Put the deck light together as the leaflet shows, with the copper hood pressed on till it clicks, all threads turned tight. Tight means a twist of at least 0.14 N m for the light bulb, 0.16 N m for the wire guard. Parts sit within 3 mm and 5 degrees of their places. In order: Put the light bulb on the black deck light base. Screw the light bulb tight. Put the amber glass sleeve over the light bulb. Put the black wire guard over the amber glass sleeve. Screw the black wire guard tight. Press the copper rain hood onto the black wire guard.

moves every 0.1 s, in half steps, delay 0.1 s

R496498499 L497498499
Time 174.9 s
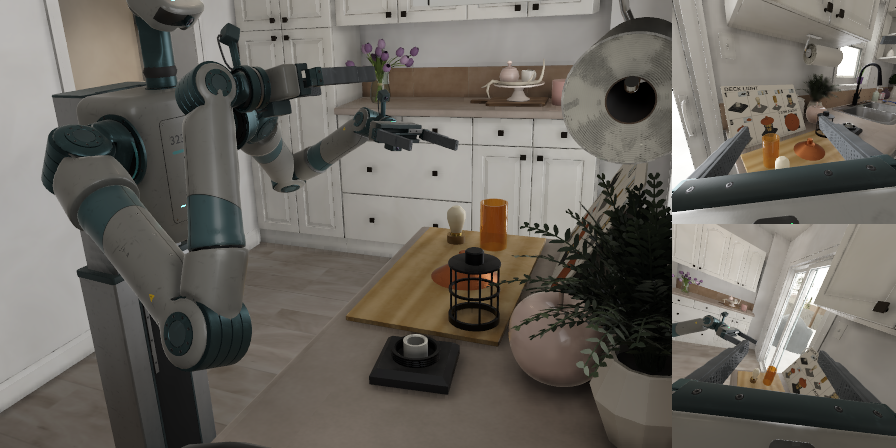C520 R502535525574507567566478428128e448607446 L552585612551507415416483448128e456621711

R496494499 L497492499
R496480499e500484500 L497480499e502482499
R497462499e498466501 L496460499e502462499
R497442499e500446500 L496442499e503446501
R496430499e504434499 L496430499e508436504
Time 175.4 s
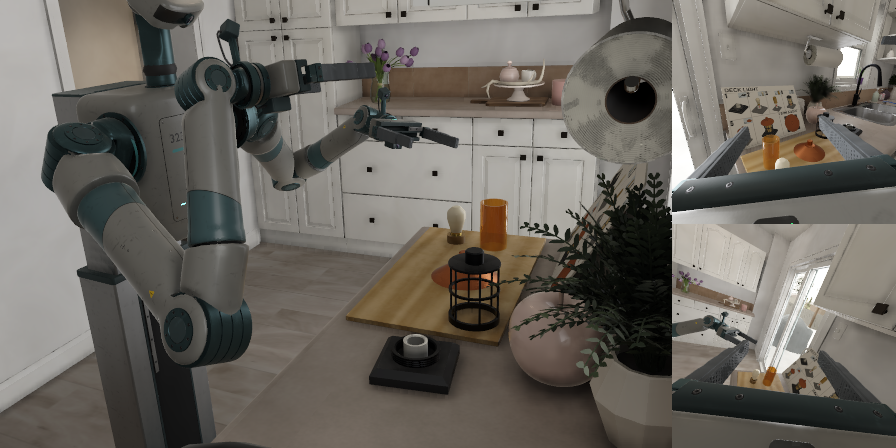C520 R502531525574507567566478428128e448602446 L553581612551507415416483448128e456617711

R496432499e504434499 L496430499e508436504
R496434499e504438499 L497434499e505438503
R497440499e500442500 L497440499e503440501
R496444499e499450503 L497444499e499444498
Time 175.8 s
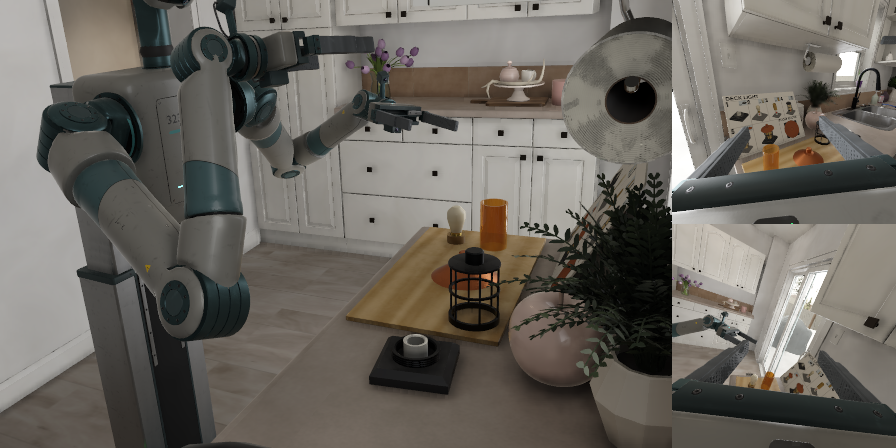C520 R502521525574507567566478429128e449592446 L552571612551507415416483448128e457607711

R496458499e493462504 L496458499e494454496
hold
hold
hold
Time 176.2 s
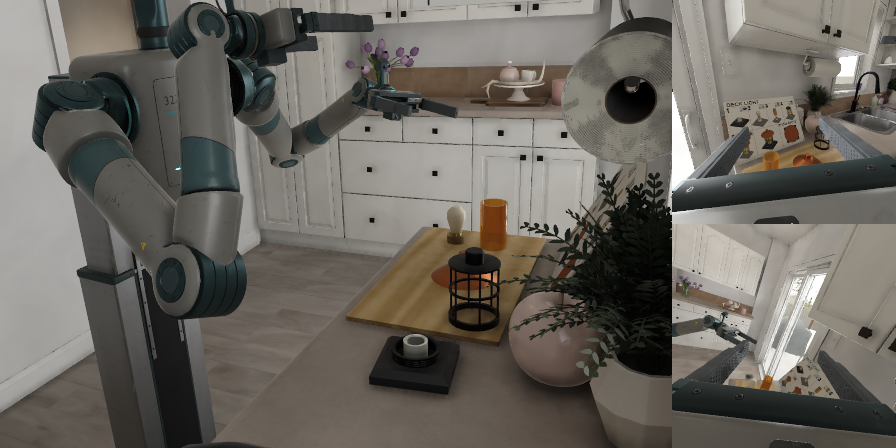C520 R502515526574507567566478428128e448587446 L552565612551507415416483448128e456602710

hold
hold
B500493503
B501479509
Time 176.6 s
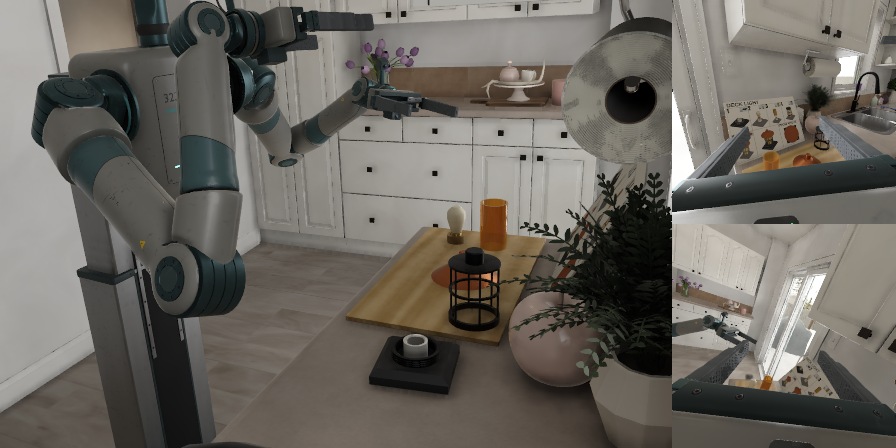C520 R502515526574507567566478428128e448587445 L552565612551507415416483448128e455601710

L494494496 B502463516
B503452520
B503448522
B503451521
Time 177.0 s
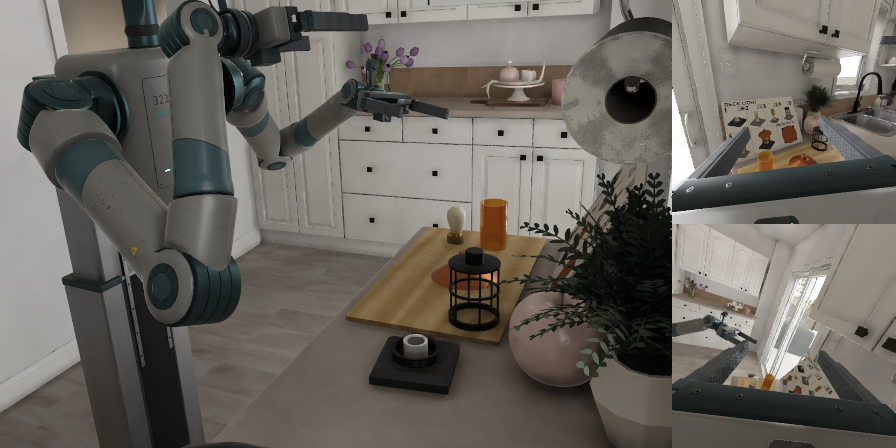C520 R498515518572507570569478431128e446587436 L545565607555507417418483445128e445601701

B502461517
B501476510
hold
hold
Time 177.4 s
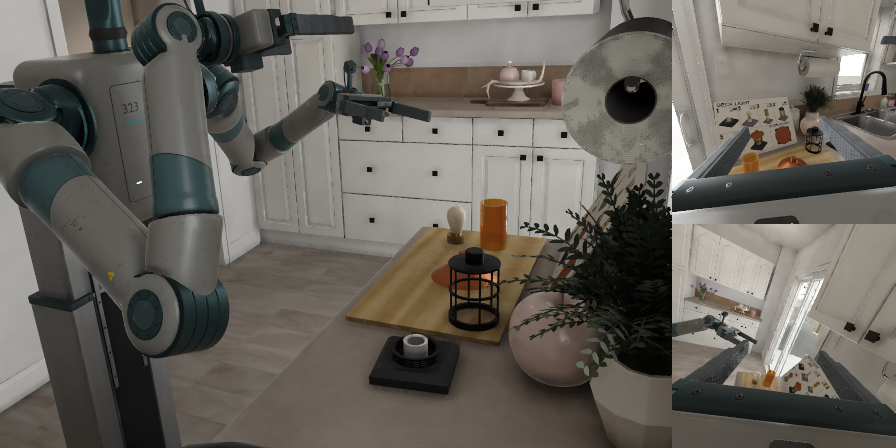C520 R492515506568507573573479435128e446587424 L535564597559507420421484441128e430601688

hold
hold
R494498491
hold
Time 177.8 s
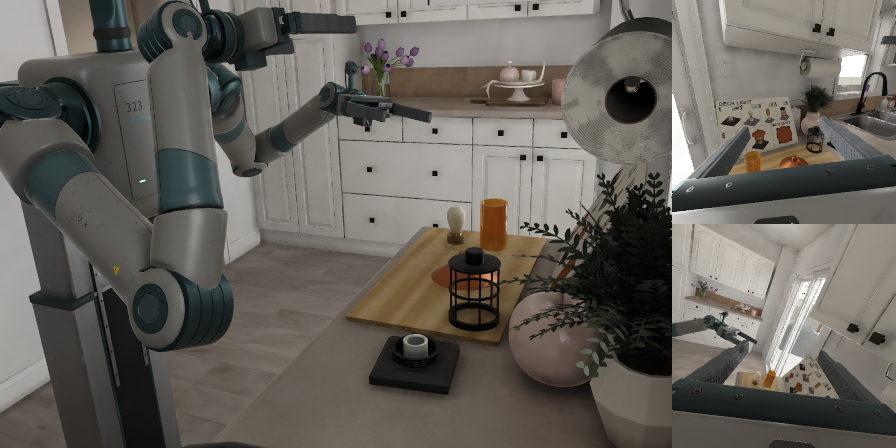C520 R494515509568508573573478435128e447587424 L536565599559507419421483441128e431601688

hold
hold
hold
hold
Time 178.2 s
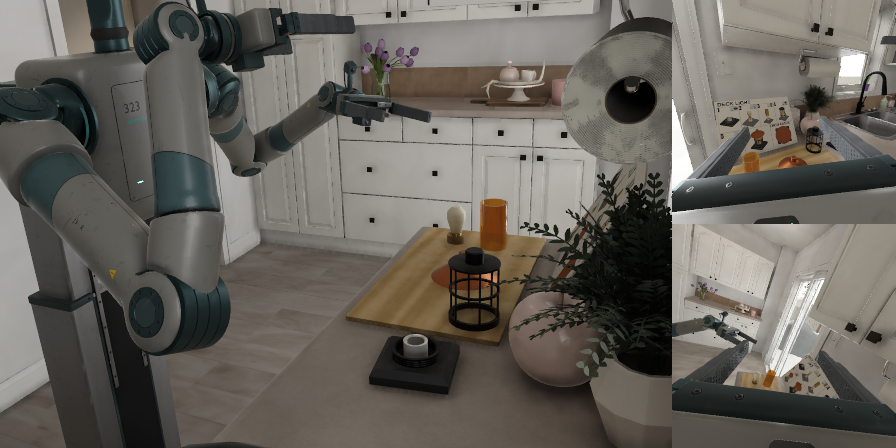C520 R493515508568507573573478435128e446587424 L536565598559507419421483441128e431601688

hold
hold
R503510477501506504500 L502512481502500502497
R515522456502514508500 L510532463505500505490
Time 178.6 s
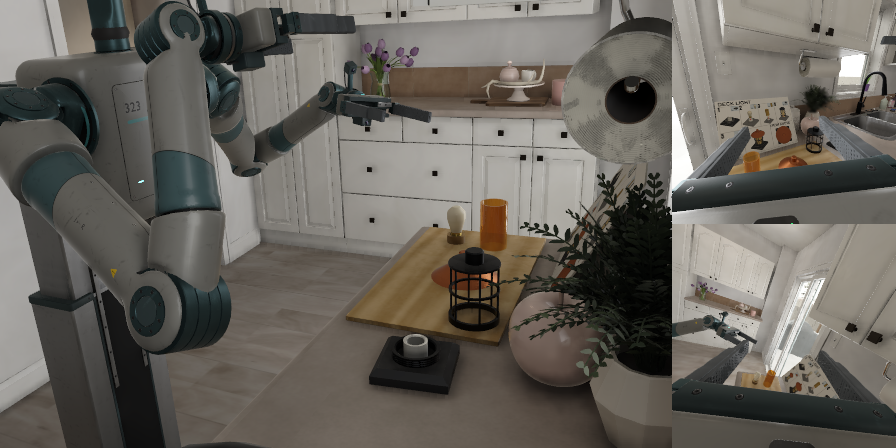C520 R493515508568507573573478435128e446587424 L536565598559507419421483441128e431601688

R527540422503524512500 L521556438510498508500
R534554398504532516500 L529576420515498513492
R538564377504538520500 L535590410521496520500
R536570369505542521500 L537598412528496524494
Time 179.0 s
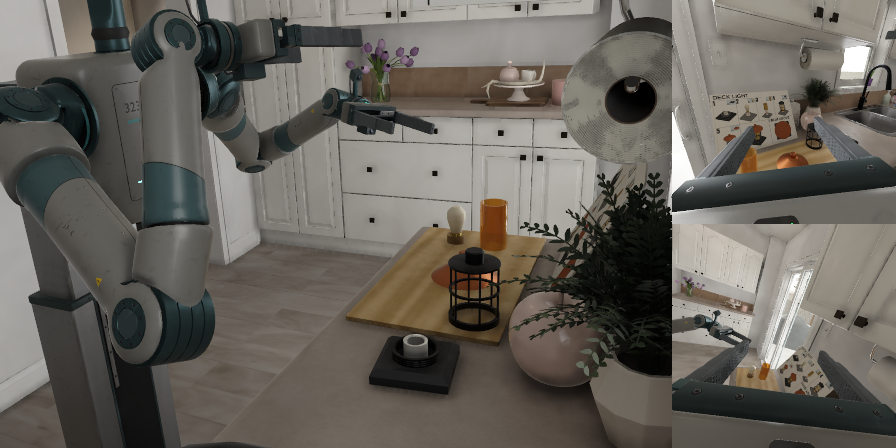C520 R497520499575510566567483427128e440590420 L539572591559513420422483440110e436599690

R533574365505544521500 L536596426533494529500
R527576365505544521500 L534588443536492531495
R516576365505544523500 L533576464539492534500
R509576367505546523500e429528477 L530566479539492534495
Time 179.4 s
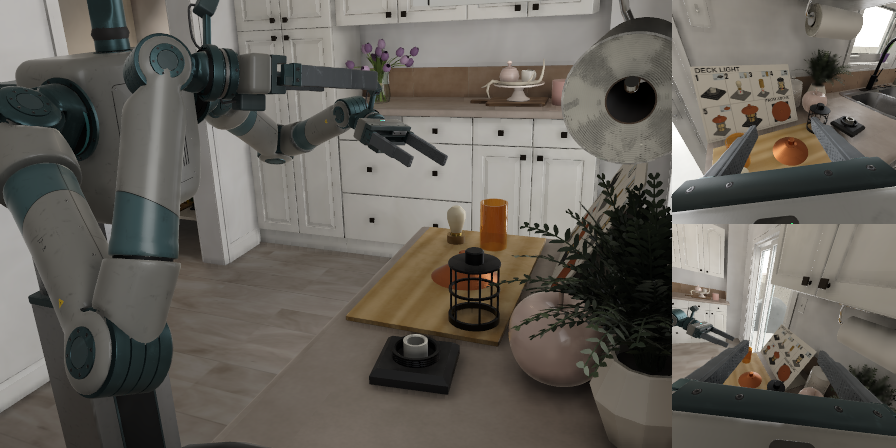C520 R504533476587519546548493412128e425597413 L546589577557536426427481435099e459592689

R501578370505546523500 L529558493539492534500
R496580376505546523500 L528552504539492534496
R492576383505544523500 L526544515538492532500e603412483
R487572390505542521500 L523536521538494530496e591450467
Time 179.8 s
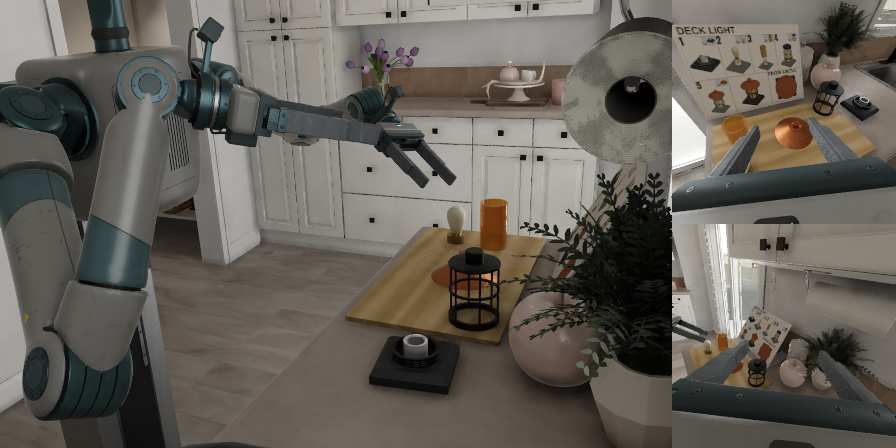C520 R505545455592529525526501403128e414601410 L551599575550560438433482428090e477577688

R482572395505542521500 L522532526536494531500e582482455
R476574397505544521500 L521528528536494533497
R471576398505544523500 L520526532537494535500
R467578401503546524500 L520522534539494534496
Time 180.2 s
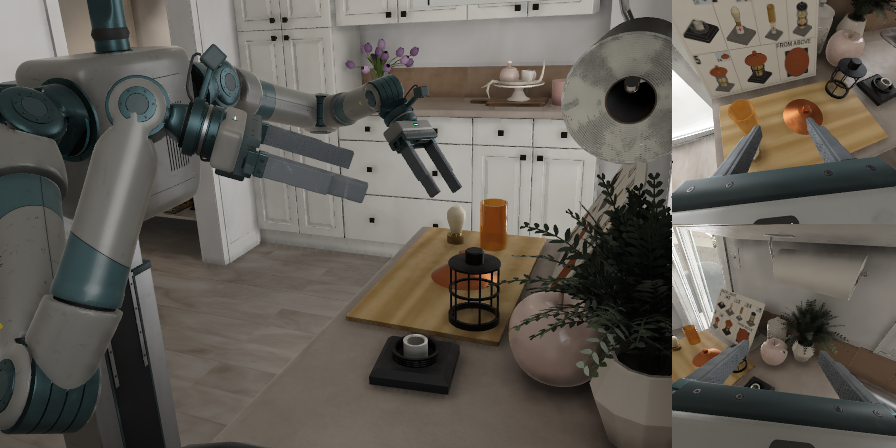C520 R503557439592540504503505400128e406603408 L555605579540579453439485423083e489575681

R462578404503546524500 L519520537539494534500
R457580409505546523500e457504491 L518518541539494534500
R450580415505546523500e443486476 L516516544539494534500
R445580422505546523500e431466460 L515512546539494534495e566494430
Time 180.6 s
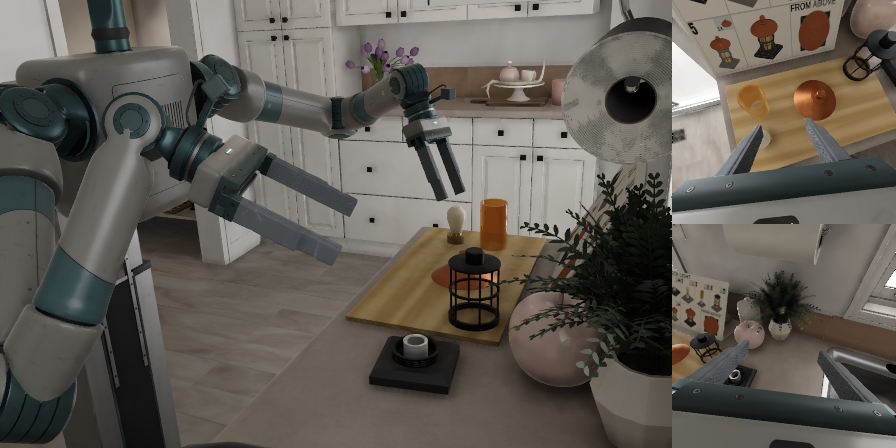C520 R498568426586550486481506402128e401604407 L558608584527591469443489419079e498576673

R440578425505546523500e427448451 L515510548538494532500e560480437
R437578428505546523500e429438450 L513510548536494531500e557470446
R435576431505544523500e436436453 L512514542531494528500e543470455
R436574435505542523500e443434458 L508520533525496521500e534478468
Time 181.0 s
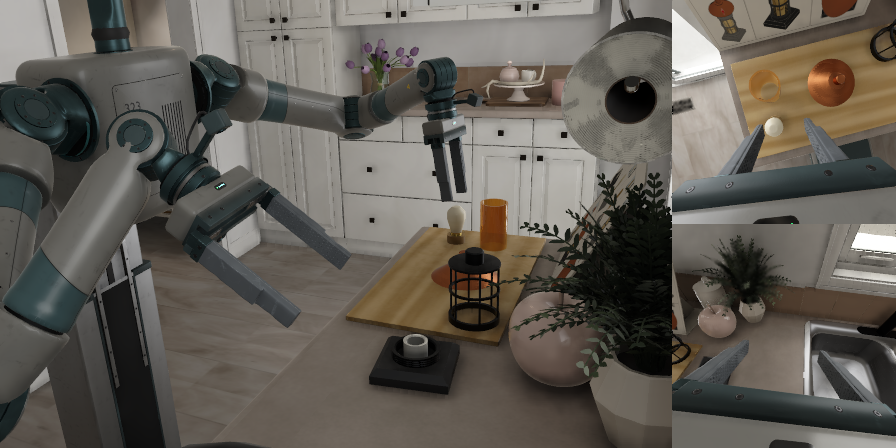C520 R489583412571562466453505412128e387595399 L561611592508599491447496415074e509573662

R444562445504536520500e455438465 L505518521e520486479
R453548457504528516500e465444471 L501512512510500506500
R467530473503520512500e479460478
R480516486
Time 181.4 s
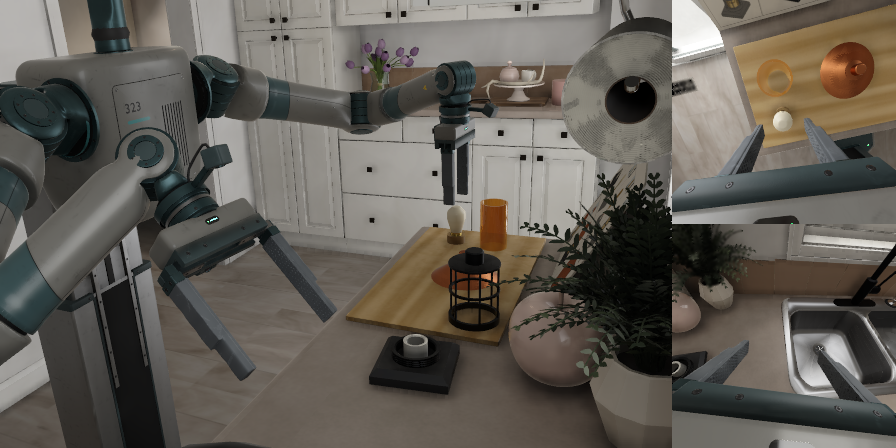C520 R481592404557569455437501422128e380586394 L562613596500600500449500414074e512571660

hold
hold
hold
hold
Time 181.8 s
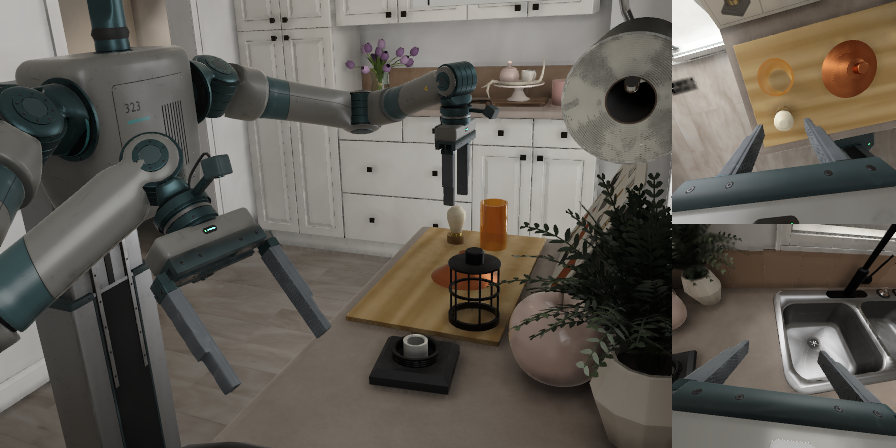C520 R479594402553571454434500424128e380585393 L562614596500600500448500414074e512571660

hold
hold
R496496501 L496498501
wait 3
R496498501 L498516500498498500494e499496504
L498536500498498500486e496492509
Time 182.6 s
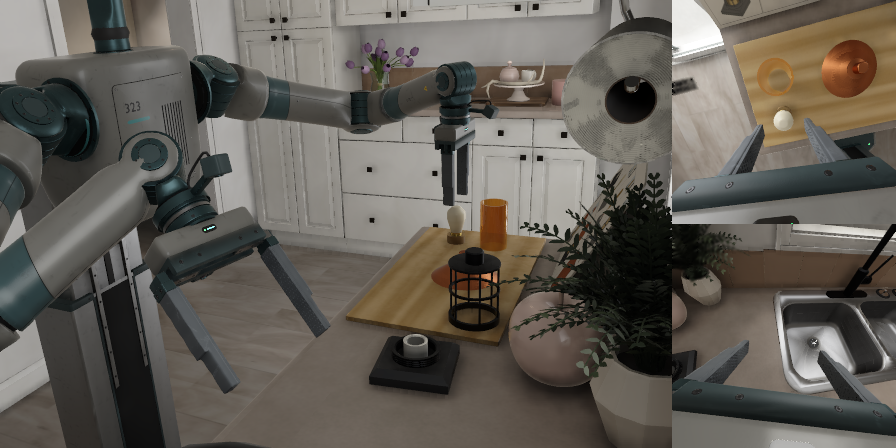C520 R479594402553571454435500424128e380585393 L562614596500600500449500414070e511571660

L498558502
L497570503500500500497
L497566503
L496554501
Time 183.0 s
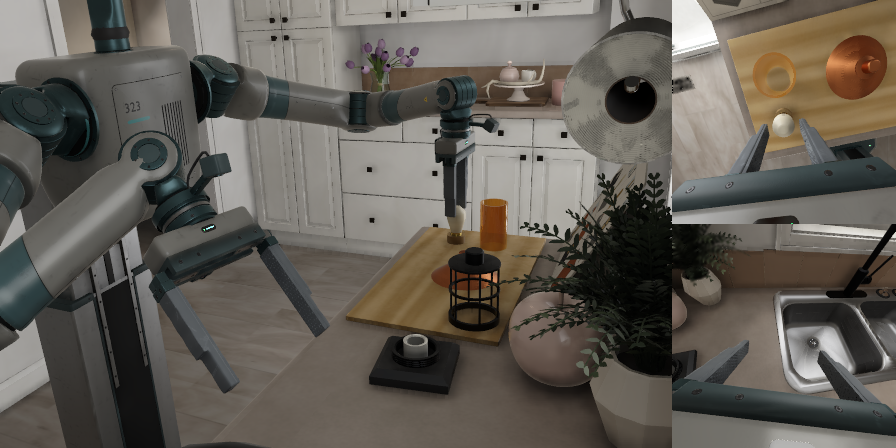C520 R479594402553571454435500424128e380585393 L562623596500600500449500414057e510571662

L498534500
L498520500
hold
hold
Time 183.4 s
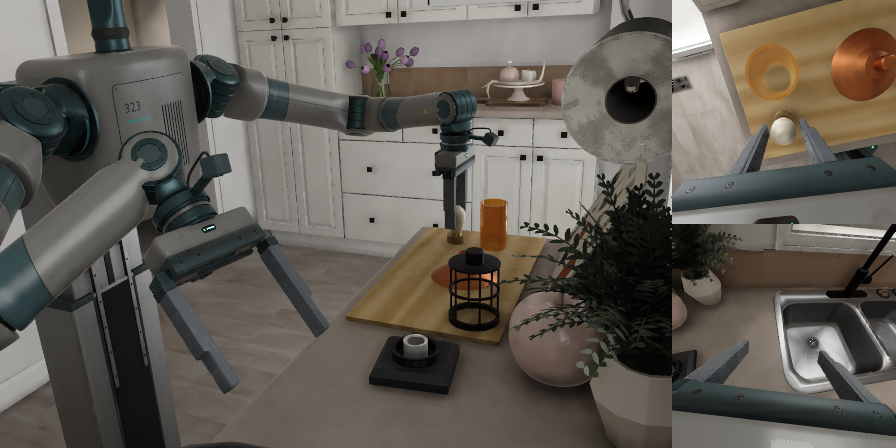C520 R479594402553571454435500424128e380585393 L562628596500600500449500414057e509573662

hold
L498498500500500500480
hold
hold
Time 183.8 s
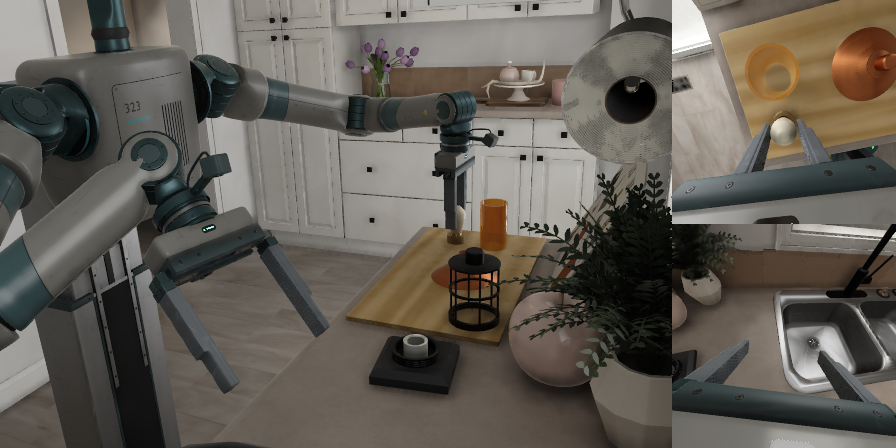C520 R479594402553571454435500424128e380585393 L562629596500600500449500414041e509573662

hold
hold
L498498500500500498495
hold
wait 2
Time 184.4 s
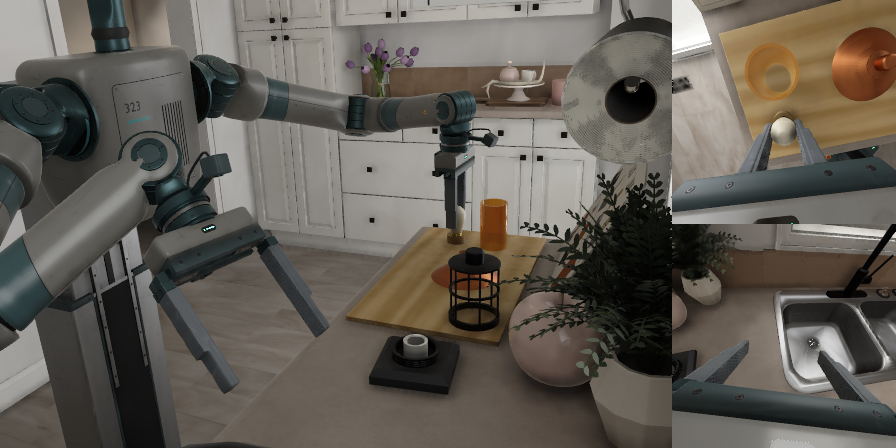C520 R479594402553571454435500424128e380585393 L562629596500600500449500414041e509573662

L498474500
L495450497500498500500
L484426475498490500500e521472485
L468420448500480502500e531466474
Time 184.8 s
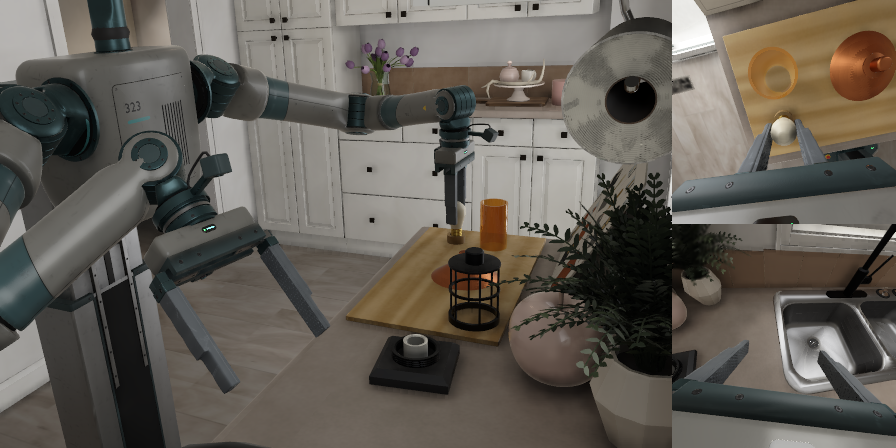C520 R479594402553571454435500424128e380585393 L562625596500600500449500414041e509572662

L450434417500468502500e540464460
L437454395500460502500e545470447
L430474381500454500500e547474438
L428486375500452500500e550476429
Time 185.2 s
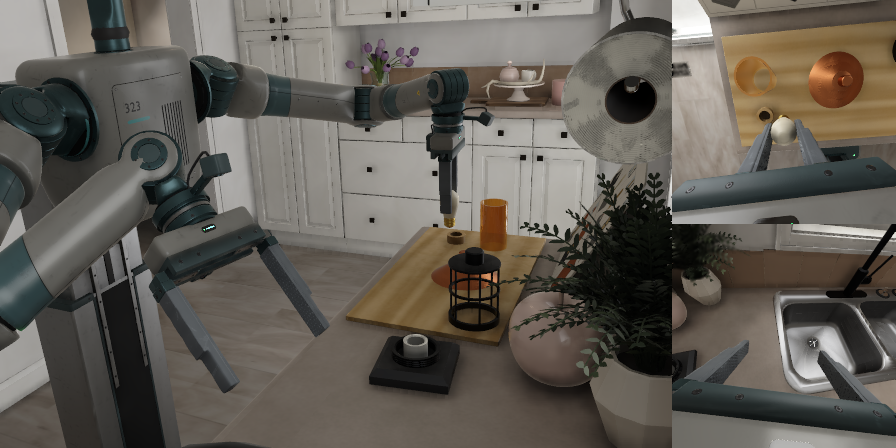C520 R479594402553571454435500424128e380585393 L553615581500600500468500405041e516566655

L430490372498450500500e550486415
L431492370498450500500e550486406
L435494367498450502500e550488396
L439494366498450502500e550478386
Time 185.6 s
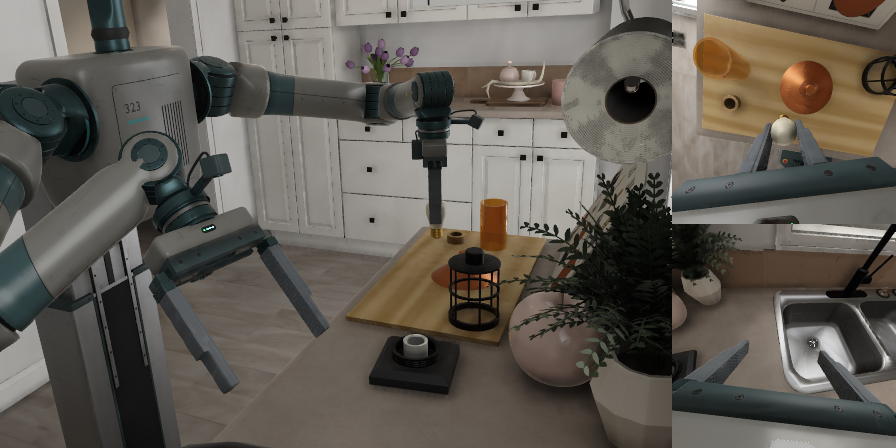C520 R479594402553571454435500424128e380585393 L543614560500600500494500400041e524563642

L443494365500450500500e546486377
L447494364500450500500e540488370
L450494362500450500500e536480369
L454494361498452500500e529480364
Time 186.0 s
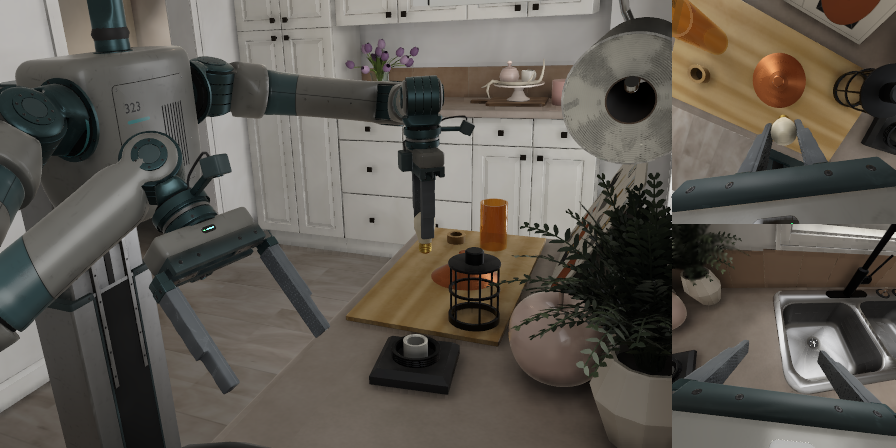C520 R479594402553571454434500424128e380585393 L536613542500600500518500402041e530561628

L458492360498452500500e521484360
L460494361498452500500
L464494360498452498500
L466494360500452498500
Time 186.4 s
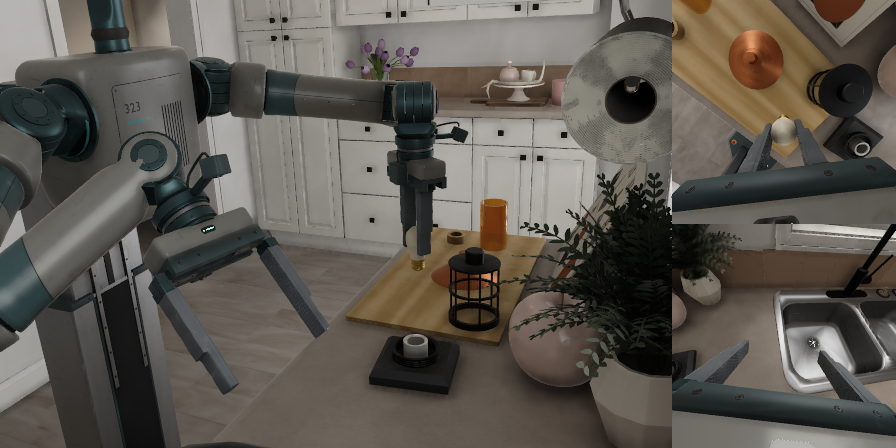C520 R479594402553571454434500424128e380585393 L529613517499600500546501411041e534559600

L472494357500452498500
L473494356500452500500
L478494357498452498500
L480494359498454498500
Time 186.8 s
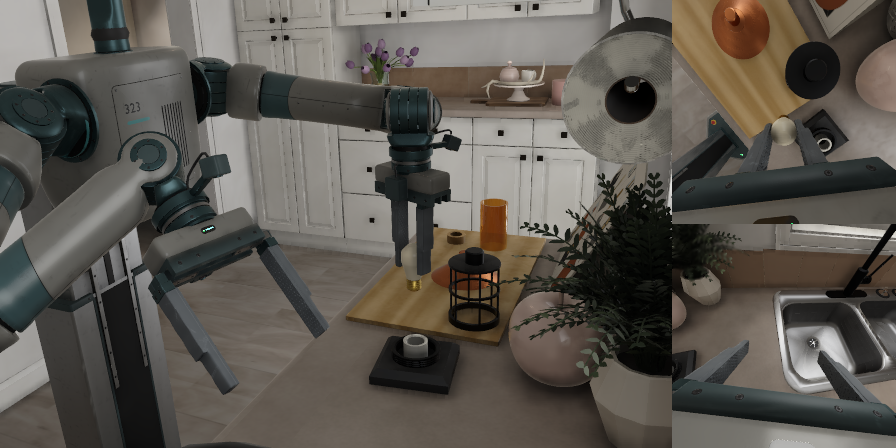C520 R479594402553571454434500424128e380585393 L525612494499600501567501426041e532559577

L483498364498456498500
L485502372498460498500
L489510398498466498500
L491514426498476498500
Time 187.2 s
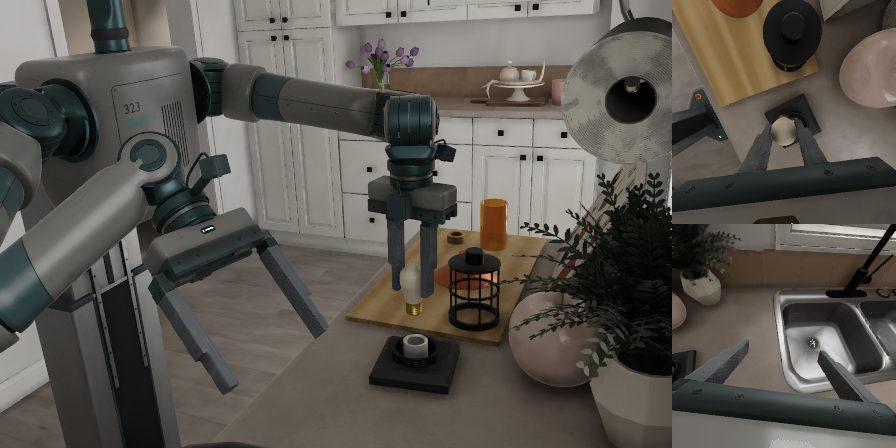C520 R479594402553571454434500424128e380585393 L523612475499600501581501441041e527558561

L497512458498484498500
hold
hold
hold
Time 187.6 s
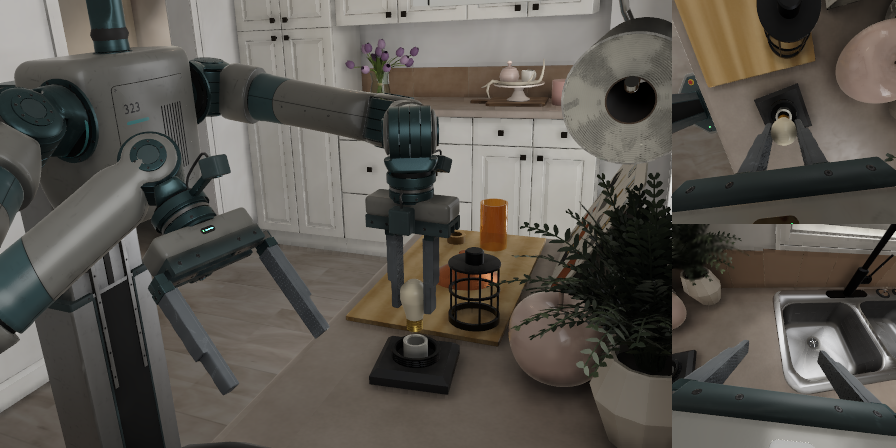C520 R479594402553571454435500424128e380585393 L523614467500600500586500449041e524558552

hold
hold
L498512502
L499524504
L499534504
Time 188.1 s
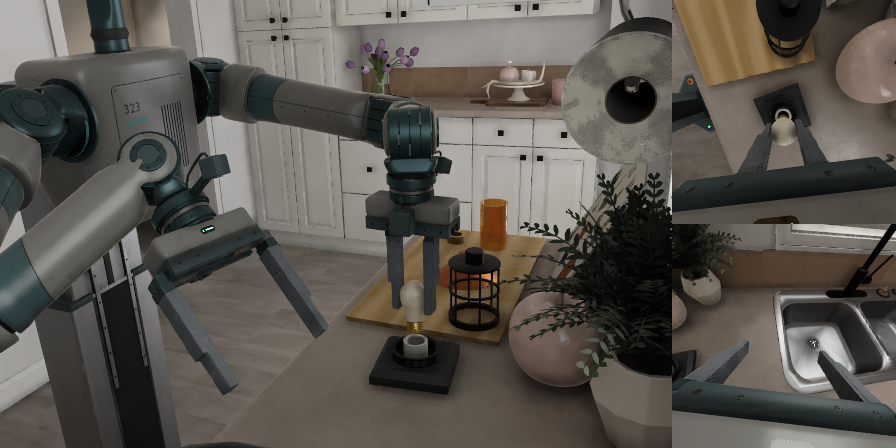C520 R479594402553571454435500424128e380585393 L523615467500600500586500449041e523558552

L499534504
L498530502
L498524502
L498516502
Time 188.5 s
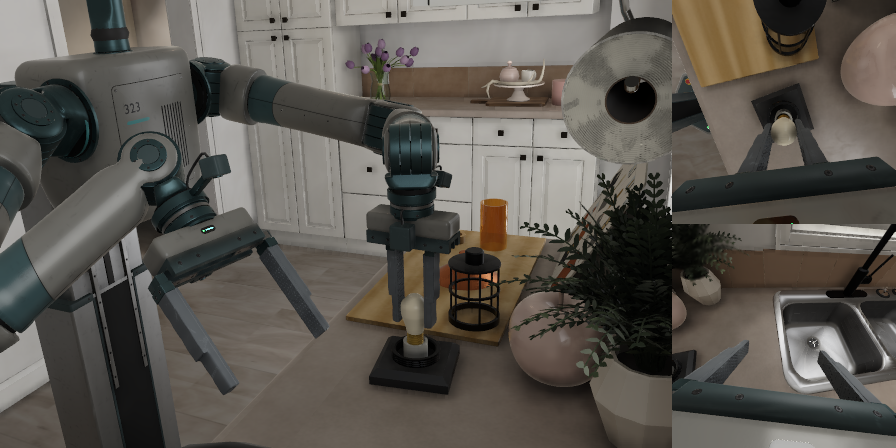C520 R479594402553571454435500424128e380585393 L523621467500600500586500449041e523562553

hold
hold
hold
hold
hold
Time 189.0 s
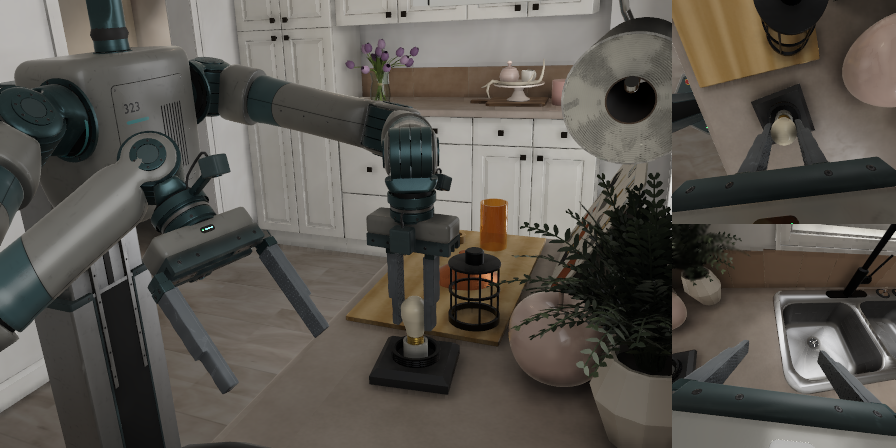C520 R479594402553571454435500424128e380585393 L523622468500600500586500449041e523562553

L498504500500538500500
L498504500500576500500
L498504500498606500500
L500504502498620500500
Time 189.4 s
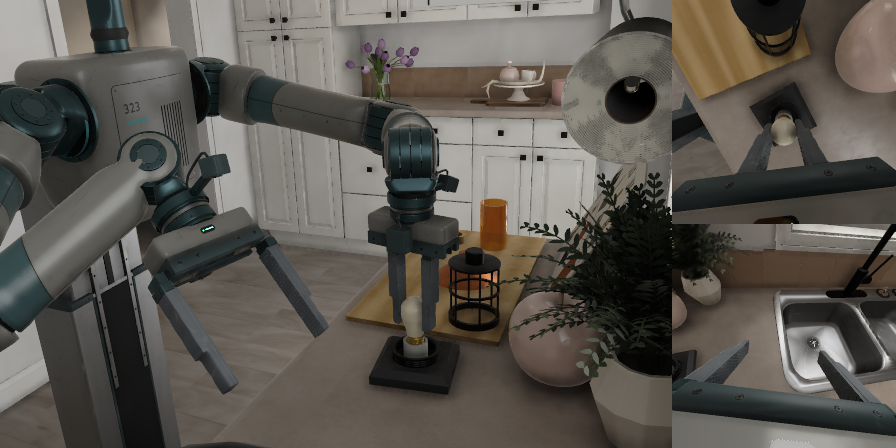C520 R479594402553571454435500424128e380585393 L523622468500600500568500426041e523561553

L500504502498624500500
L500504502498626500500
L500504502498634498500
L500502500498642498500
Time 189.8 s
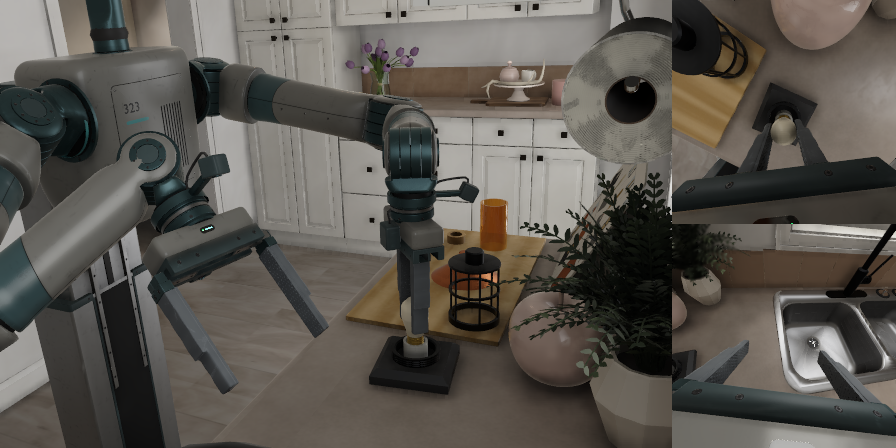C520 R479594402553571454435500424128e380585393 L522622468499600500507500400041e524559553

L502502500498650498500
L502502498498654498500
L502502498498656498500
L502502498498656500500
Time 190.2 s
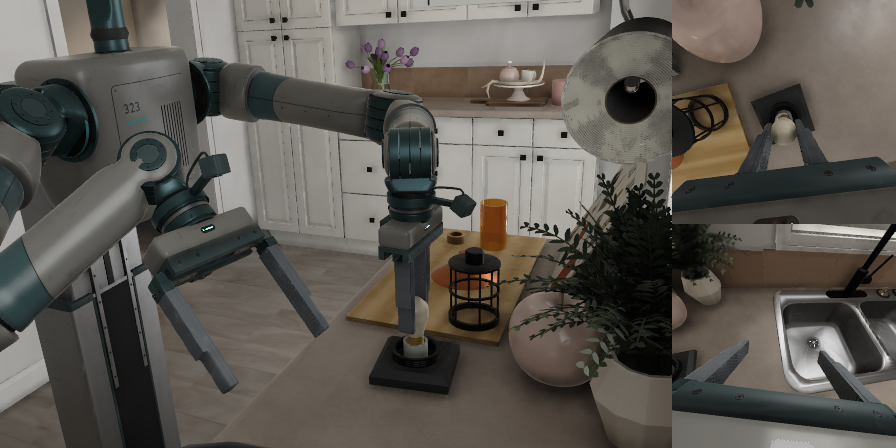C520 R479594402553571454435500424128e380585393 L523622469500600500440500420041e524557553

L500502498498656500500
L499502496498656500500
L499502496498656500500
L499502496498656500500
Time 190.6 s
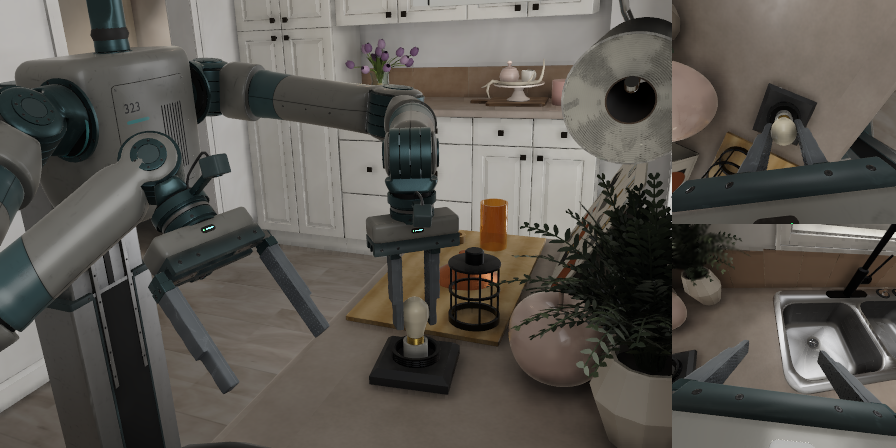C520 R479594402553571454435500424128e380585393 L523622469500600500400500501041e525554553

L497502497498656500500
L497502497498656500500
L495502497498656500500
L495502497498656500500
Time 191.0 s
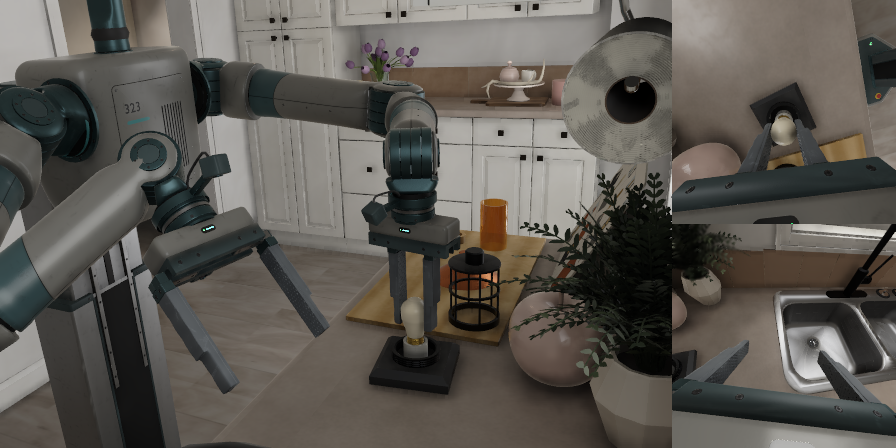C520 R479594402553571454435500424128e380585393 L523622469500600500433500575041e525552554

L495500497498656500500
L495500497500656500500
L493500497500656500500
L494500499500656500500
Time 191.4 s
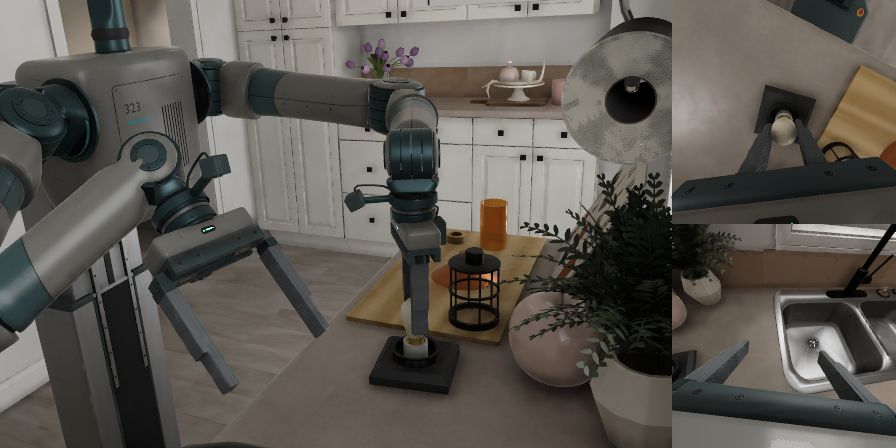C520 R479594402553571454435500424128e380585393 L523622468500600500511500599041e525551553

L494500499500658500500
L494500499500658500500
L494500501500656500500
L494500501500648500500
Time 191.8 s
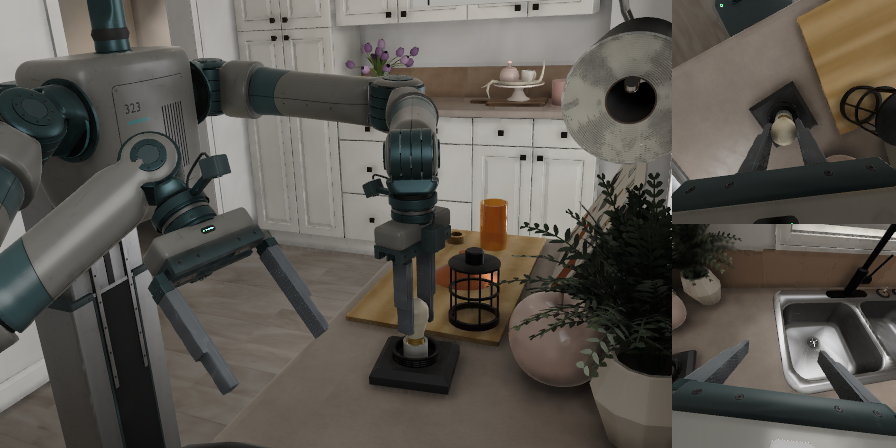C520 R479594402553571454435500424128e380585393 L523622468500600500581500558041e525550553

L494500501500610500500
hold
L497500503500528500500
hold
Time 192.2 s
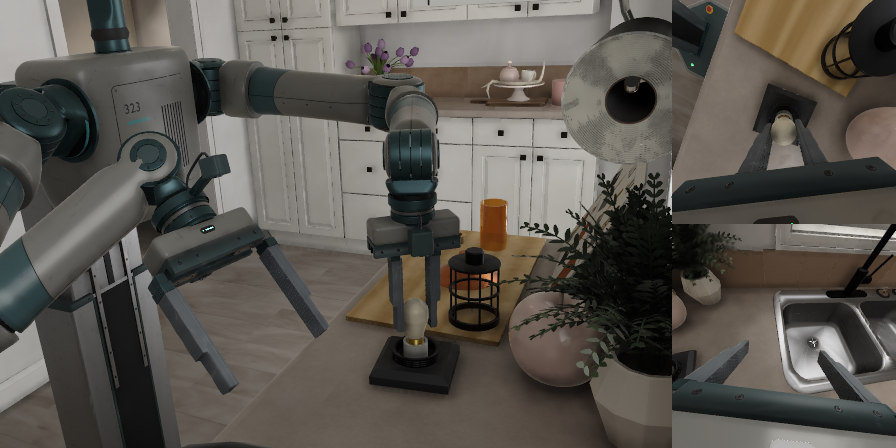C520 R479594402553571454435500424128e380585393 L523622468500600500599500516041e525549553

hold
hold
L497500503500502500511
hold
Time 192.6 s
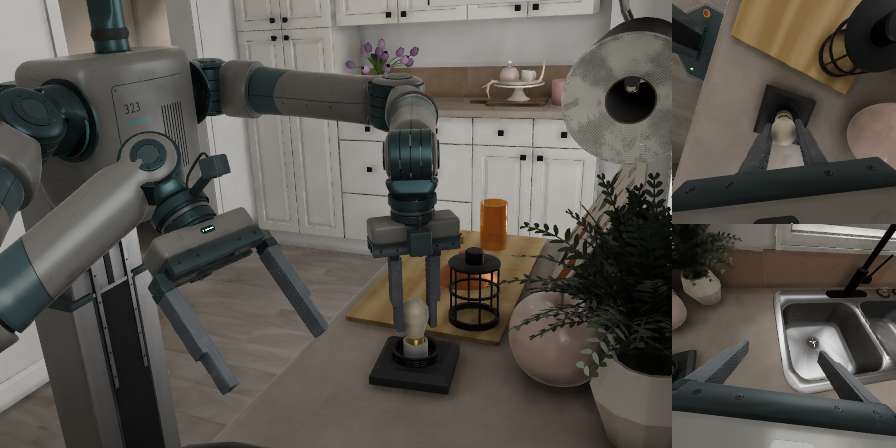C520 R479594402553571454435500424128e380585393 L523622468500600500599500514043e525549553

hold
hold
L499496504500492500500
L499496504500454500500
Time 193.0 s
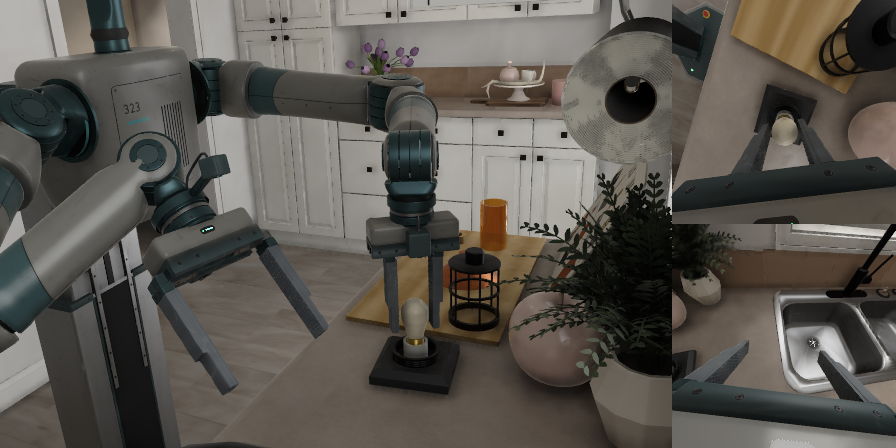C520 R479594402553571454435500424128e380585393 L523623468500600500599500514052e525549553

L499494504500410500500
L498496502500374500500
L498496502500356500500
L500498502500350500500
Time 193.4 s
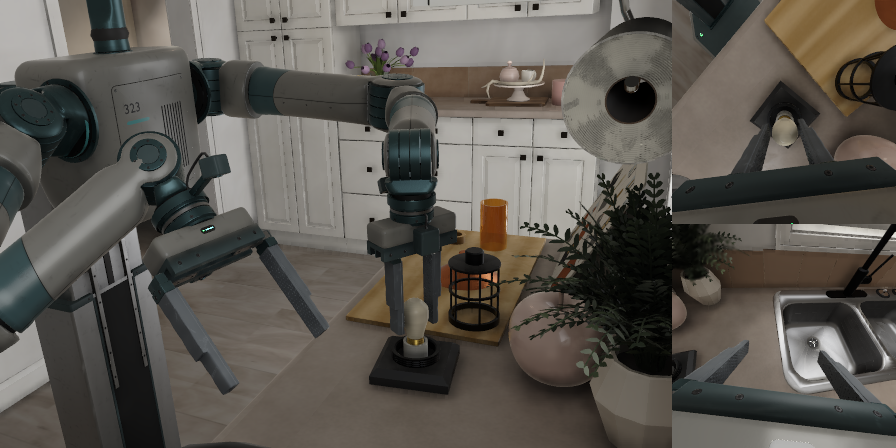C520 R479594402553571454435500424128e380585393 L523622468500600500583500556052e525549553

L500498502498348500500
L498498502498348500500
L498498502500348500500
L498498502500348500500e495518497
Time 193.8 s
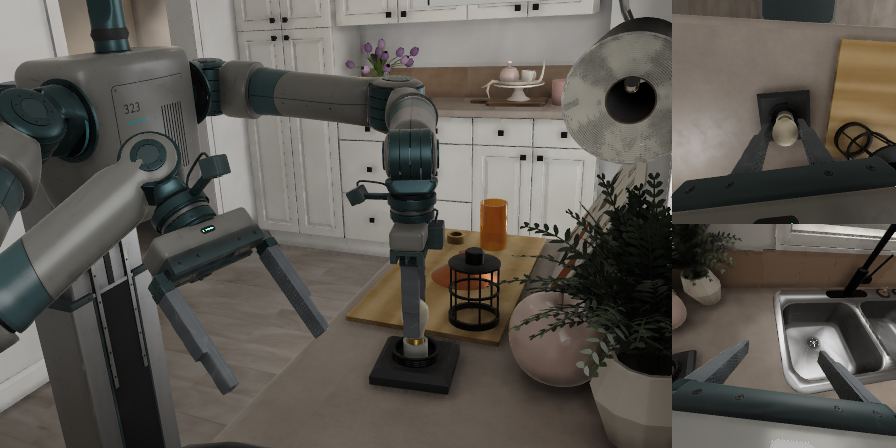C520 R479594402553571454435500424128e380585393 L523622468500600500515500599052e525550553

L498498502500348500500
L499498504500348500500
L499498504500348500500
L499498504500348500500
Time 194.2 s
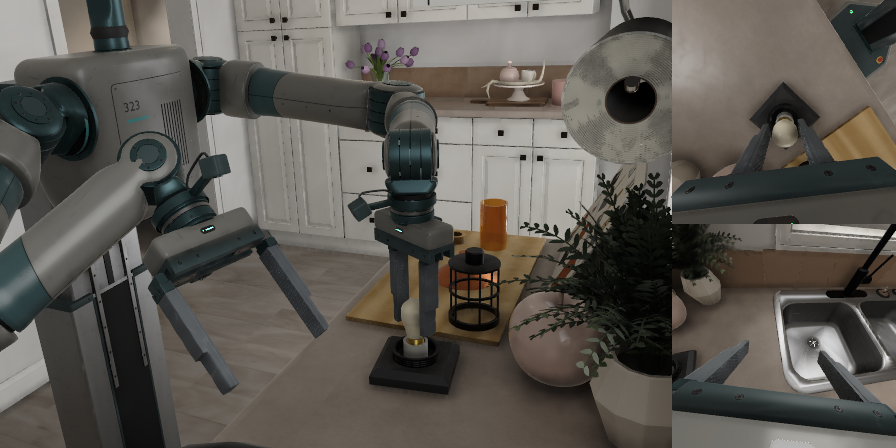C520 R479594402553571454435500424128e379584393 L523622468500600500430500572052e525553553

L499498504500350500500
L498498502500350500500
L498498502500348500500
L498498502500348500500
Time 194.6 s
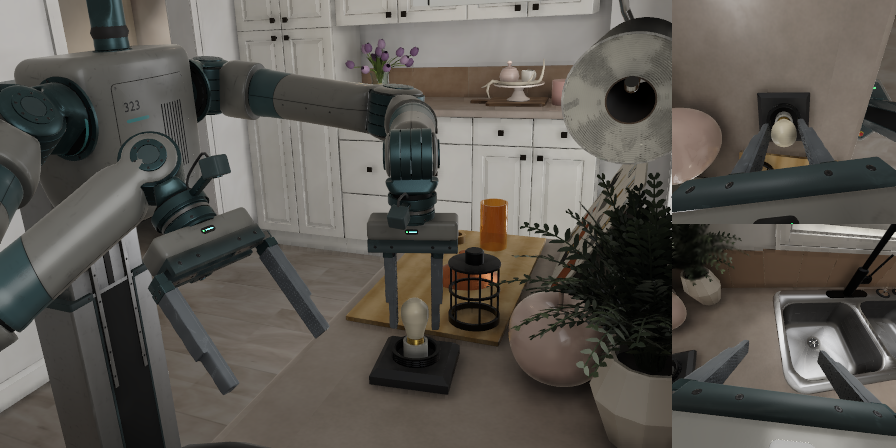C520 R479594402553571454435500424128e379584393 L523622468499600500400499498052e524554553

L498498502500348500500
L498498502500348498500
L498498502500348498500
L498498502500348500500
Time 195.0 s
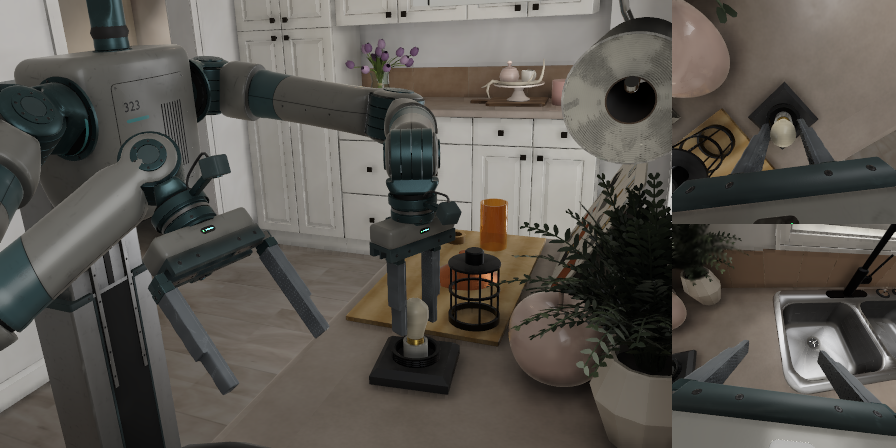C520 R479594402553571454435500424128e379584393 L523622468500600500434500425052e524556553

L499498504500348500500
L499498504500348500500
L499498504500348500500
L498500502500348500500
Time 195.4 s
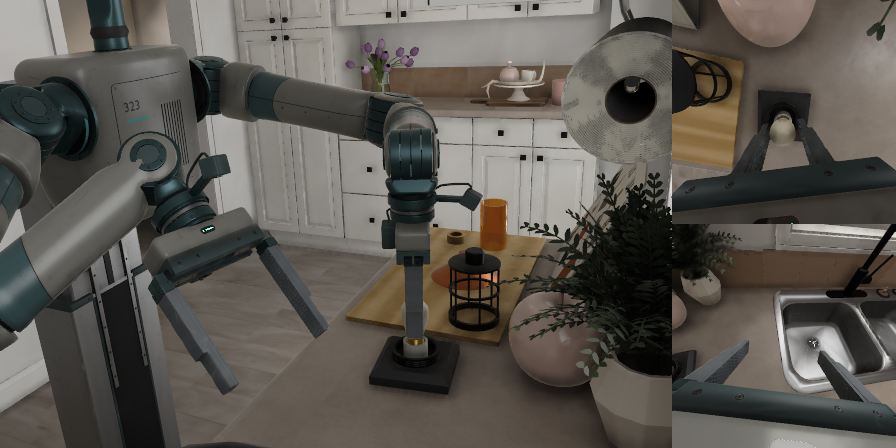C520 R479594402553571454435500424128e379584393 L523622468500600500499500400052e524558553

L498500502500356500500
L498500502500388500500
L498498502500428500500
L498498502500464500500
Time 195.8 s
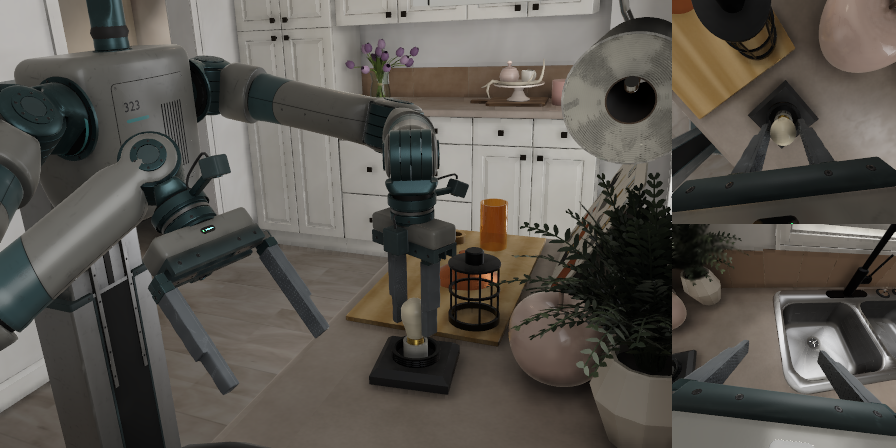C520 R479594402553571454435500424128e379584393 L523623468500600500566500425052e523560553

hold
hold
L499498504500498500486
hold
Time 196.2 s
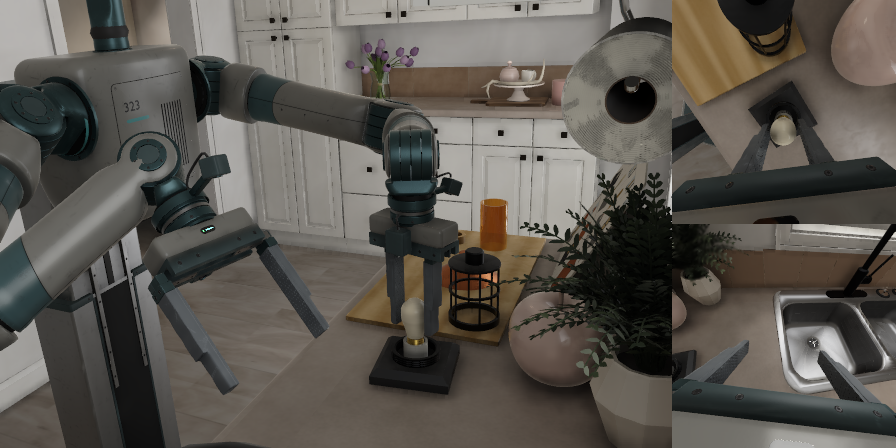C520 R479594402553571454435500424128e379584393 L523623468500600500573500432049e523561553

hold
L500498502500500500495
L500498502500508500500
L500498502500546498500
L500498502500592498500
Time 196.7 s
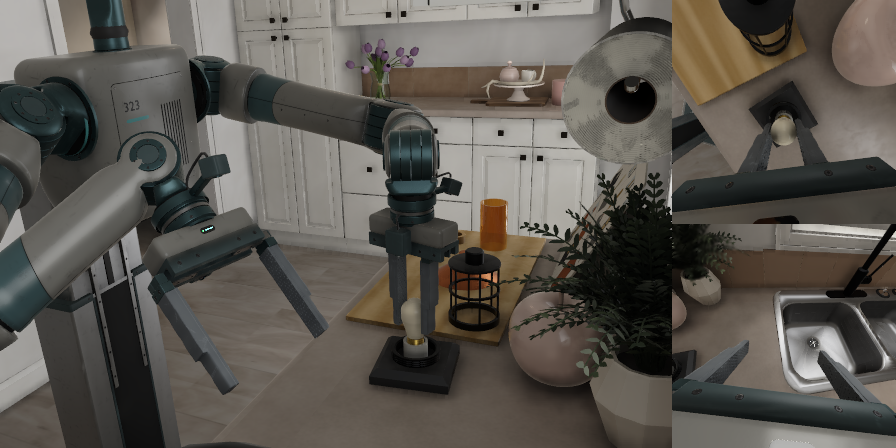C520 R479594402553571454435500424128e379584393 L523623468499600500572500431041e523561553

L500498502500628498500
L500498502498646500500
L502498502498652500500
L502498500498656500500
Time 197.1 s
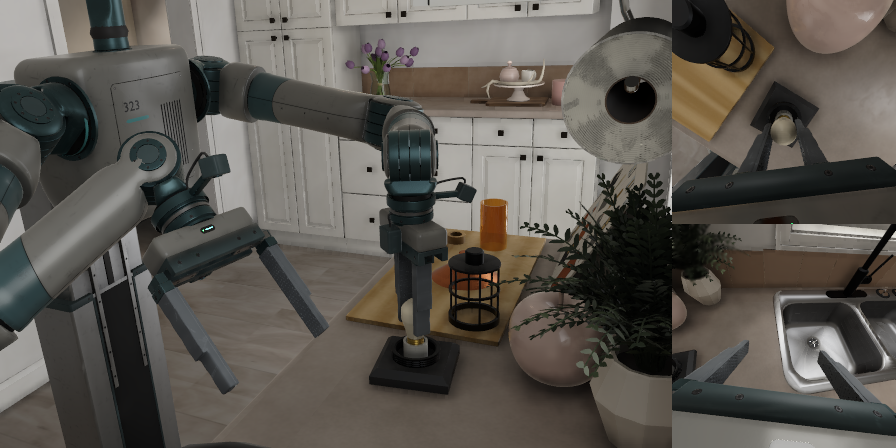C520 R479594402553571454435500424128e379584393 L522623468500600500516500401041e524558553

L502498500498656498500
L502498500498656498500
L502498498498656498500
L502498498498656498500
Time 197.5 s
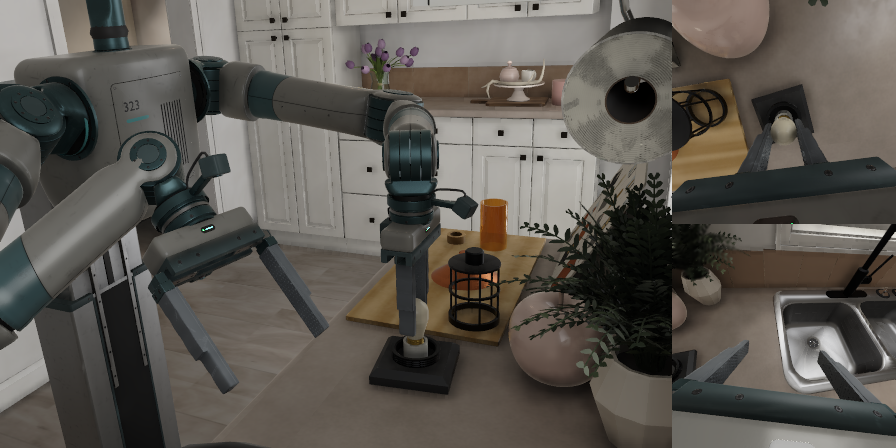C520 R479594402553571454435500424128e379584393 L523623469500600501437500422041e524556553

L501498496498656500500
L499498496498656500500
L499498496498656500500
L499498494498656500500
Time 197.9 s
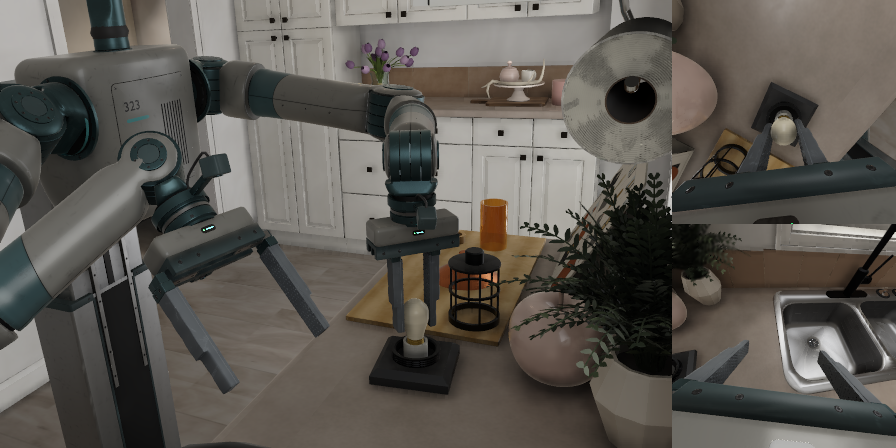C520 R479594402553571454435500424128e379584393 L523623469500600501400500494041e525553553

L497498495498656500500
L497498495498656500500
L495498495498656500500
L495498495498656502500
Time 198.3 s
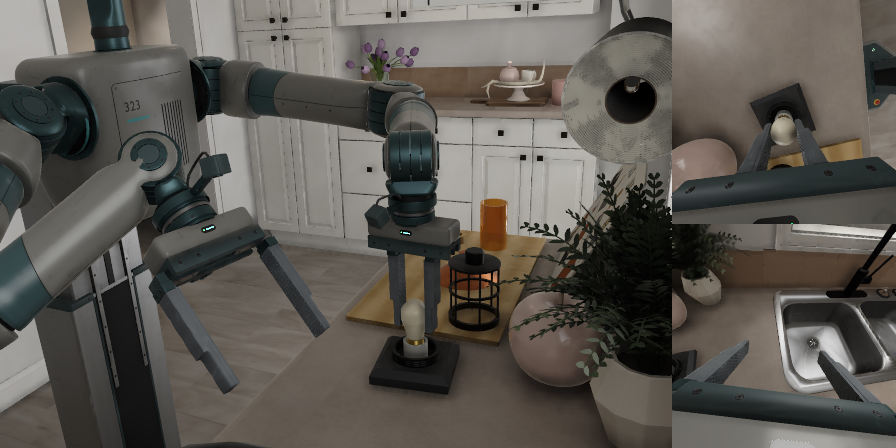C520 R479594402553571454435500424128e379584393 L523623469500600500428500570041e525552553

L493498497498656502500
L493500497498656502500
L493500497500656500500
L494500499500656500500
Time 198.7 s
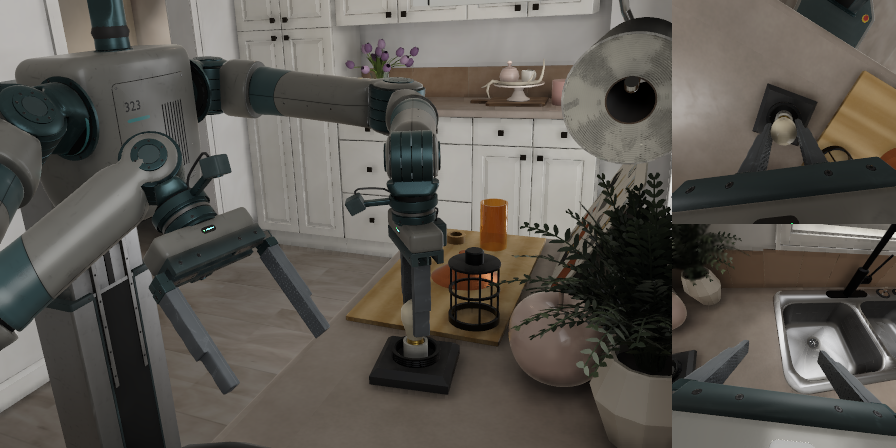C520 R479594402553571454435500424128e379584393 L524623468500600500493500600041e525551553

L494500499500656500500
L494500499500656500500
L494500501500656500500
L494500501500650500500
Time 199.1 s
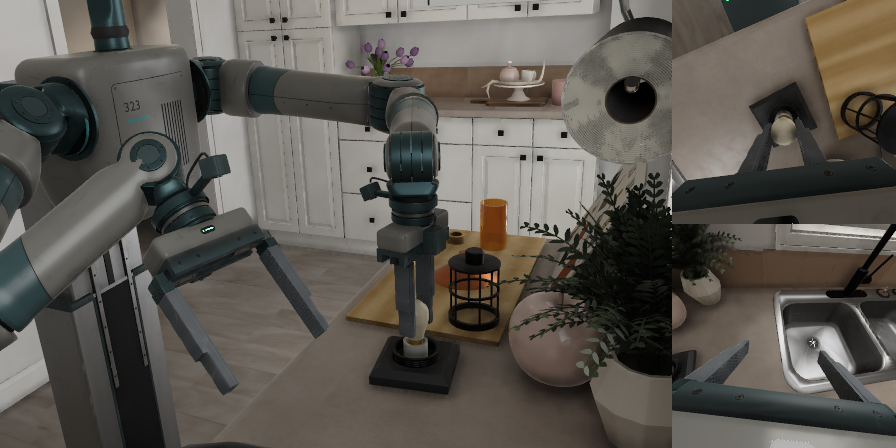C520 R479594402553571454435500424128e379584393 L523623468500600500576500564041e525549553

L495498503500610500500
L497498503500564500500
L497498503500528500500
hold
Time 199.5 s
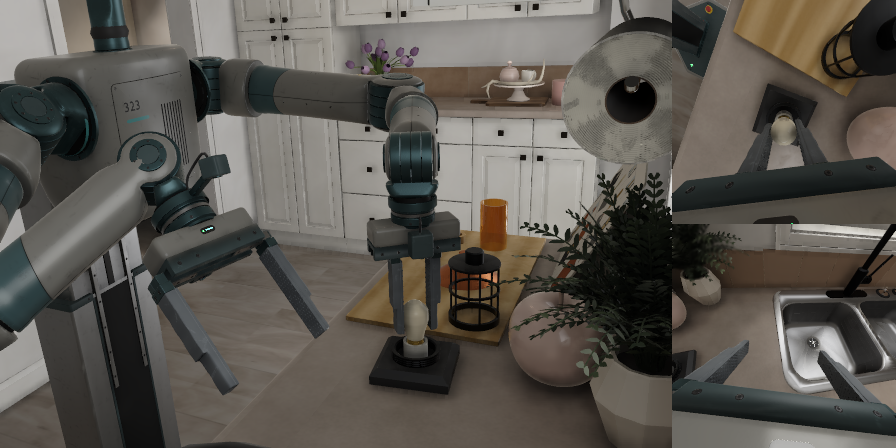C520 R479594402553571454435500424128e379584393 L523623468500600500599500515041e525549553

hold
hold
L497498503500500500511
hold
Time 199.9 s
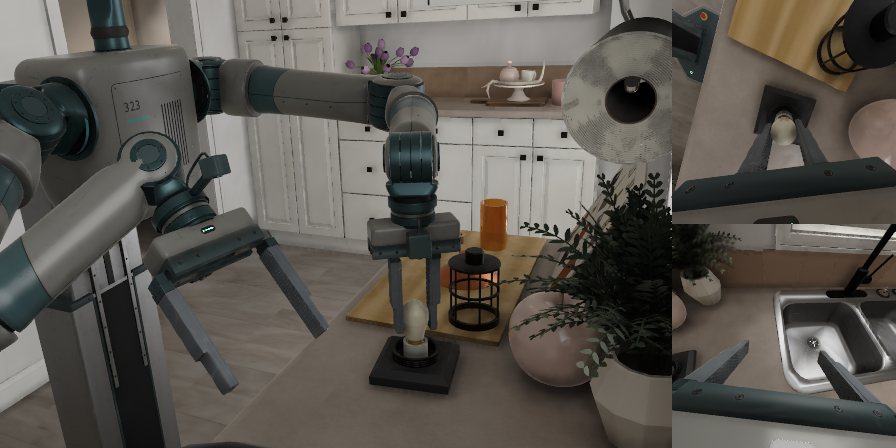C520 R479594402553571454435500424128e379584393 L523623468500600500599500511041e525549553

hold
hold
L501498504500492500500
L501498504500454500500
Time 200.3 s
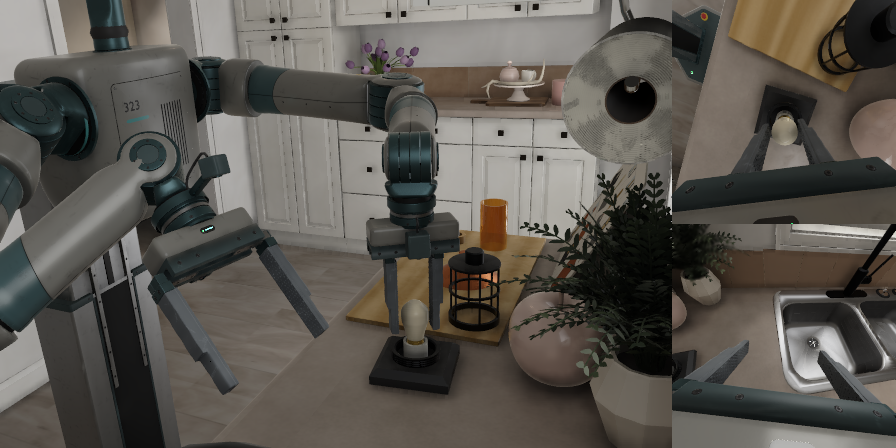C520 R479594402553571454435500424128e379584393 L523623468500600500599500511052e525549553

L499496504500410500500
L498496502500374500500e498514498
L498496502500356500500
L498498502500350500500
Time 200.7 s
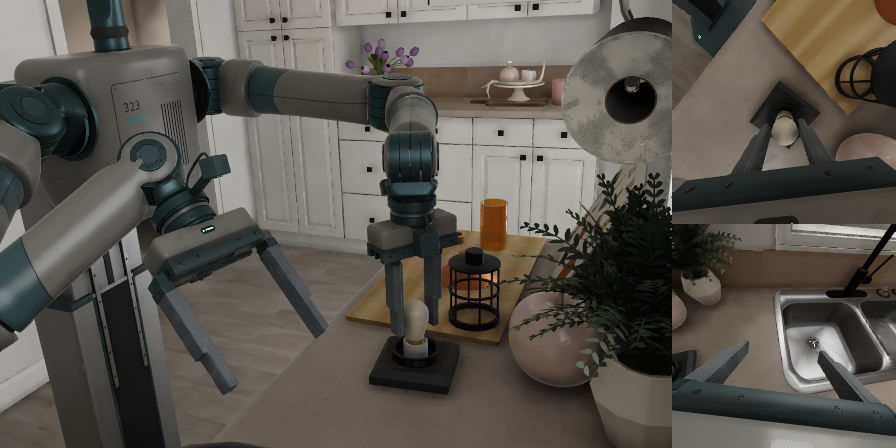C520 R479594402553571454435500424128e379584393 L523623468500600500584500554052e525549553

L498498502500348500500
L498498502500348500500
L499498504500346500500
L499498504500346500500
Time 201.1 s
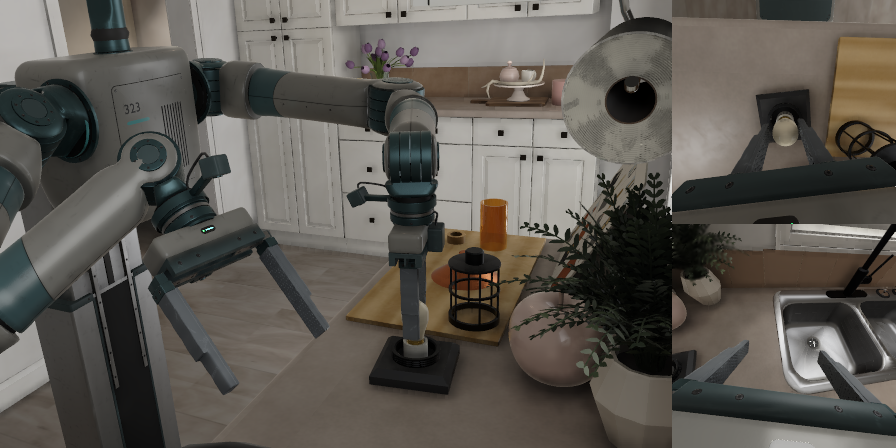C520 R479594402553571454435500424128e380585393 L523623468500600500518500598052e525551553

L499498504500346500500
L498498502498348500500
L498498502498348500500
L498498502500348500500
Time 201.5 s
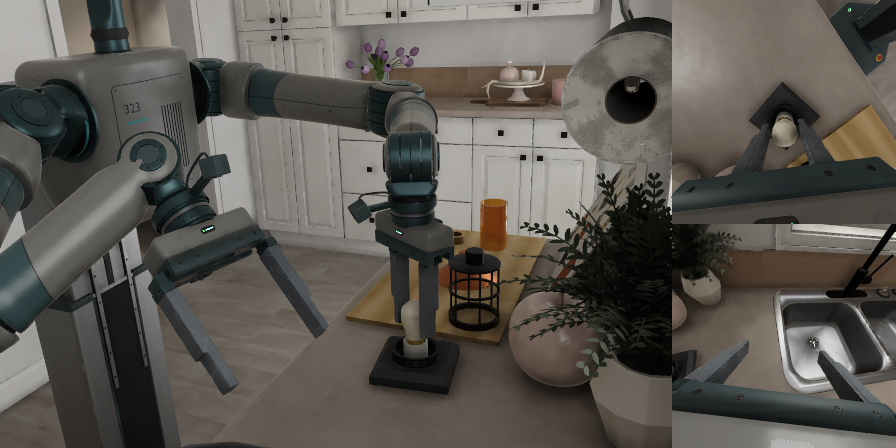C520 R479594402553571454435500424128e380585393 L523623468500600500432500573052e525552553

L498498502500348500500
L498498502500346500500
L498498502500346500500
L499498504500346500500
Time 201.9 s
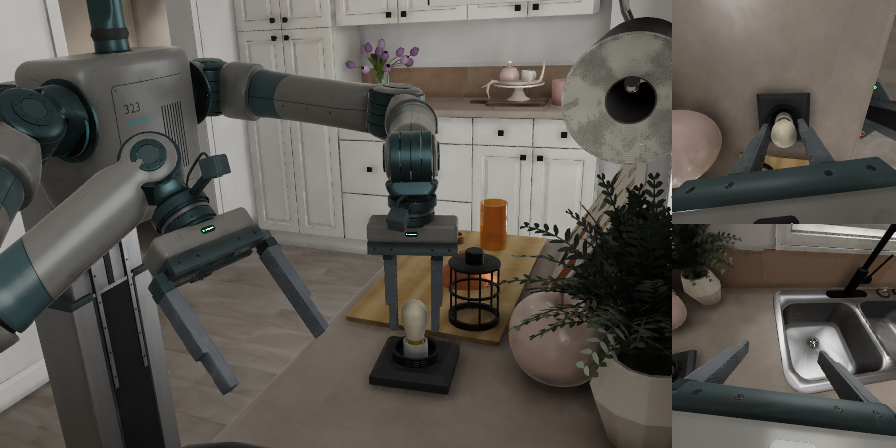C520 R479594402553571454435500424128e380585393 L523623468500600500400500499052e525554553

L499498504500348500500
L499498504500348500500
L498498502500348500500
L498498502500348500500e495518495
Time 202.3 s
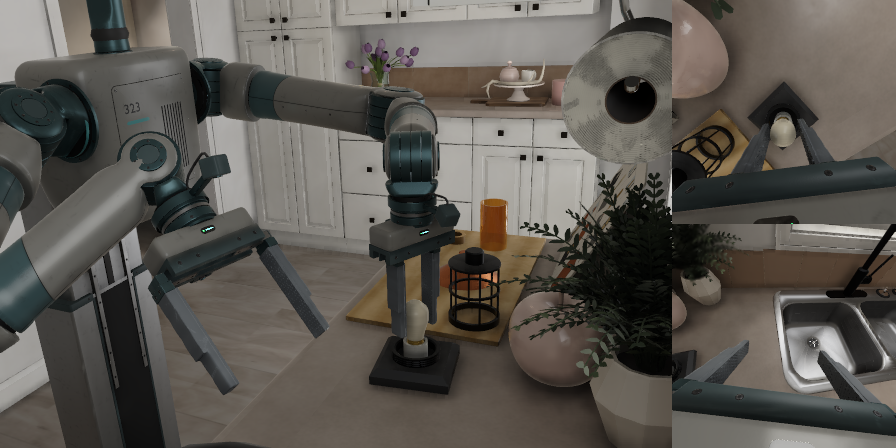C520 R479594402553571454435500424128e380585393 L523623468499600500426499433052e525555553

L498498502500346500500
L498498502500346500500
L499500504500346500500
L498498502500348500500
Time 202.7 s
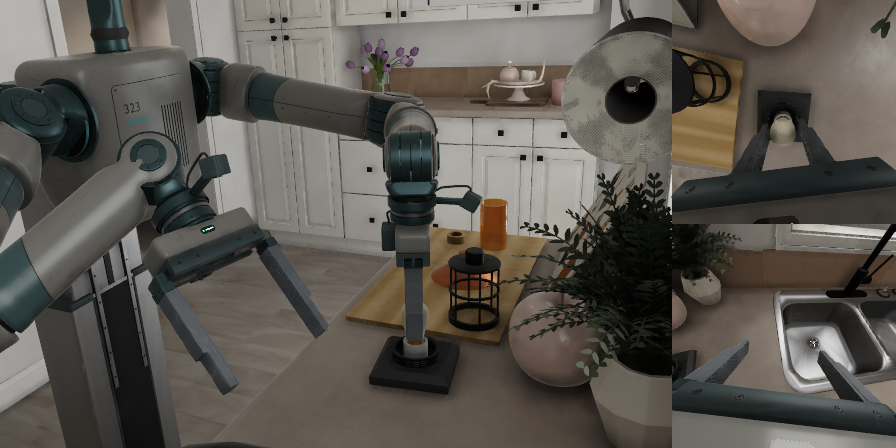C520 R479594402553571454435500424128e380585393 L523623468500600500499500400052e524558554

L498498502500354500500
L498498502500388500500
L498500502500428500500
L498498502500464500500
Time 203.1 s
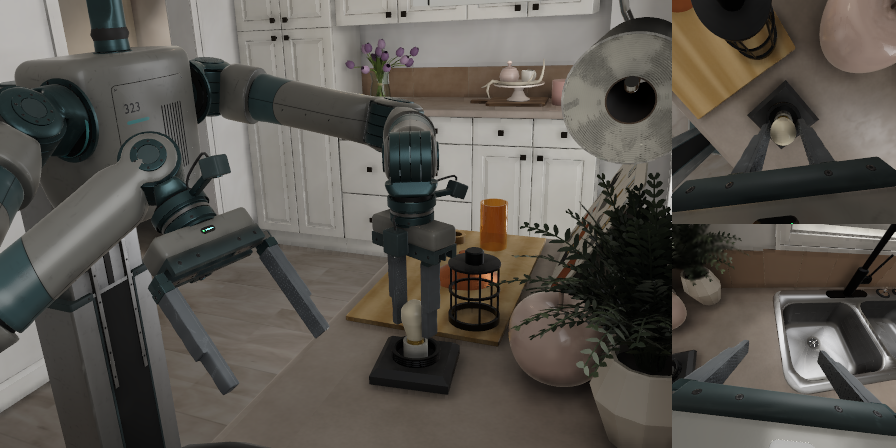C520 R479594402553571454435500424128e380585393 L523623468500600499569500428052e524560553

hold
hold
L499498504500498500486
hold
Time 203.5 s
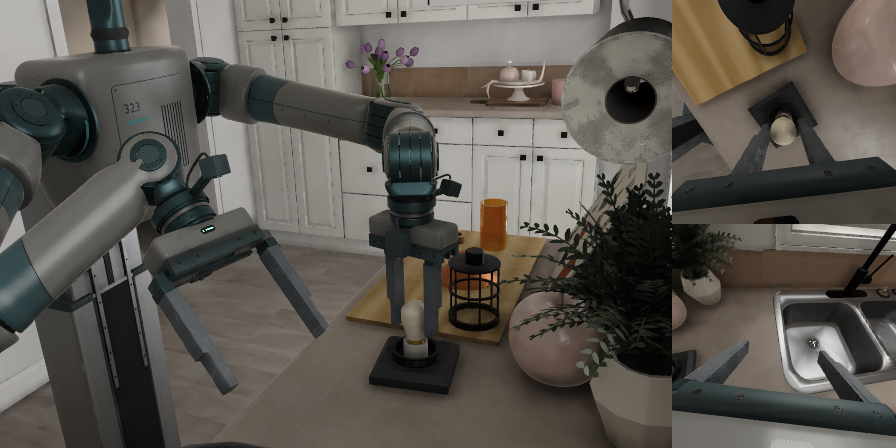C520 R479594402553571454435500424128e380585393 L523623468500600500574500432041e524561553

L500498502500500500494
hold
L500498502500508500500
L500498502500546500500
L500500502500592500500
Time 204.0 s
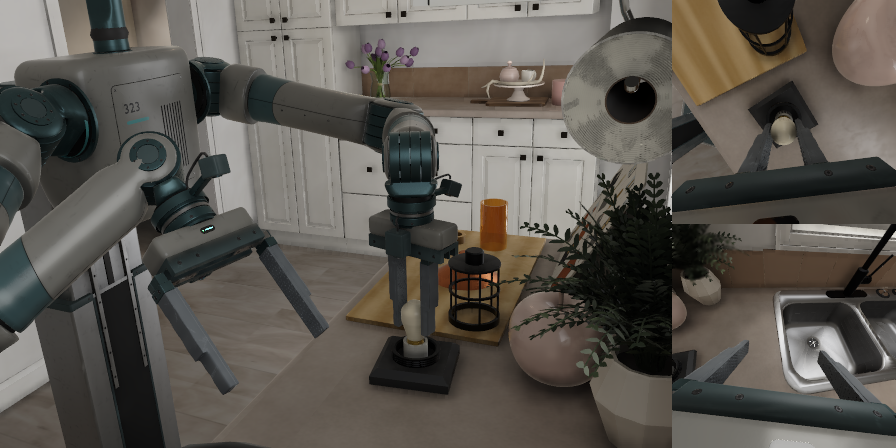C520 R479594402553571454435500424128e380585393 L523623468500600500570500429041e523560553

L500500502500628500500
L500500502500646500500
L502500502500652498500
L502500502500656498500
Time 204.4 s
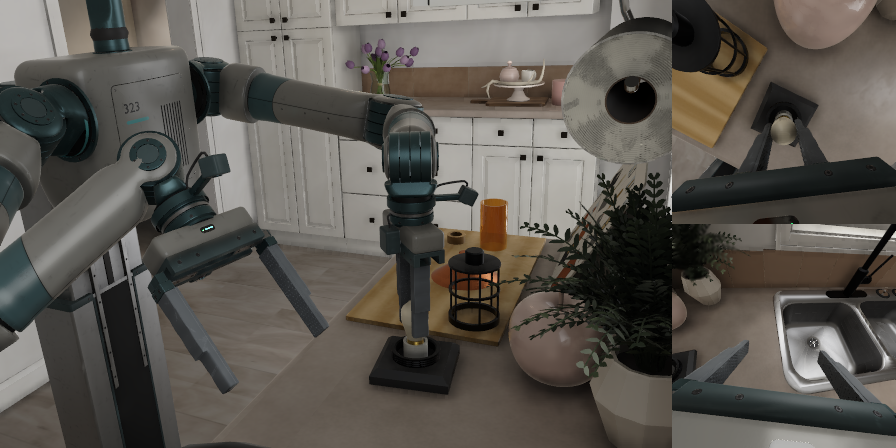C520 R479594402553571454435500424128e380585393 L522623468499600500506500400041e524558553

L502500500500656498500
L502500500500656498500
L502500498498656500500
L502500498498656500500
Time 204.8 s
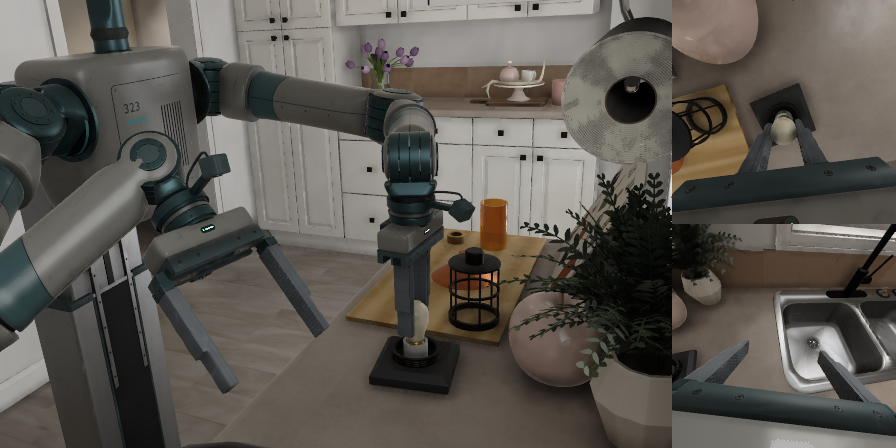C520 R479594402553571454435500424128e380585393 L522623469500600500438500422041e524556554

L501500496498656500500
L501500496498656498500
L499500496498656500500
L499500494498656500500
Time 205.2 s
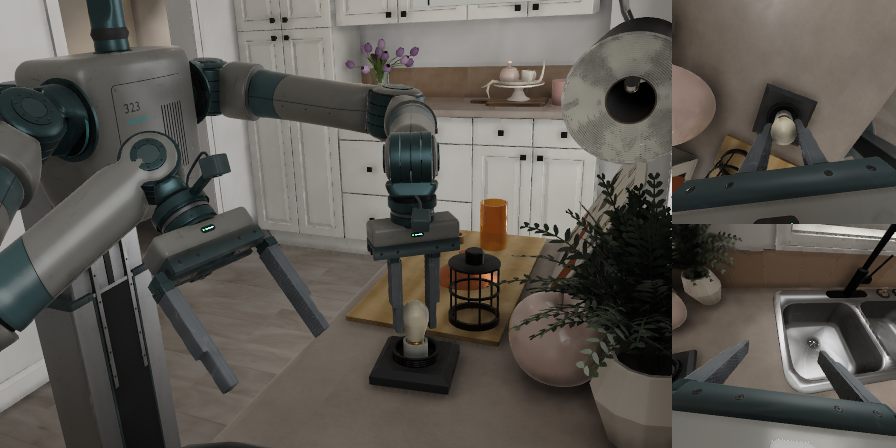C520 R479594402553571454435500424128e380585393 L523623469500600501400500504041e525554553

L497500495498656500500
L497500495498656500500
L495500495498656500500
L495500495498658500500
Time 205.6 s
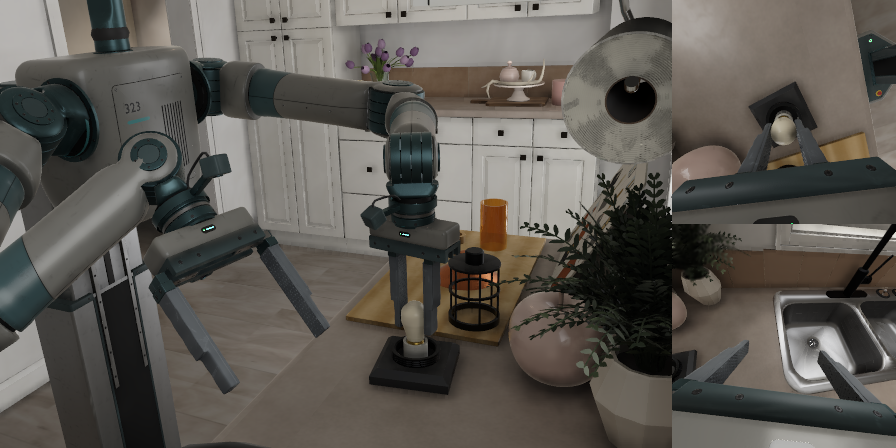C520 R479594402553571454435500424128e380585393 L523624469500600501435500576041e525552553

L493500497498658500500
L493500497498658500500
L493500497498656502500
L494500499500656502500
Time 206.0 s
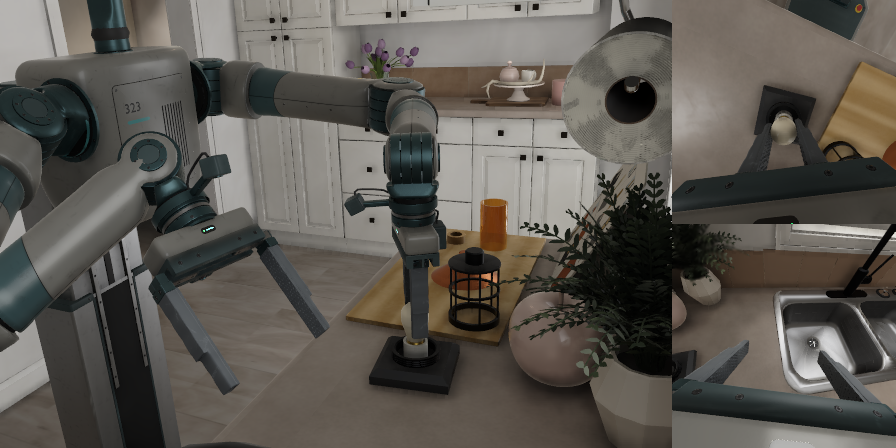C520 R479594402553571454435500424128e379585393 L524624468500600500503500600041e525551553

L494500499500656500500
L494500499498656500500
L494500501500656500500
L494500501500648500500
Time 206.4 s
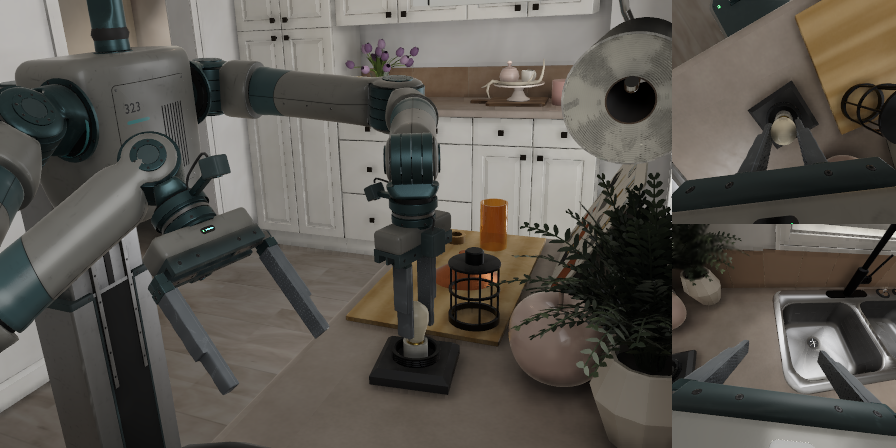C520 R479594402553571454435500424128e380585393 L523624468500600500576500565041e525550553

L495500503500610500500
L495500503500566500500
hold
hold
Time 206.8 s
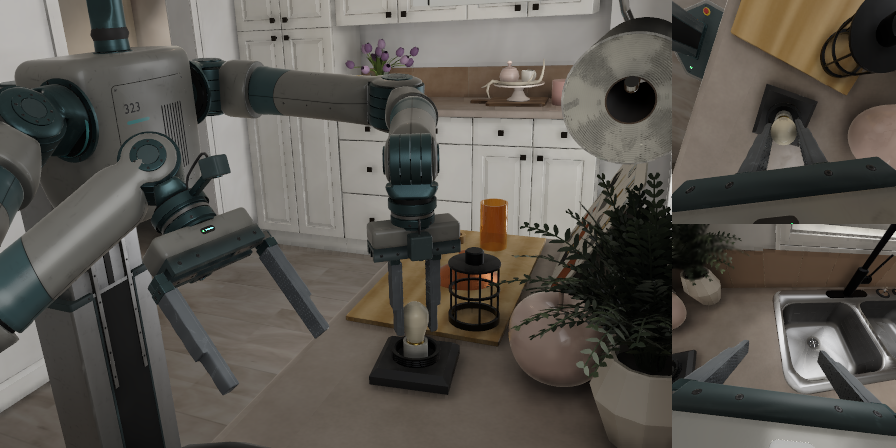C520 R479594402553571454435500424128e380585393 L523624468500600500599500513041e525549553

hold
hold
L497500503500500500511
hold
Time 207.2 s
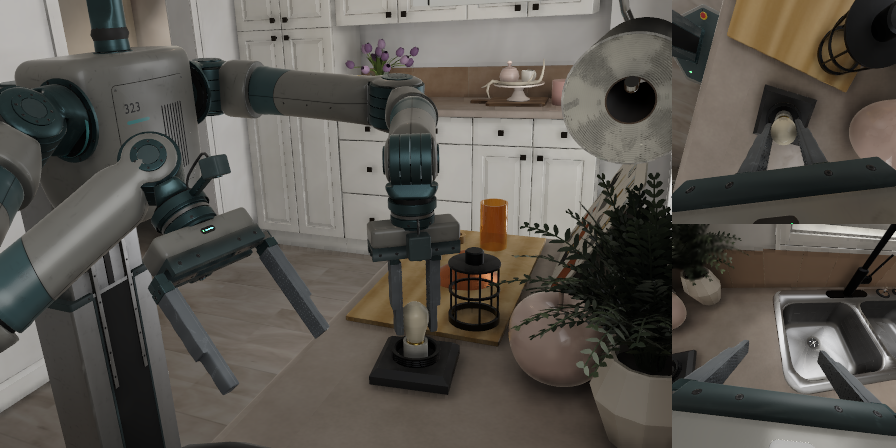C520 R479594402553571454435500424128e380585393 L523624468500600500599500511051e525549553

hold
hold
L499496504500492500500
L499496504500454500500
L499494504498410500500
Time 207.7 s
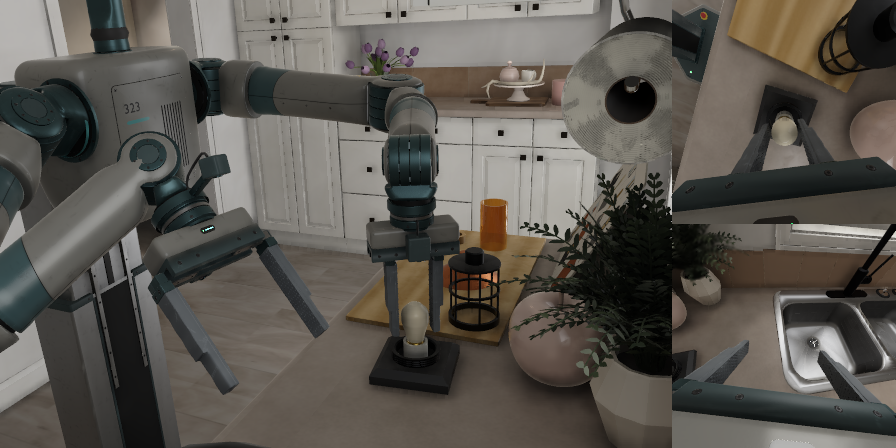C520 R479594402553571454435500424128e380585393 L523624468500600500599500513052e525549553

L498496502498374500500
L498496502500358500500
L498498502500352500500
L498498502500350500500
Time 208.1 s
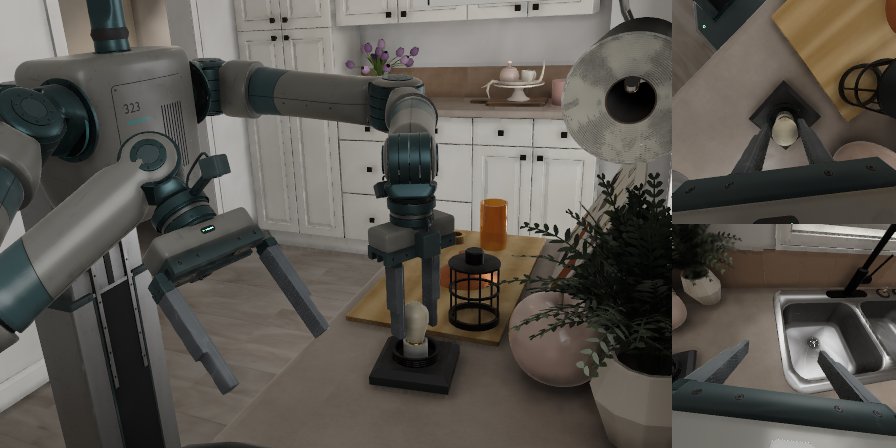C520 R479594402553571454435500424128e380585393 L523624468500600500578500562052e525550553

L498498502500348500500
L499498504500348500500
L501498504498348500500e498518500
L499498504498348500500
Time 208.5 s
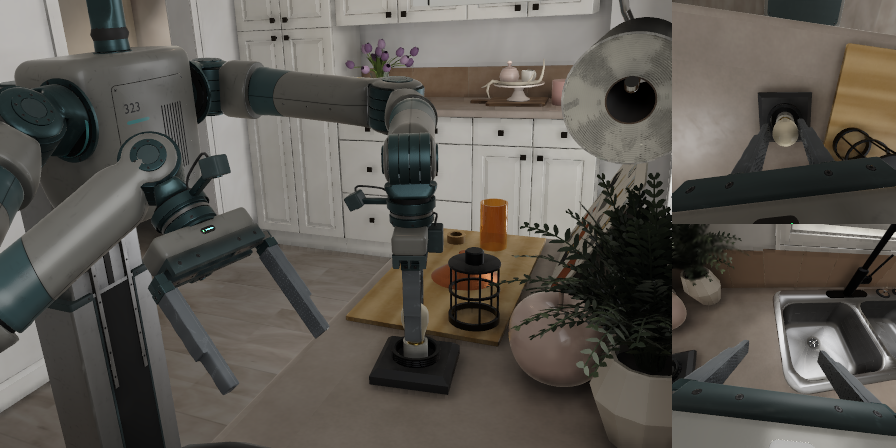C520 R479594402553571454435500424128e380585393 L523624468500600500498500600052e525551553

L498498502498348500500
L498498502500350500500
L498498502500350500500
L498498502500350500500
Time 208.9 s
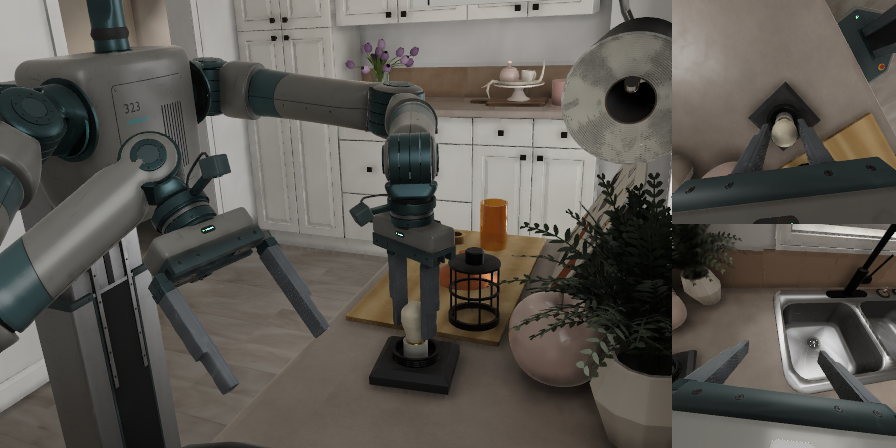C520 R479594402553571454435500424128e380585393 L523624468500600500425500567052e525553553

L498498502500348500500
L499498504500348500500
L499498504500348500500
L498498502498348500500
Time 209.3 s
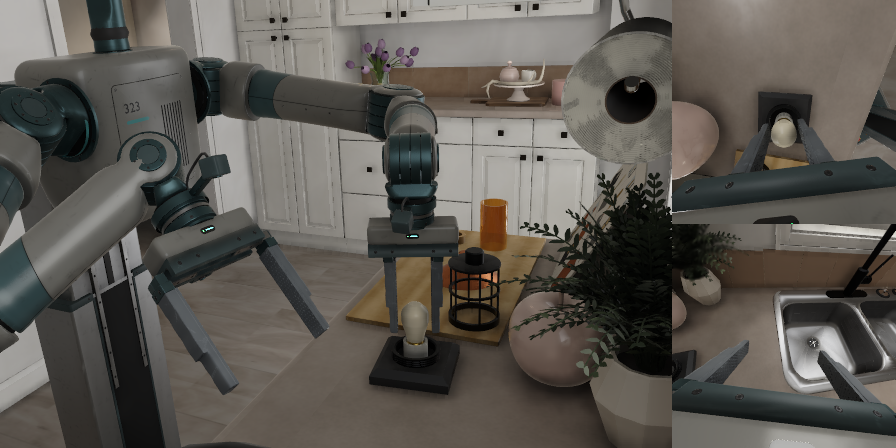C520 R479594402553571454435500424128e380585393 L523624468500600500400500491052e524555553

L498498502498348500500
L498498502500348500500
L498498502500348500500
L498498502500348500500
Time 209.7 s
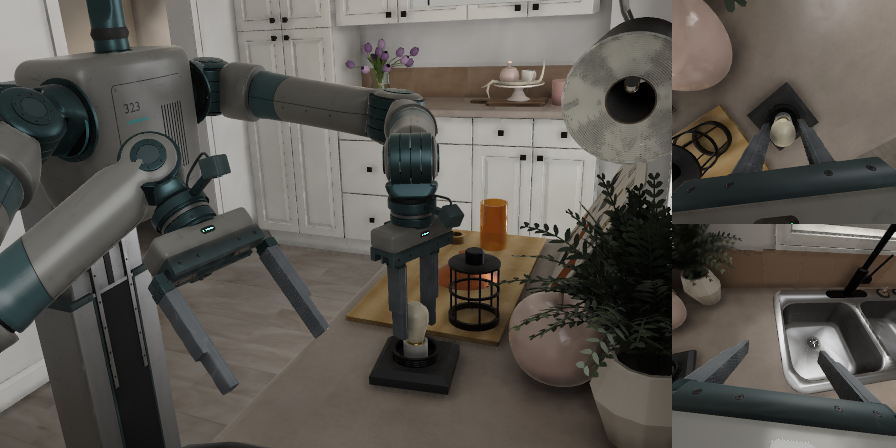C520 R479594402553571454435500424128e380585393 L523624468500600500439500421052e524557553

L498498502500350500500
L499500504500350500500
L499498504500350500500
L498498502500348500500
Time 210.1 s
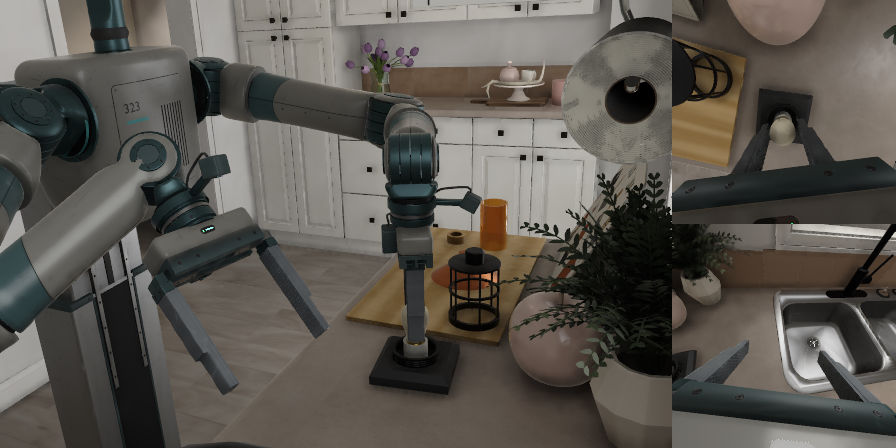C520 R479594402553571454435500424128e380585393 L523624468500600500516500401052e524559554

L500498502500348500500
L498500502500354500500
L498500502500388500500
L499500504500428500500
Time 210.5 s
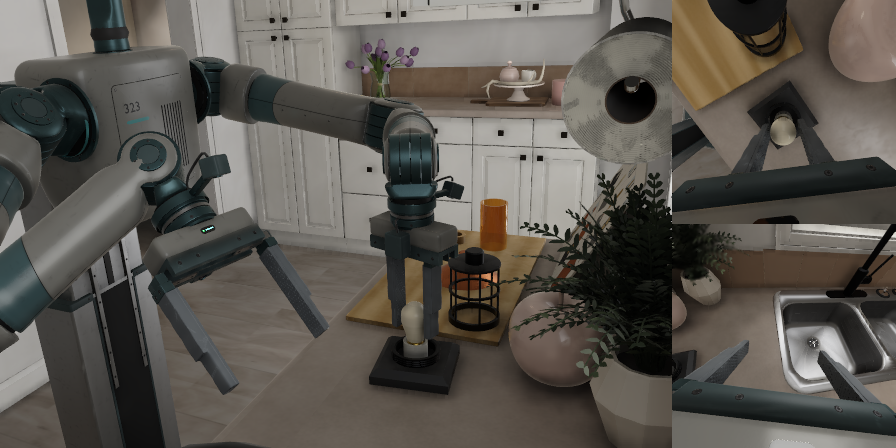C520 R479594402553571454435500424128e380585393 L523624468500600500577500436052e523561553

L499498504500464500500
hold
hold
L498498502500500500486
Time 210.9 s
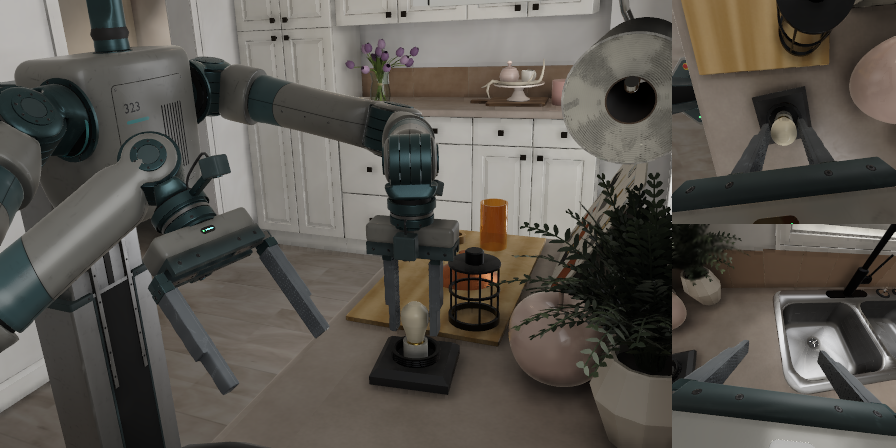C520 R479594402553571454435500424128e380585393 L523624468500600500593500463052e523562553

L498498502500500500500
hold
L498498502500500500495
L498498502500508500500
L498498502500544500500
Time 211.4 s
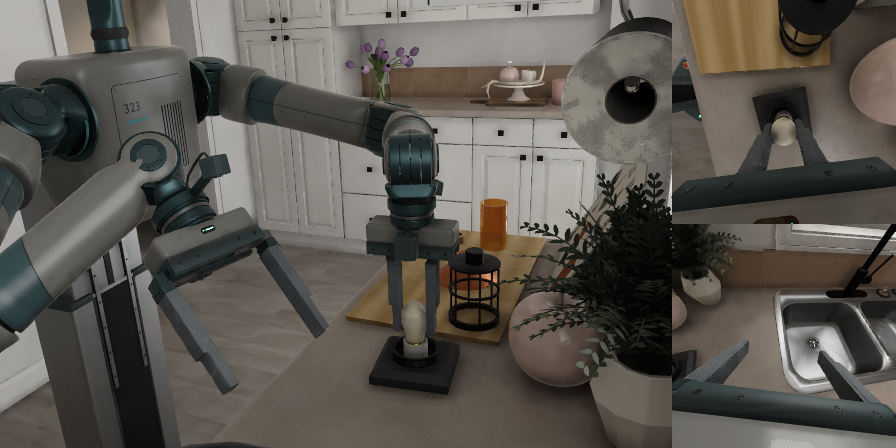C520 R479594402553571454435500424128e380585393 L523624468500600500593500463041e523562553

L498498502500588500500
L498498502500622500500
L498498502500640500500
L500498502500646500500
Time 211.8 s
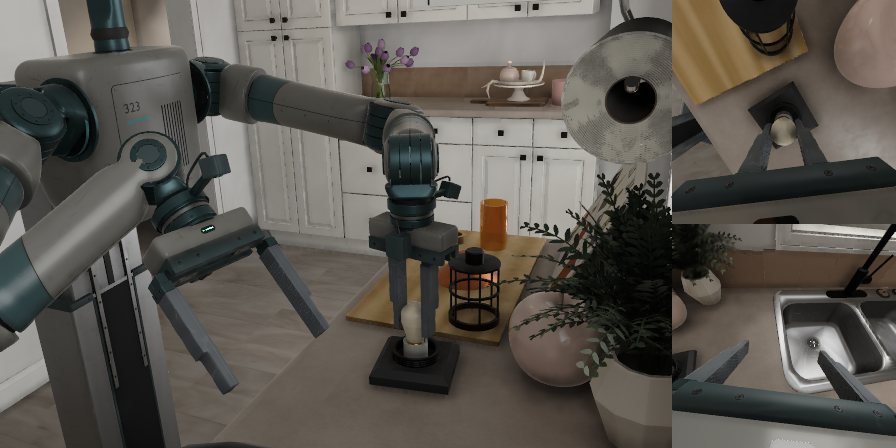C520 R479594402553571454435500424128e380585393 L523624468500600500560500420041e524560553

L500498502500648500500
L500498502500648500500
L500498500500648500500
L502498500500648500500
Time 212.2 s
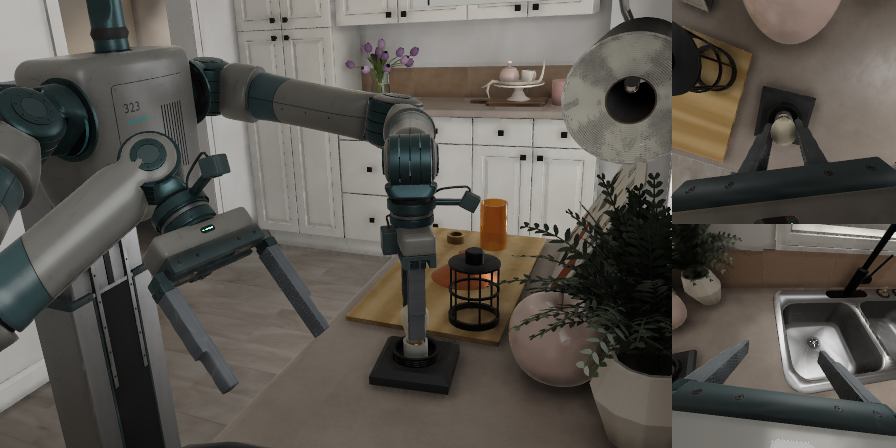C520 R479594402553571454435500424128e380585393 L523624468500600500485500401041e524558554

L502498500500648500500
L502498498498648498500
L502498498498648498500
L500498498498648498500
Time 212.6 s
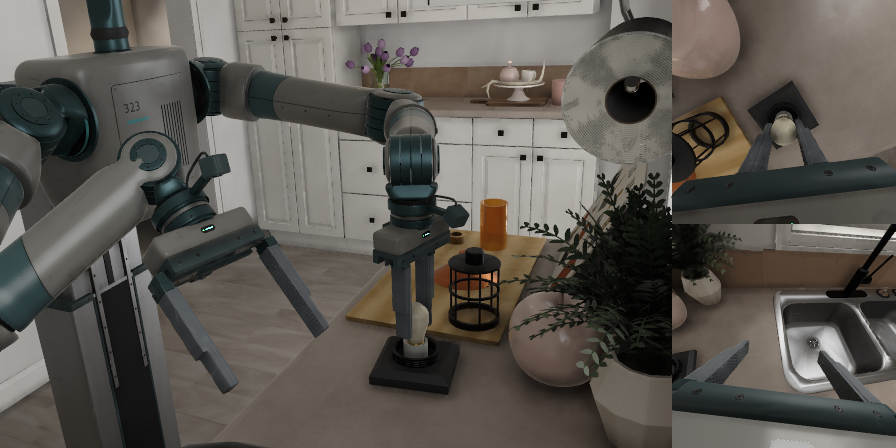C520 R479594402553571454435500424128e380585393 L523624469499600500425500434041e524556553

L499498496498646498500
L499498496498638500500
L498498498500626500500
L497498503500608500500
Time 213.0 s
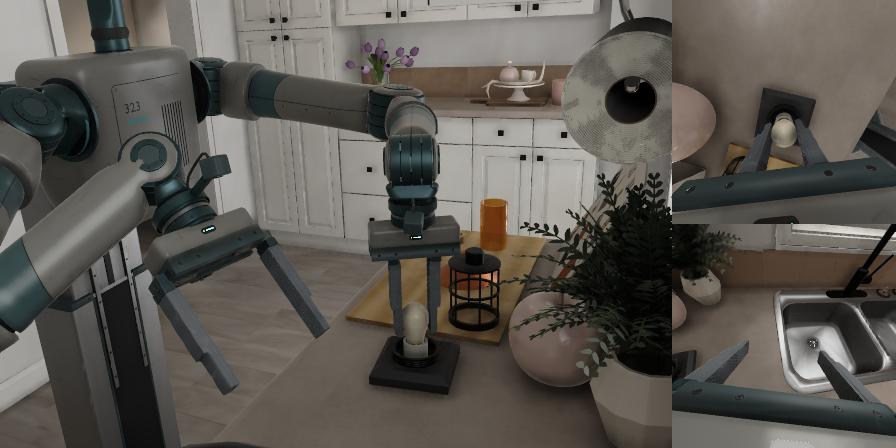C520 R479594402553571454435500424128e379585393 L523624467499600500401500512042e525554553

L497498505500590500494
L499498504498568500500
L499498504500550500500
hold
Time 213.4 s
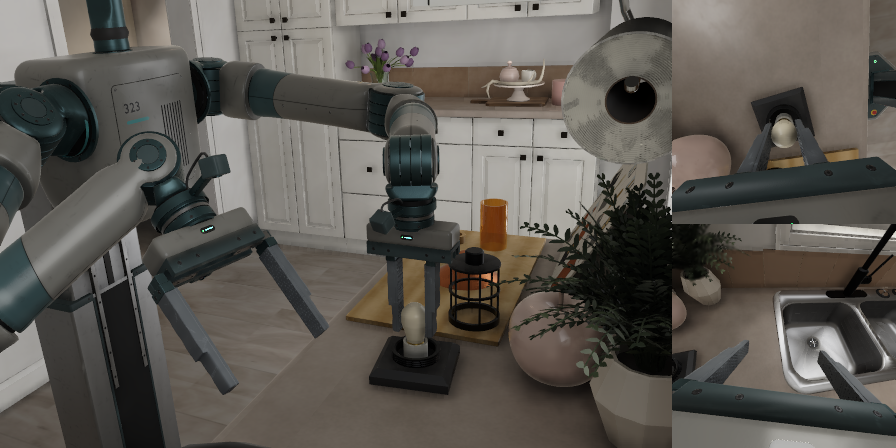C520 R479594402553571454435500424128e380585393 L523624468499600500414500550041e525553553

L500498502500516498500
hold
hold
hold
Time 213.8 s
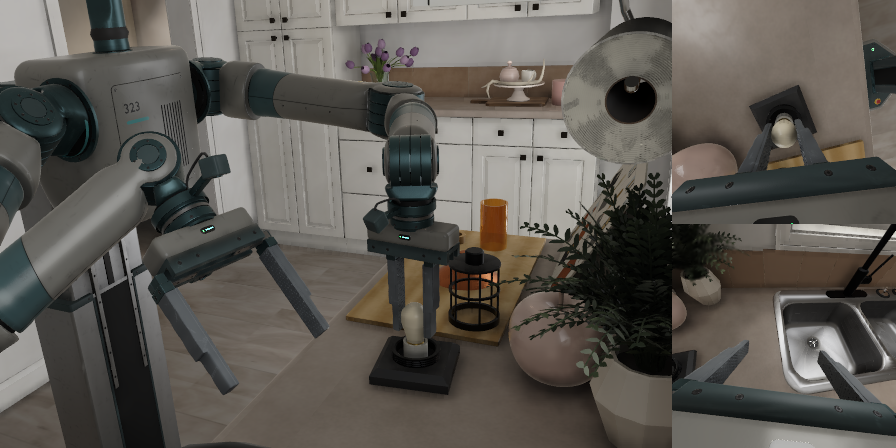C520 R479594402553571454435500424128e380585393 L523624468500600500417500555041e525553553

L501498504500502500522
hold
hold
L498498502
hold
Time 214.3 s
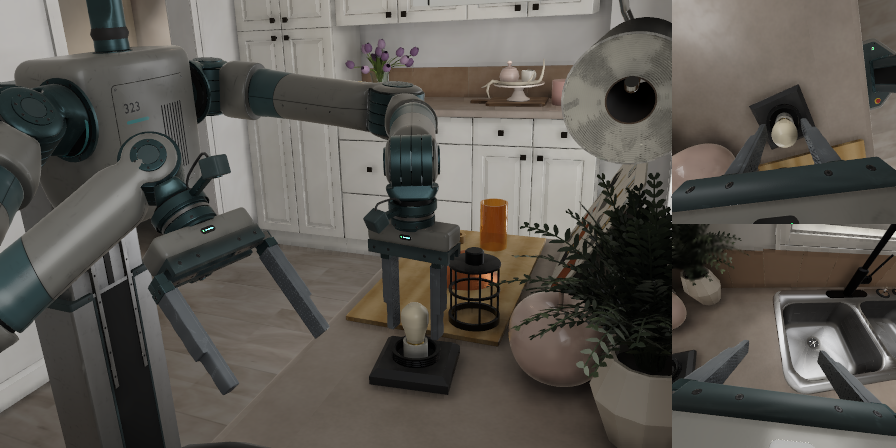C520 R479594402553571454435500424128e380585393 L523624468500600500417500556063e525553553

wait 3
L499498504
hold
L499498506
hold
hold
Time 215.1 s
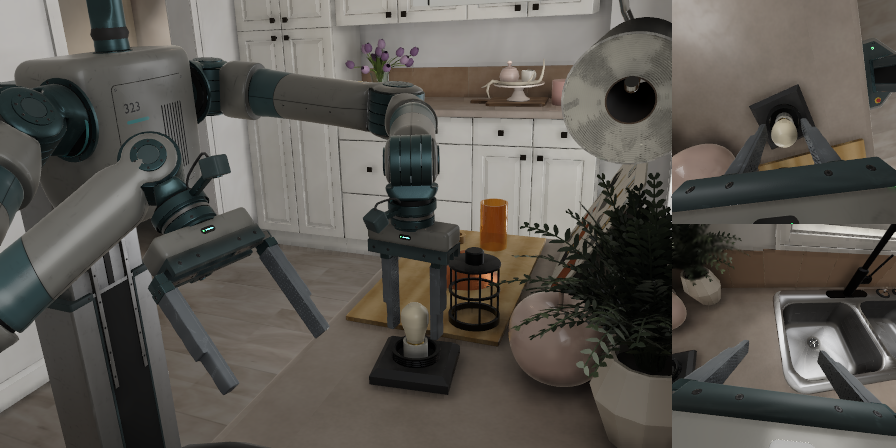C520 R479594402553571454435500424128e380585393 L523624468500600500417500556063e525553553

hold
L498474502
L499446504
L506410517496494499500
L514392534493486497503
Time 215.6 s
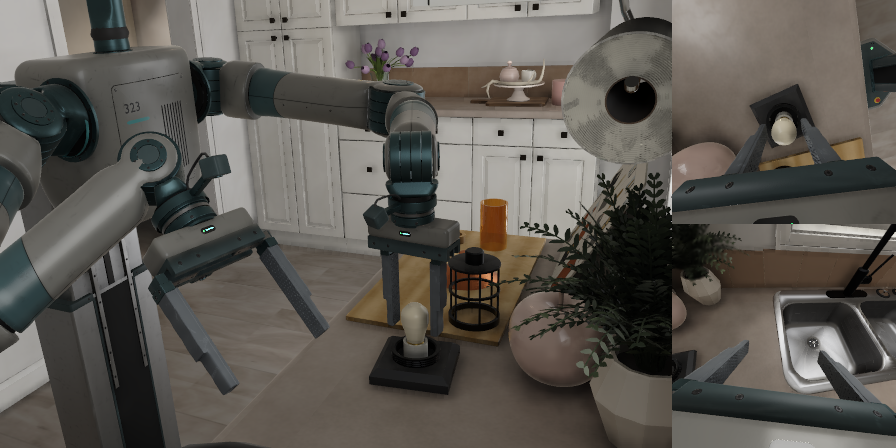C520 R479594402553571454435500424128e380585393 L523620468500600500417500556063e525549554

L525398558488472494500
L534414578484462493504
L539436592482454492500
L543452599482452492500
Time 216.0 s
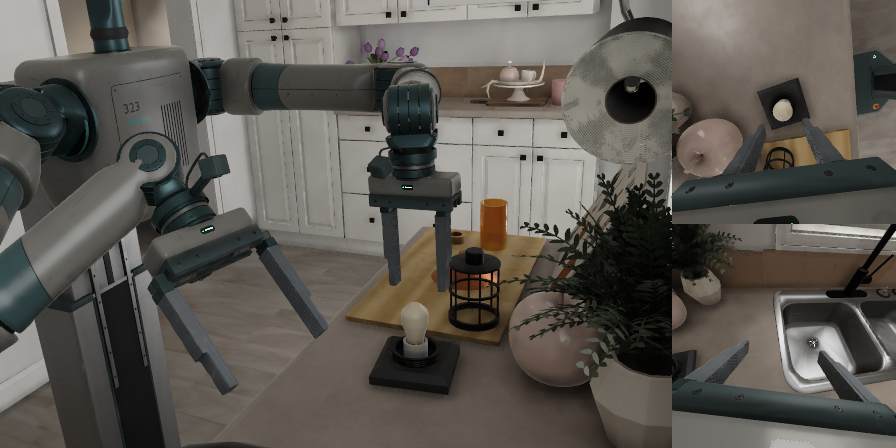C520 R479594402553571454435500424128e380585393 L526606475503600495411505546068e530543564

L545462598482452492500
L545468598482452492504
L545472598482452492500
L545476600482452492500
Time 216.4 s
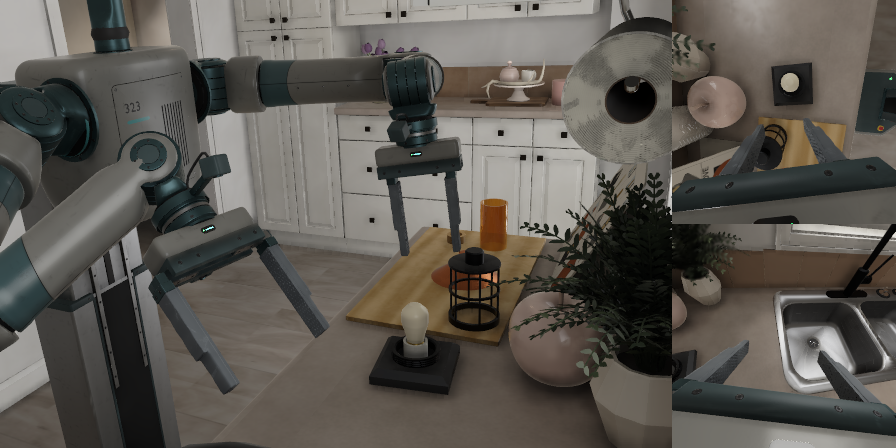C520 R479594402553571454435500424128e379585393 L533600490510599486403513521072e534541583

L546478602482450492500
L546482602482450492504
L546484602480450492500
L546486602480452492500
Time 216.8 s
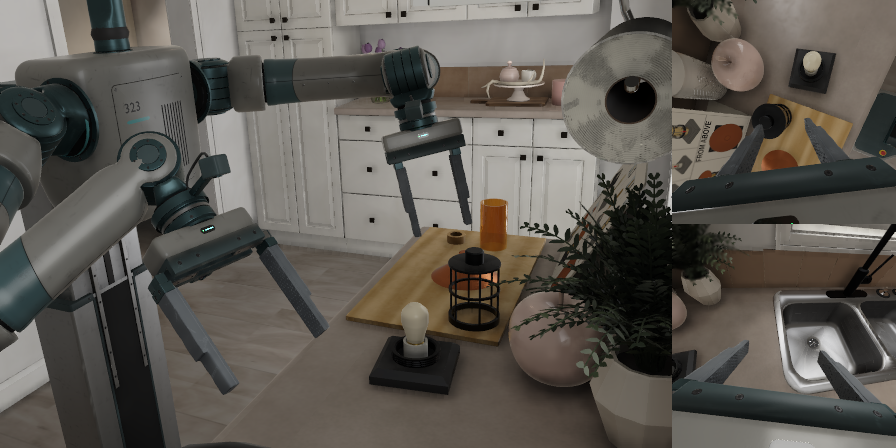C520 R479594402553571454435500424128e379585393 L540596505519596480402518493076e536541603

L546490602480452492500
L546492602482452492504
L546496604482452492500
L546498604482452492500
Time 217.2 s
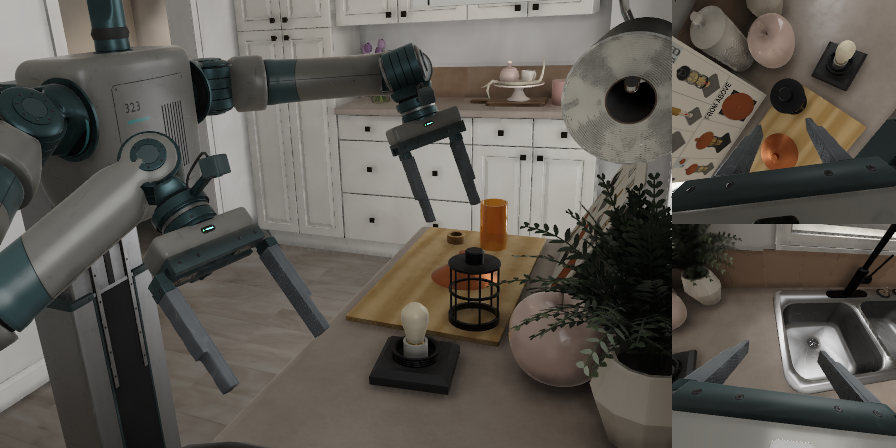C520 R479594402553571454435500424128e379585393 L549595523531592476410520462080e532544625

L546500604482450492500
L546504604482450492504
L546506604481450490500
L546510604481452490500
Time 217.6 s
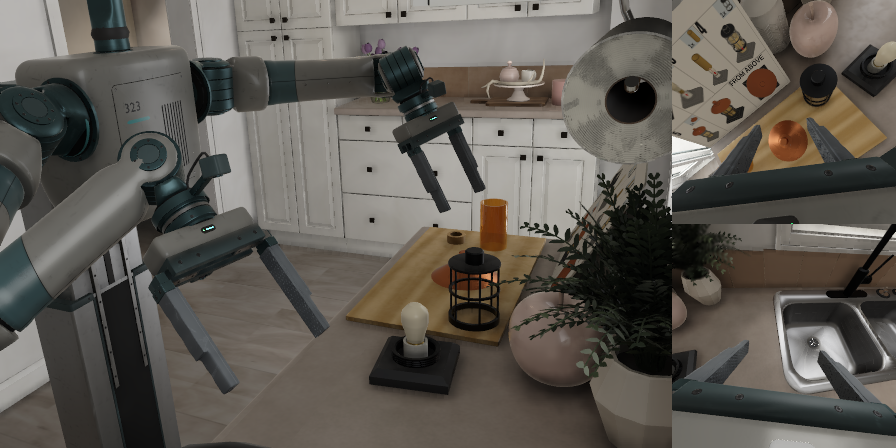C520 R479594402553571454435500424128e379585393 L556595539541588476424519437084e527547641

L546512604481452490500
L546514604482452492504e457510582
L547516606482450492500
R498498500 L545520607482450492500
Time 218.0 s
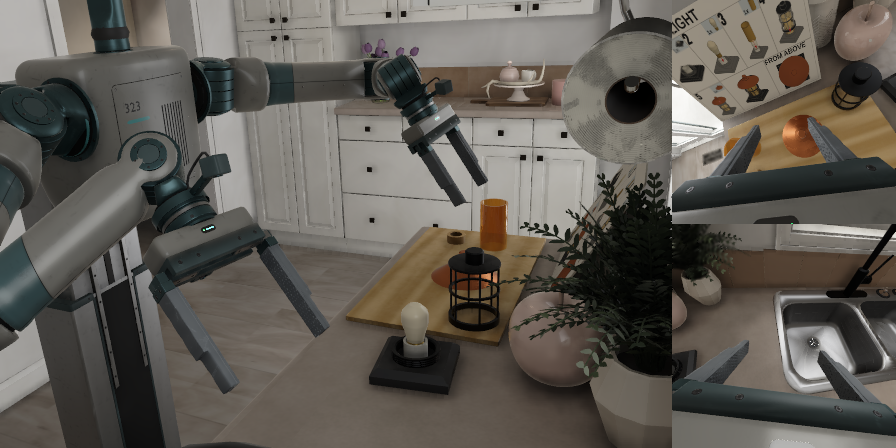C520 R479594402553571454435500424128e380585393 L564597555551584480444514418088e520549654

L545524607481450490500
L545526607481452490504
L542530605481452490500
L541532599484454491500
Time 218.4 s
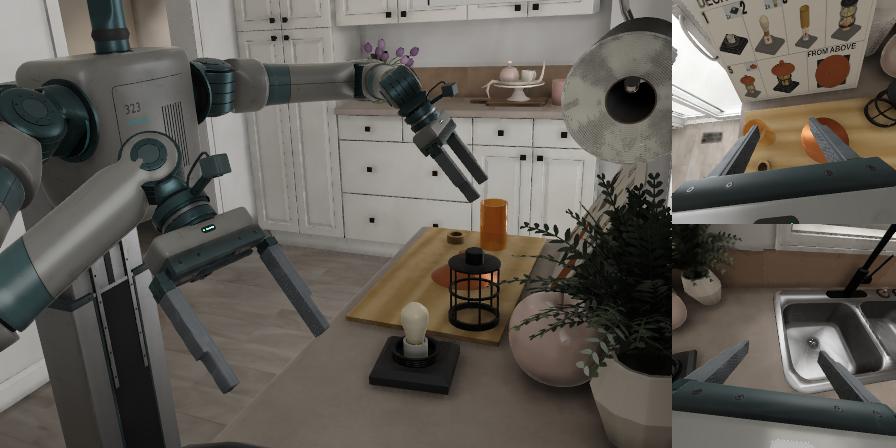C520 R479594402553571454435500424128e380585393 L571601572560579486469507405092e512552665

L533534581486462493500
L524534560490472494500
L512524536
L504514520497492497500
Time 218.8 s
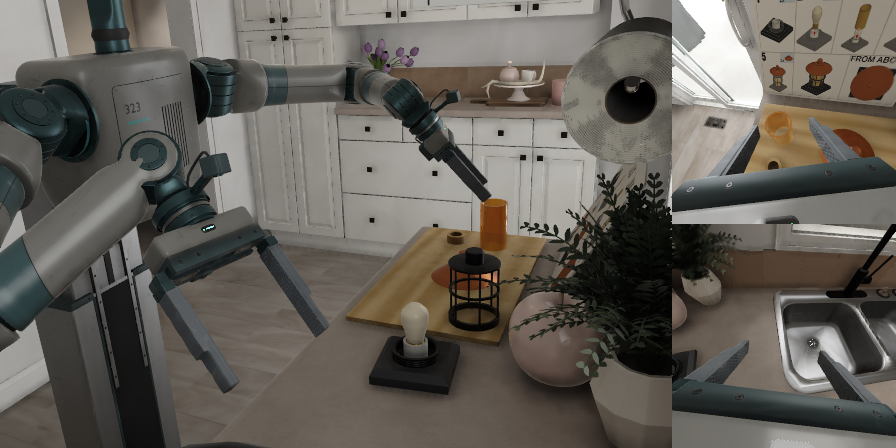C520 R479594402553571454435500424128e380585393 L576607584564576493488501401092e508554670

hold
hold
L498498500
hold
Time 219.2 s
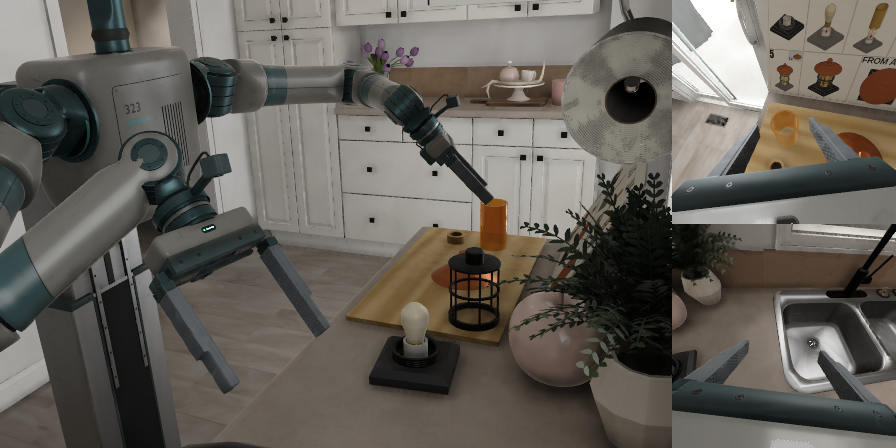C520 R479594402553571454435500424128e380585393 L577608586565575494491500400092e507554671

hold
hold
L498498498
L497496497
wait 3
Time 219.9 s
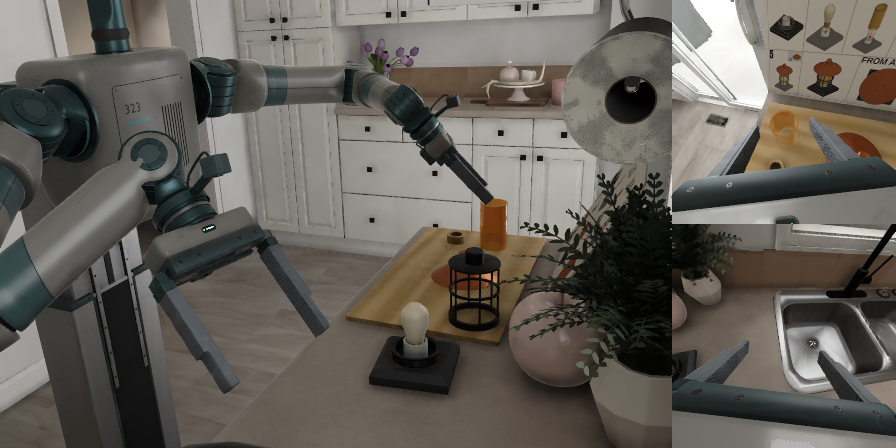C520 R479594402553571454435500424128e380585393 L577608585565575494491500400092e507554671

hold
L504514501500500500497e505502493
L512532499e508508488
L524556499500498500500e511514485
L530570497e514524478
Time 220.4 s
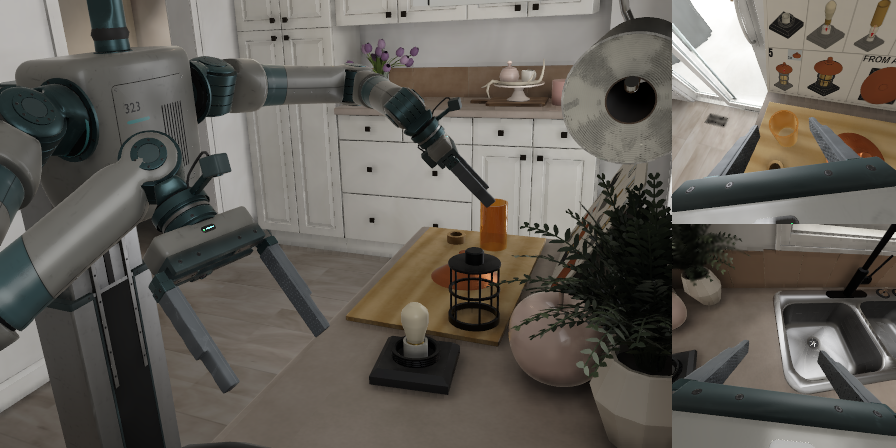C520 R479593402553571454435500424128e380585393 L579612585565576494491500400089e508555670

L534574496500498500490
L534570496500500500487
L528560498
L520546499
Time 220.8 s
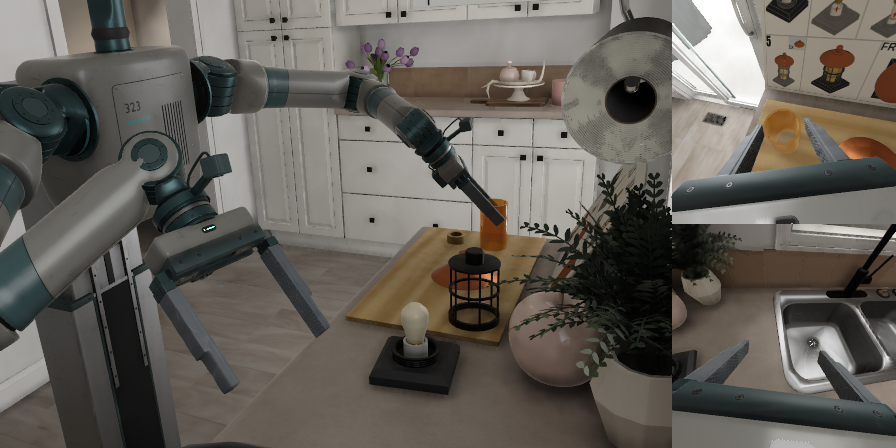C520 R479594402553571454435500424128e380585393 L584623584565576495492500400076e510559667

L512528499
L506514501
hold
L500502500
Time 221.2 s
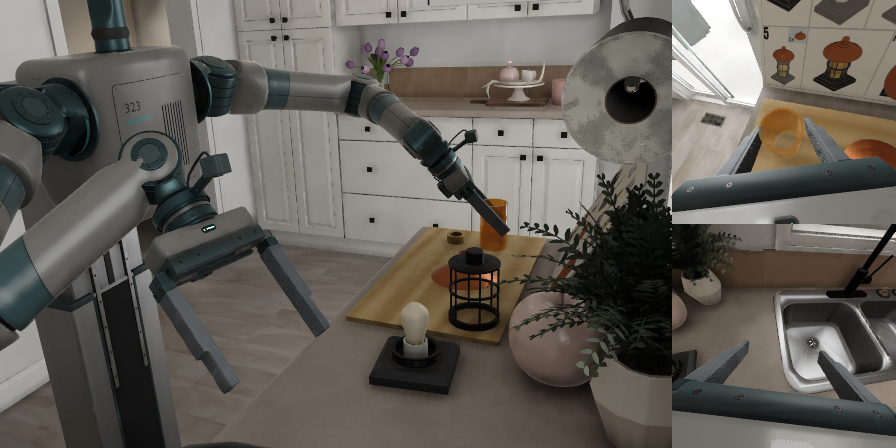C520 R479594402553571454435500424128e380585393 L586627584565576494491500400076e510561666

hold
L498498500500500500481
L498498500
hold
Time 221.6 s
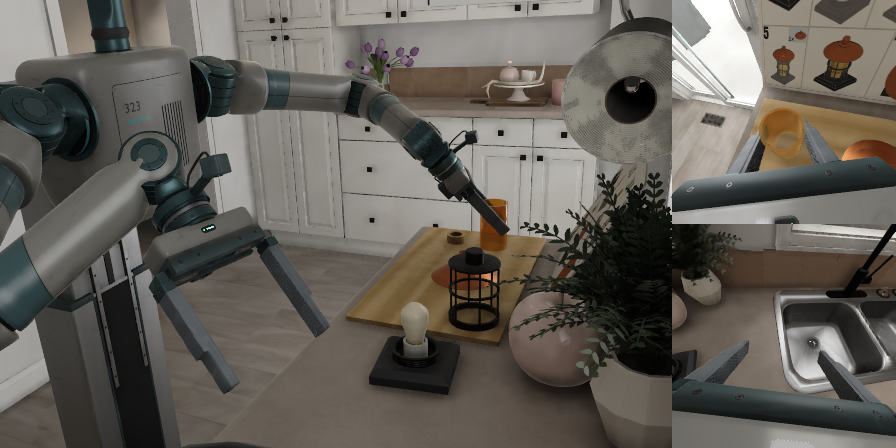C520 R479594402553571454435500424128e379585393 L586628584565576494491500400060e510561666

hold
L498498500500500500496
hold
L498498500500500500505
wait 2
L495474497
L491450488500502500500
L482420467500506500500
L471404443500512500500
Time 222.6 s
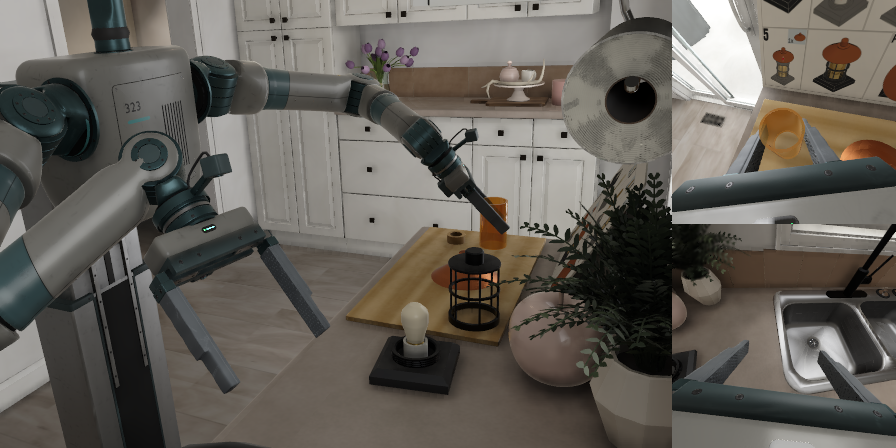C520 R479594402553571454435500424128e380585393 L586624583565576494491500400060e511559665

L457400420500516500500e528474471
L449402403500520500500e537476455
L445412392500522500500e541478448
L441418384500524500500e545482436
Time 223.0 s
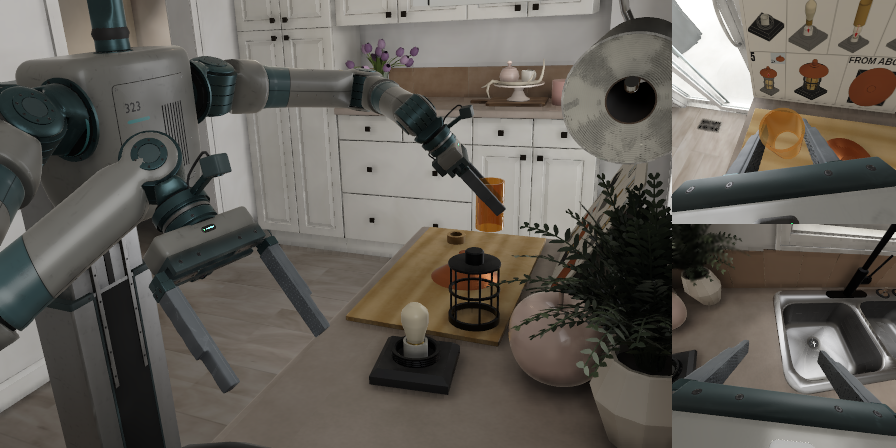C520 R479594402553571454435500424128e380585393 L581611573564576489484500401060e514556662

L438424381500524498500e547484428
L438430379500526500500e547486419
L435436377500526500500e547486411
L434440373500526500500e547486409
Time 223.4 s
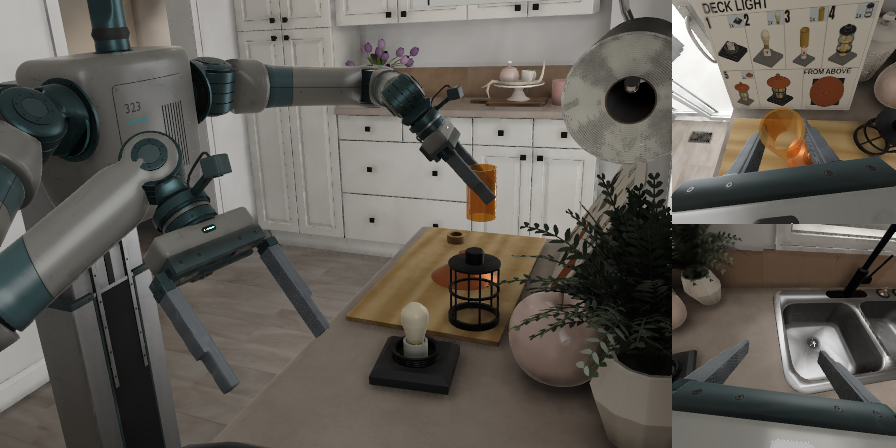C520 R479594402553571454435500424128e380585393 L571598552562576480470500405060e523553649

L432448372500526500500e546482403
L431452370500526500500
L429460368500528500500
L429468367498528500500
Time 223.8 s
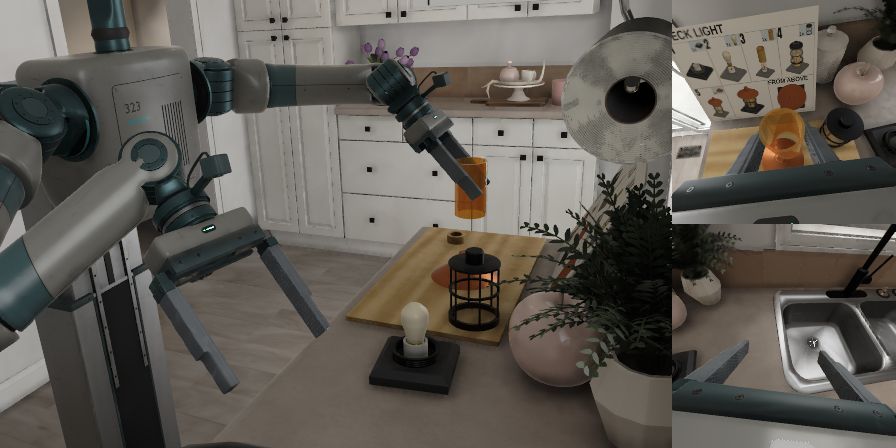C520 R479594402553571454435500424128e380585393 L561590532559576472456500410060e530550633

L429476367498528500500e528496389
L429482367498528500500e524496388
L429490367500528498500e519498385
L427498367500528498500e514502382
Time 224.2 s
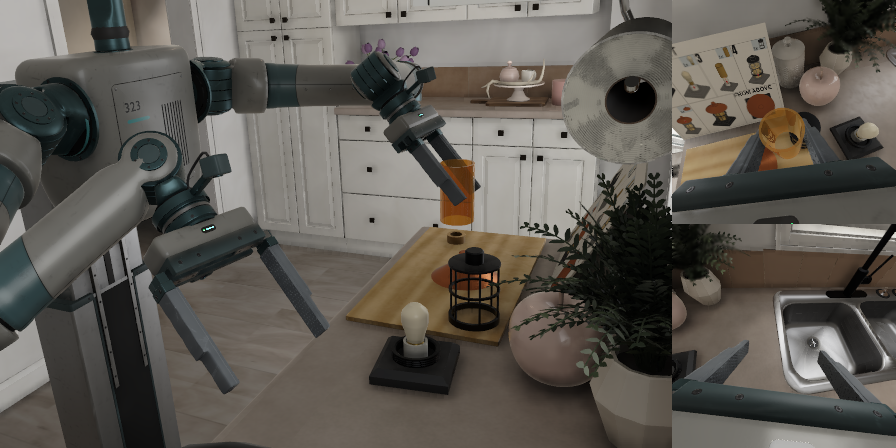C520 R479594402553571454435500424128e379584393 L550586511554576463443500418060e534549615

L429508367500528498500e508510381
L429516368498528500500e503512388
L429522368498528500500
L428528373498528500500
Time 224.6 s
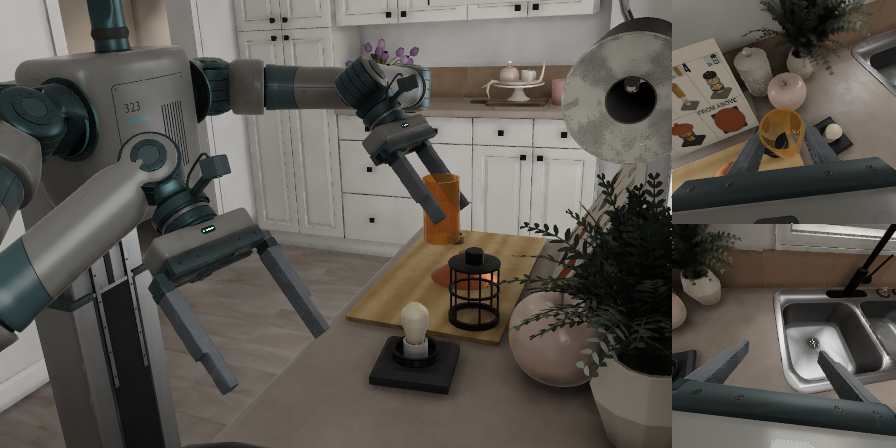C520 R479594402553571454434500424128e380585393 L540588489548576456432500427060e535551596

L431534378500526500500
L435538388498524500500
L449540411498520500500
L463536439498516500500
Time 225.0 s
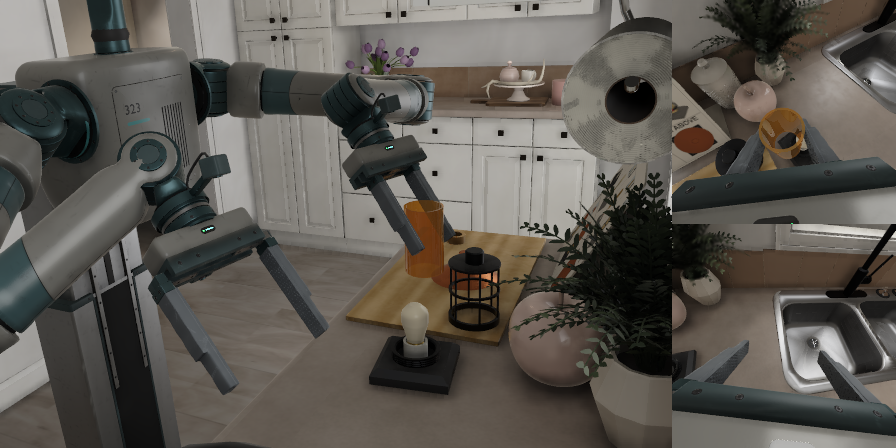C520 R479594402553571454435500424128e380585393 L529594470541576450422500437060e533555580

L480524468
L491512488
hold
L496500501
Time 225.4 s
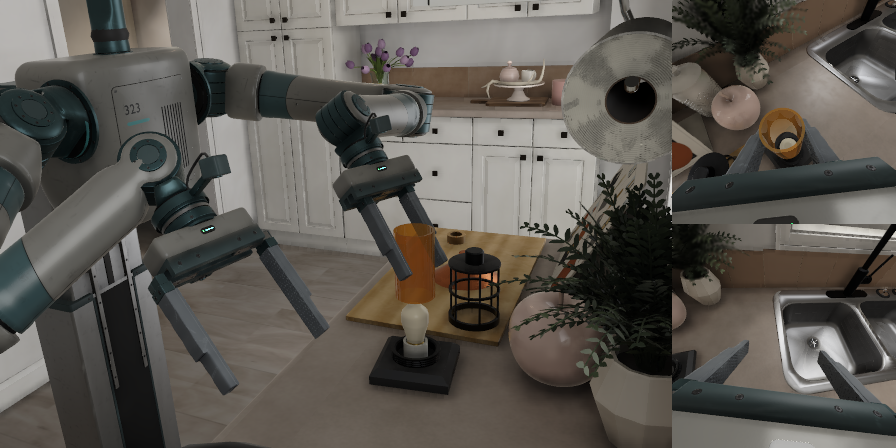C520 R479594402553571454435500424128e380585393 L526598464538576447419500441060e532558577

hold
hold
hold
hold
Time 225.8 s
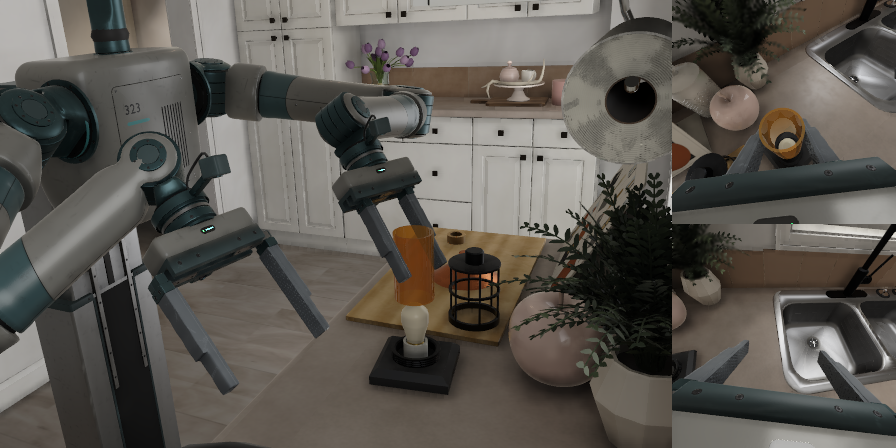C520 R479594402553571454435500424128e380585393 L526598463538576447419500441060e532558577

L499496506
hold
L499496506
hold
hold
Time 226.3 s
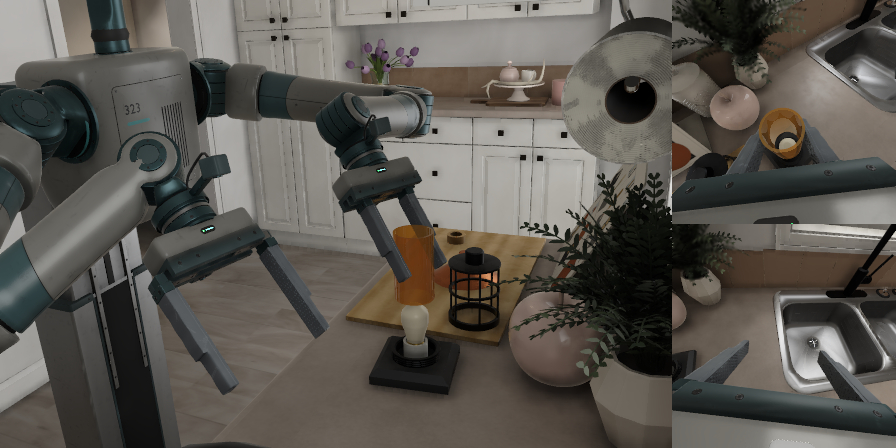C520 R479594402553571454435500424128e380585393 L526598464538576447419500441060e532558578

hold
L497514505500500498500e498508500
L497534507e497520505
L497560507e493538504
L499578504e492550508
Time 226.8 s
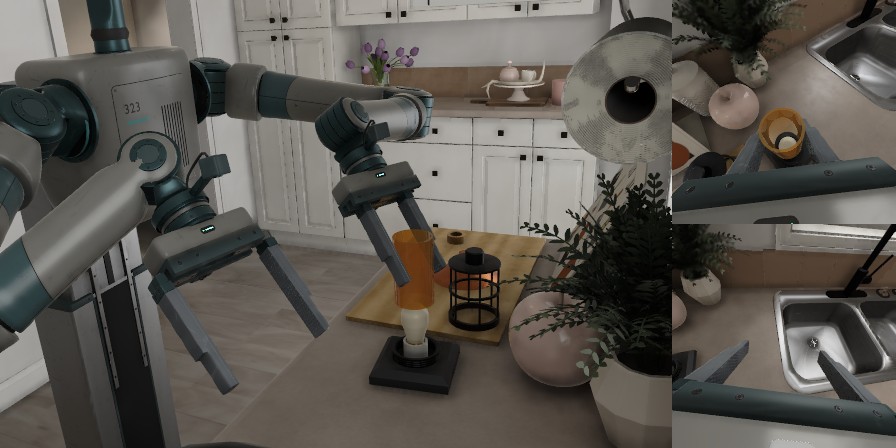C520 R479594402553571454435500424128e380585393 L526602464539575447419500441060e532560578

L499588504e489556507
L499588504e490554509
L497576505
L499560504
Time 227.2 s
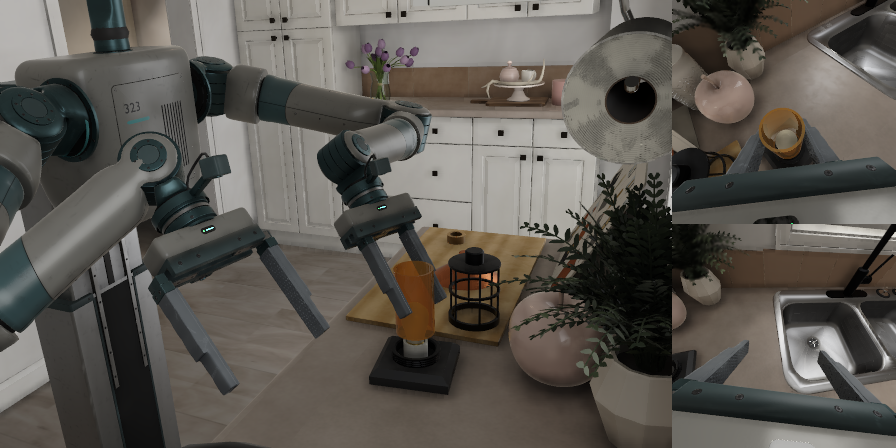C520 R479594402553571454435500424128e380585393 L526616464539575447419500441060e530568579

L498544502
L498534502
L498520502
hold
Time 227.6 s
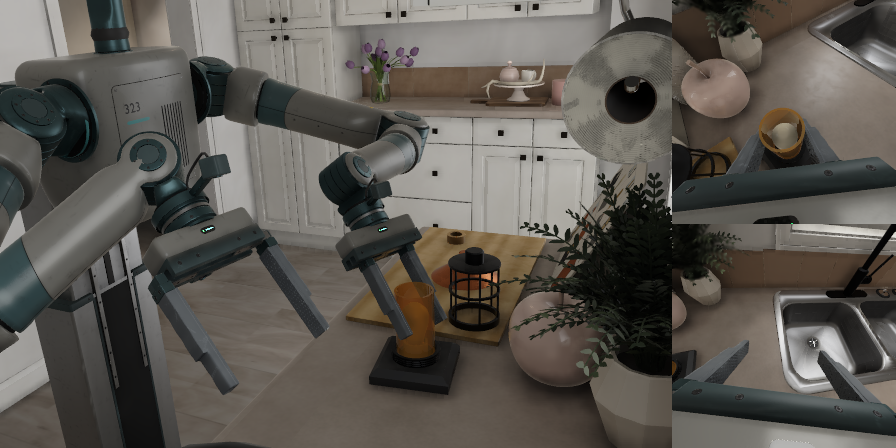C520 R479594402553571454435500424128e380585393 L526622464539575447419500441060e529572580

hold
hold
hold
L498498502500500498522
hold
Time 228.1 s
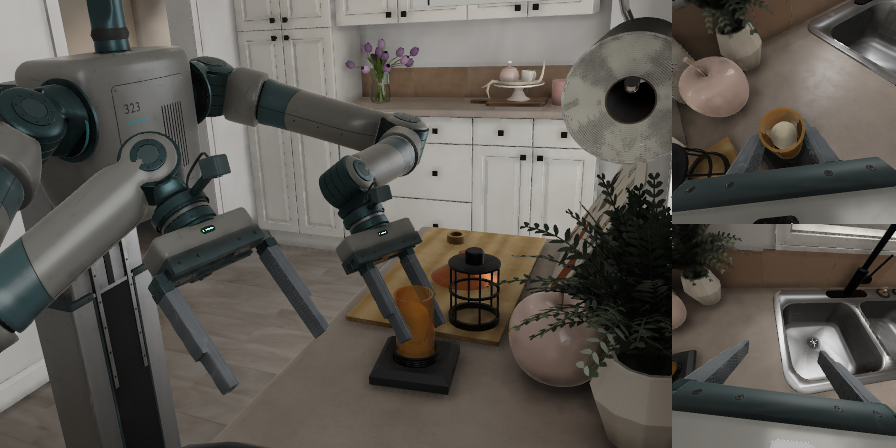C520 R479594402553571454435500424128e380585393 L526623464539575447419500441063e529573580

hold
hold
hold
hold
L492476512
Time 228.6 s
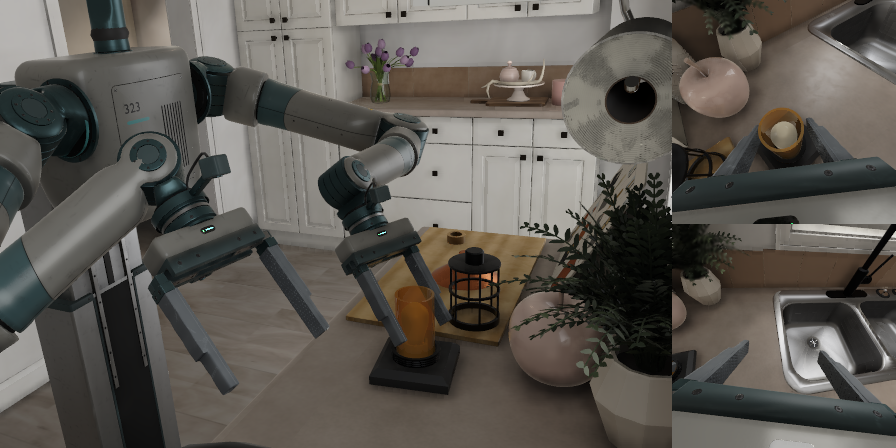C520 R479594402553571454435500424128e380585393 L526623464539575447419501441082e529573580

L487452523
L480420539501498504500e516452517
L478402556506498507496e519436522
L484398575513494513500e523418528
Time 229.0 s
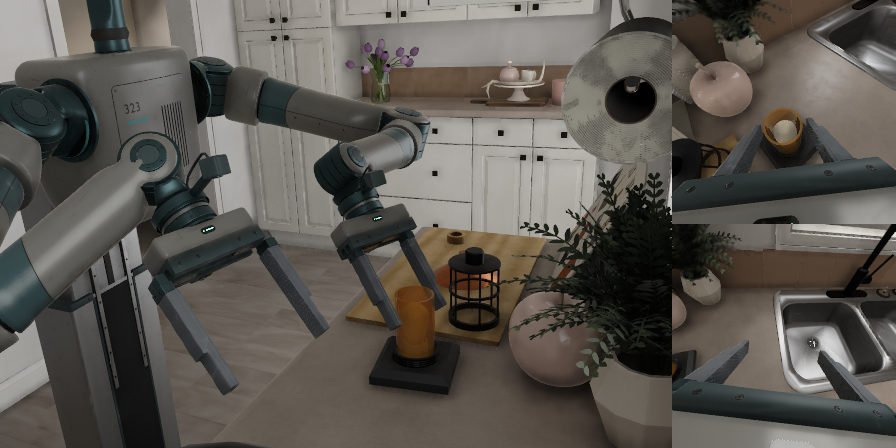C520 R479594402553571454435500424128e380585393 L524614469539576447419500441078e531568582

L498410591523490519497e522414532
L516436597531488526500e518422533
L530458596534486531496e514434534
L547474590537486535500
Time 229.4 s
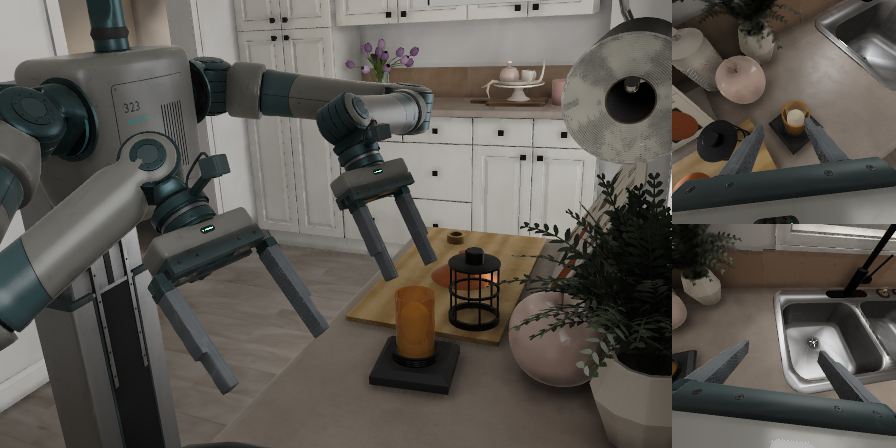C520 R479594402553571454435500424128e379585393 L525603482532586460423499437071e534555588

L562478582537484535497
L576478573539484534500
L589480566537484535497
L597482558536486533500
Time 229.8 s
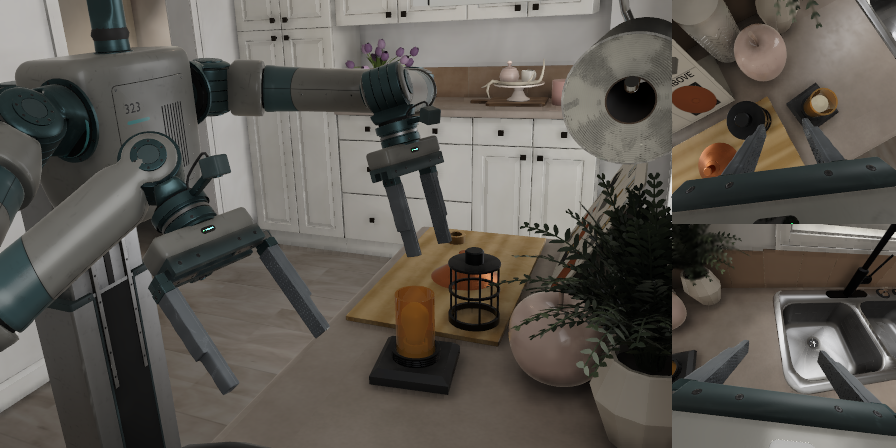C520 R479594402553571454435500424128e380585393 L536600494517597481429499430065e535548590

L598486552534486531500
L583494541528488524500
L562504531520492518500
L537508520512494509500
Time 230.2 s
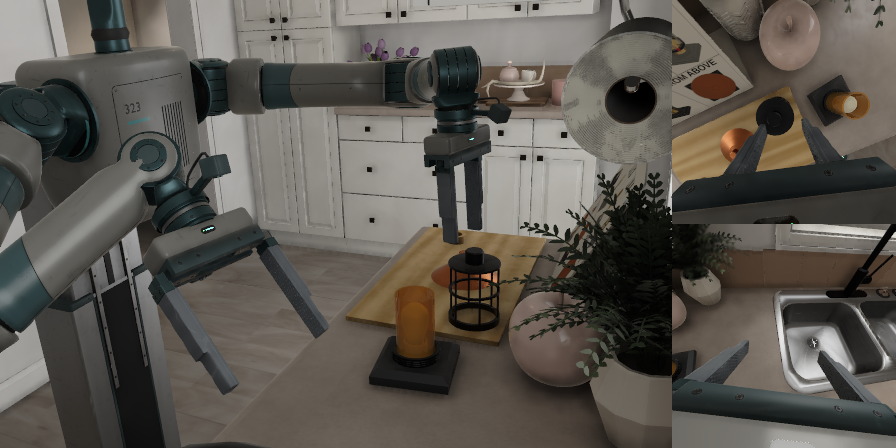C520 R479594402553571454435500424128e380585393 L550599501502600497434499425065e535544586

hold
hold
hold
hold
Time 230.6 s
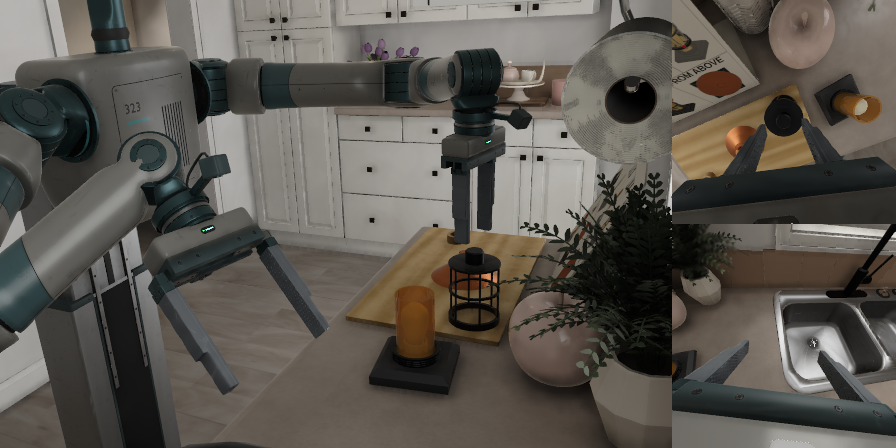C520 R479594402553571454435500424128e380585393 L552600502500600500435500424065e535544585

hold
L500522502500502500489
L500544502498502500482
L501560504
L501558504
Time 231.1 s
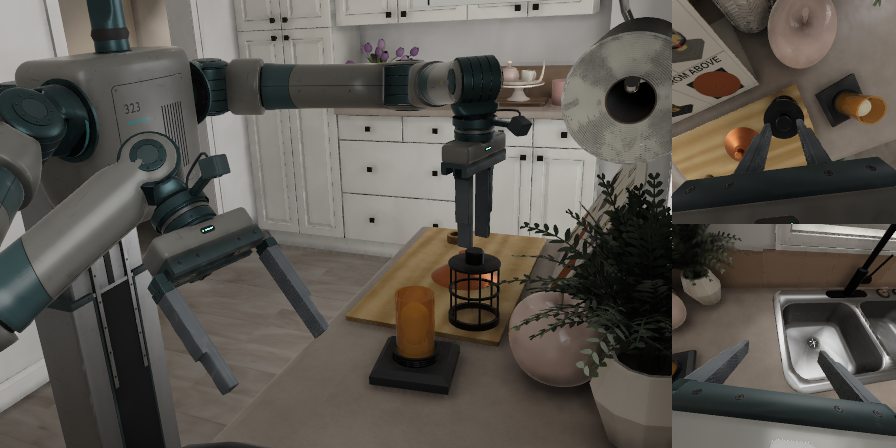C520 R479594402553571454435500424128e380585393 L553605502500600500434500425047e535547585

L501542504
L500524502
hold
hold
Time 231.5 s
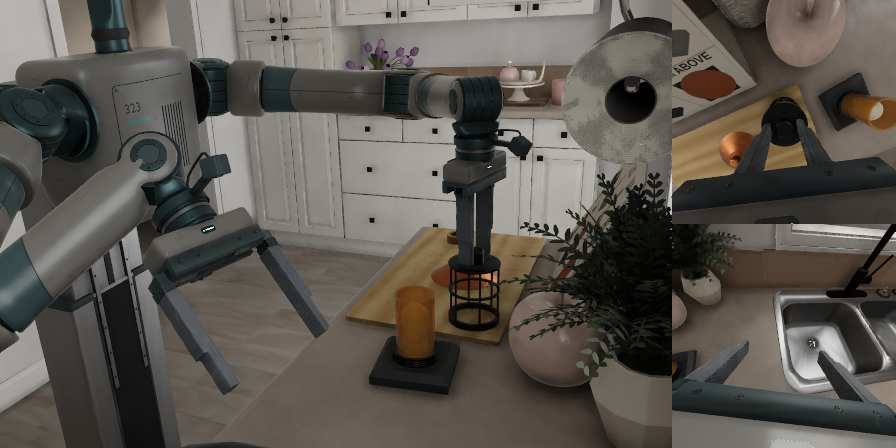C520 R479594402553571454435500424128e380585393 L553610502500600499434500425047e534550585

L498500502
L498500502500500500479
hold
L499498504
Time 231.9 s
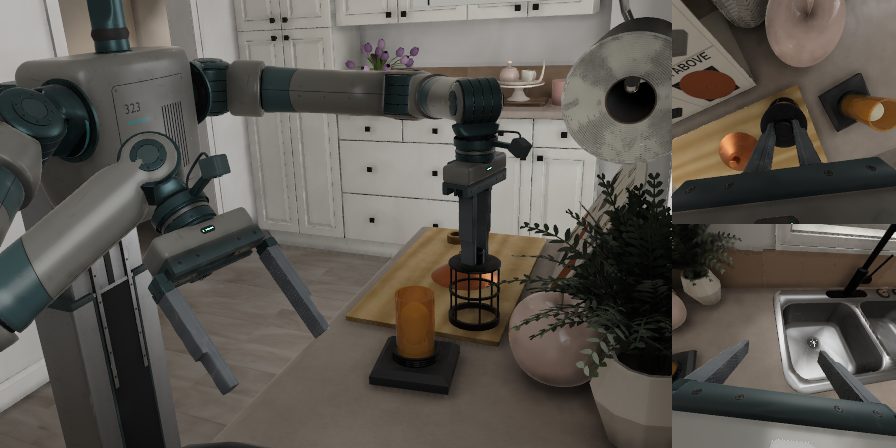C520 R479594402553571454435500424128e379585393 L553611502500600499434500425031e534550585

hold
L499498504500500500492
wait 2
L499474504
L498446502500500498500
L502414500493500487500
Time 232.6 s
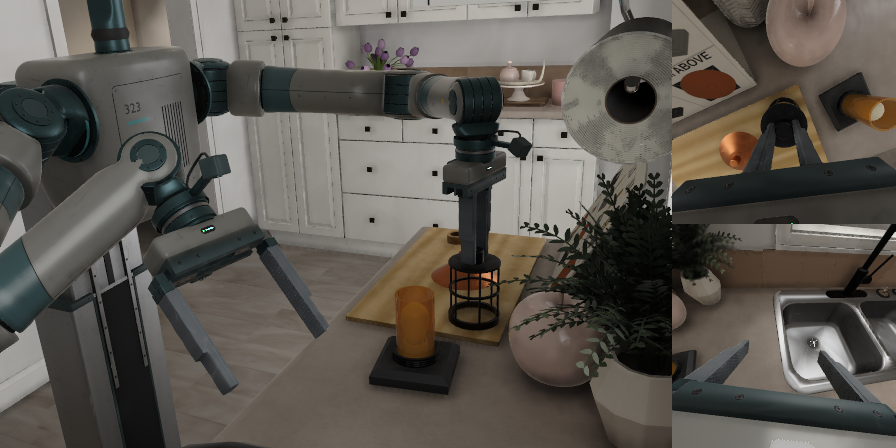C520 R479594402553571454435500424128e380585393 L553610502500600500434500425031e534550585

L503394497488500474500
L503388497481498463500
L494392493479494460500
L463400484481484470500
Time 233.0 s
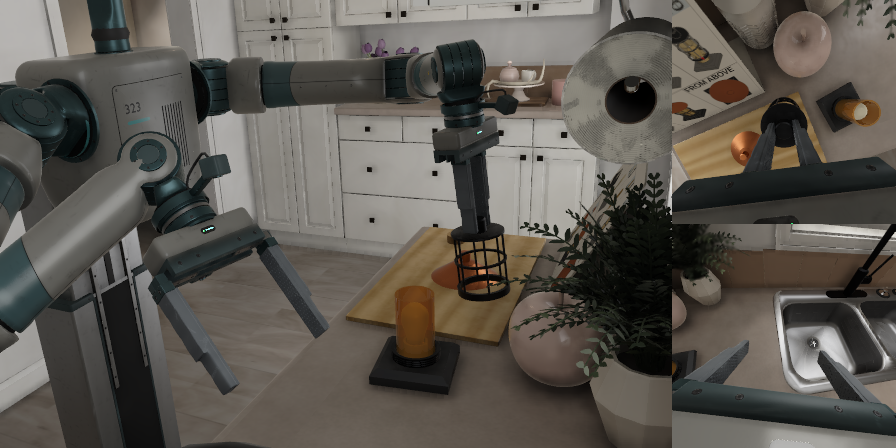C520 R479594402553571454435500424128e379585393 L554592501517598492435505424031e535541590

L428408471485474481500
L397418460491464496500
L381430453494456508500e485434425
L381442445495452513500e479426417
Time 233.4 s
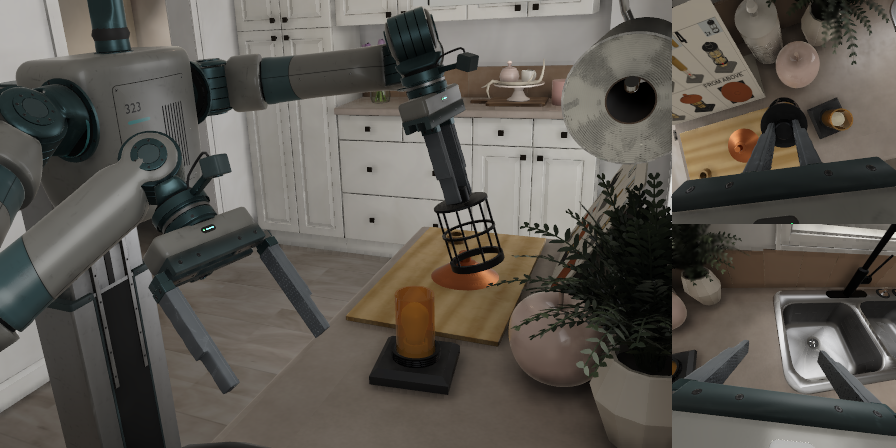C520 R479594402553571454435500424128e380585393 L541579495525596489449503414031e534533585

L392450439496450517500e472414414
L412460428496450517500e468434405
L430470417496450519500e465456399
L447484412496452517500e464480397
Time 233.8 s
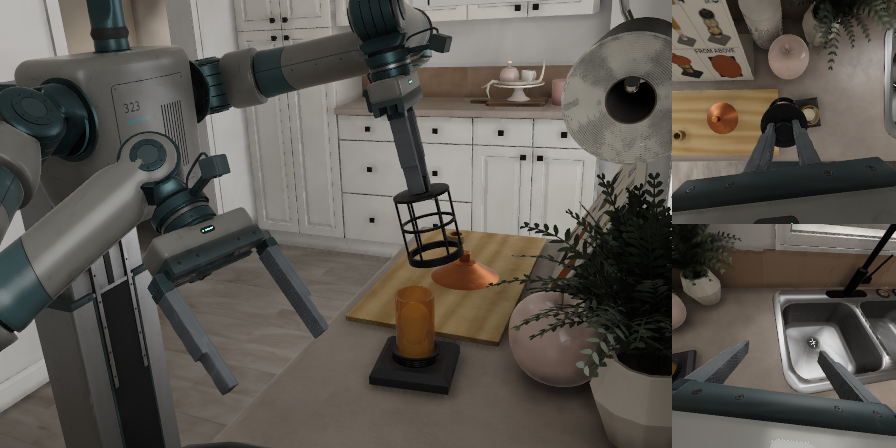C520 R479594402553571454435500424128e379584393 L526572484518598493474498403031e530522571

L459500411496454517500e466500403
L471518429496464511500e473512424
L483532451497476507500
L490528476
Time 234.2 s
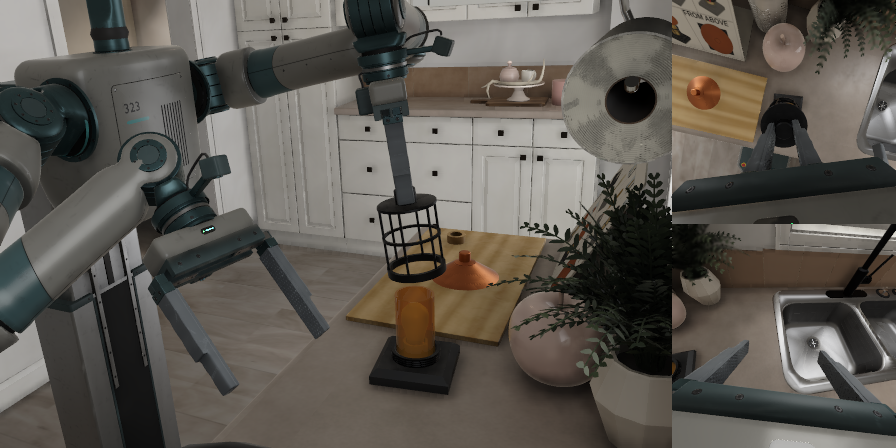C520 R479594402553571454435500424128e380585393 L521574471512599495496496400031e525522558

L494516493498494502500
L498506500
hold
hold
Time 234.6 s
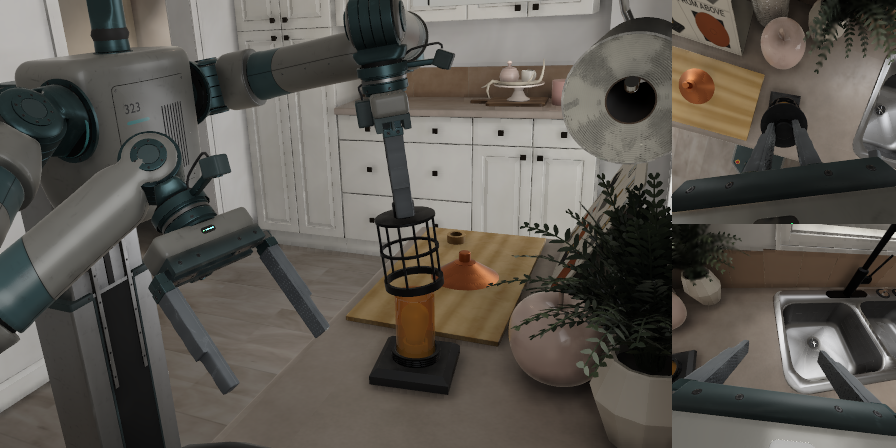C520 R479594402553571454435500424128e380585393 L520577470511599495499495400031e525523557

hold
L496516501
L496536499
L498562498500500502500
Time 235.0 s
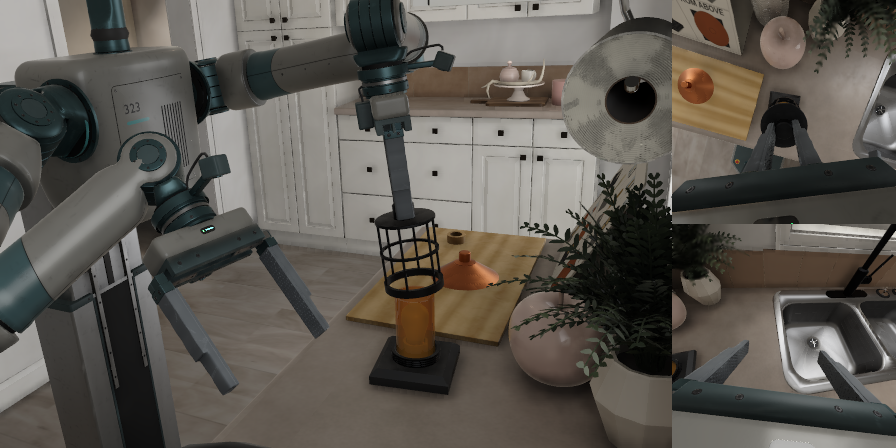C520 R479594402553571454435500424128e380585393 L520579469511599495499495400031e525525556

L503578497503500505500
L511588495505500513500
L517590494508500519500
L516588496508500517500
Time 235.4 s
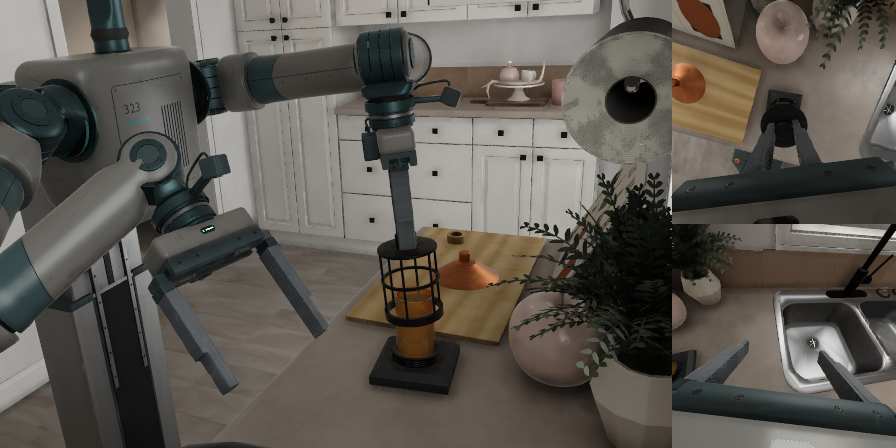C520 R479594402553571454435500424128e380585393 L521590469507600497499497400031e526531555

L510582498
L504566499
L500548502
L499526504
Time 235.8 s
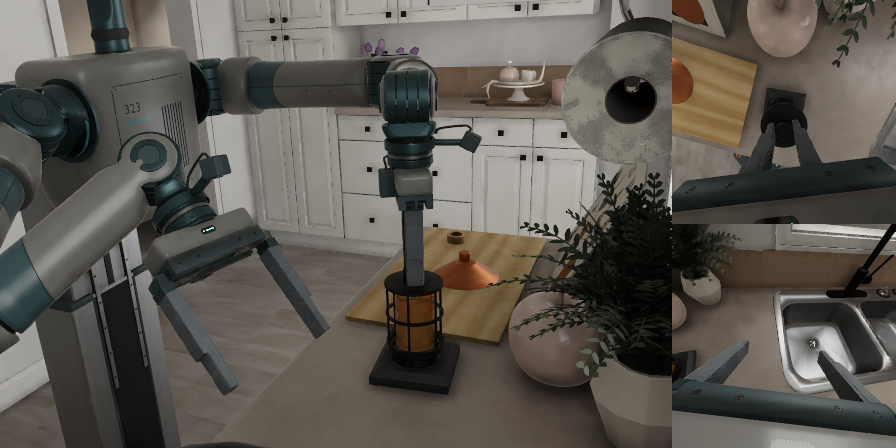C520 R479594402553571454435500424128e380585393 L523604468501600501499501400031e525540553

L498514502
hold
L498506500500500502500
hold
hold
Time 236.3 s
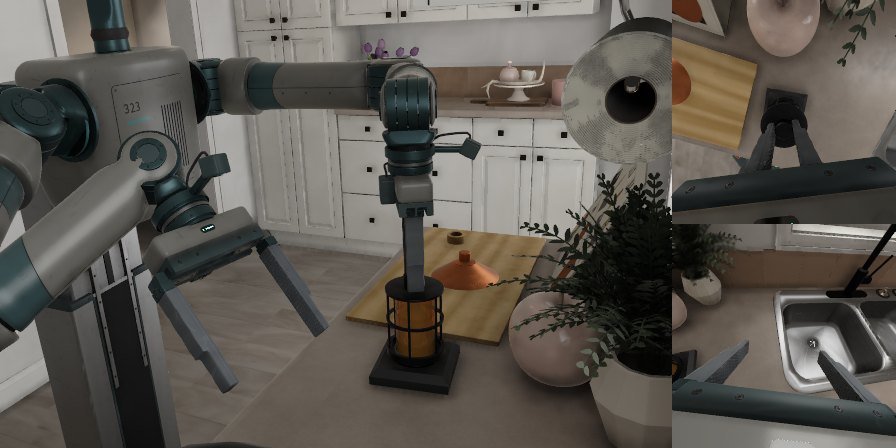C520 R479594402553571454435500424128e380585393 L523605468501600500499500400031e525541553

L498506500500546502500
L496504501500594502500
L496504501500632502500
L494504501500648502500
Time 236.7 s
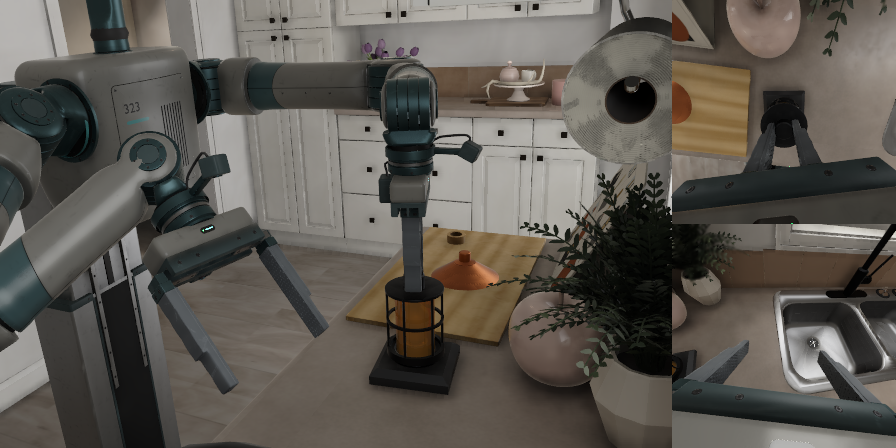C520 R479594402553571454435500424128e380585393 L523605468500600500463500407031e525541553

L494502501500652500500
L494502501500654500500
L494502501502656500500
L494502501502656500500
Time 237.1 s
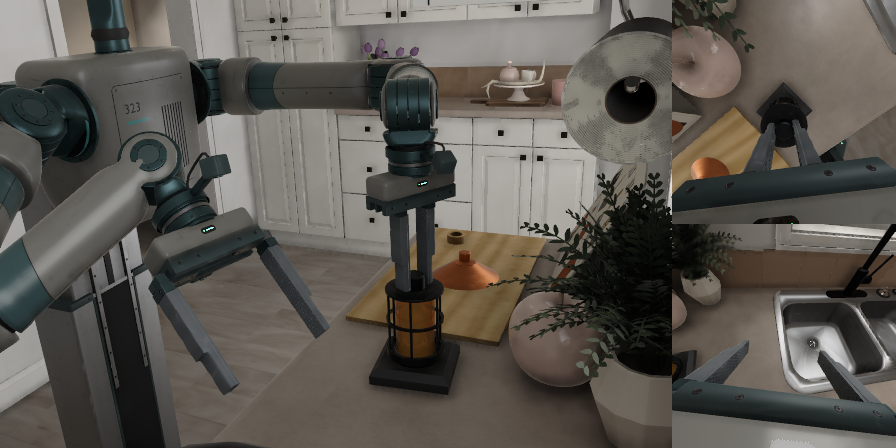C520 R479594402553571454435500424128e380585393 L523605468500600500407500463031e526541554

L494502501502656500500
L494502501502656500500
L494500501500656500500
L494500501500656500500
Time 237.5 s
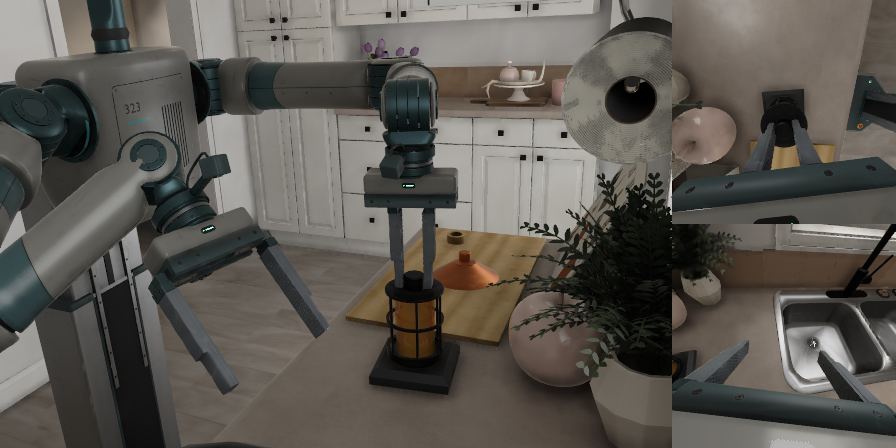C520 R479594402553571454435500424128e380585393 L523605468501600500406500535031e525541553

L494500501500656502500
L494500501500656502500
L494500501502656502500
L494500501502656500500
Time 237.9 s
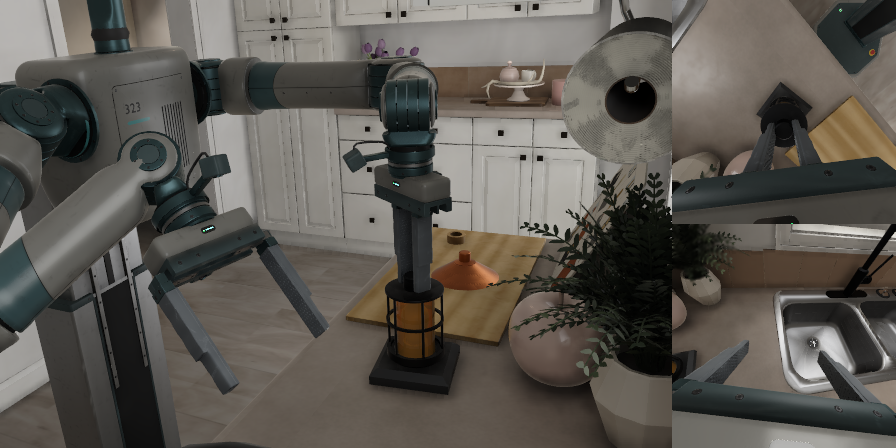C520 R479594402553571454435500424128e380585393 L523605468500600500473500596031e526541554

L494500501502656500500
L494500501502656500500
L494498501502656500500
L494498501502656500500
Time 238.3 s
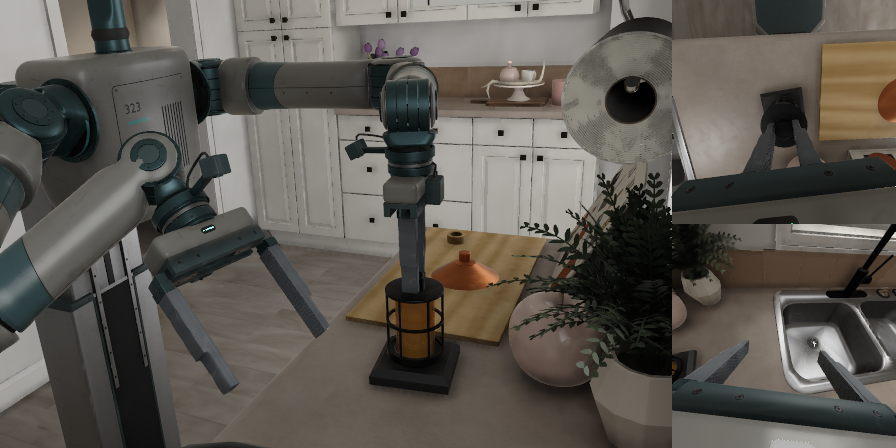C520 R479594402553571454435500424128e380585393 L523605468500600500553500585031e526540554

L494498501502656500500
L494498501502648500500
L494498501502610500500
L494498501502566500500
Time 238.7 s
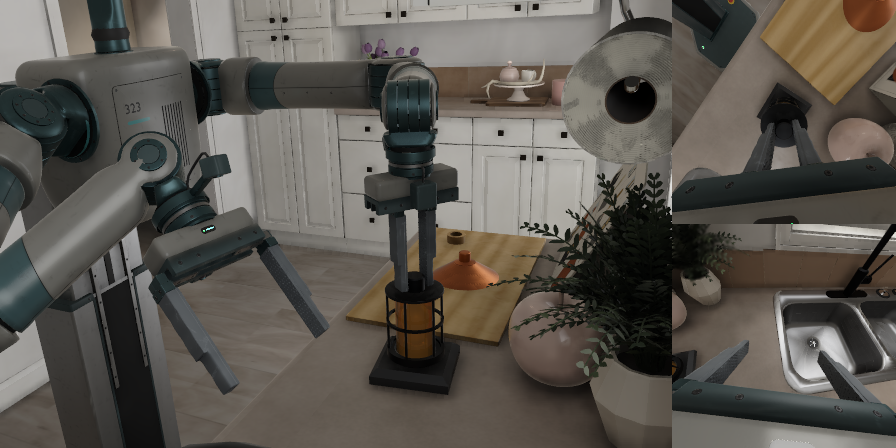C520 R479594402553571454435500424128e380585393 L523606468500600500595500530031e526540554

hold
hold
hold
hold
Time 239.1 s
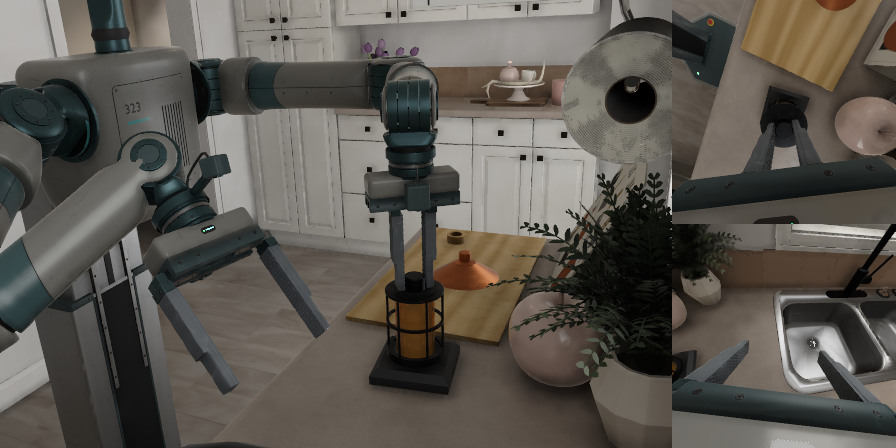C520 R479594402553571454435500424128e380585393 L523606468500600500599500511031e525540553

L494498501500500500511
hold
hold
L498498502
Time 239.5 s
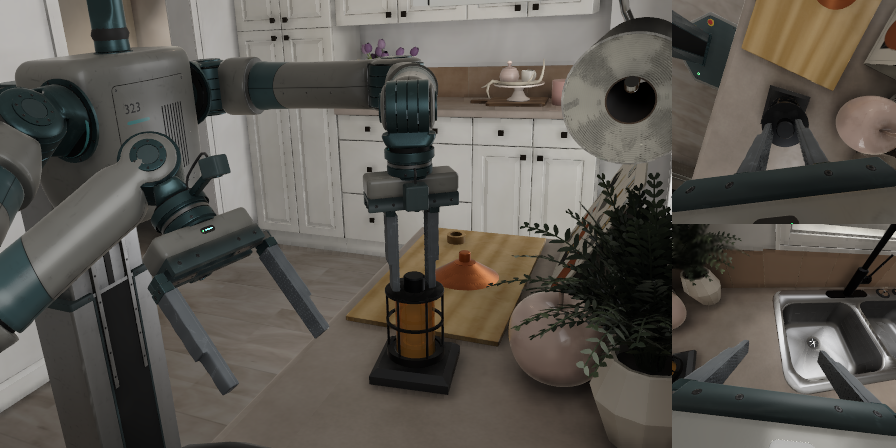C520 R479594402553571454435500424128e380585393 L522606468500600500599500511042e525540553

L501498504500494500500
L501498504500454500500
L499496504500410500500
L498496502500374500500
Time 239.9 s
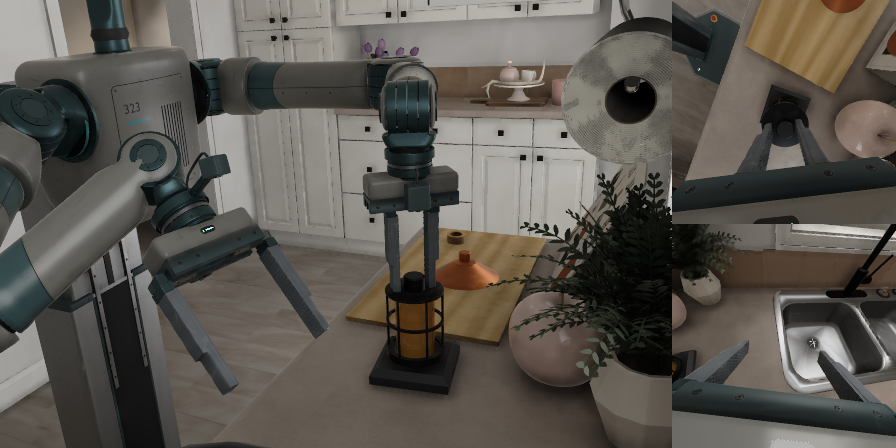C520 R479594402553571454435500424128e380585393 L523606468500600500596500529042e525540553

L498496502500356498500
L498496502500350498500
L498498502500348498500
L498498502498348500500
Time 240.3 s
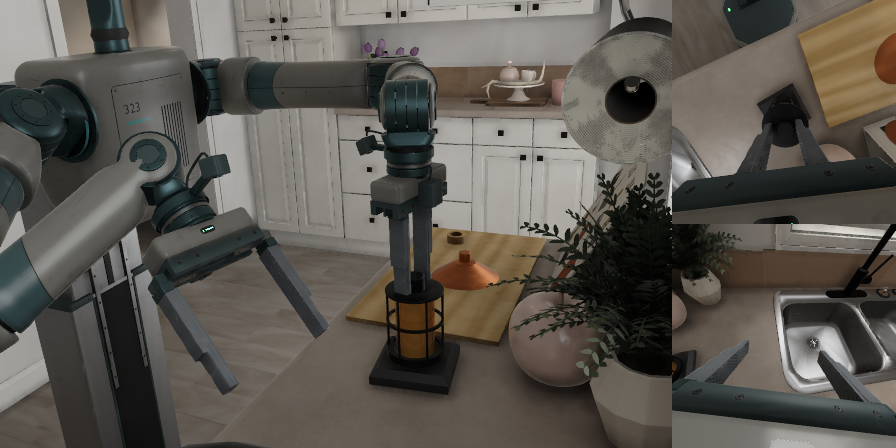C520 R479594402553571454435500424128e380585393 L522605468500600501547499588042e525540553

L499498504498348500500
L499498504498348500500
L499498504500348500500
L498498502500348500500
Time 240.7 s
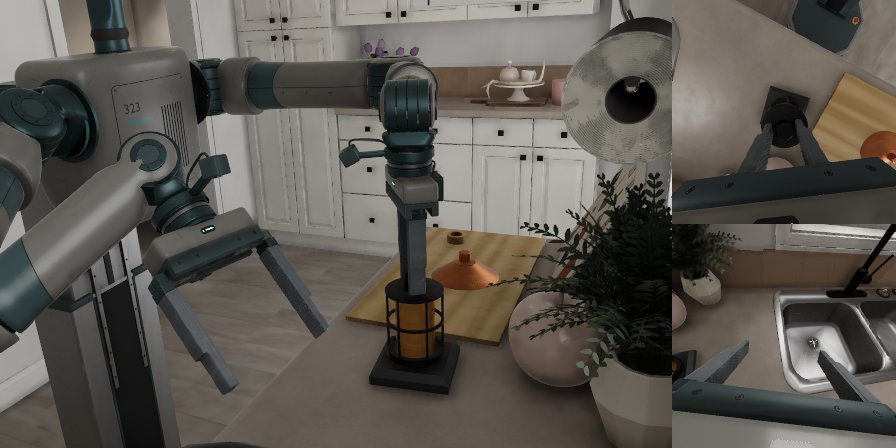C520 R479594402553571454435500424128e380585393 L523605468500600500467500595042e525540553

L498498502500346498500
L498498502500346498500
L498498502498348498500
L499498504498348498500
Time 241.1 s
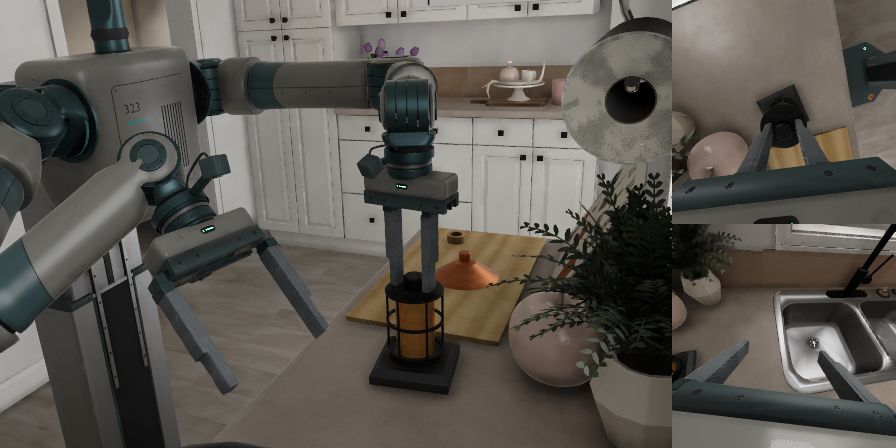C520 R479594402553571454435500424128e380585393 L522605468500600501413500549042e525540553

L499498504498348498500
L499498504500348500500
L498498502500348500500
L498498502500348500500
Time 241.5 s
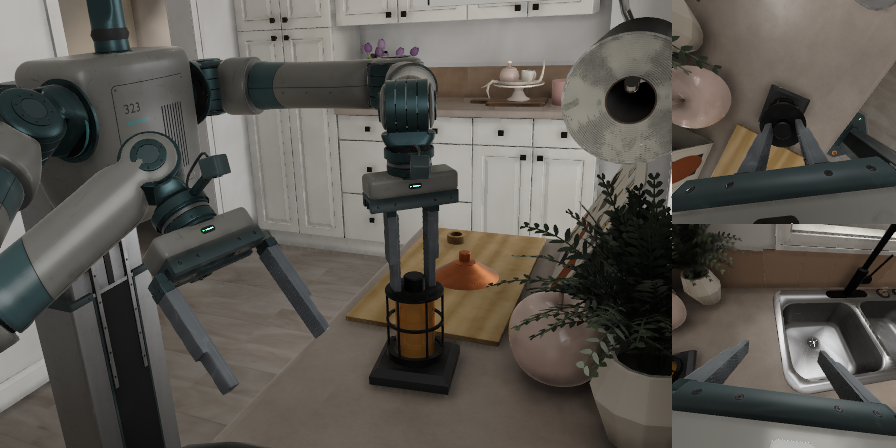C520 R479594402553571454435500424128e380585393 L522605468500600501408500460042e525540553

L498498502498346498500
L498498502498346498500
L499498504498346498500
L499498504500348500500
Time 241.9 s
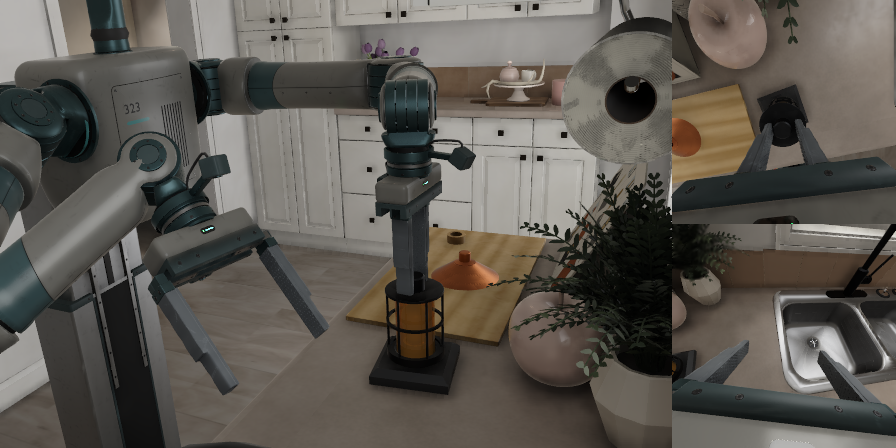C520 R479594402553571454435500424128e380585393 L522605468500600500468500405042e525540553

L498498502500348500500
L498498502500348500500
L498500502500354500500
L499500504500388500500
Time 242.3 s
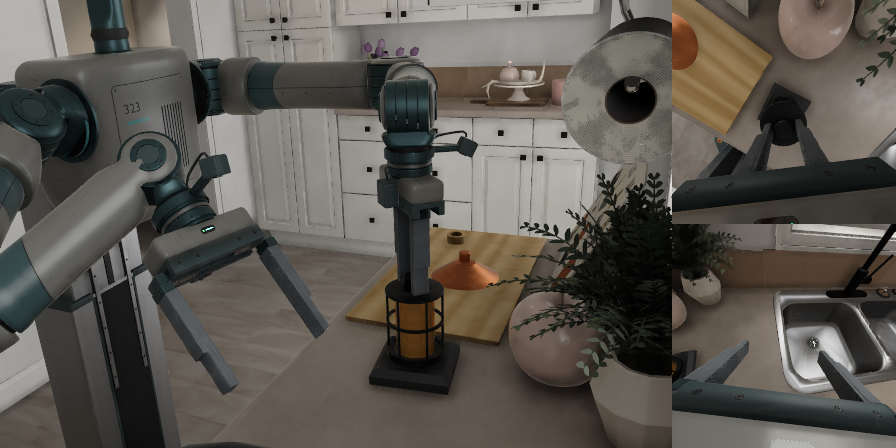C520 R479594402553571454435500424128e380585393 L522605468500600500547500412042e525541553

L499498504500428500500
L499498504500464500500
hold
L498498502
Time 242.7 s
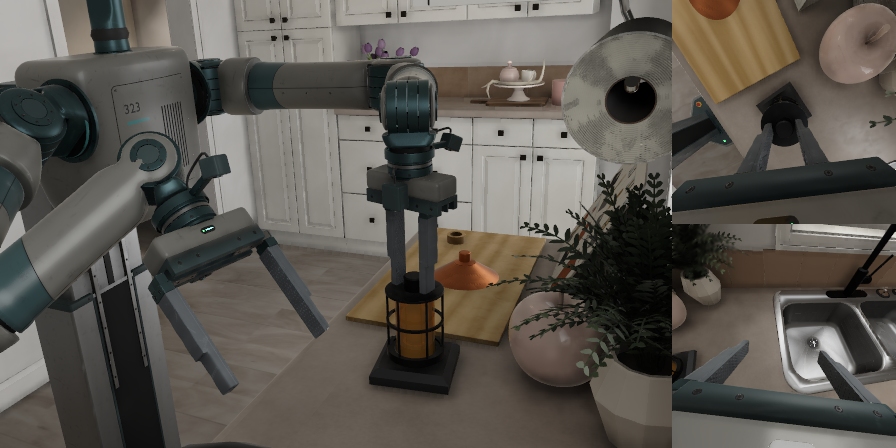C520 R479594402553571454435500424128e380585393 L522606468500600501572500430042e525541553

L498498502500498500484
hold
hold
hold
L497498505500508500492
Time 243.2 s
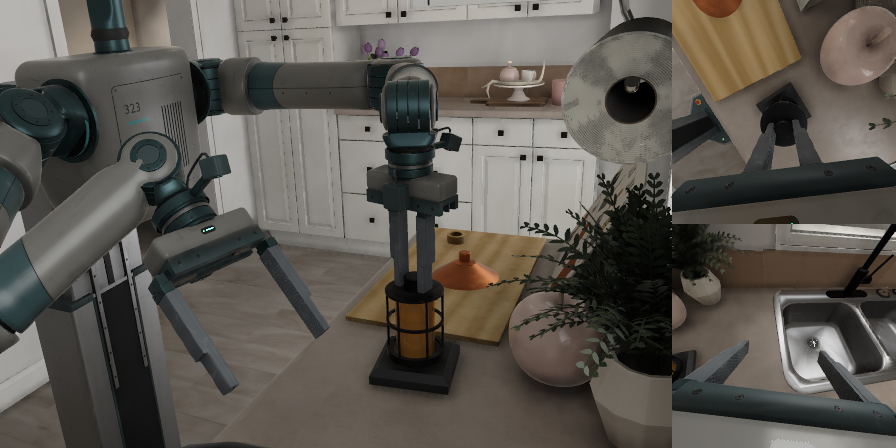C520 R479594402553571454435500424128e380585393 L523606468500600501573500432031e525541553

L497498505500546500500
L497498505500592500500
L497498505500628500500
L498498502500646500500
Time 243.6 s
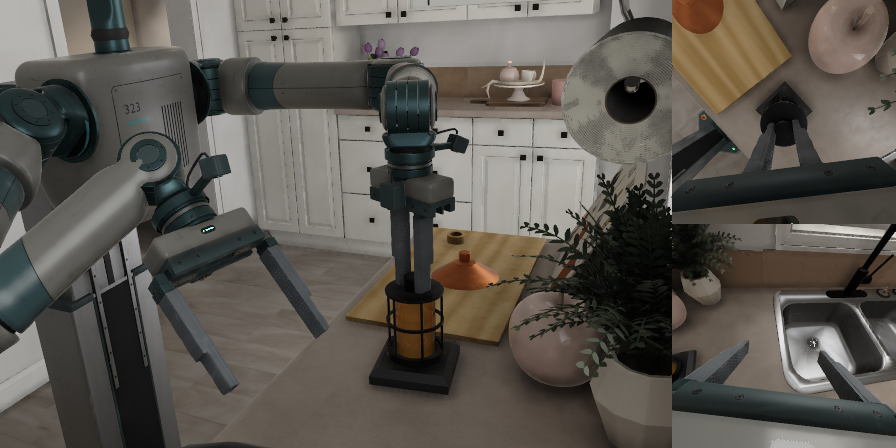C520 R479594402553571454435500424128e380585393 L522606468500600501543500410031e525541553

L498498502500652500500
L498498502500654500500
L498498500500654500500
L498498500500654500500
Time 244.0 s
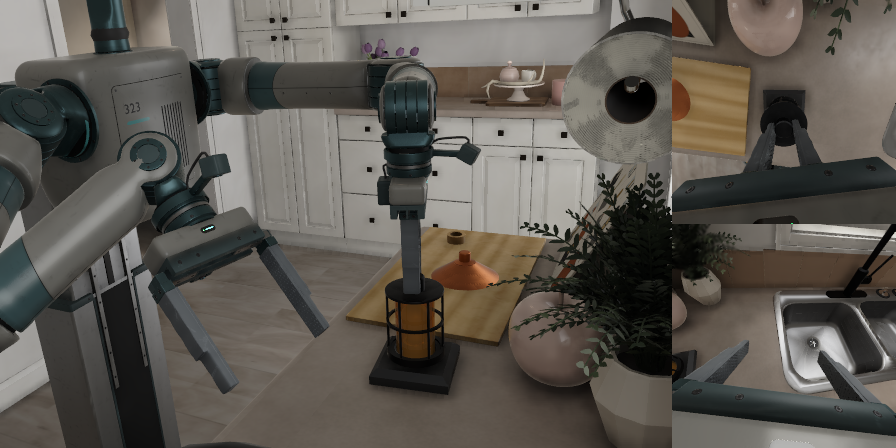C520 R479594402553571454435500424128e380585393 L522606468500600500463500407031e525541554

L498498500500654500500
L498498498500654502500
L498498498502654500500
L498498498502654500500
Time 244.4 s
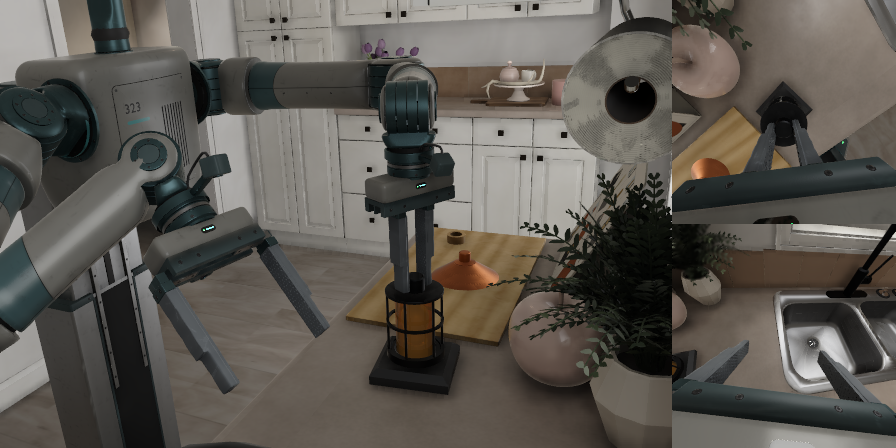C520 R479594402553571454435500424128e380585393 L523606469500600500411500455031e526541554

L495498497500656500500
L495498497500656500500
L493498497500656500500
L493498497500654500500
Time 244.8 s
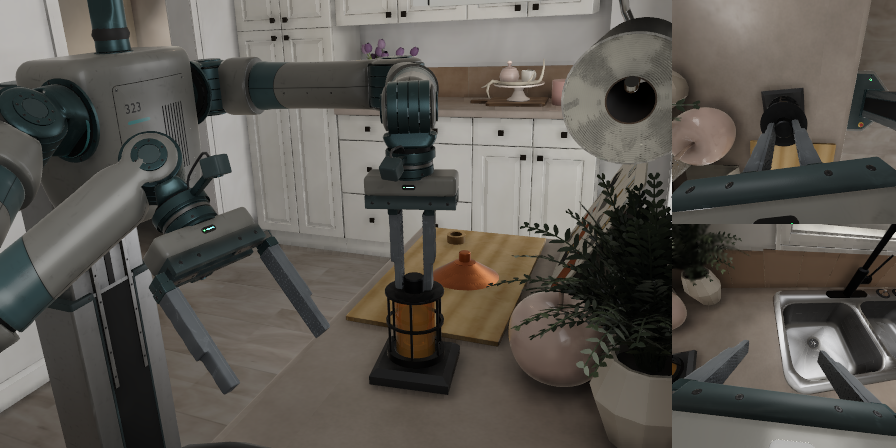C520 R479594402553571454435500424128e380585393 L523606469501600500411500546031e525540554

L493498497500654502500
L491500498500654502500
L491500498500656502500
L489500498500656502500
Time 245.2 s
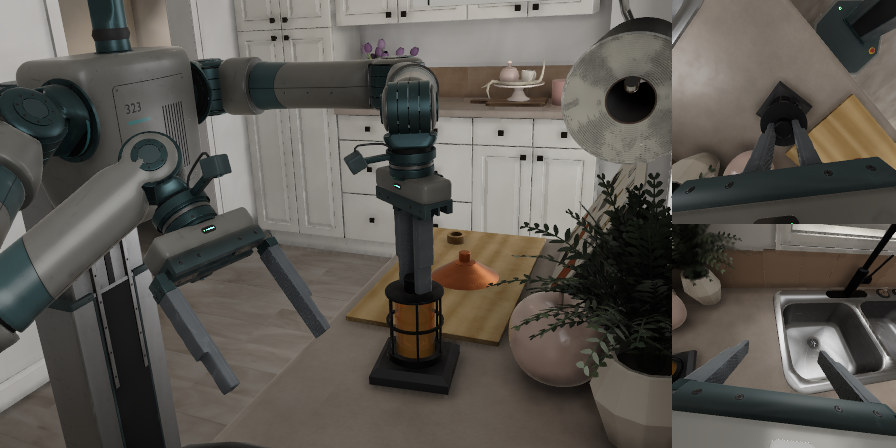C520 R479594402553571454435500424128e379585393 L524606468501600500474500597031e526540554

L490500500502656502500
L490500500502654502500
L490500502502654502500
L490500502502654502500
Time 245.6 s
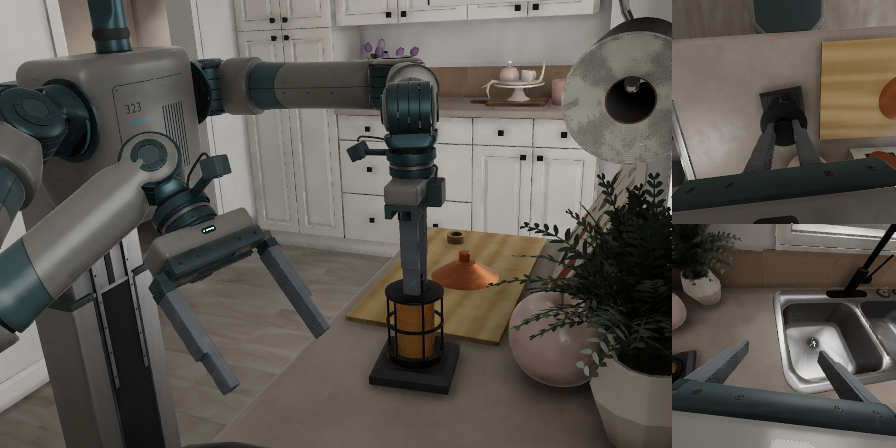C520 R479594402553571454435500424128e379585393 L523606468501600500554500584031e526540554

L490500502502654502500
L491500504502648500500
L493498504502608500500
L493498504502564500500
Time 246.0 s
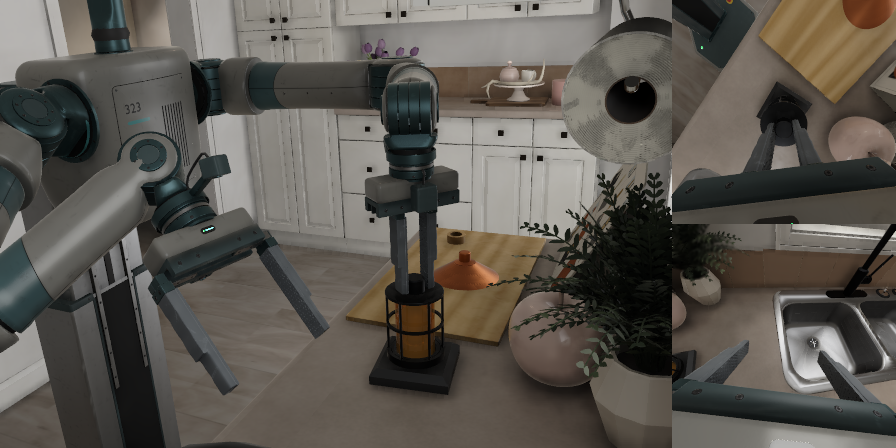C520 R479594402553571454435500424128e379585393 L523606468500600499596500528031e526541554

hold
hold
hold
hold
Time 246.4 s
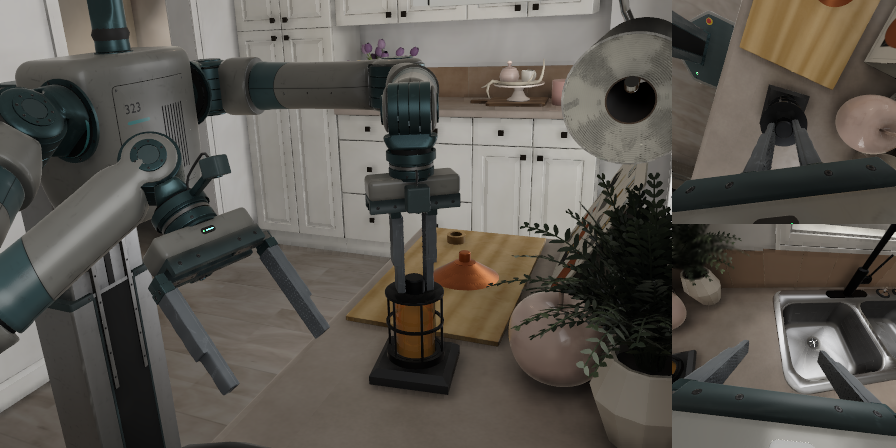C520 R479594402553571454435500424128e380585393 L523606468500600499600500510031e526541554

L493498506502500500511
hold
L497498505
hold
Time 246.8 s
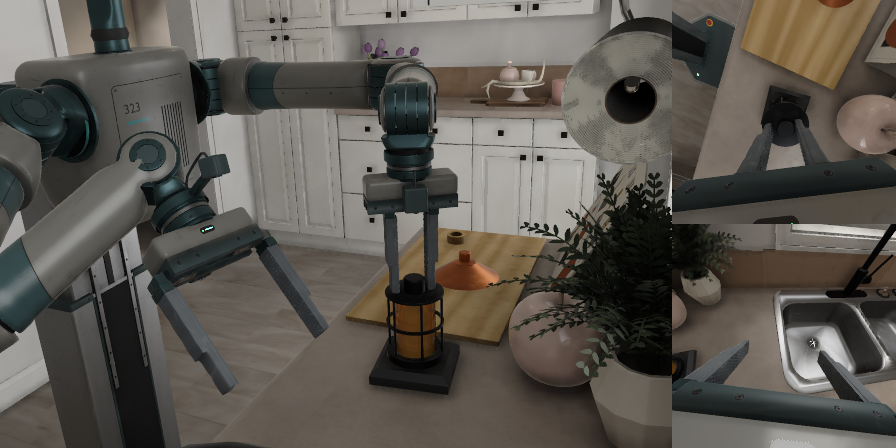C520 R479594402553571454435500424128e380585393 L522606468500600500600500510042e525541553

L501500504500492500500
L501498504500454500500
L499496504500410500500
L498496502500374500500
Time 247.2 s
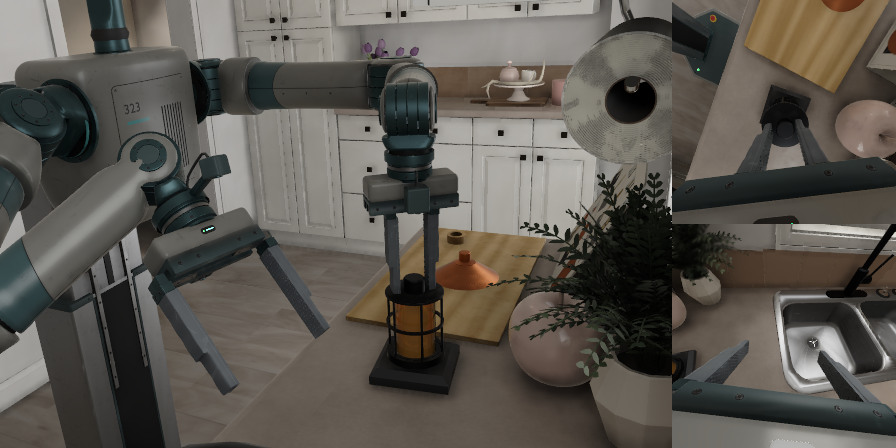C520 R479594402553571454435500424128e380585393 L522606468500600500596500528042e525541553

L498496502500358500500
L498496502500352500500
L498498502500348498500
L498498502500348498500
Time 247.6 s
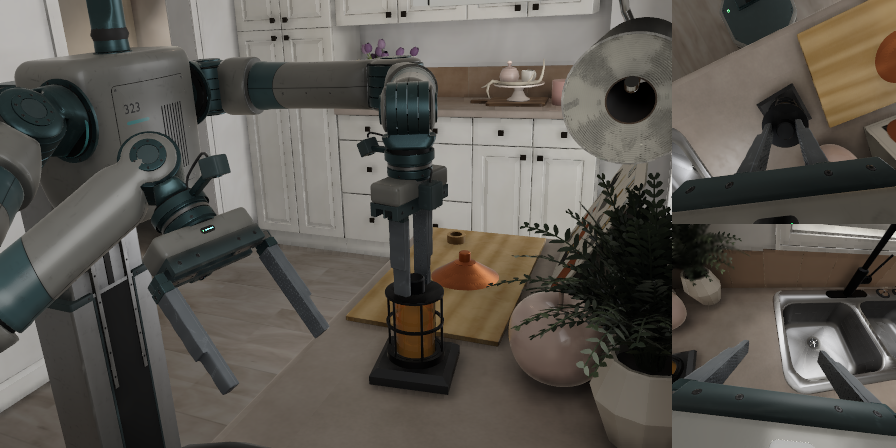C520 R479594402553571454435500424128e380585393 L522606468500600501557500582042e525540553

L499498504500348498500
L499498504498348500500
L499498504498348500500
L498498502498348500500
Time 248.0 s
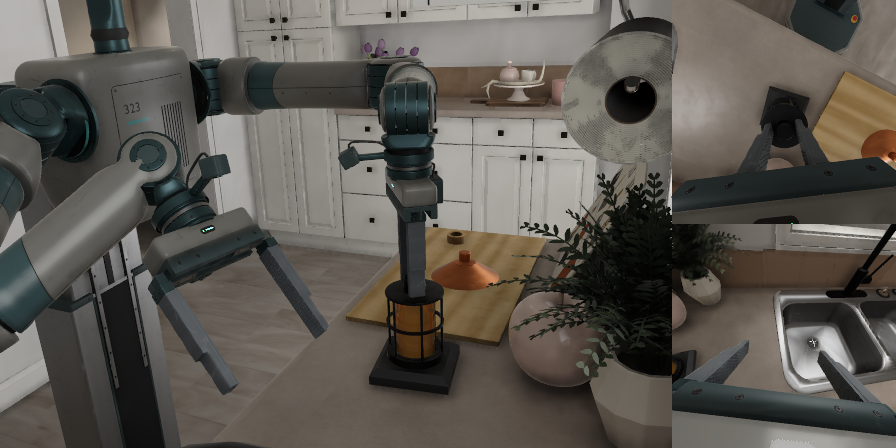C520 R479594402553571454435500424128e380585393 L522606468500600500469500595042e525540553

L498498502500348498500
L498498502500348498500
L498498502500348498500
L499498504498348500500
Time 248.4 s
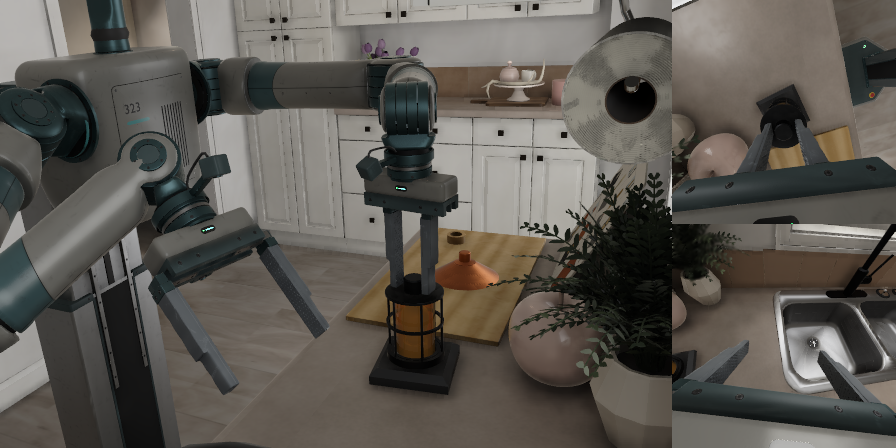C520 R479594402553571454435500424128e380585393 L522606468500600501414500551042e525540553

L499498504498350500500
L499498504498350500500
L498498502500350498500
L498498502500348498500
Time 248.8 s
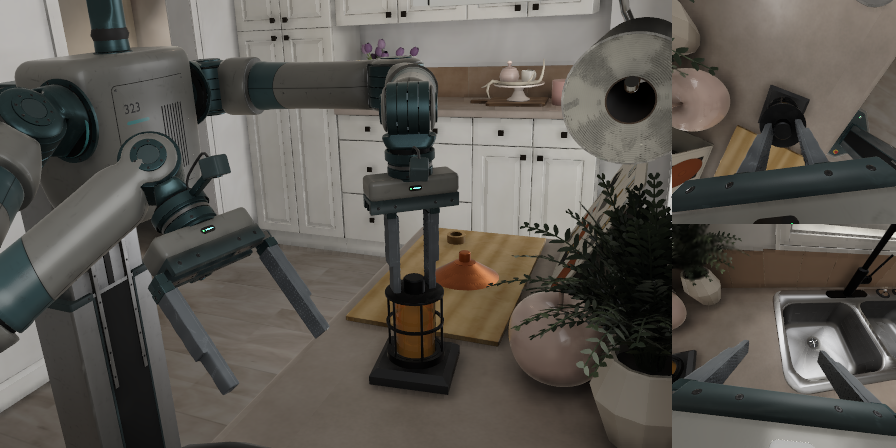C520 R479594402553571454435500424128e380585393 L522606468500600500407500462042e525541553

L498496502500348498500
L498496502500348500500
L499498504498348500500
L499498504498348500500
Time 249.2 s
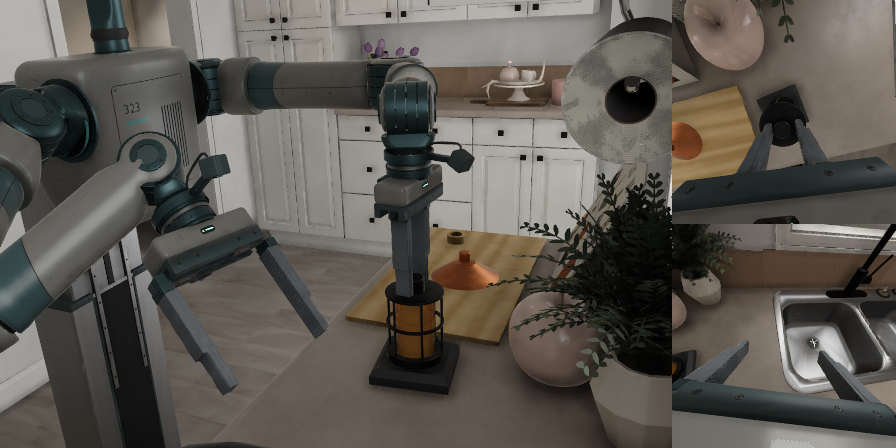C520 R479594402553571454435500424128e380585393 L522606468500600500464500407042e525541553

L499500504500348498500
L498498502500348500500
L498498502500348500500
L498498502500348500500
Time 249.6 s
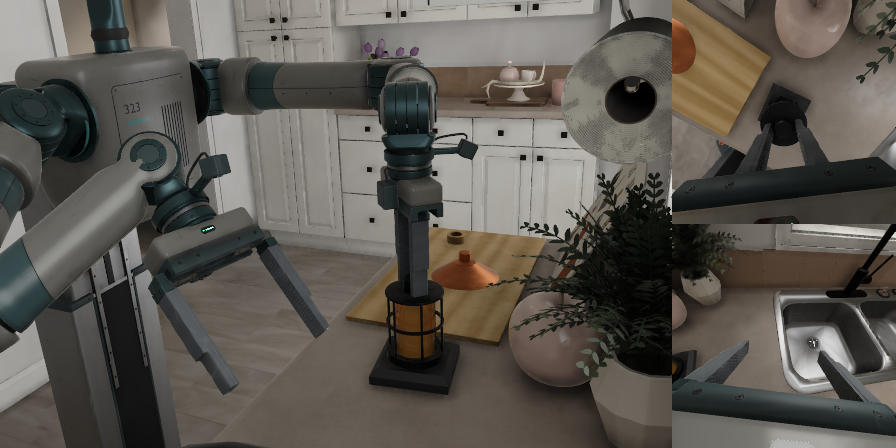C520 R479594402553571454435500424128e380585393 L522606468500600500544500410042e525541553

L498500502500356500500
L499500504500388500500
L498500502500428500500
L498498502500464500500
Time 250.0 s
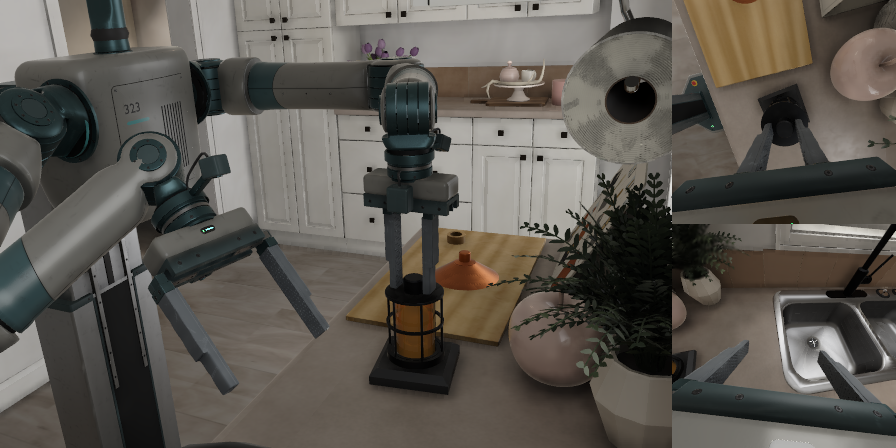C520 R479594402553571454435500424128e380585393 L522606468500600500590500456042e525541553

hold
hold
L499498504500498500484
hold
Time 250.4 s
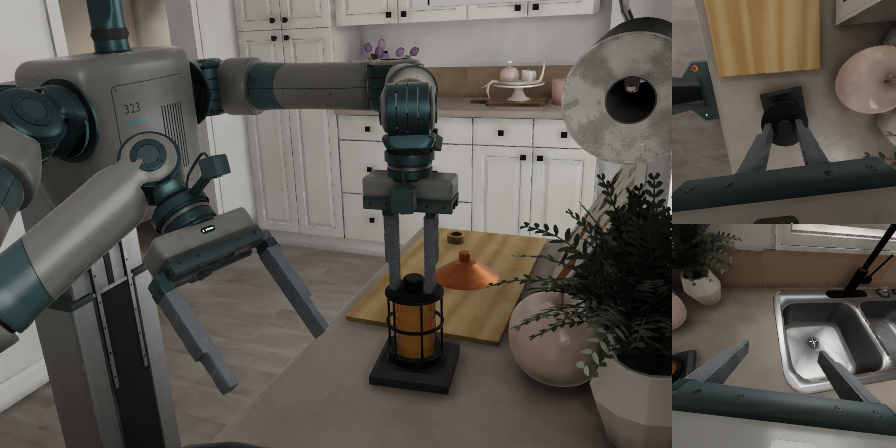C520 R479594402553571454435500424128e380585393 L523606468500600500593500463031e525541553

L497498505500500500500
hold
L497498505500508500492
L497498505500546500500
L497498505500590500500
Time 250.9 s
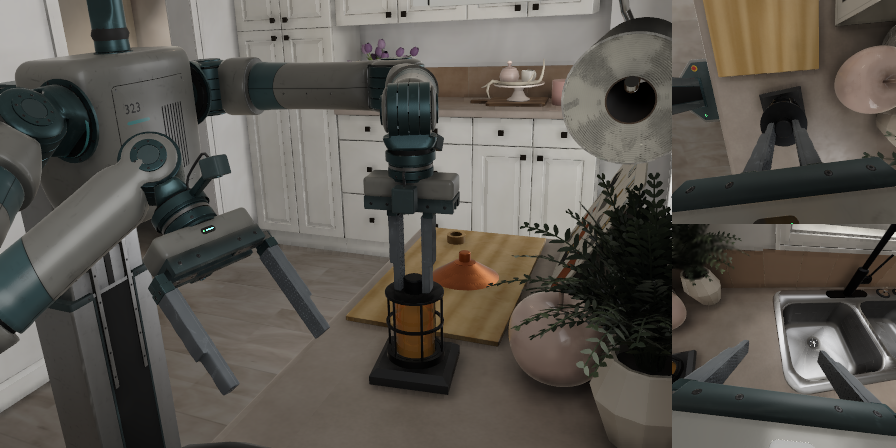C520 R479594402553571454435500424128e380585393 L523606468500600500591500458031e525541553

L497498505500626500500
L497498505500644500500
L497498505500650500500
L499498504500650500500
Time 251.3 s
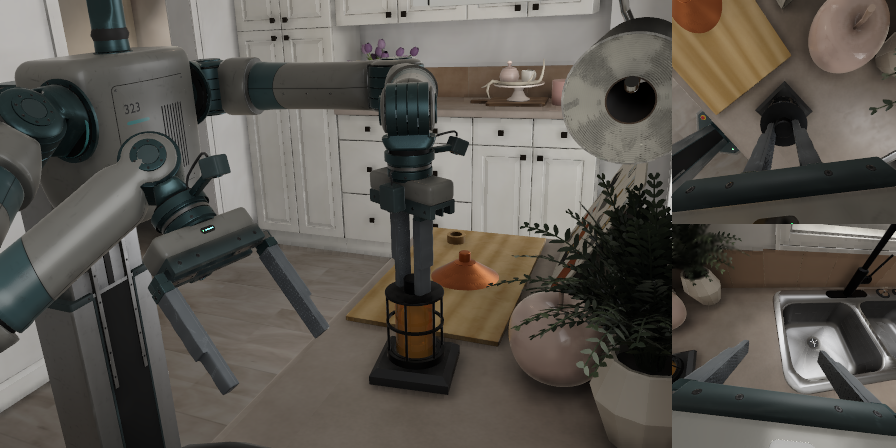C520 R479594402553571454435500424128e380585393 L522606468500600500550500414031e525541553

L498498502500650500500
L498498502500650500500
L498498502500650500500
L500498500500652500500
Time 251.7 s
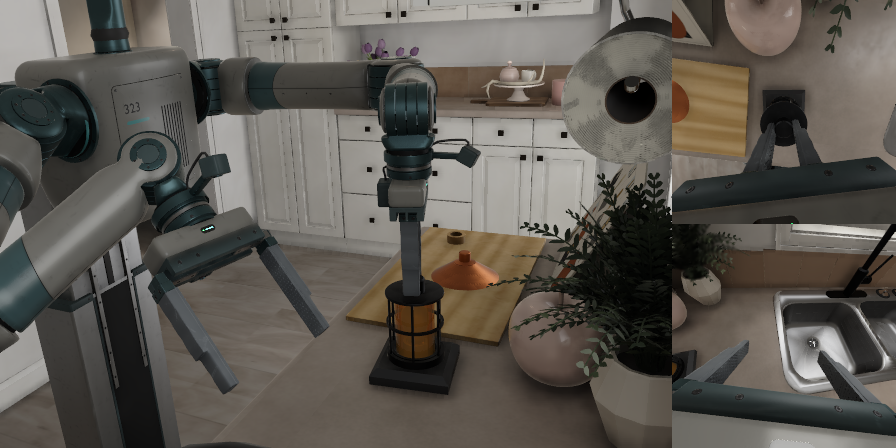C520 R479594402553571454435500424128e380585393 L522607468500600500462500407031e526541554

L498498500502652500500
L498498498502652500500
L498498498502650500500
L497498497500648500500
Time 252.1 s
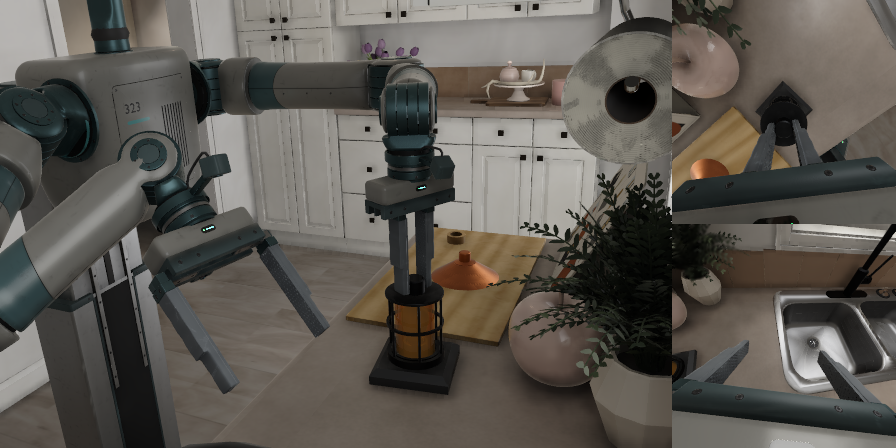C520 R479594402553571454435500424128e380585393 L523607469500600500407500464031e525541554

L497498497500640500500
L495498497500628500500
L494498499500610500500
L494498501500590500500
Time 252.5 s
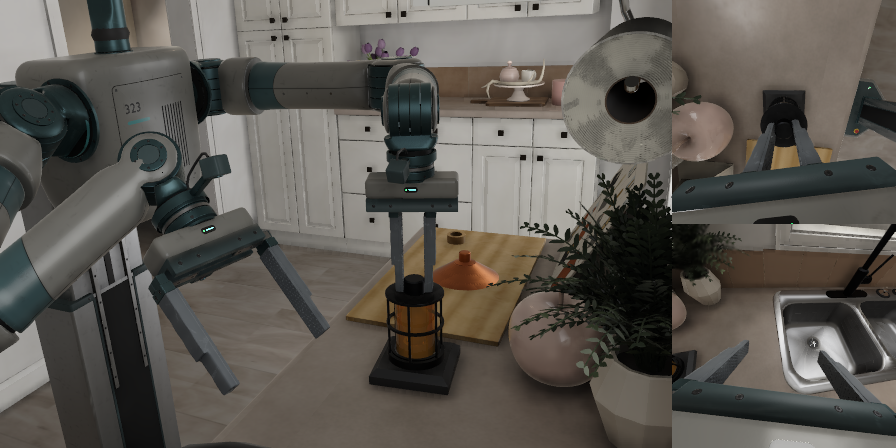C520 R479594402553571454435500424128e380585393 L523607468500600500403500526032e525541553

L495498503500568502500
L495498503500548500500
L495498503500528500500
hold
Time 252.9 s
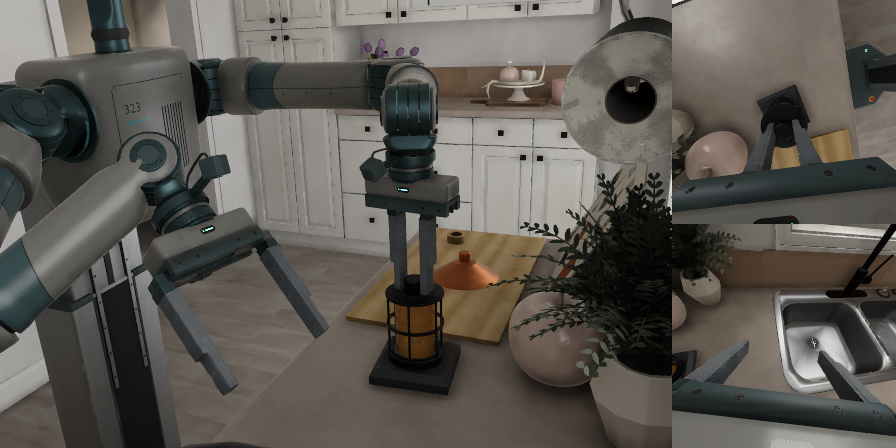C520 R479594402553571454435500424128e380585393 L523607468500600500419500559032e525541553

L495498503500508500500
hold
hold
hold
L495498503500504500522
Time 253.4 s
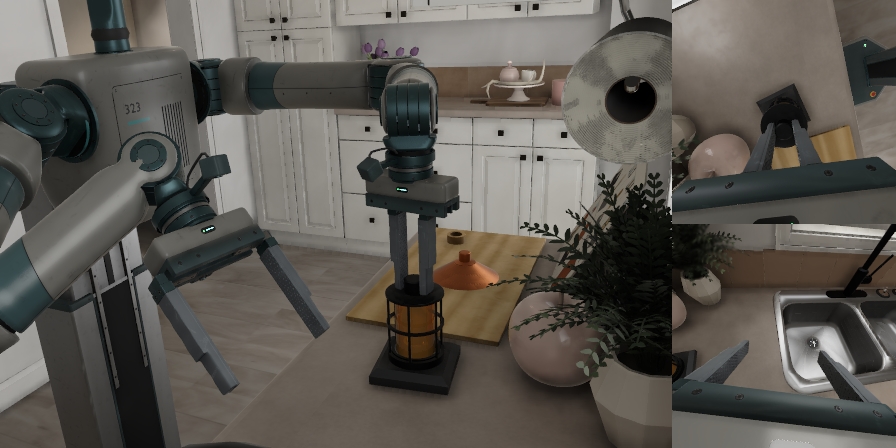C520 R479594402553571454435500424128e380585393 L523607468500600500420500560031e525541553

hold
L497498505500502500500
hold
hold
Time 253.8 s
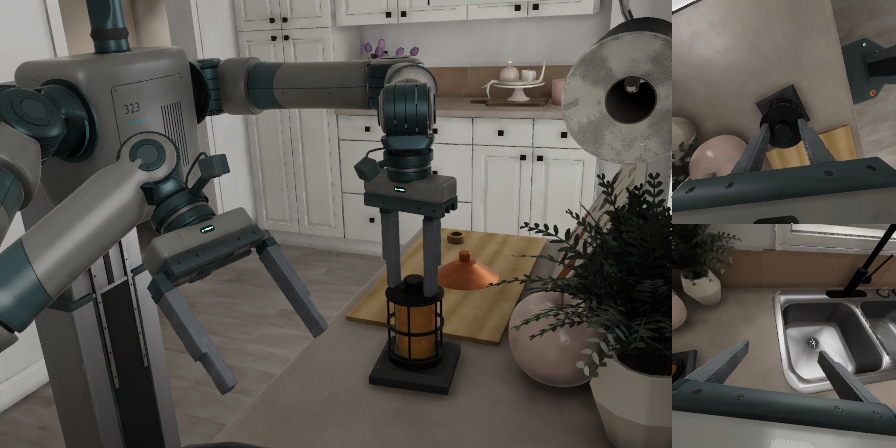C520 R479594402553571454435500424128e380585393 L522607468500600500421500562053e525541553

hold
hold
L499474504
L502452508498496500500
L508440527491484498500
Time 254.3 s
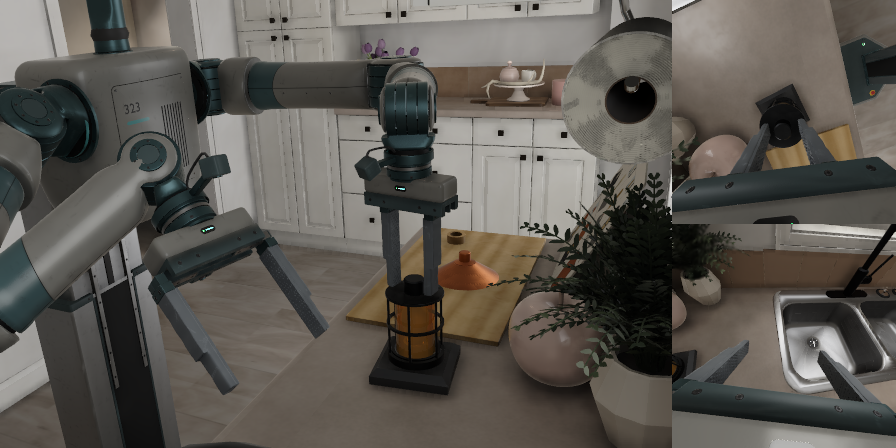C520 R479594402553571454435500424128e380585393 L522604468500600500421500561053e525539553

L517448547487470497500
L523470565481460496500
L527490574478454495500
L529506575478452495500
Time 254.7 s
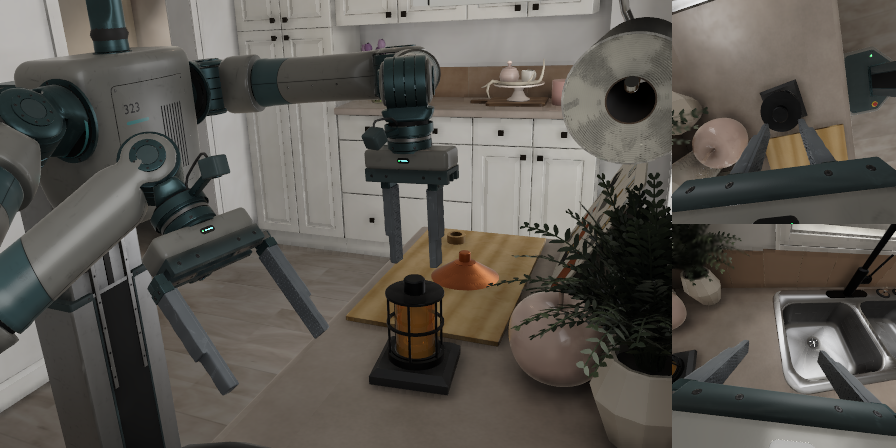C520 R479594402553571454435500424128e380585393 L525598475503600494413506549053e529537562

L529514575478452495500
L529516573479452497500
L529518575479452497500
L530516577478452495500
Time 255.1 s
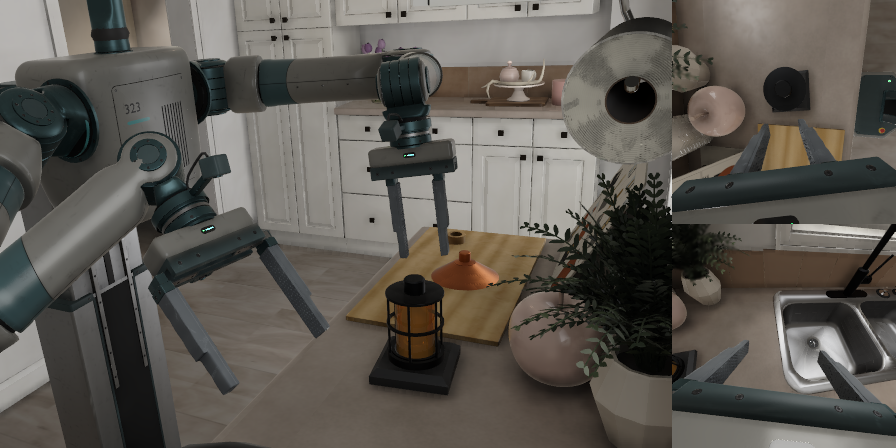C520 R479594402553571454435500424128e380585393 L530600486509598483404513523053e534539580

L530518579478450495500
L530518579478450495500
L530516577478452495500
L532516577478452495500
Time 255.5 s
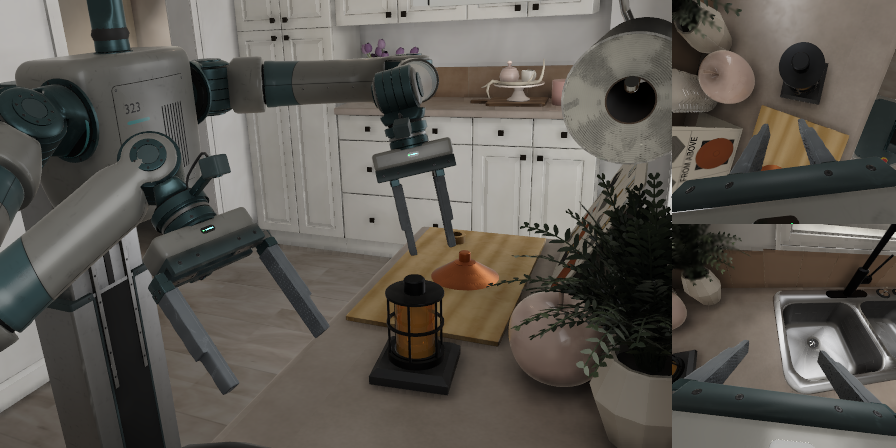C520 R479594402553571454435500424128e380585393 L535603498518595475402517495053e536543597

L532516577478452495500
L532516579478452495500
L530518579478452495500
L533516581478452495500
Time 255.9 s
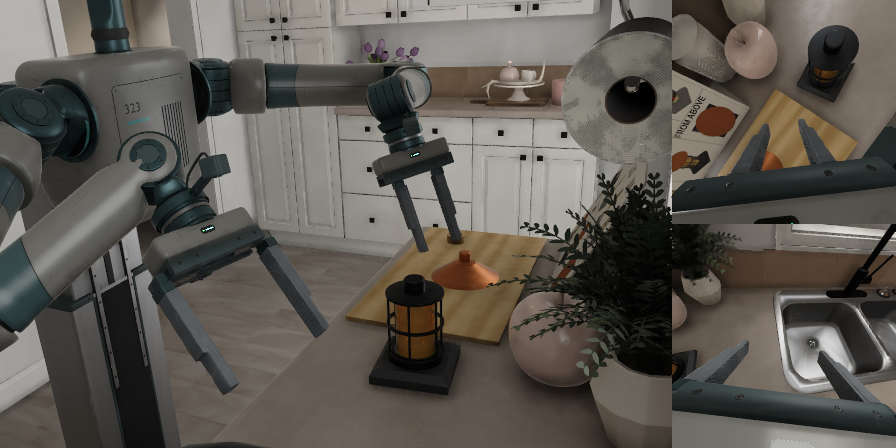C520 R479594402553571454435500424128e379585393 L541606511529591470408517464053e534550616

L533518581478452495500
L533516581478452495500
L531516581478452495500
L531516581480452494500e474528576
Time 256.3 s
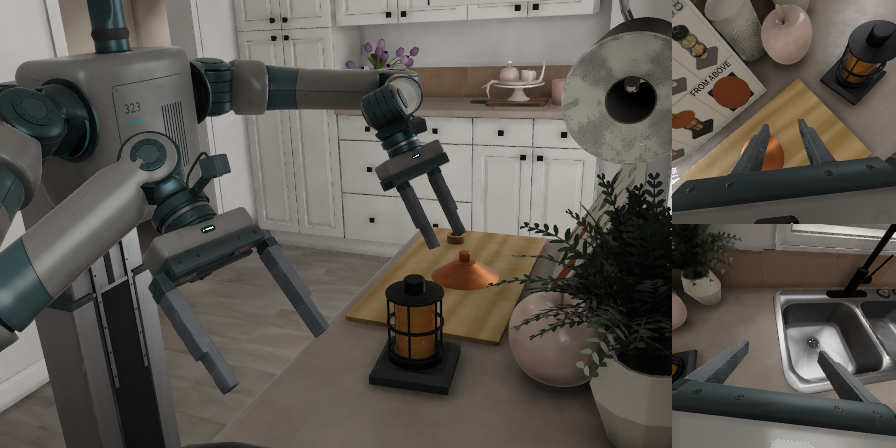C520 R479594402553571454435500424128e380585393 L546609523540586468421514440053e530555629

L531516581480450494500e474524567
L533516581480450494500e472526568
L531518581478450493500e470526566
L531520581478452493500
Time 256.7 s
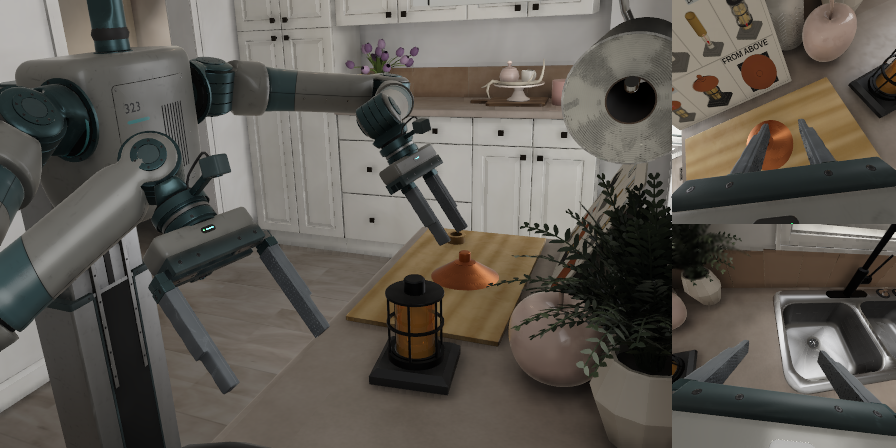C520 R479594402553571454435500424128e379585393 L551612536550581471441508420053e526559640

L530522577480456494500
L523526565485464495500
L517526547489472496500
L509520529
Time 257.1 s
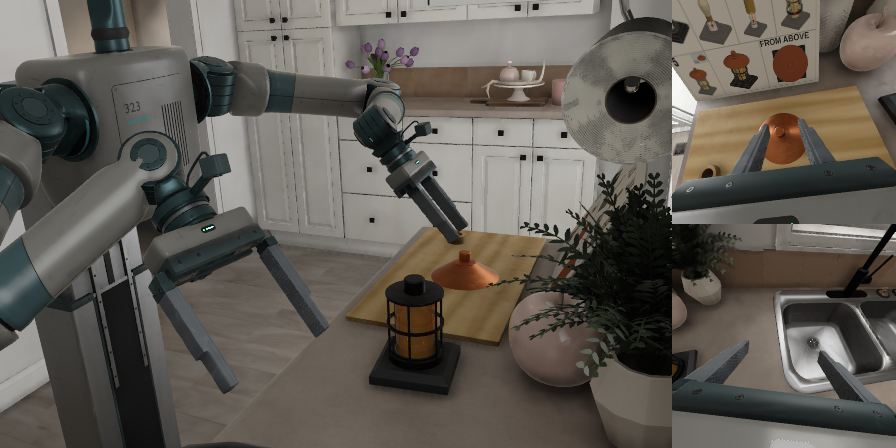C520 R479594402553571454435500424128e379585393 L555616547558577475459501409053e521563648

hold
L501504506498496498500
hold
hold
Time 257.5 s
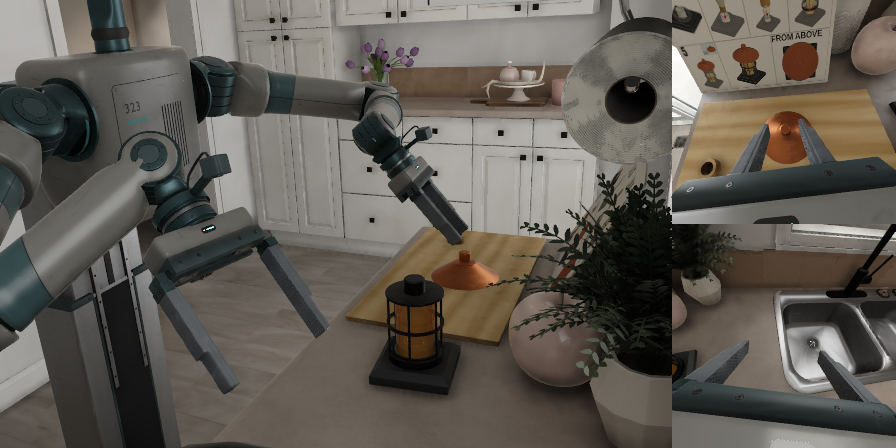C520 R479594402553571454435500424128e380585393 L556618548560576476463500407053e520564649

L498498502500500500500
L498500502500500500497
L502512500
L507526496500500500492
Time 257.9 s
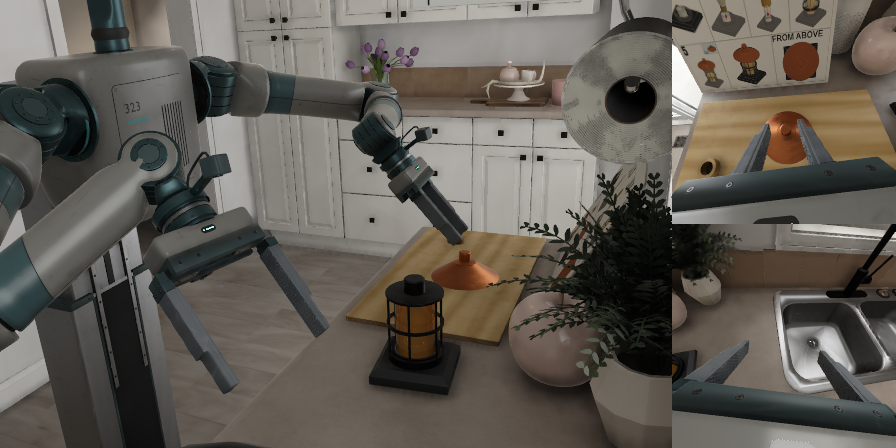C520 R479594402553571454435500424128e380585393 L556618548560576476463500407050e520564649

L515542493
L519550492500500502497
L517546494
L513538495500500500500
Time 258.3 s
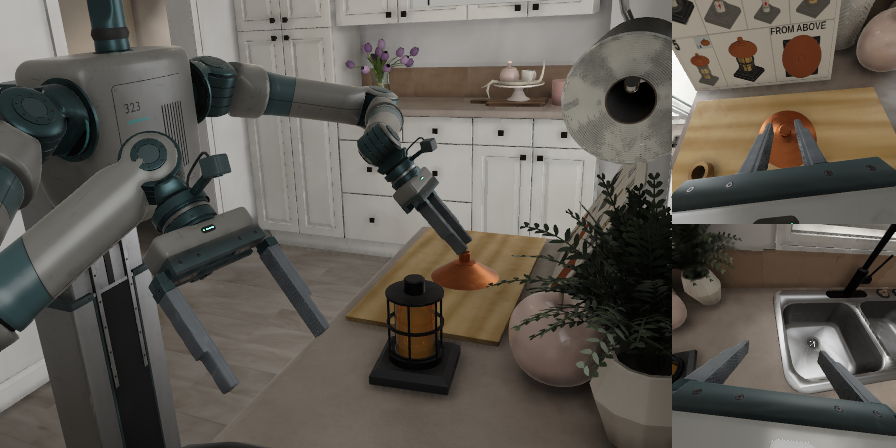C520 R479594402553571454435500424128e380585393 L558625547560577476463500407039e520567648

L507524496e502506491
L504514499e503502493
hold
hold
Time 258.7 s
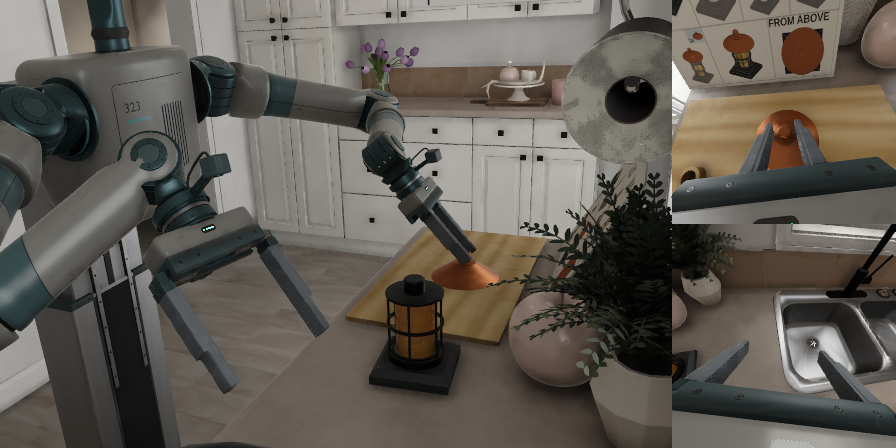C520 R479594402553571454435500424128e380585393 L560629547560577476463500407039e520569647

hold
L498498500500500500477
L498498500
hold
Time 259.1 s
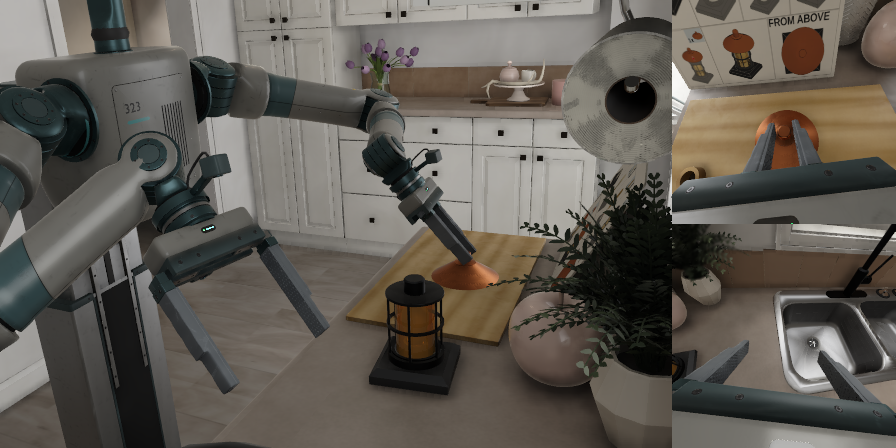C520 R479594402553571454435500424128e380585393 L560628547560576476463500407023e520569647

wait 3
L495478497500500500490
L494452491500502500500
L487416470500506500500
L476394448500510500500
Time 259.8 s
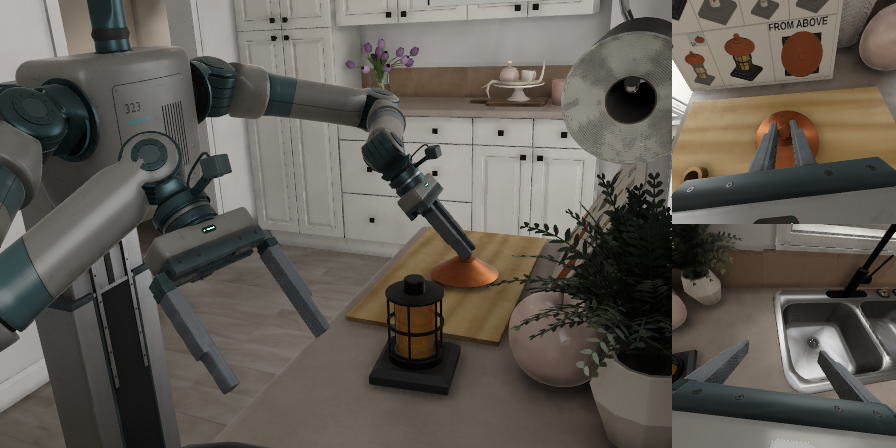C520 R479594402553571454435500424128e380585393 L560623545560577476462500407023e521567646

L464390424500516500500e537456438
L456392407500520500500e541454421
L451400394500522500500e543456408
L448406387500524500500e540462398
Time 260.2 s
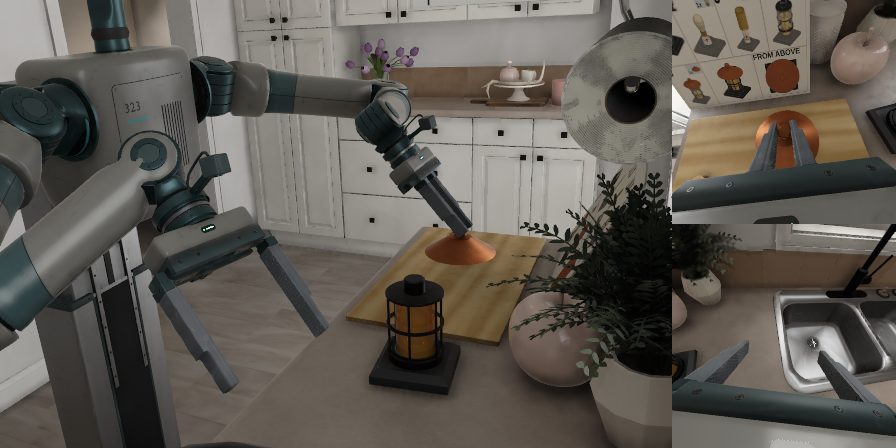C520 R479594402553571454435500424128e380585393 L554607532557577471454500411023e527560636

L444414381500524500500e538460387
L444420379500524500500
L441428374500526500500
L440434372498526500500
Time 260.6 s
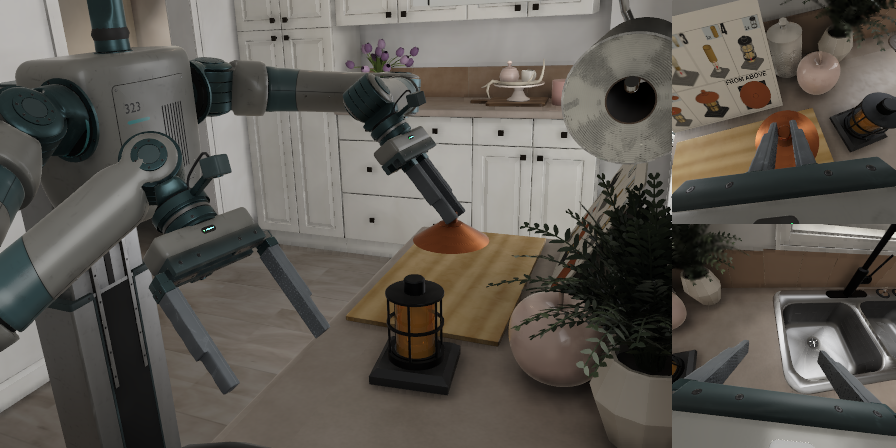C520 R479594402553571454435500424128e380585393 L546594513552577464443500418023e533554618

L437444369498528500500e513472378
L436454365498528500500e509474377
L434464363498530500500e503476378
L434476363500530498500
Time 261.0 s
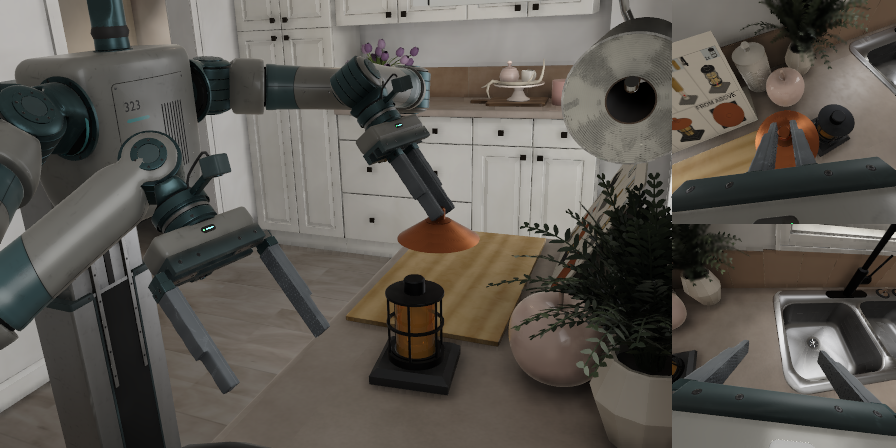C520 R479594402553571454434500424128e379584393 L538587494547577457433500426023e535550604

L434488365500528498500
L438498373498526500500
L450512399498522500500
L463520428498516500500
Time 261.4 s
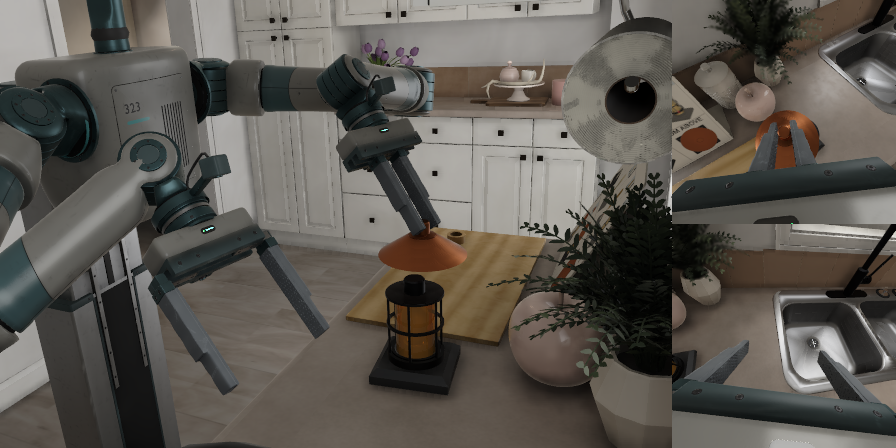C520 R479594402553571454434500424128e380585393 L527586471539577450422500438023e534549581

L479518462
hold
L495502497
hold
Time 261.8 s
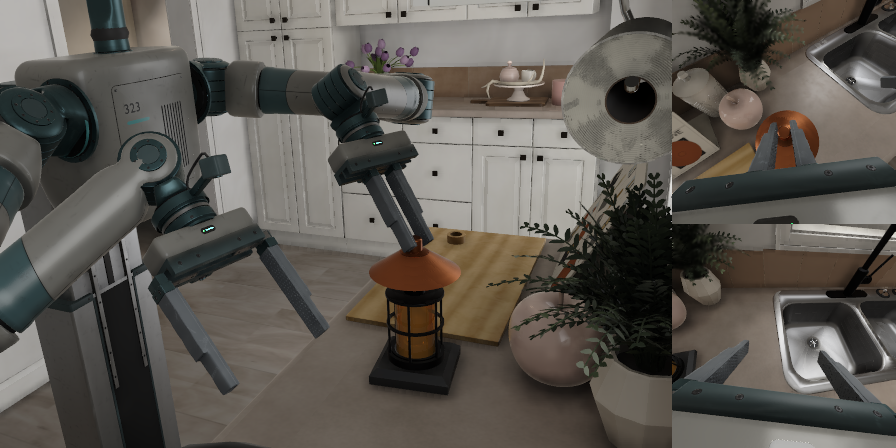C520 R479594402553571454435500424128e380585393 L525589466537577448419500441023e533551577

hold
hold
L499518504500500498500
L497538507497500497500
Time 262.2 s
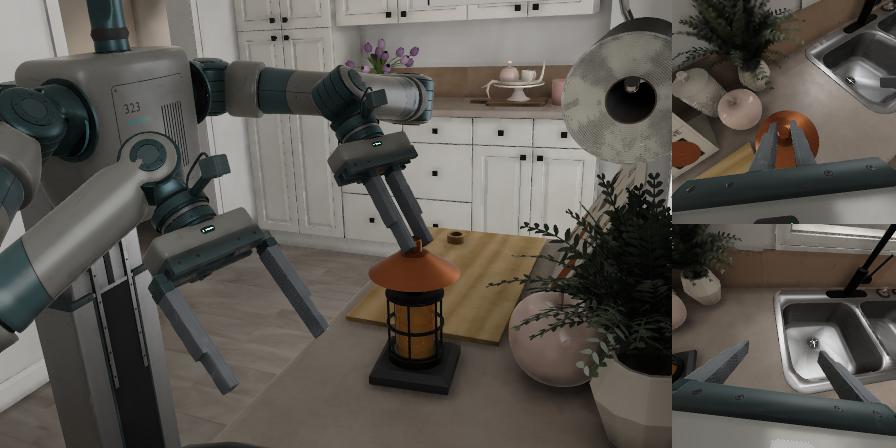C520 R479594402553571454435500424128e380585393 L525589465537577448419500441023e533551577

L497550507
L497548507e498530509
L500538502
L500532500
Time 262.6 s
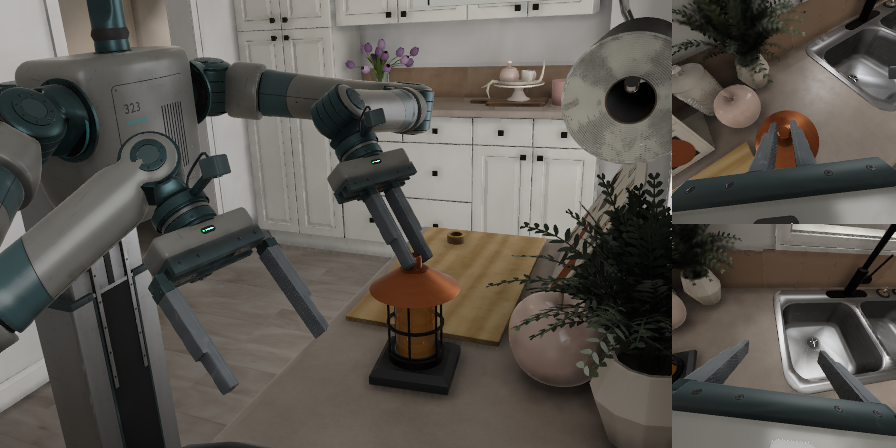C520 R479594402553571454435500424128e380585393 L525597466539576447419500441023e533557578

L502528500
L502530500
L502532500
hold
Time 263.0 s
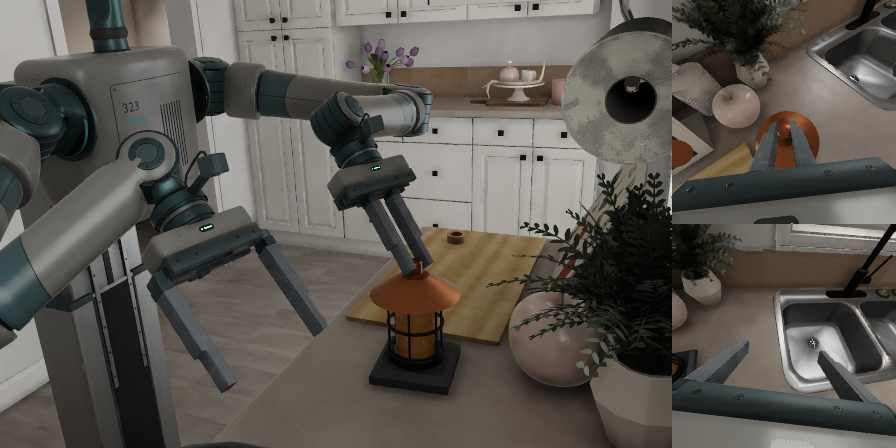C520 R478593403553571454435500424128e380585393 L525598466540575446419501441023e532558579

hold
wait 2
L502520500
L500510502
L498502502
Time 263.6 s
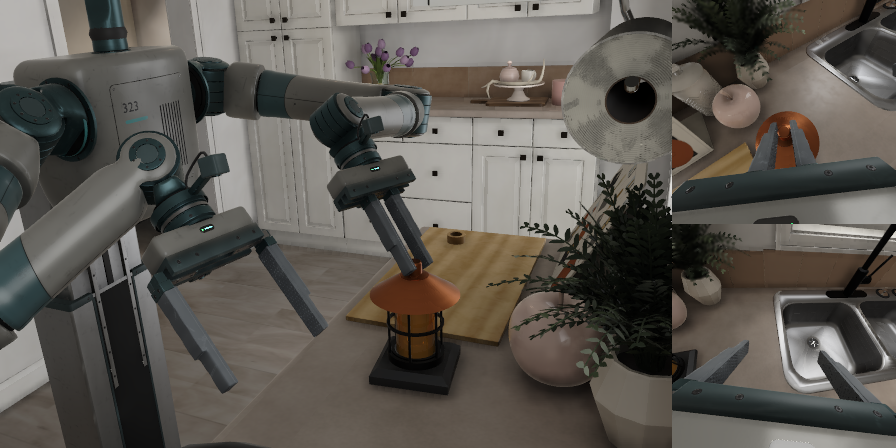C520 R479594402553571454435500424128e380585393 L525598466540574446419501441023e532558579

L499494504
L499492504
hold
hold
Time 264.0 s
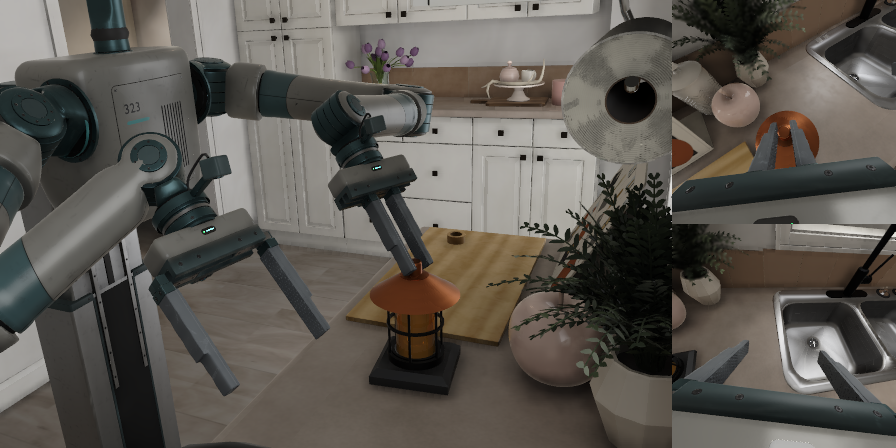C520 R479594402553571454435500424128e380585393 L525598466538576448419500441023e532557578

L498490502500500500500
hold
hold
L498492502500500500522
hold
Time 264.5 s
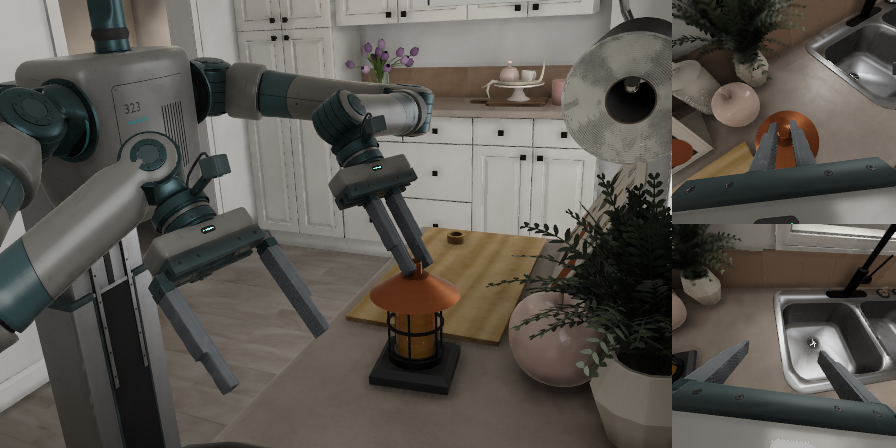C520 R479594402553571454435500424128e380585393 L525598466538576448419500441023e532557578

hold
L497502505
hold
hold
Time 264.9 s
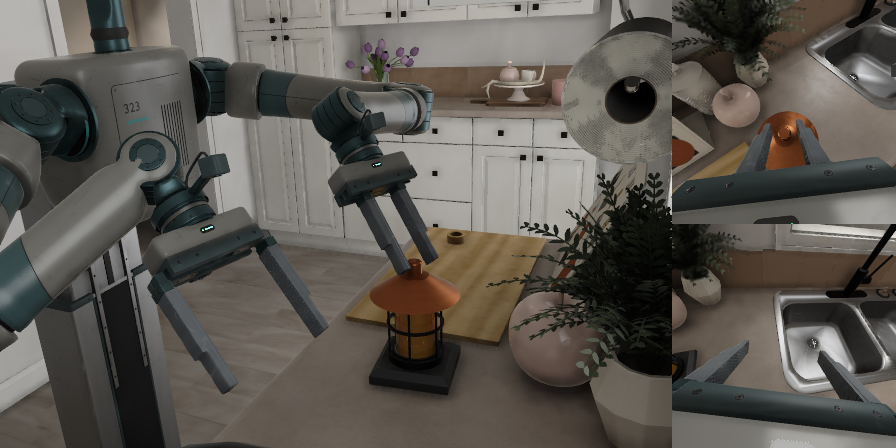C520 R479594402553571454435500424128e380585393 L525597466538576448419500441045e532556578

hold
hold
L492480512
L486460520498500500509
L477430534
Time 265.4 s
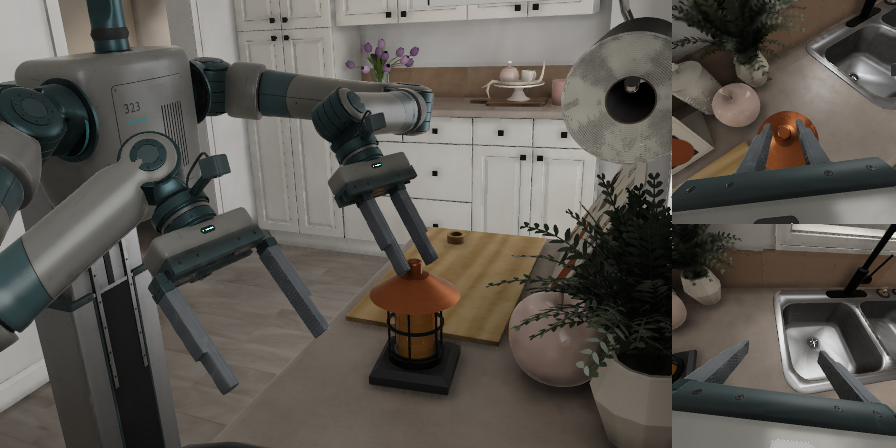C520 R479594402553571454435500424128e380585393 L524597466538576448419500441045e533556578

L467412546500500500530
L460398558e508430519
L453396566502500500540
L453398566500500500519
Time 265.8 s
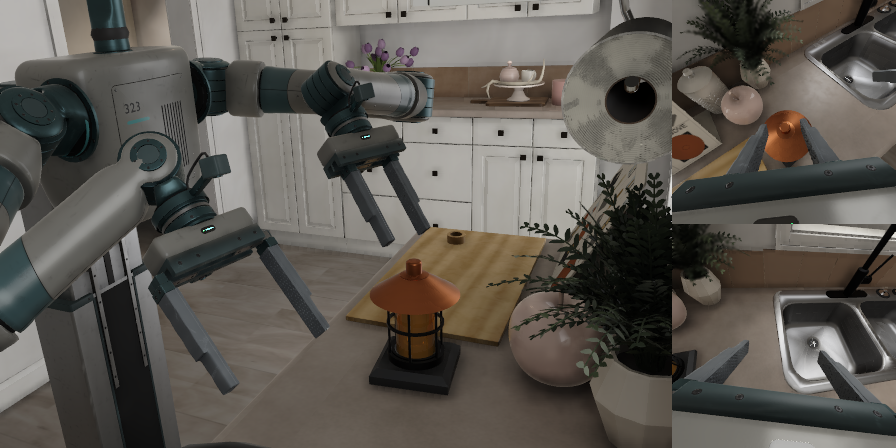C520 R479594402553571454435500424128e379584393 L519583473538576447419500441084e534546582

L455406564500500500515
L463422554
L470440542
L481464527
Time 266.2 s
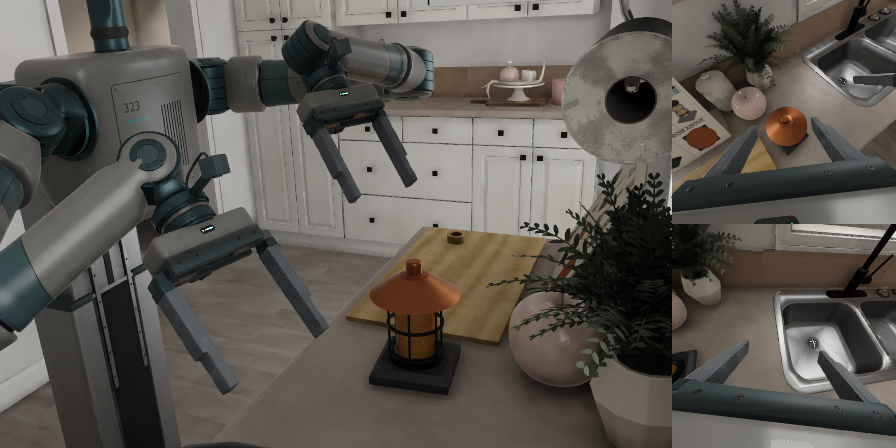C520 R479594402553571454435500424128e379584393 L513570481538576447419500441100e535539584

L489480515
hold
hold
L499498504
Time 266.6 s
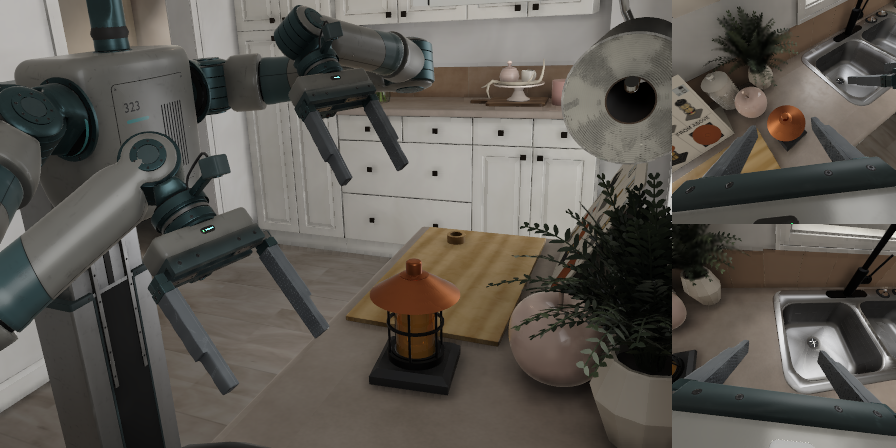C520 R479594402553571454435500424128e379584393 L511565484538576447419500441100e535535585

hold
hold
hold
hold
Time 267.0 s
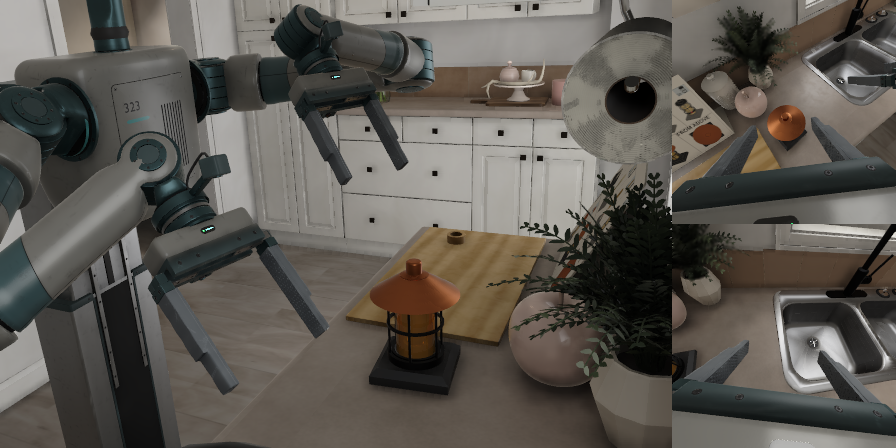C520 R479594402553571454435500424128e379584393 L511565484538576448419500441100e535535585

hold
hold
hold
hold
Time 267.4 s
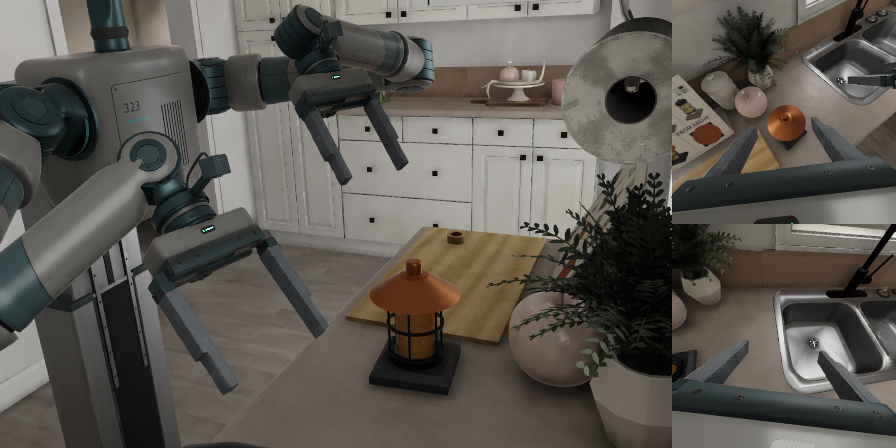C520 R479594402553571454435500424128e379584393 L511565484538576448419500441100e535535585

done
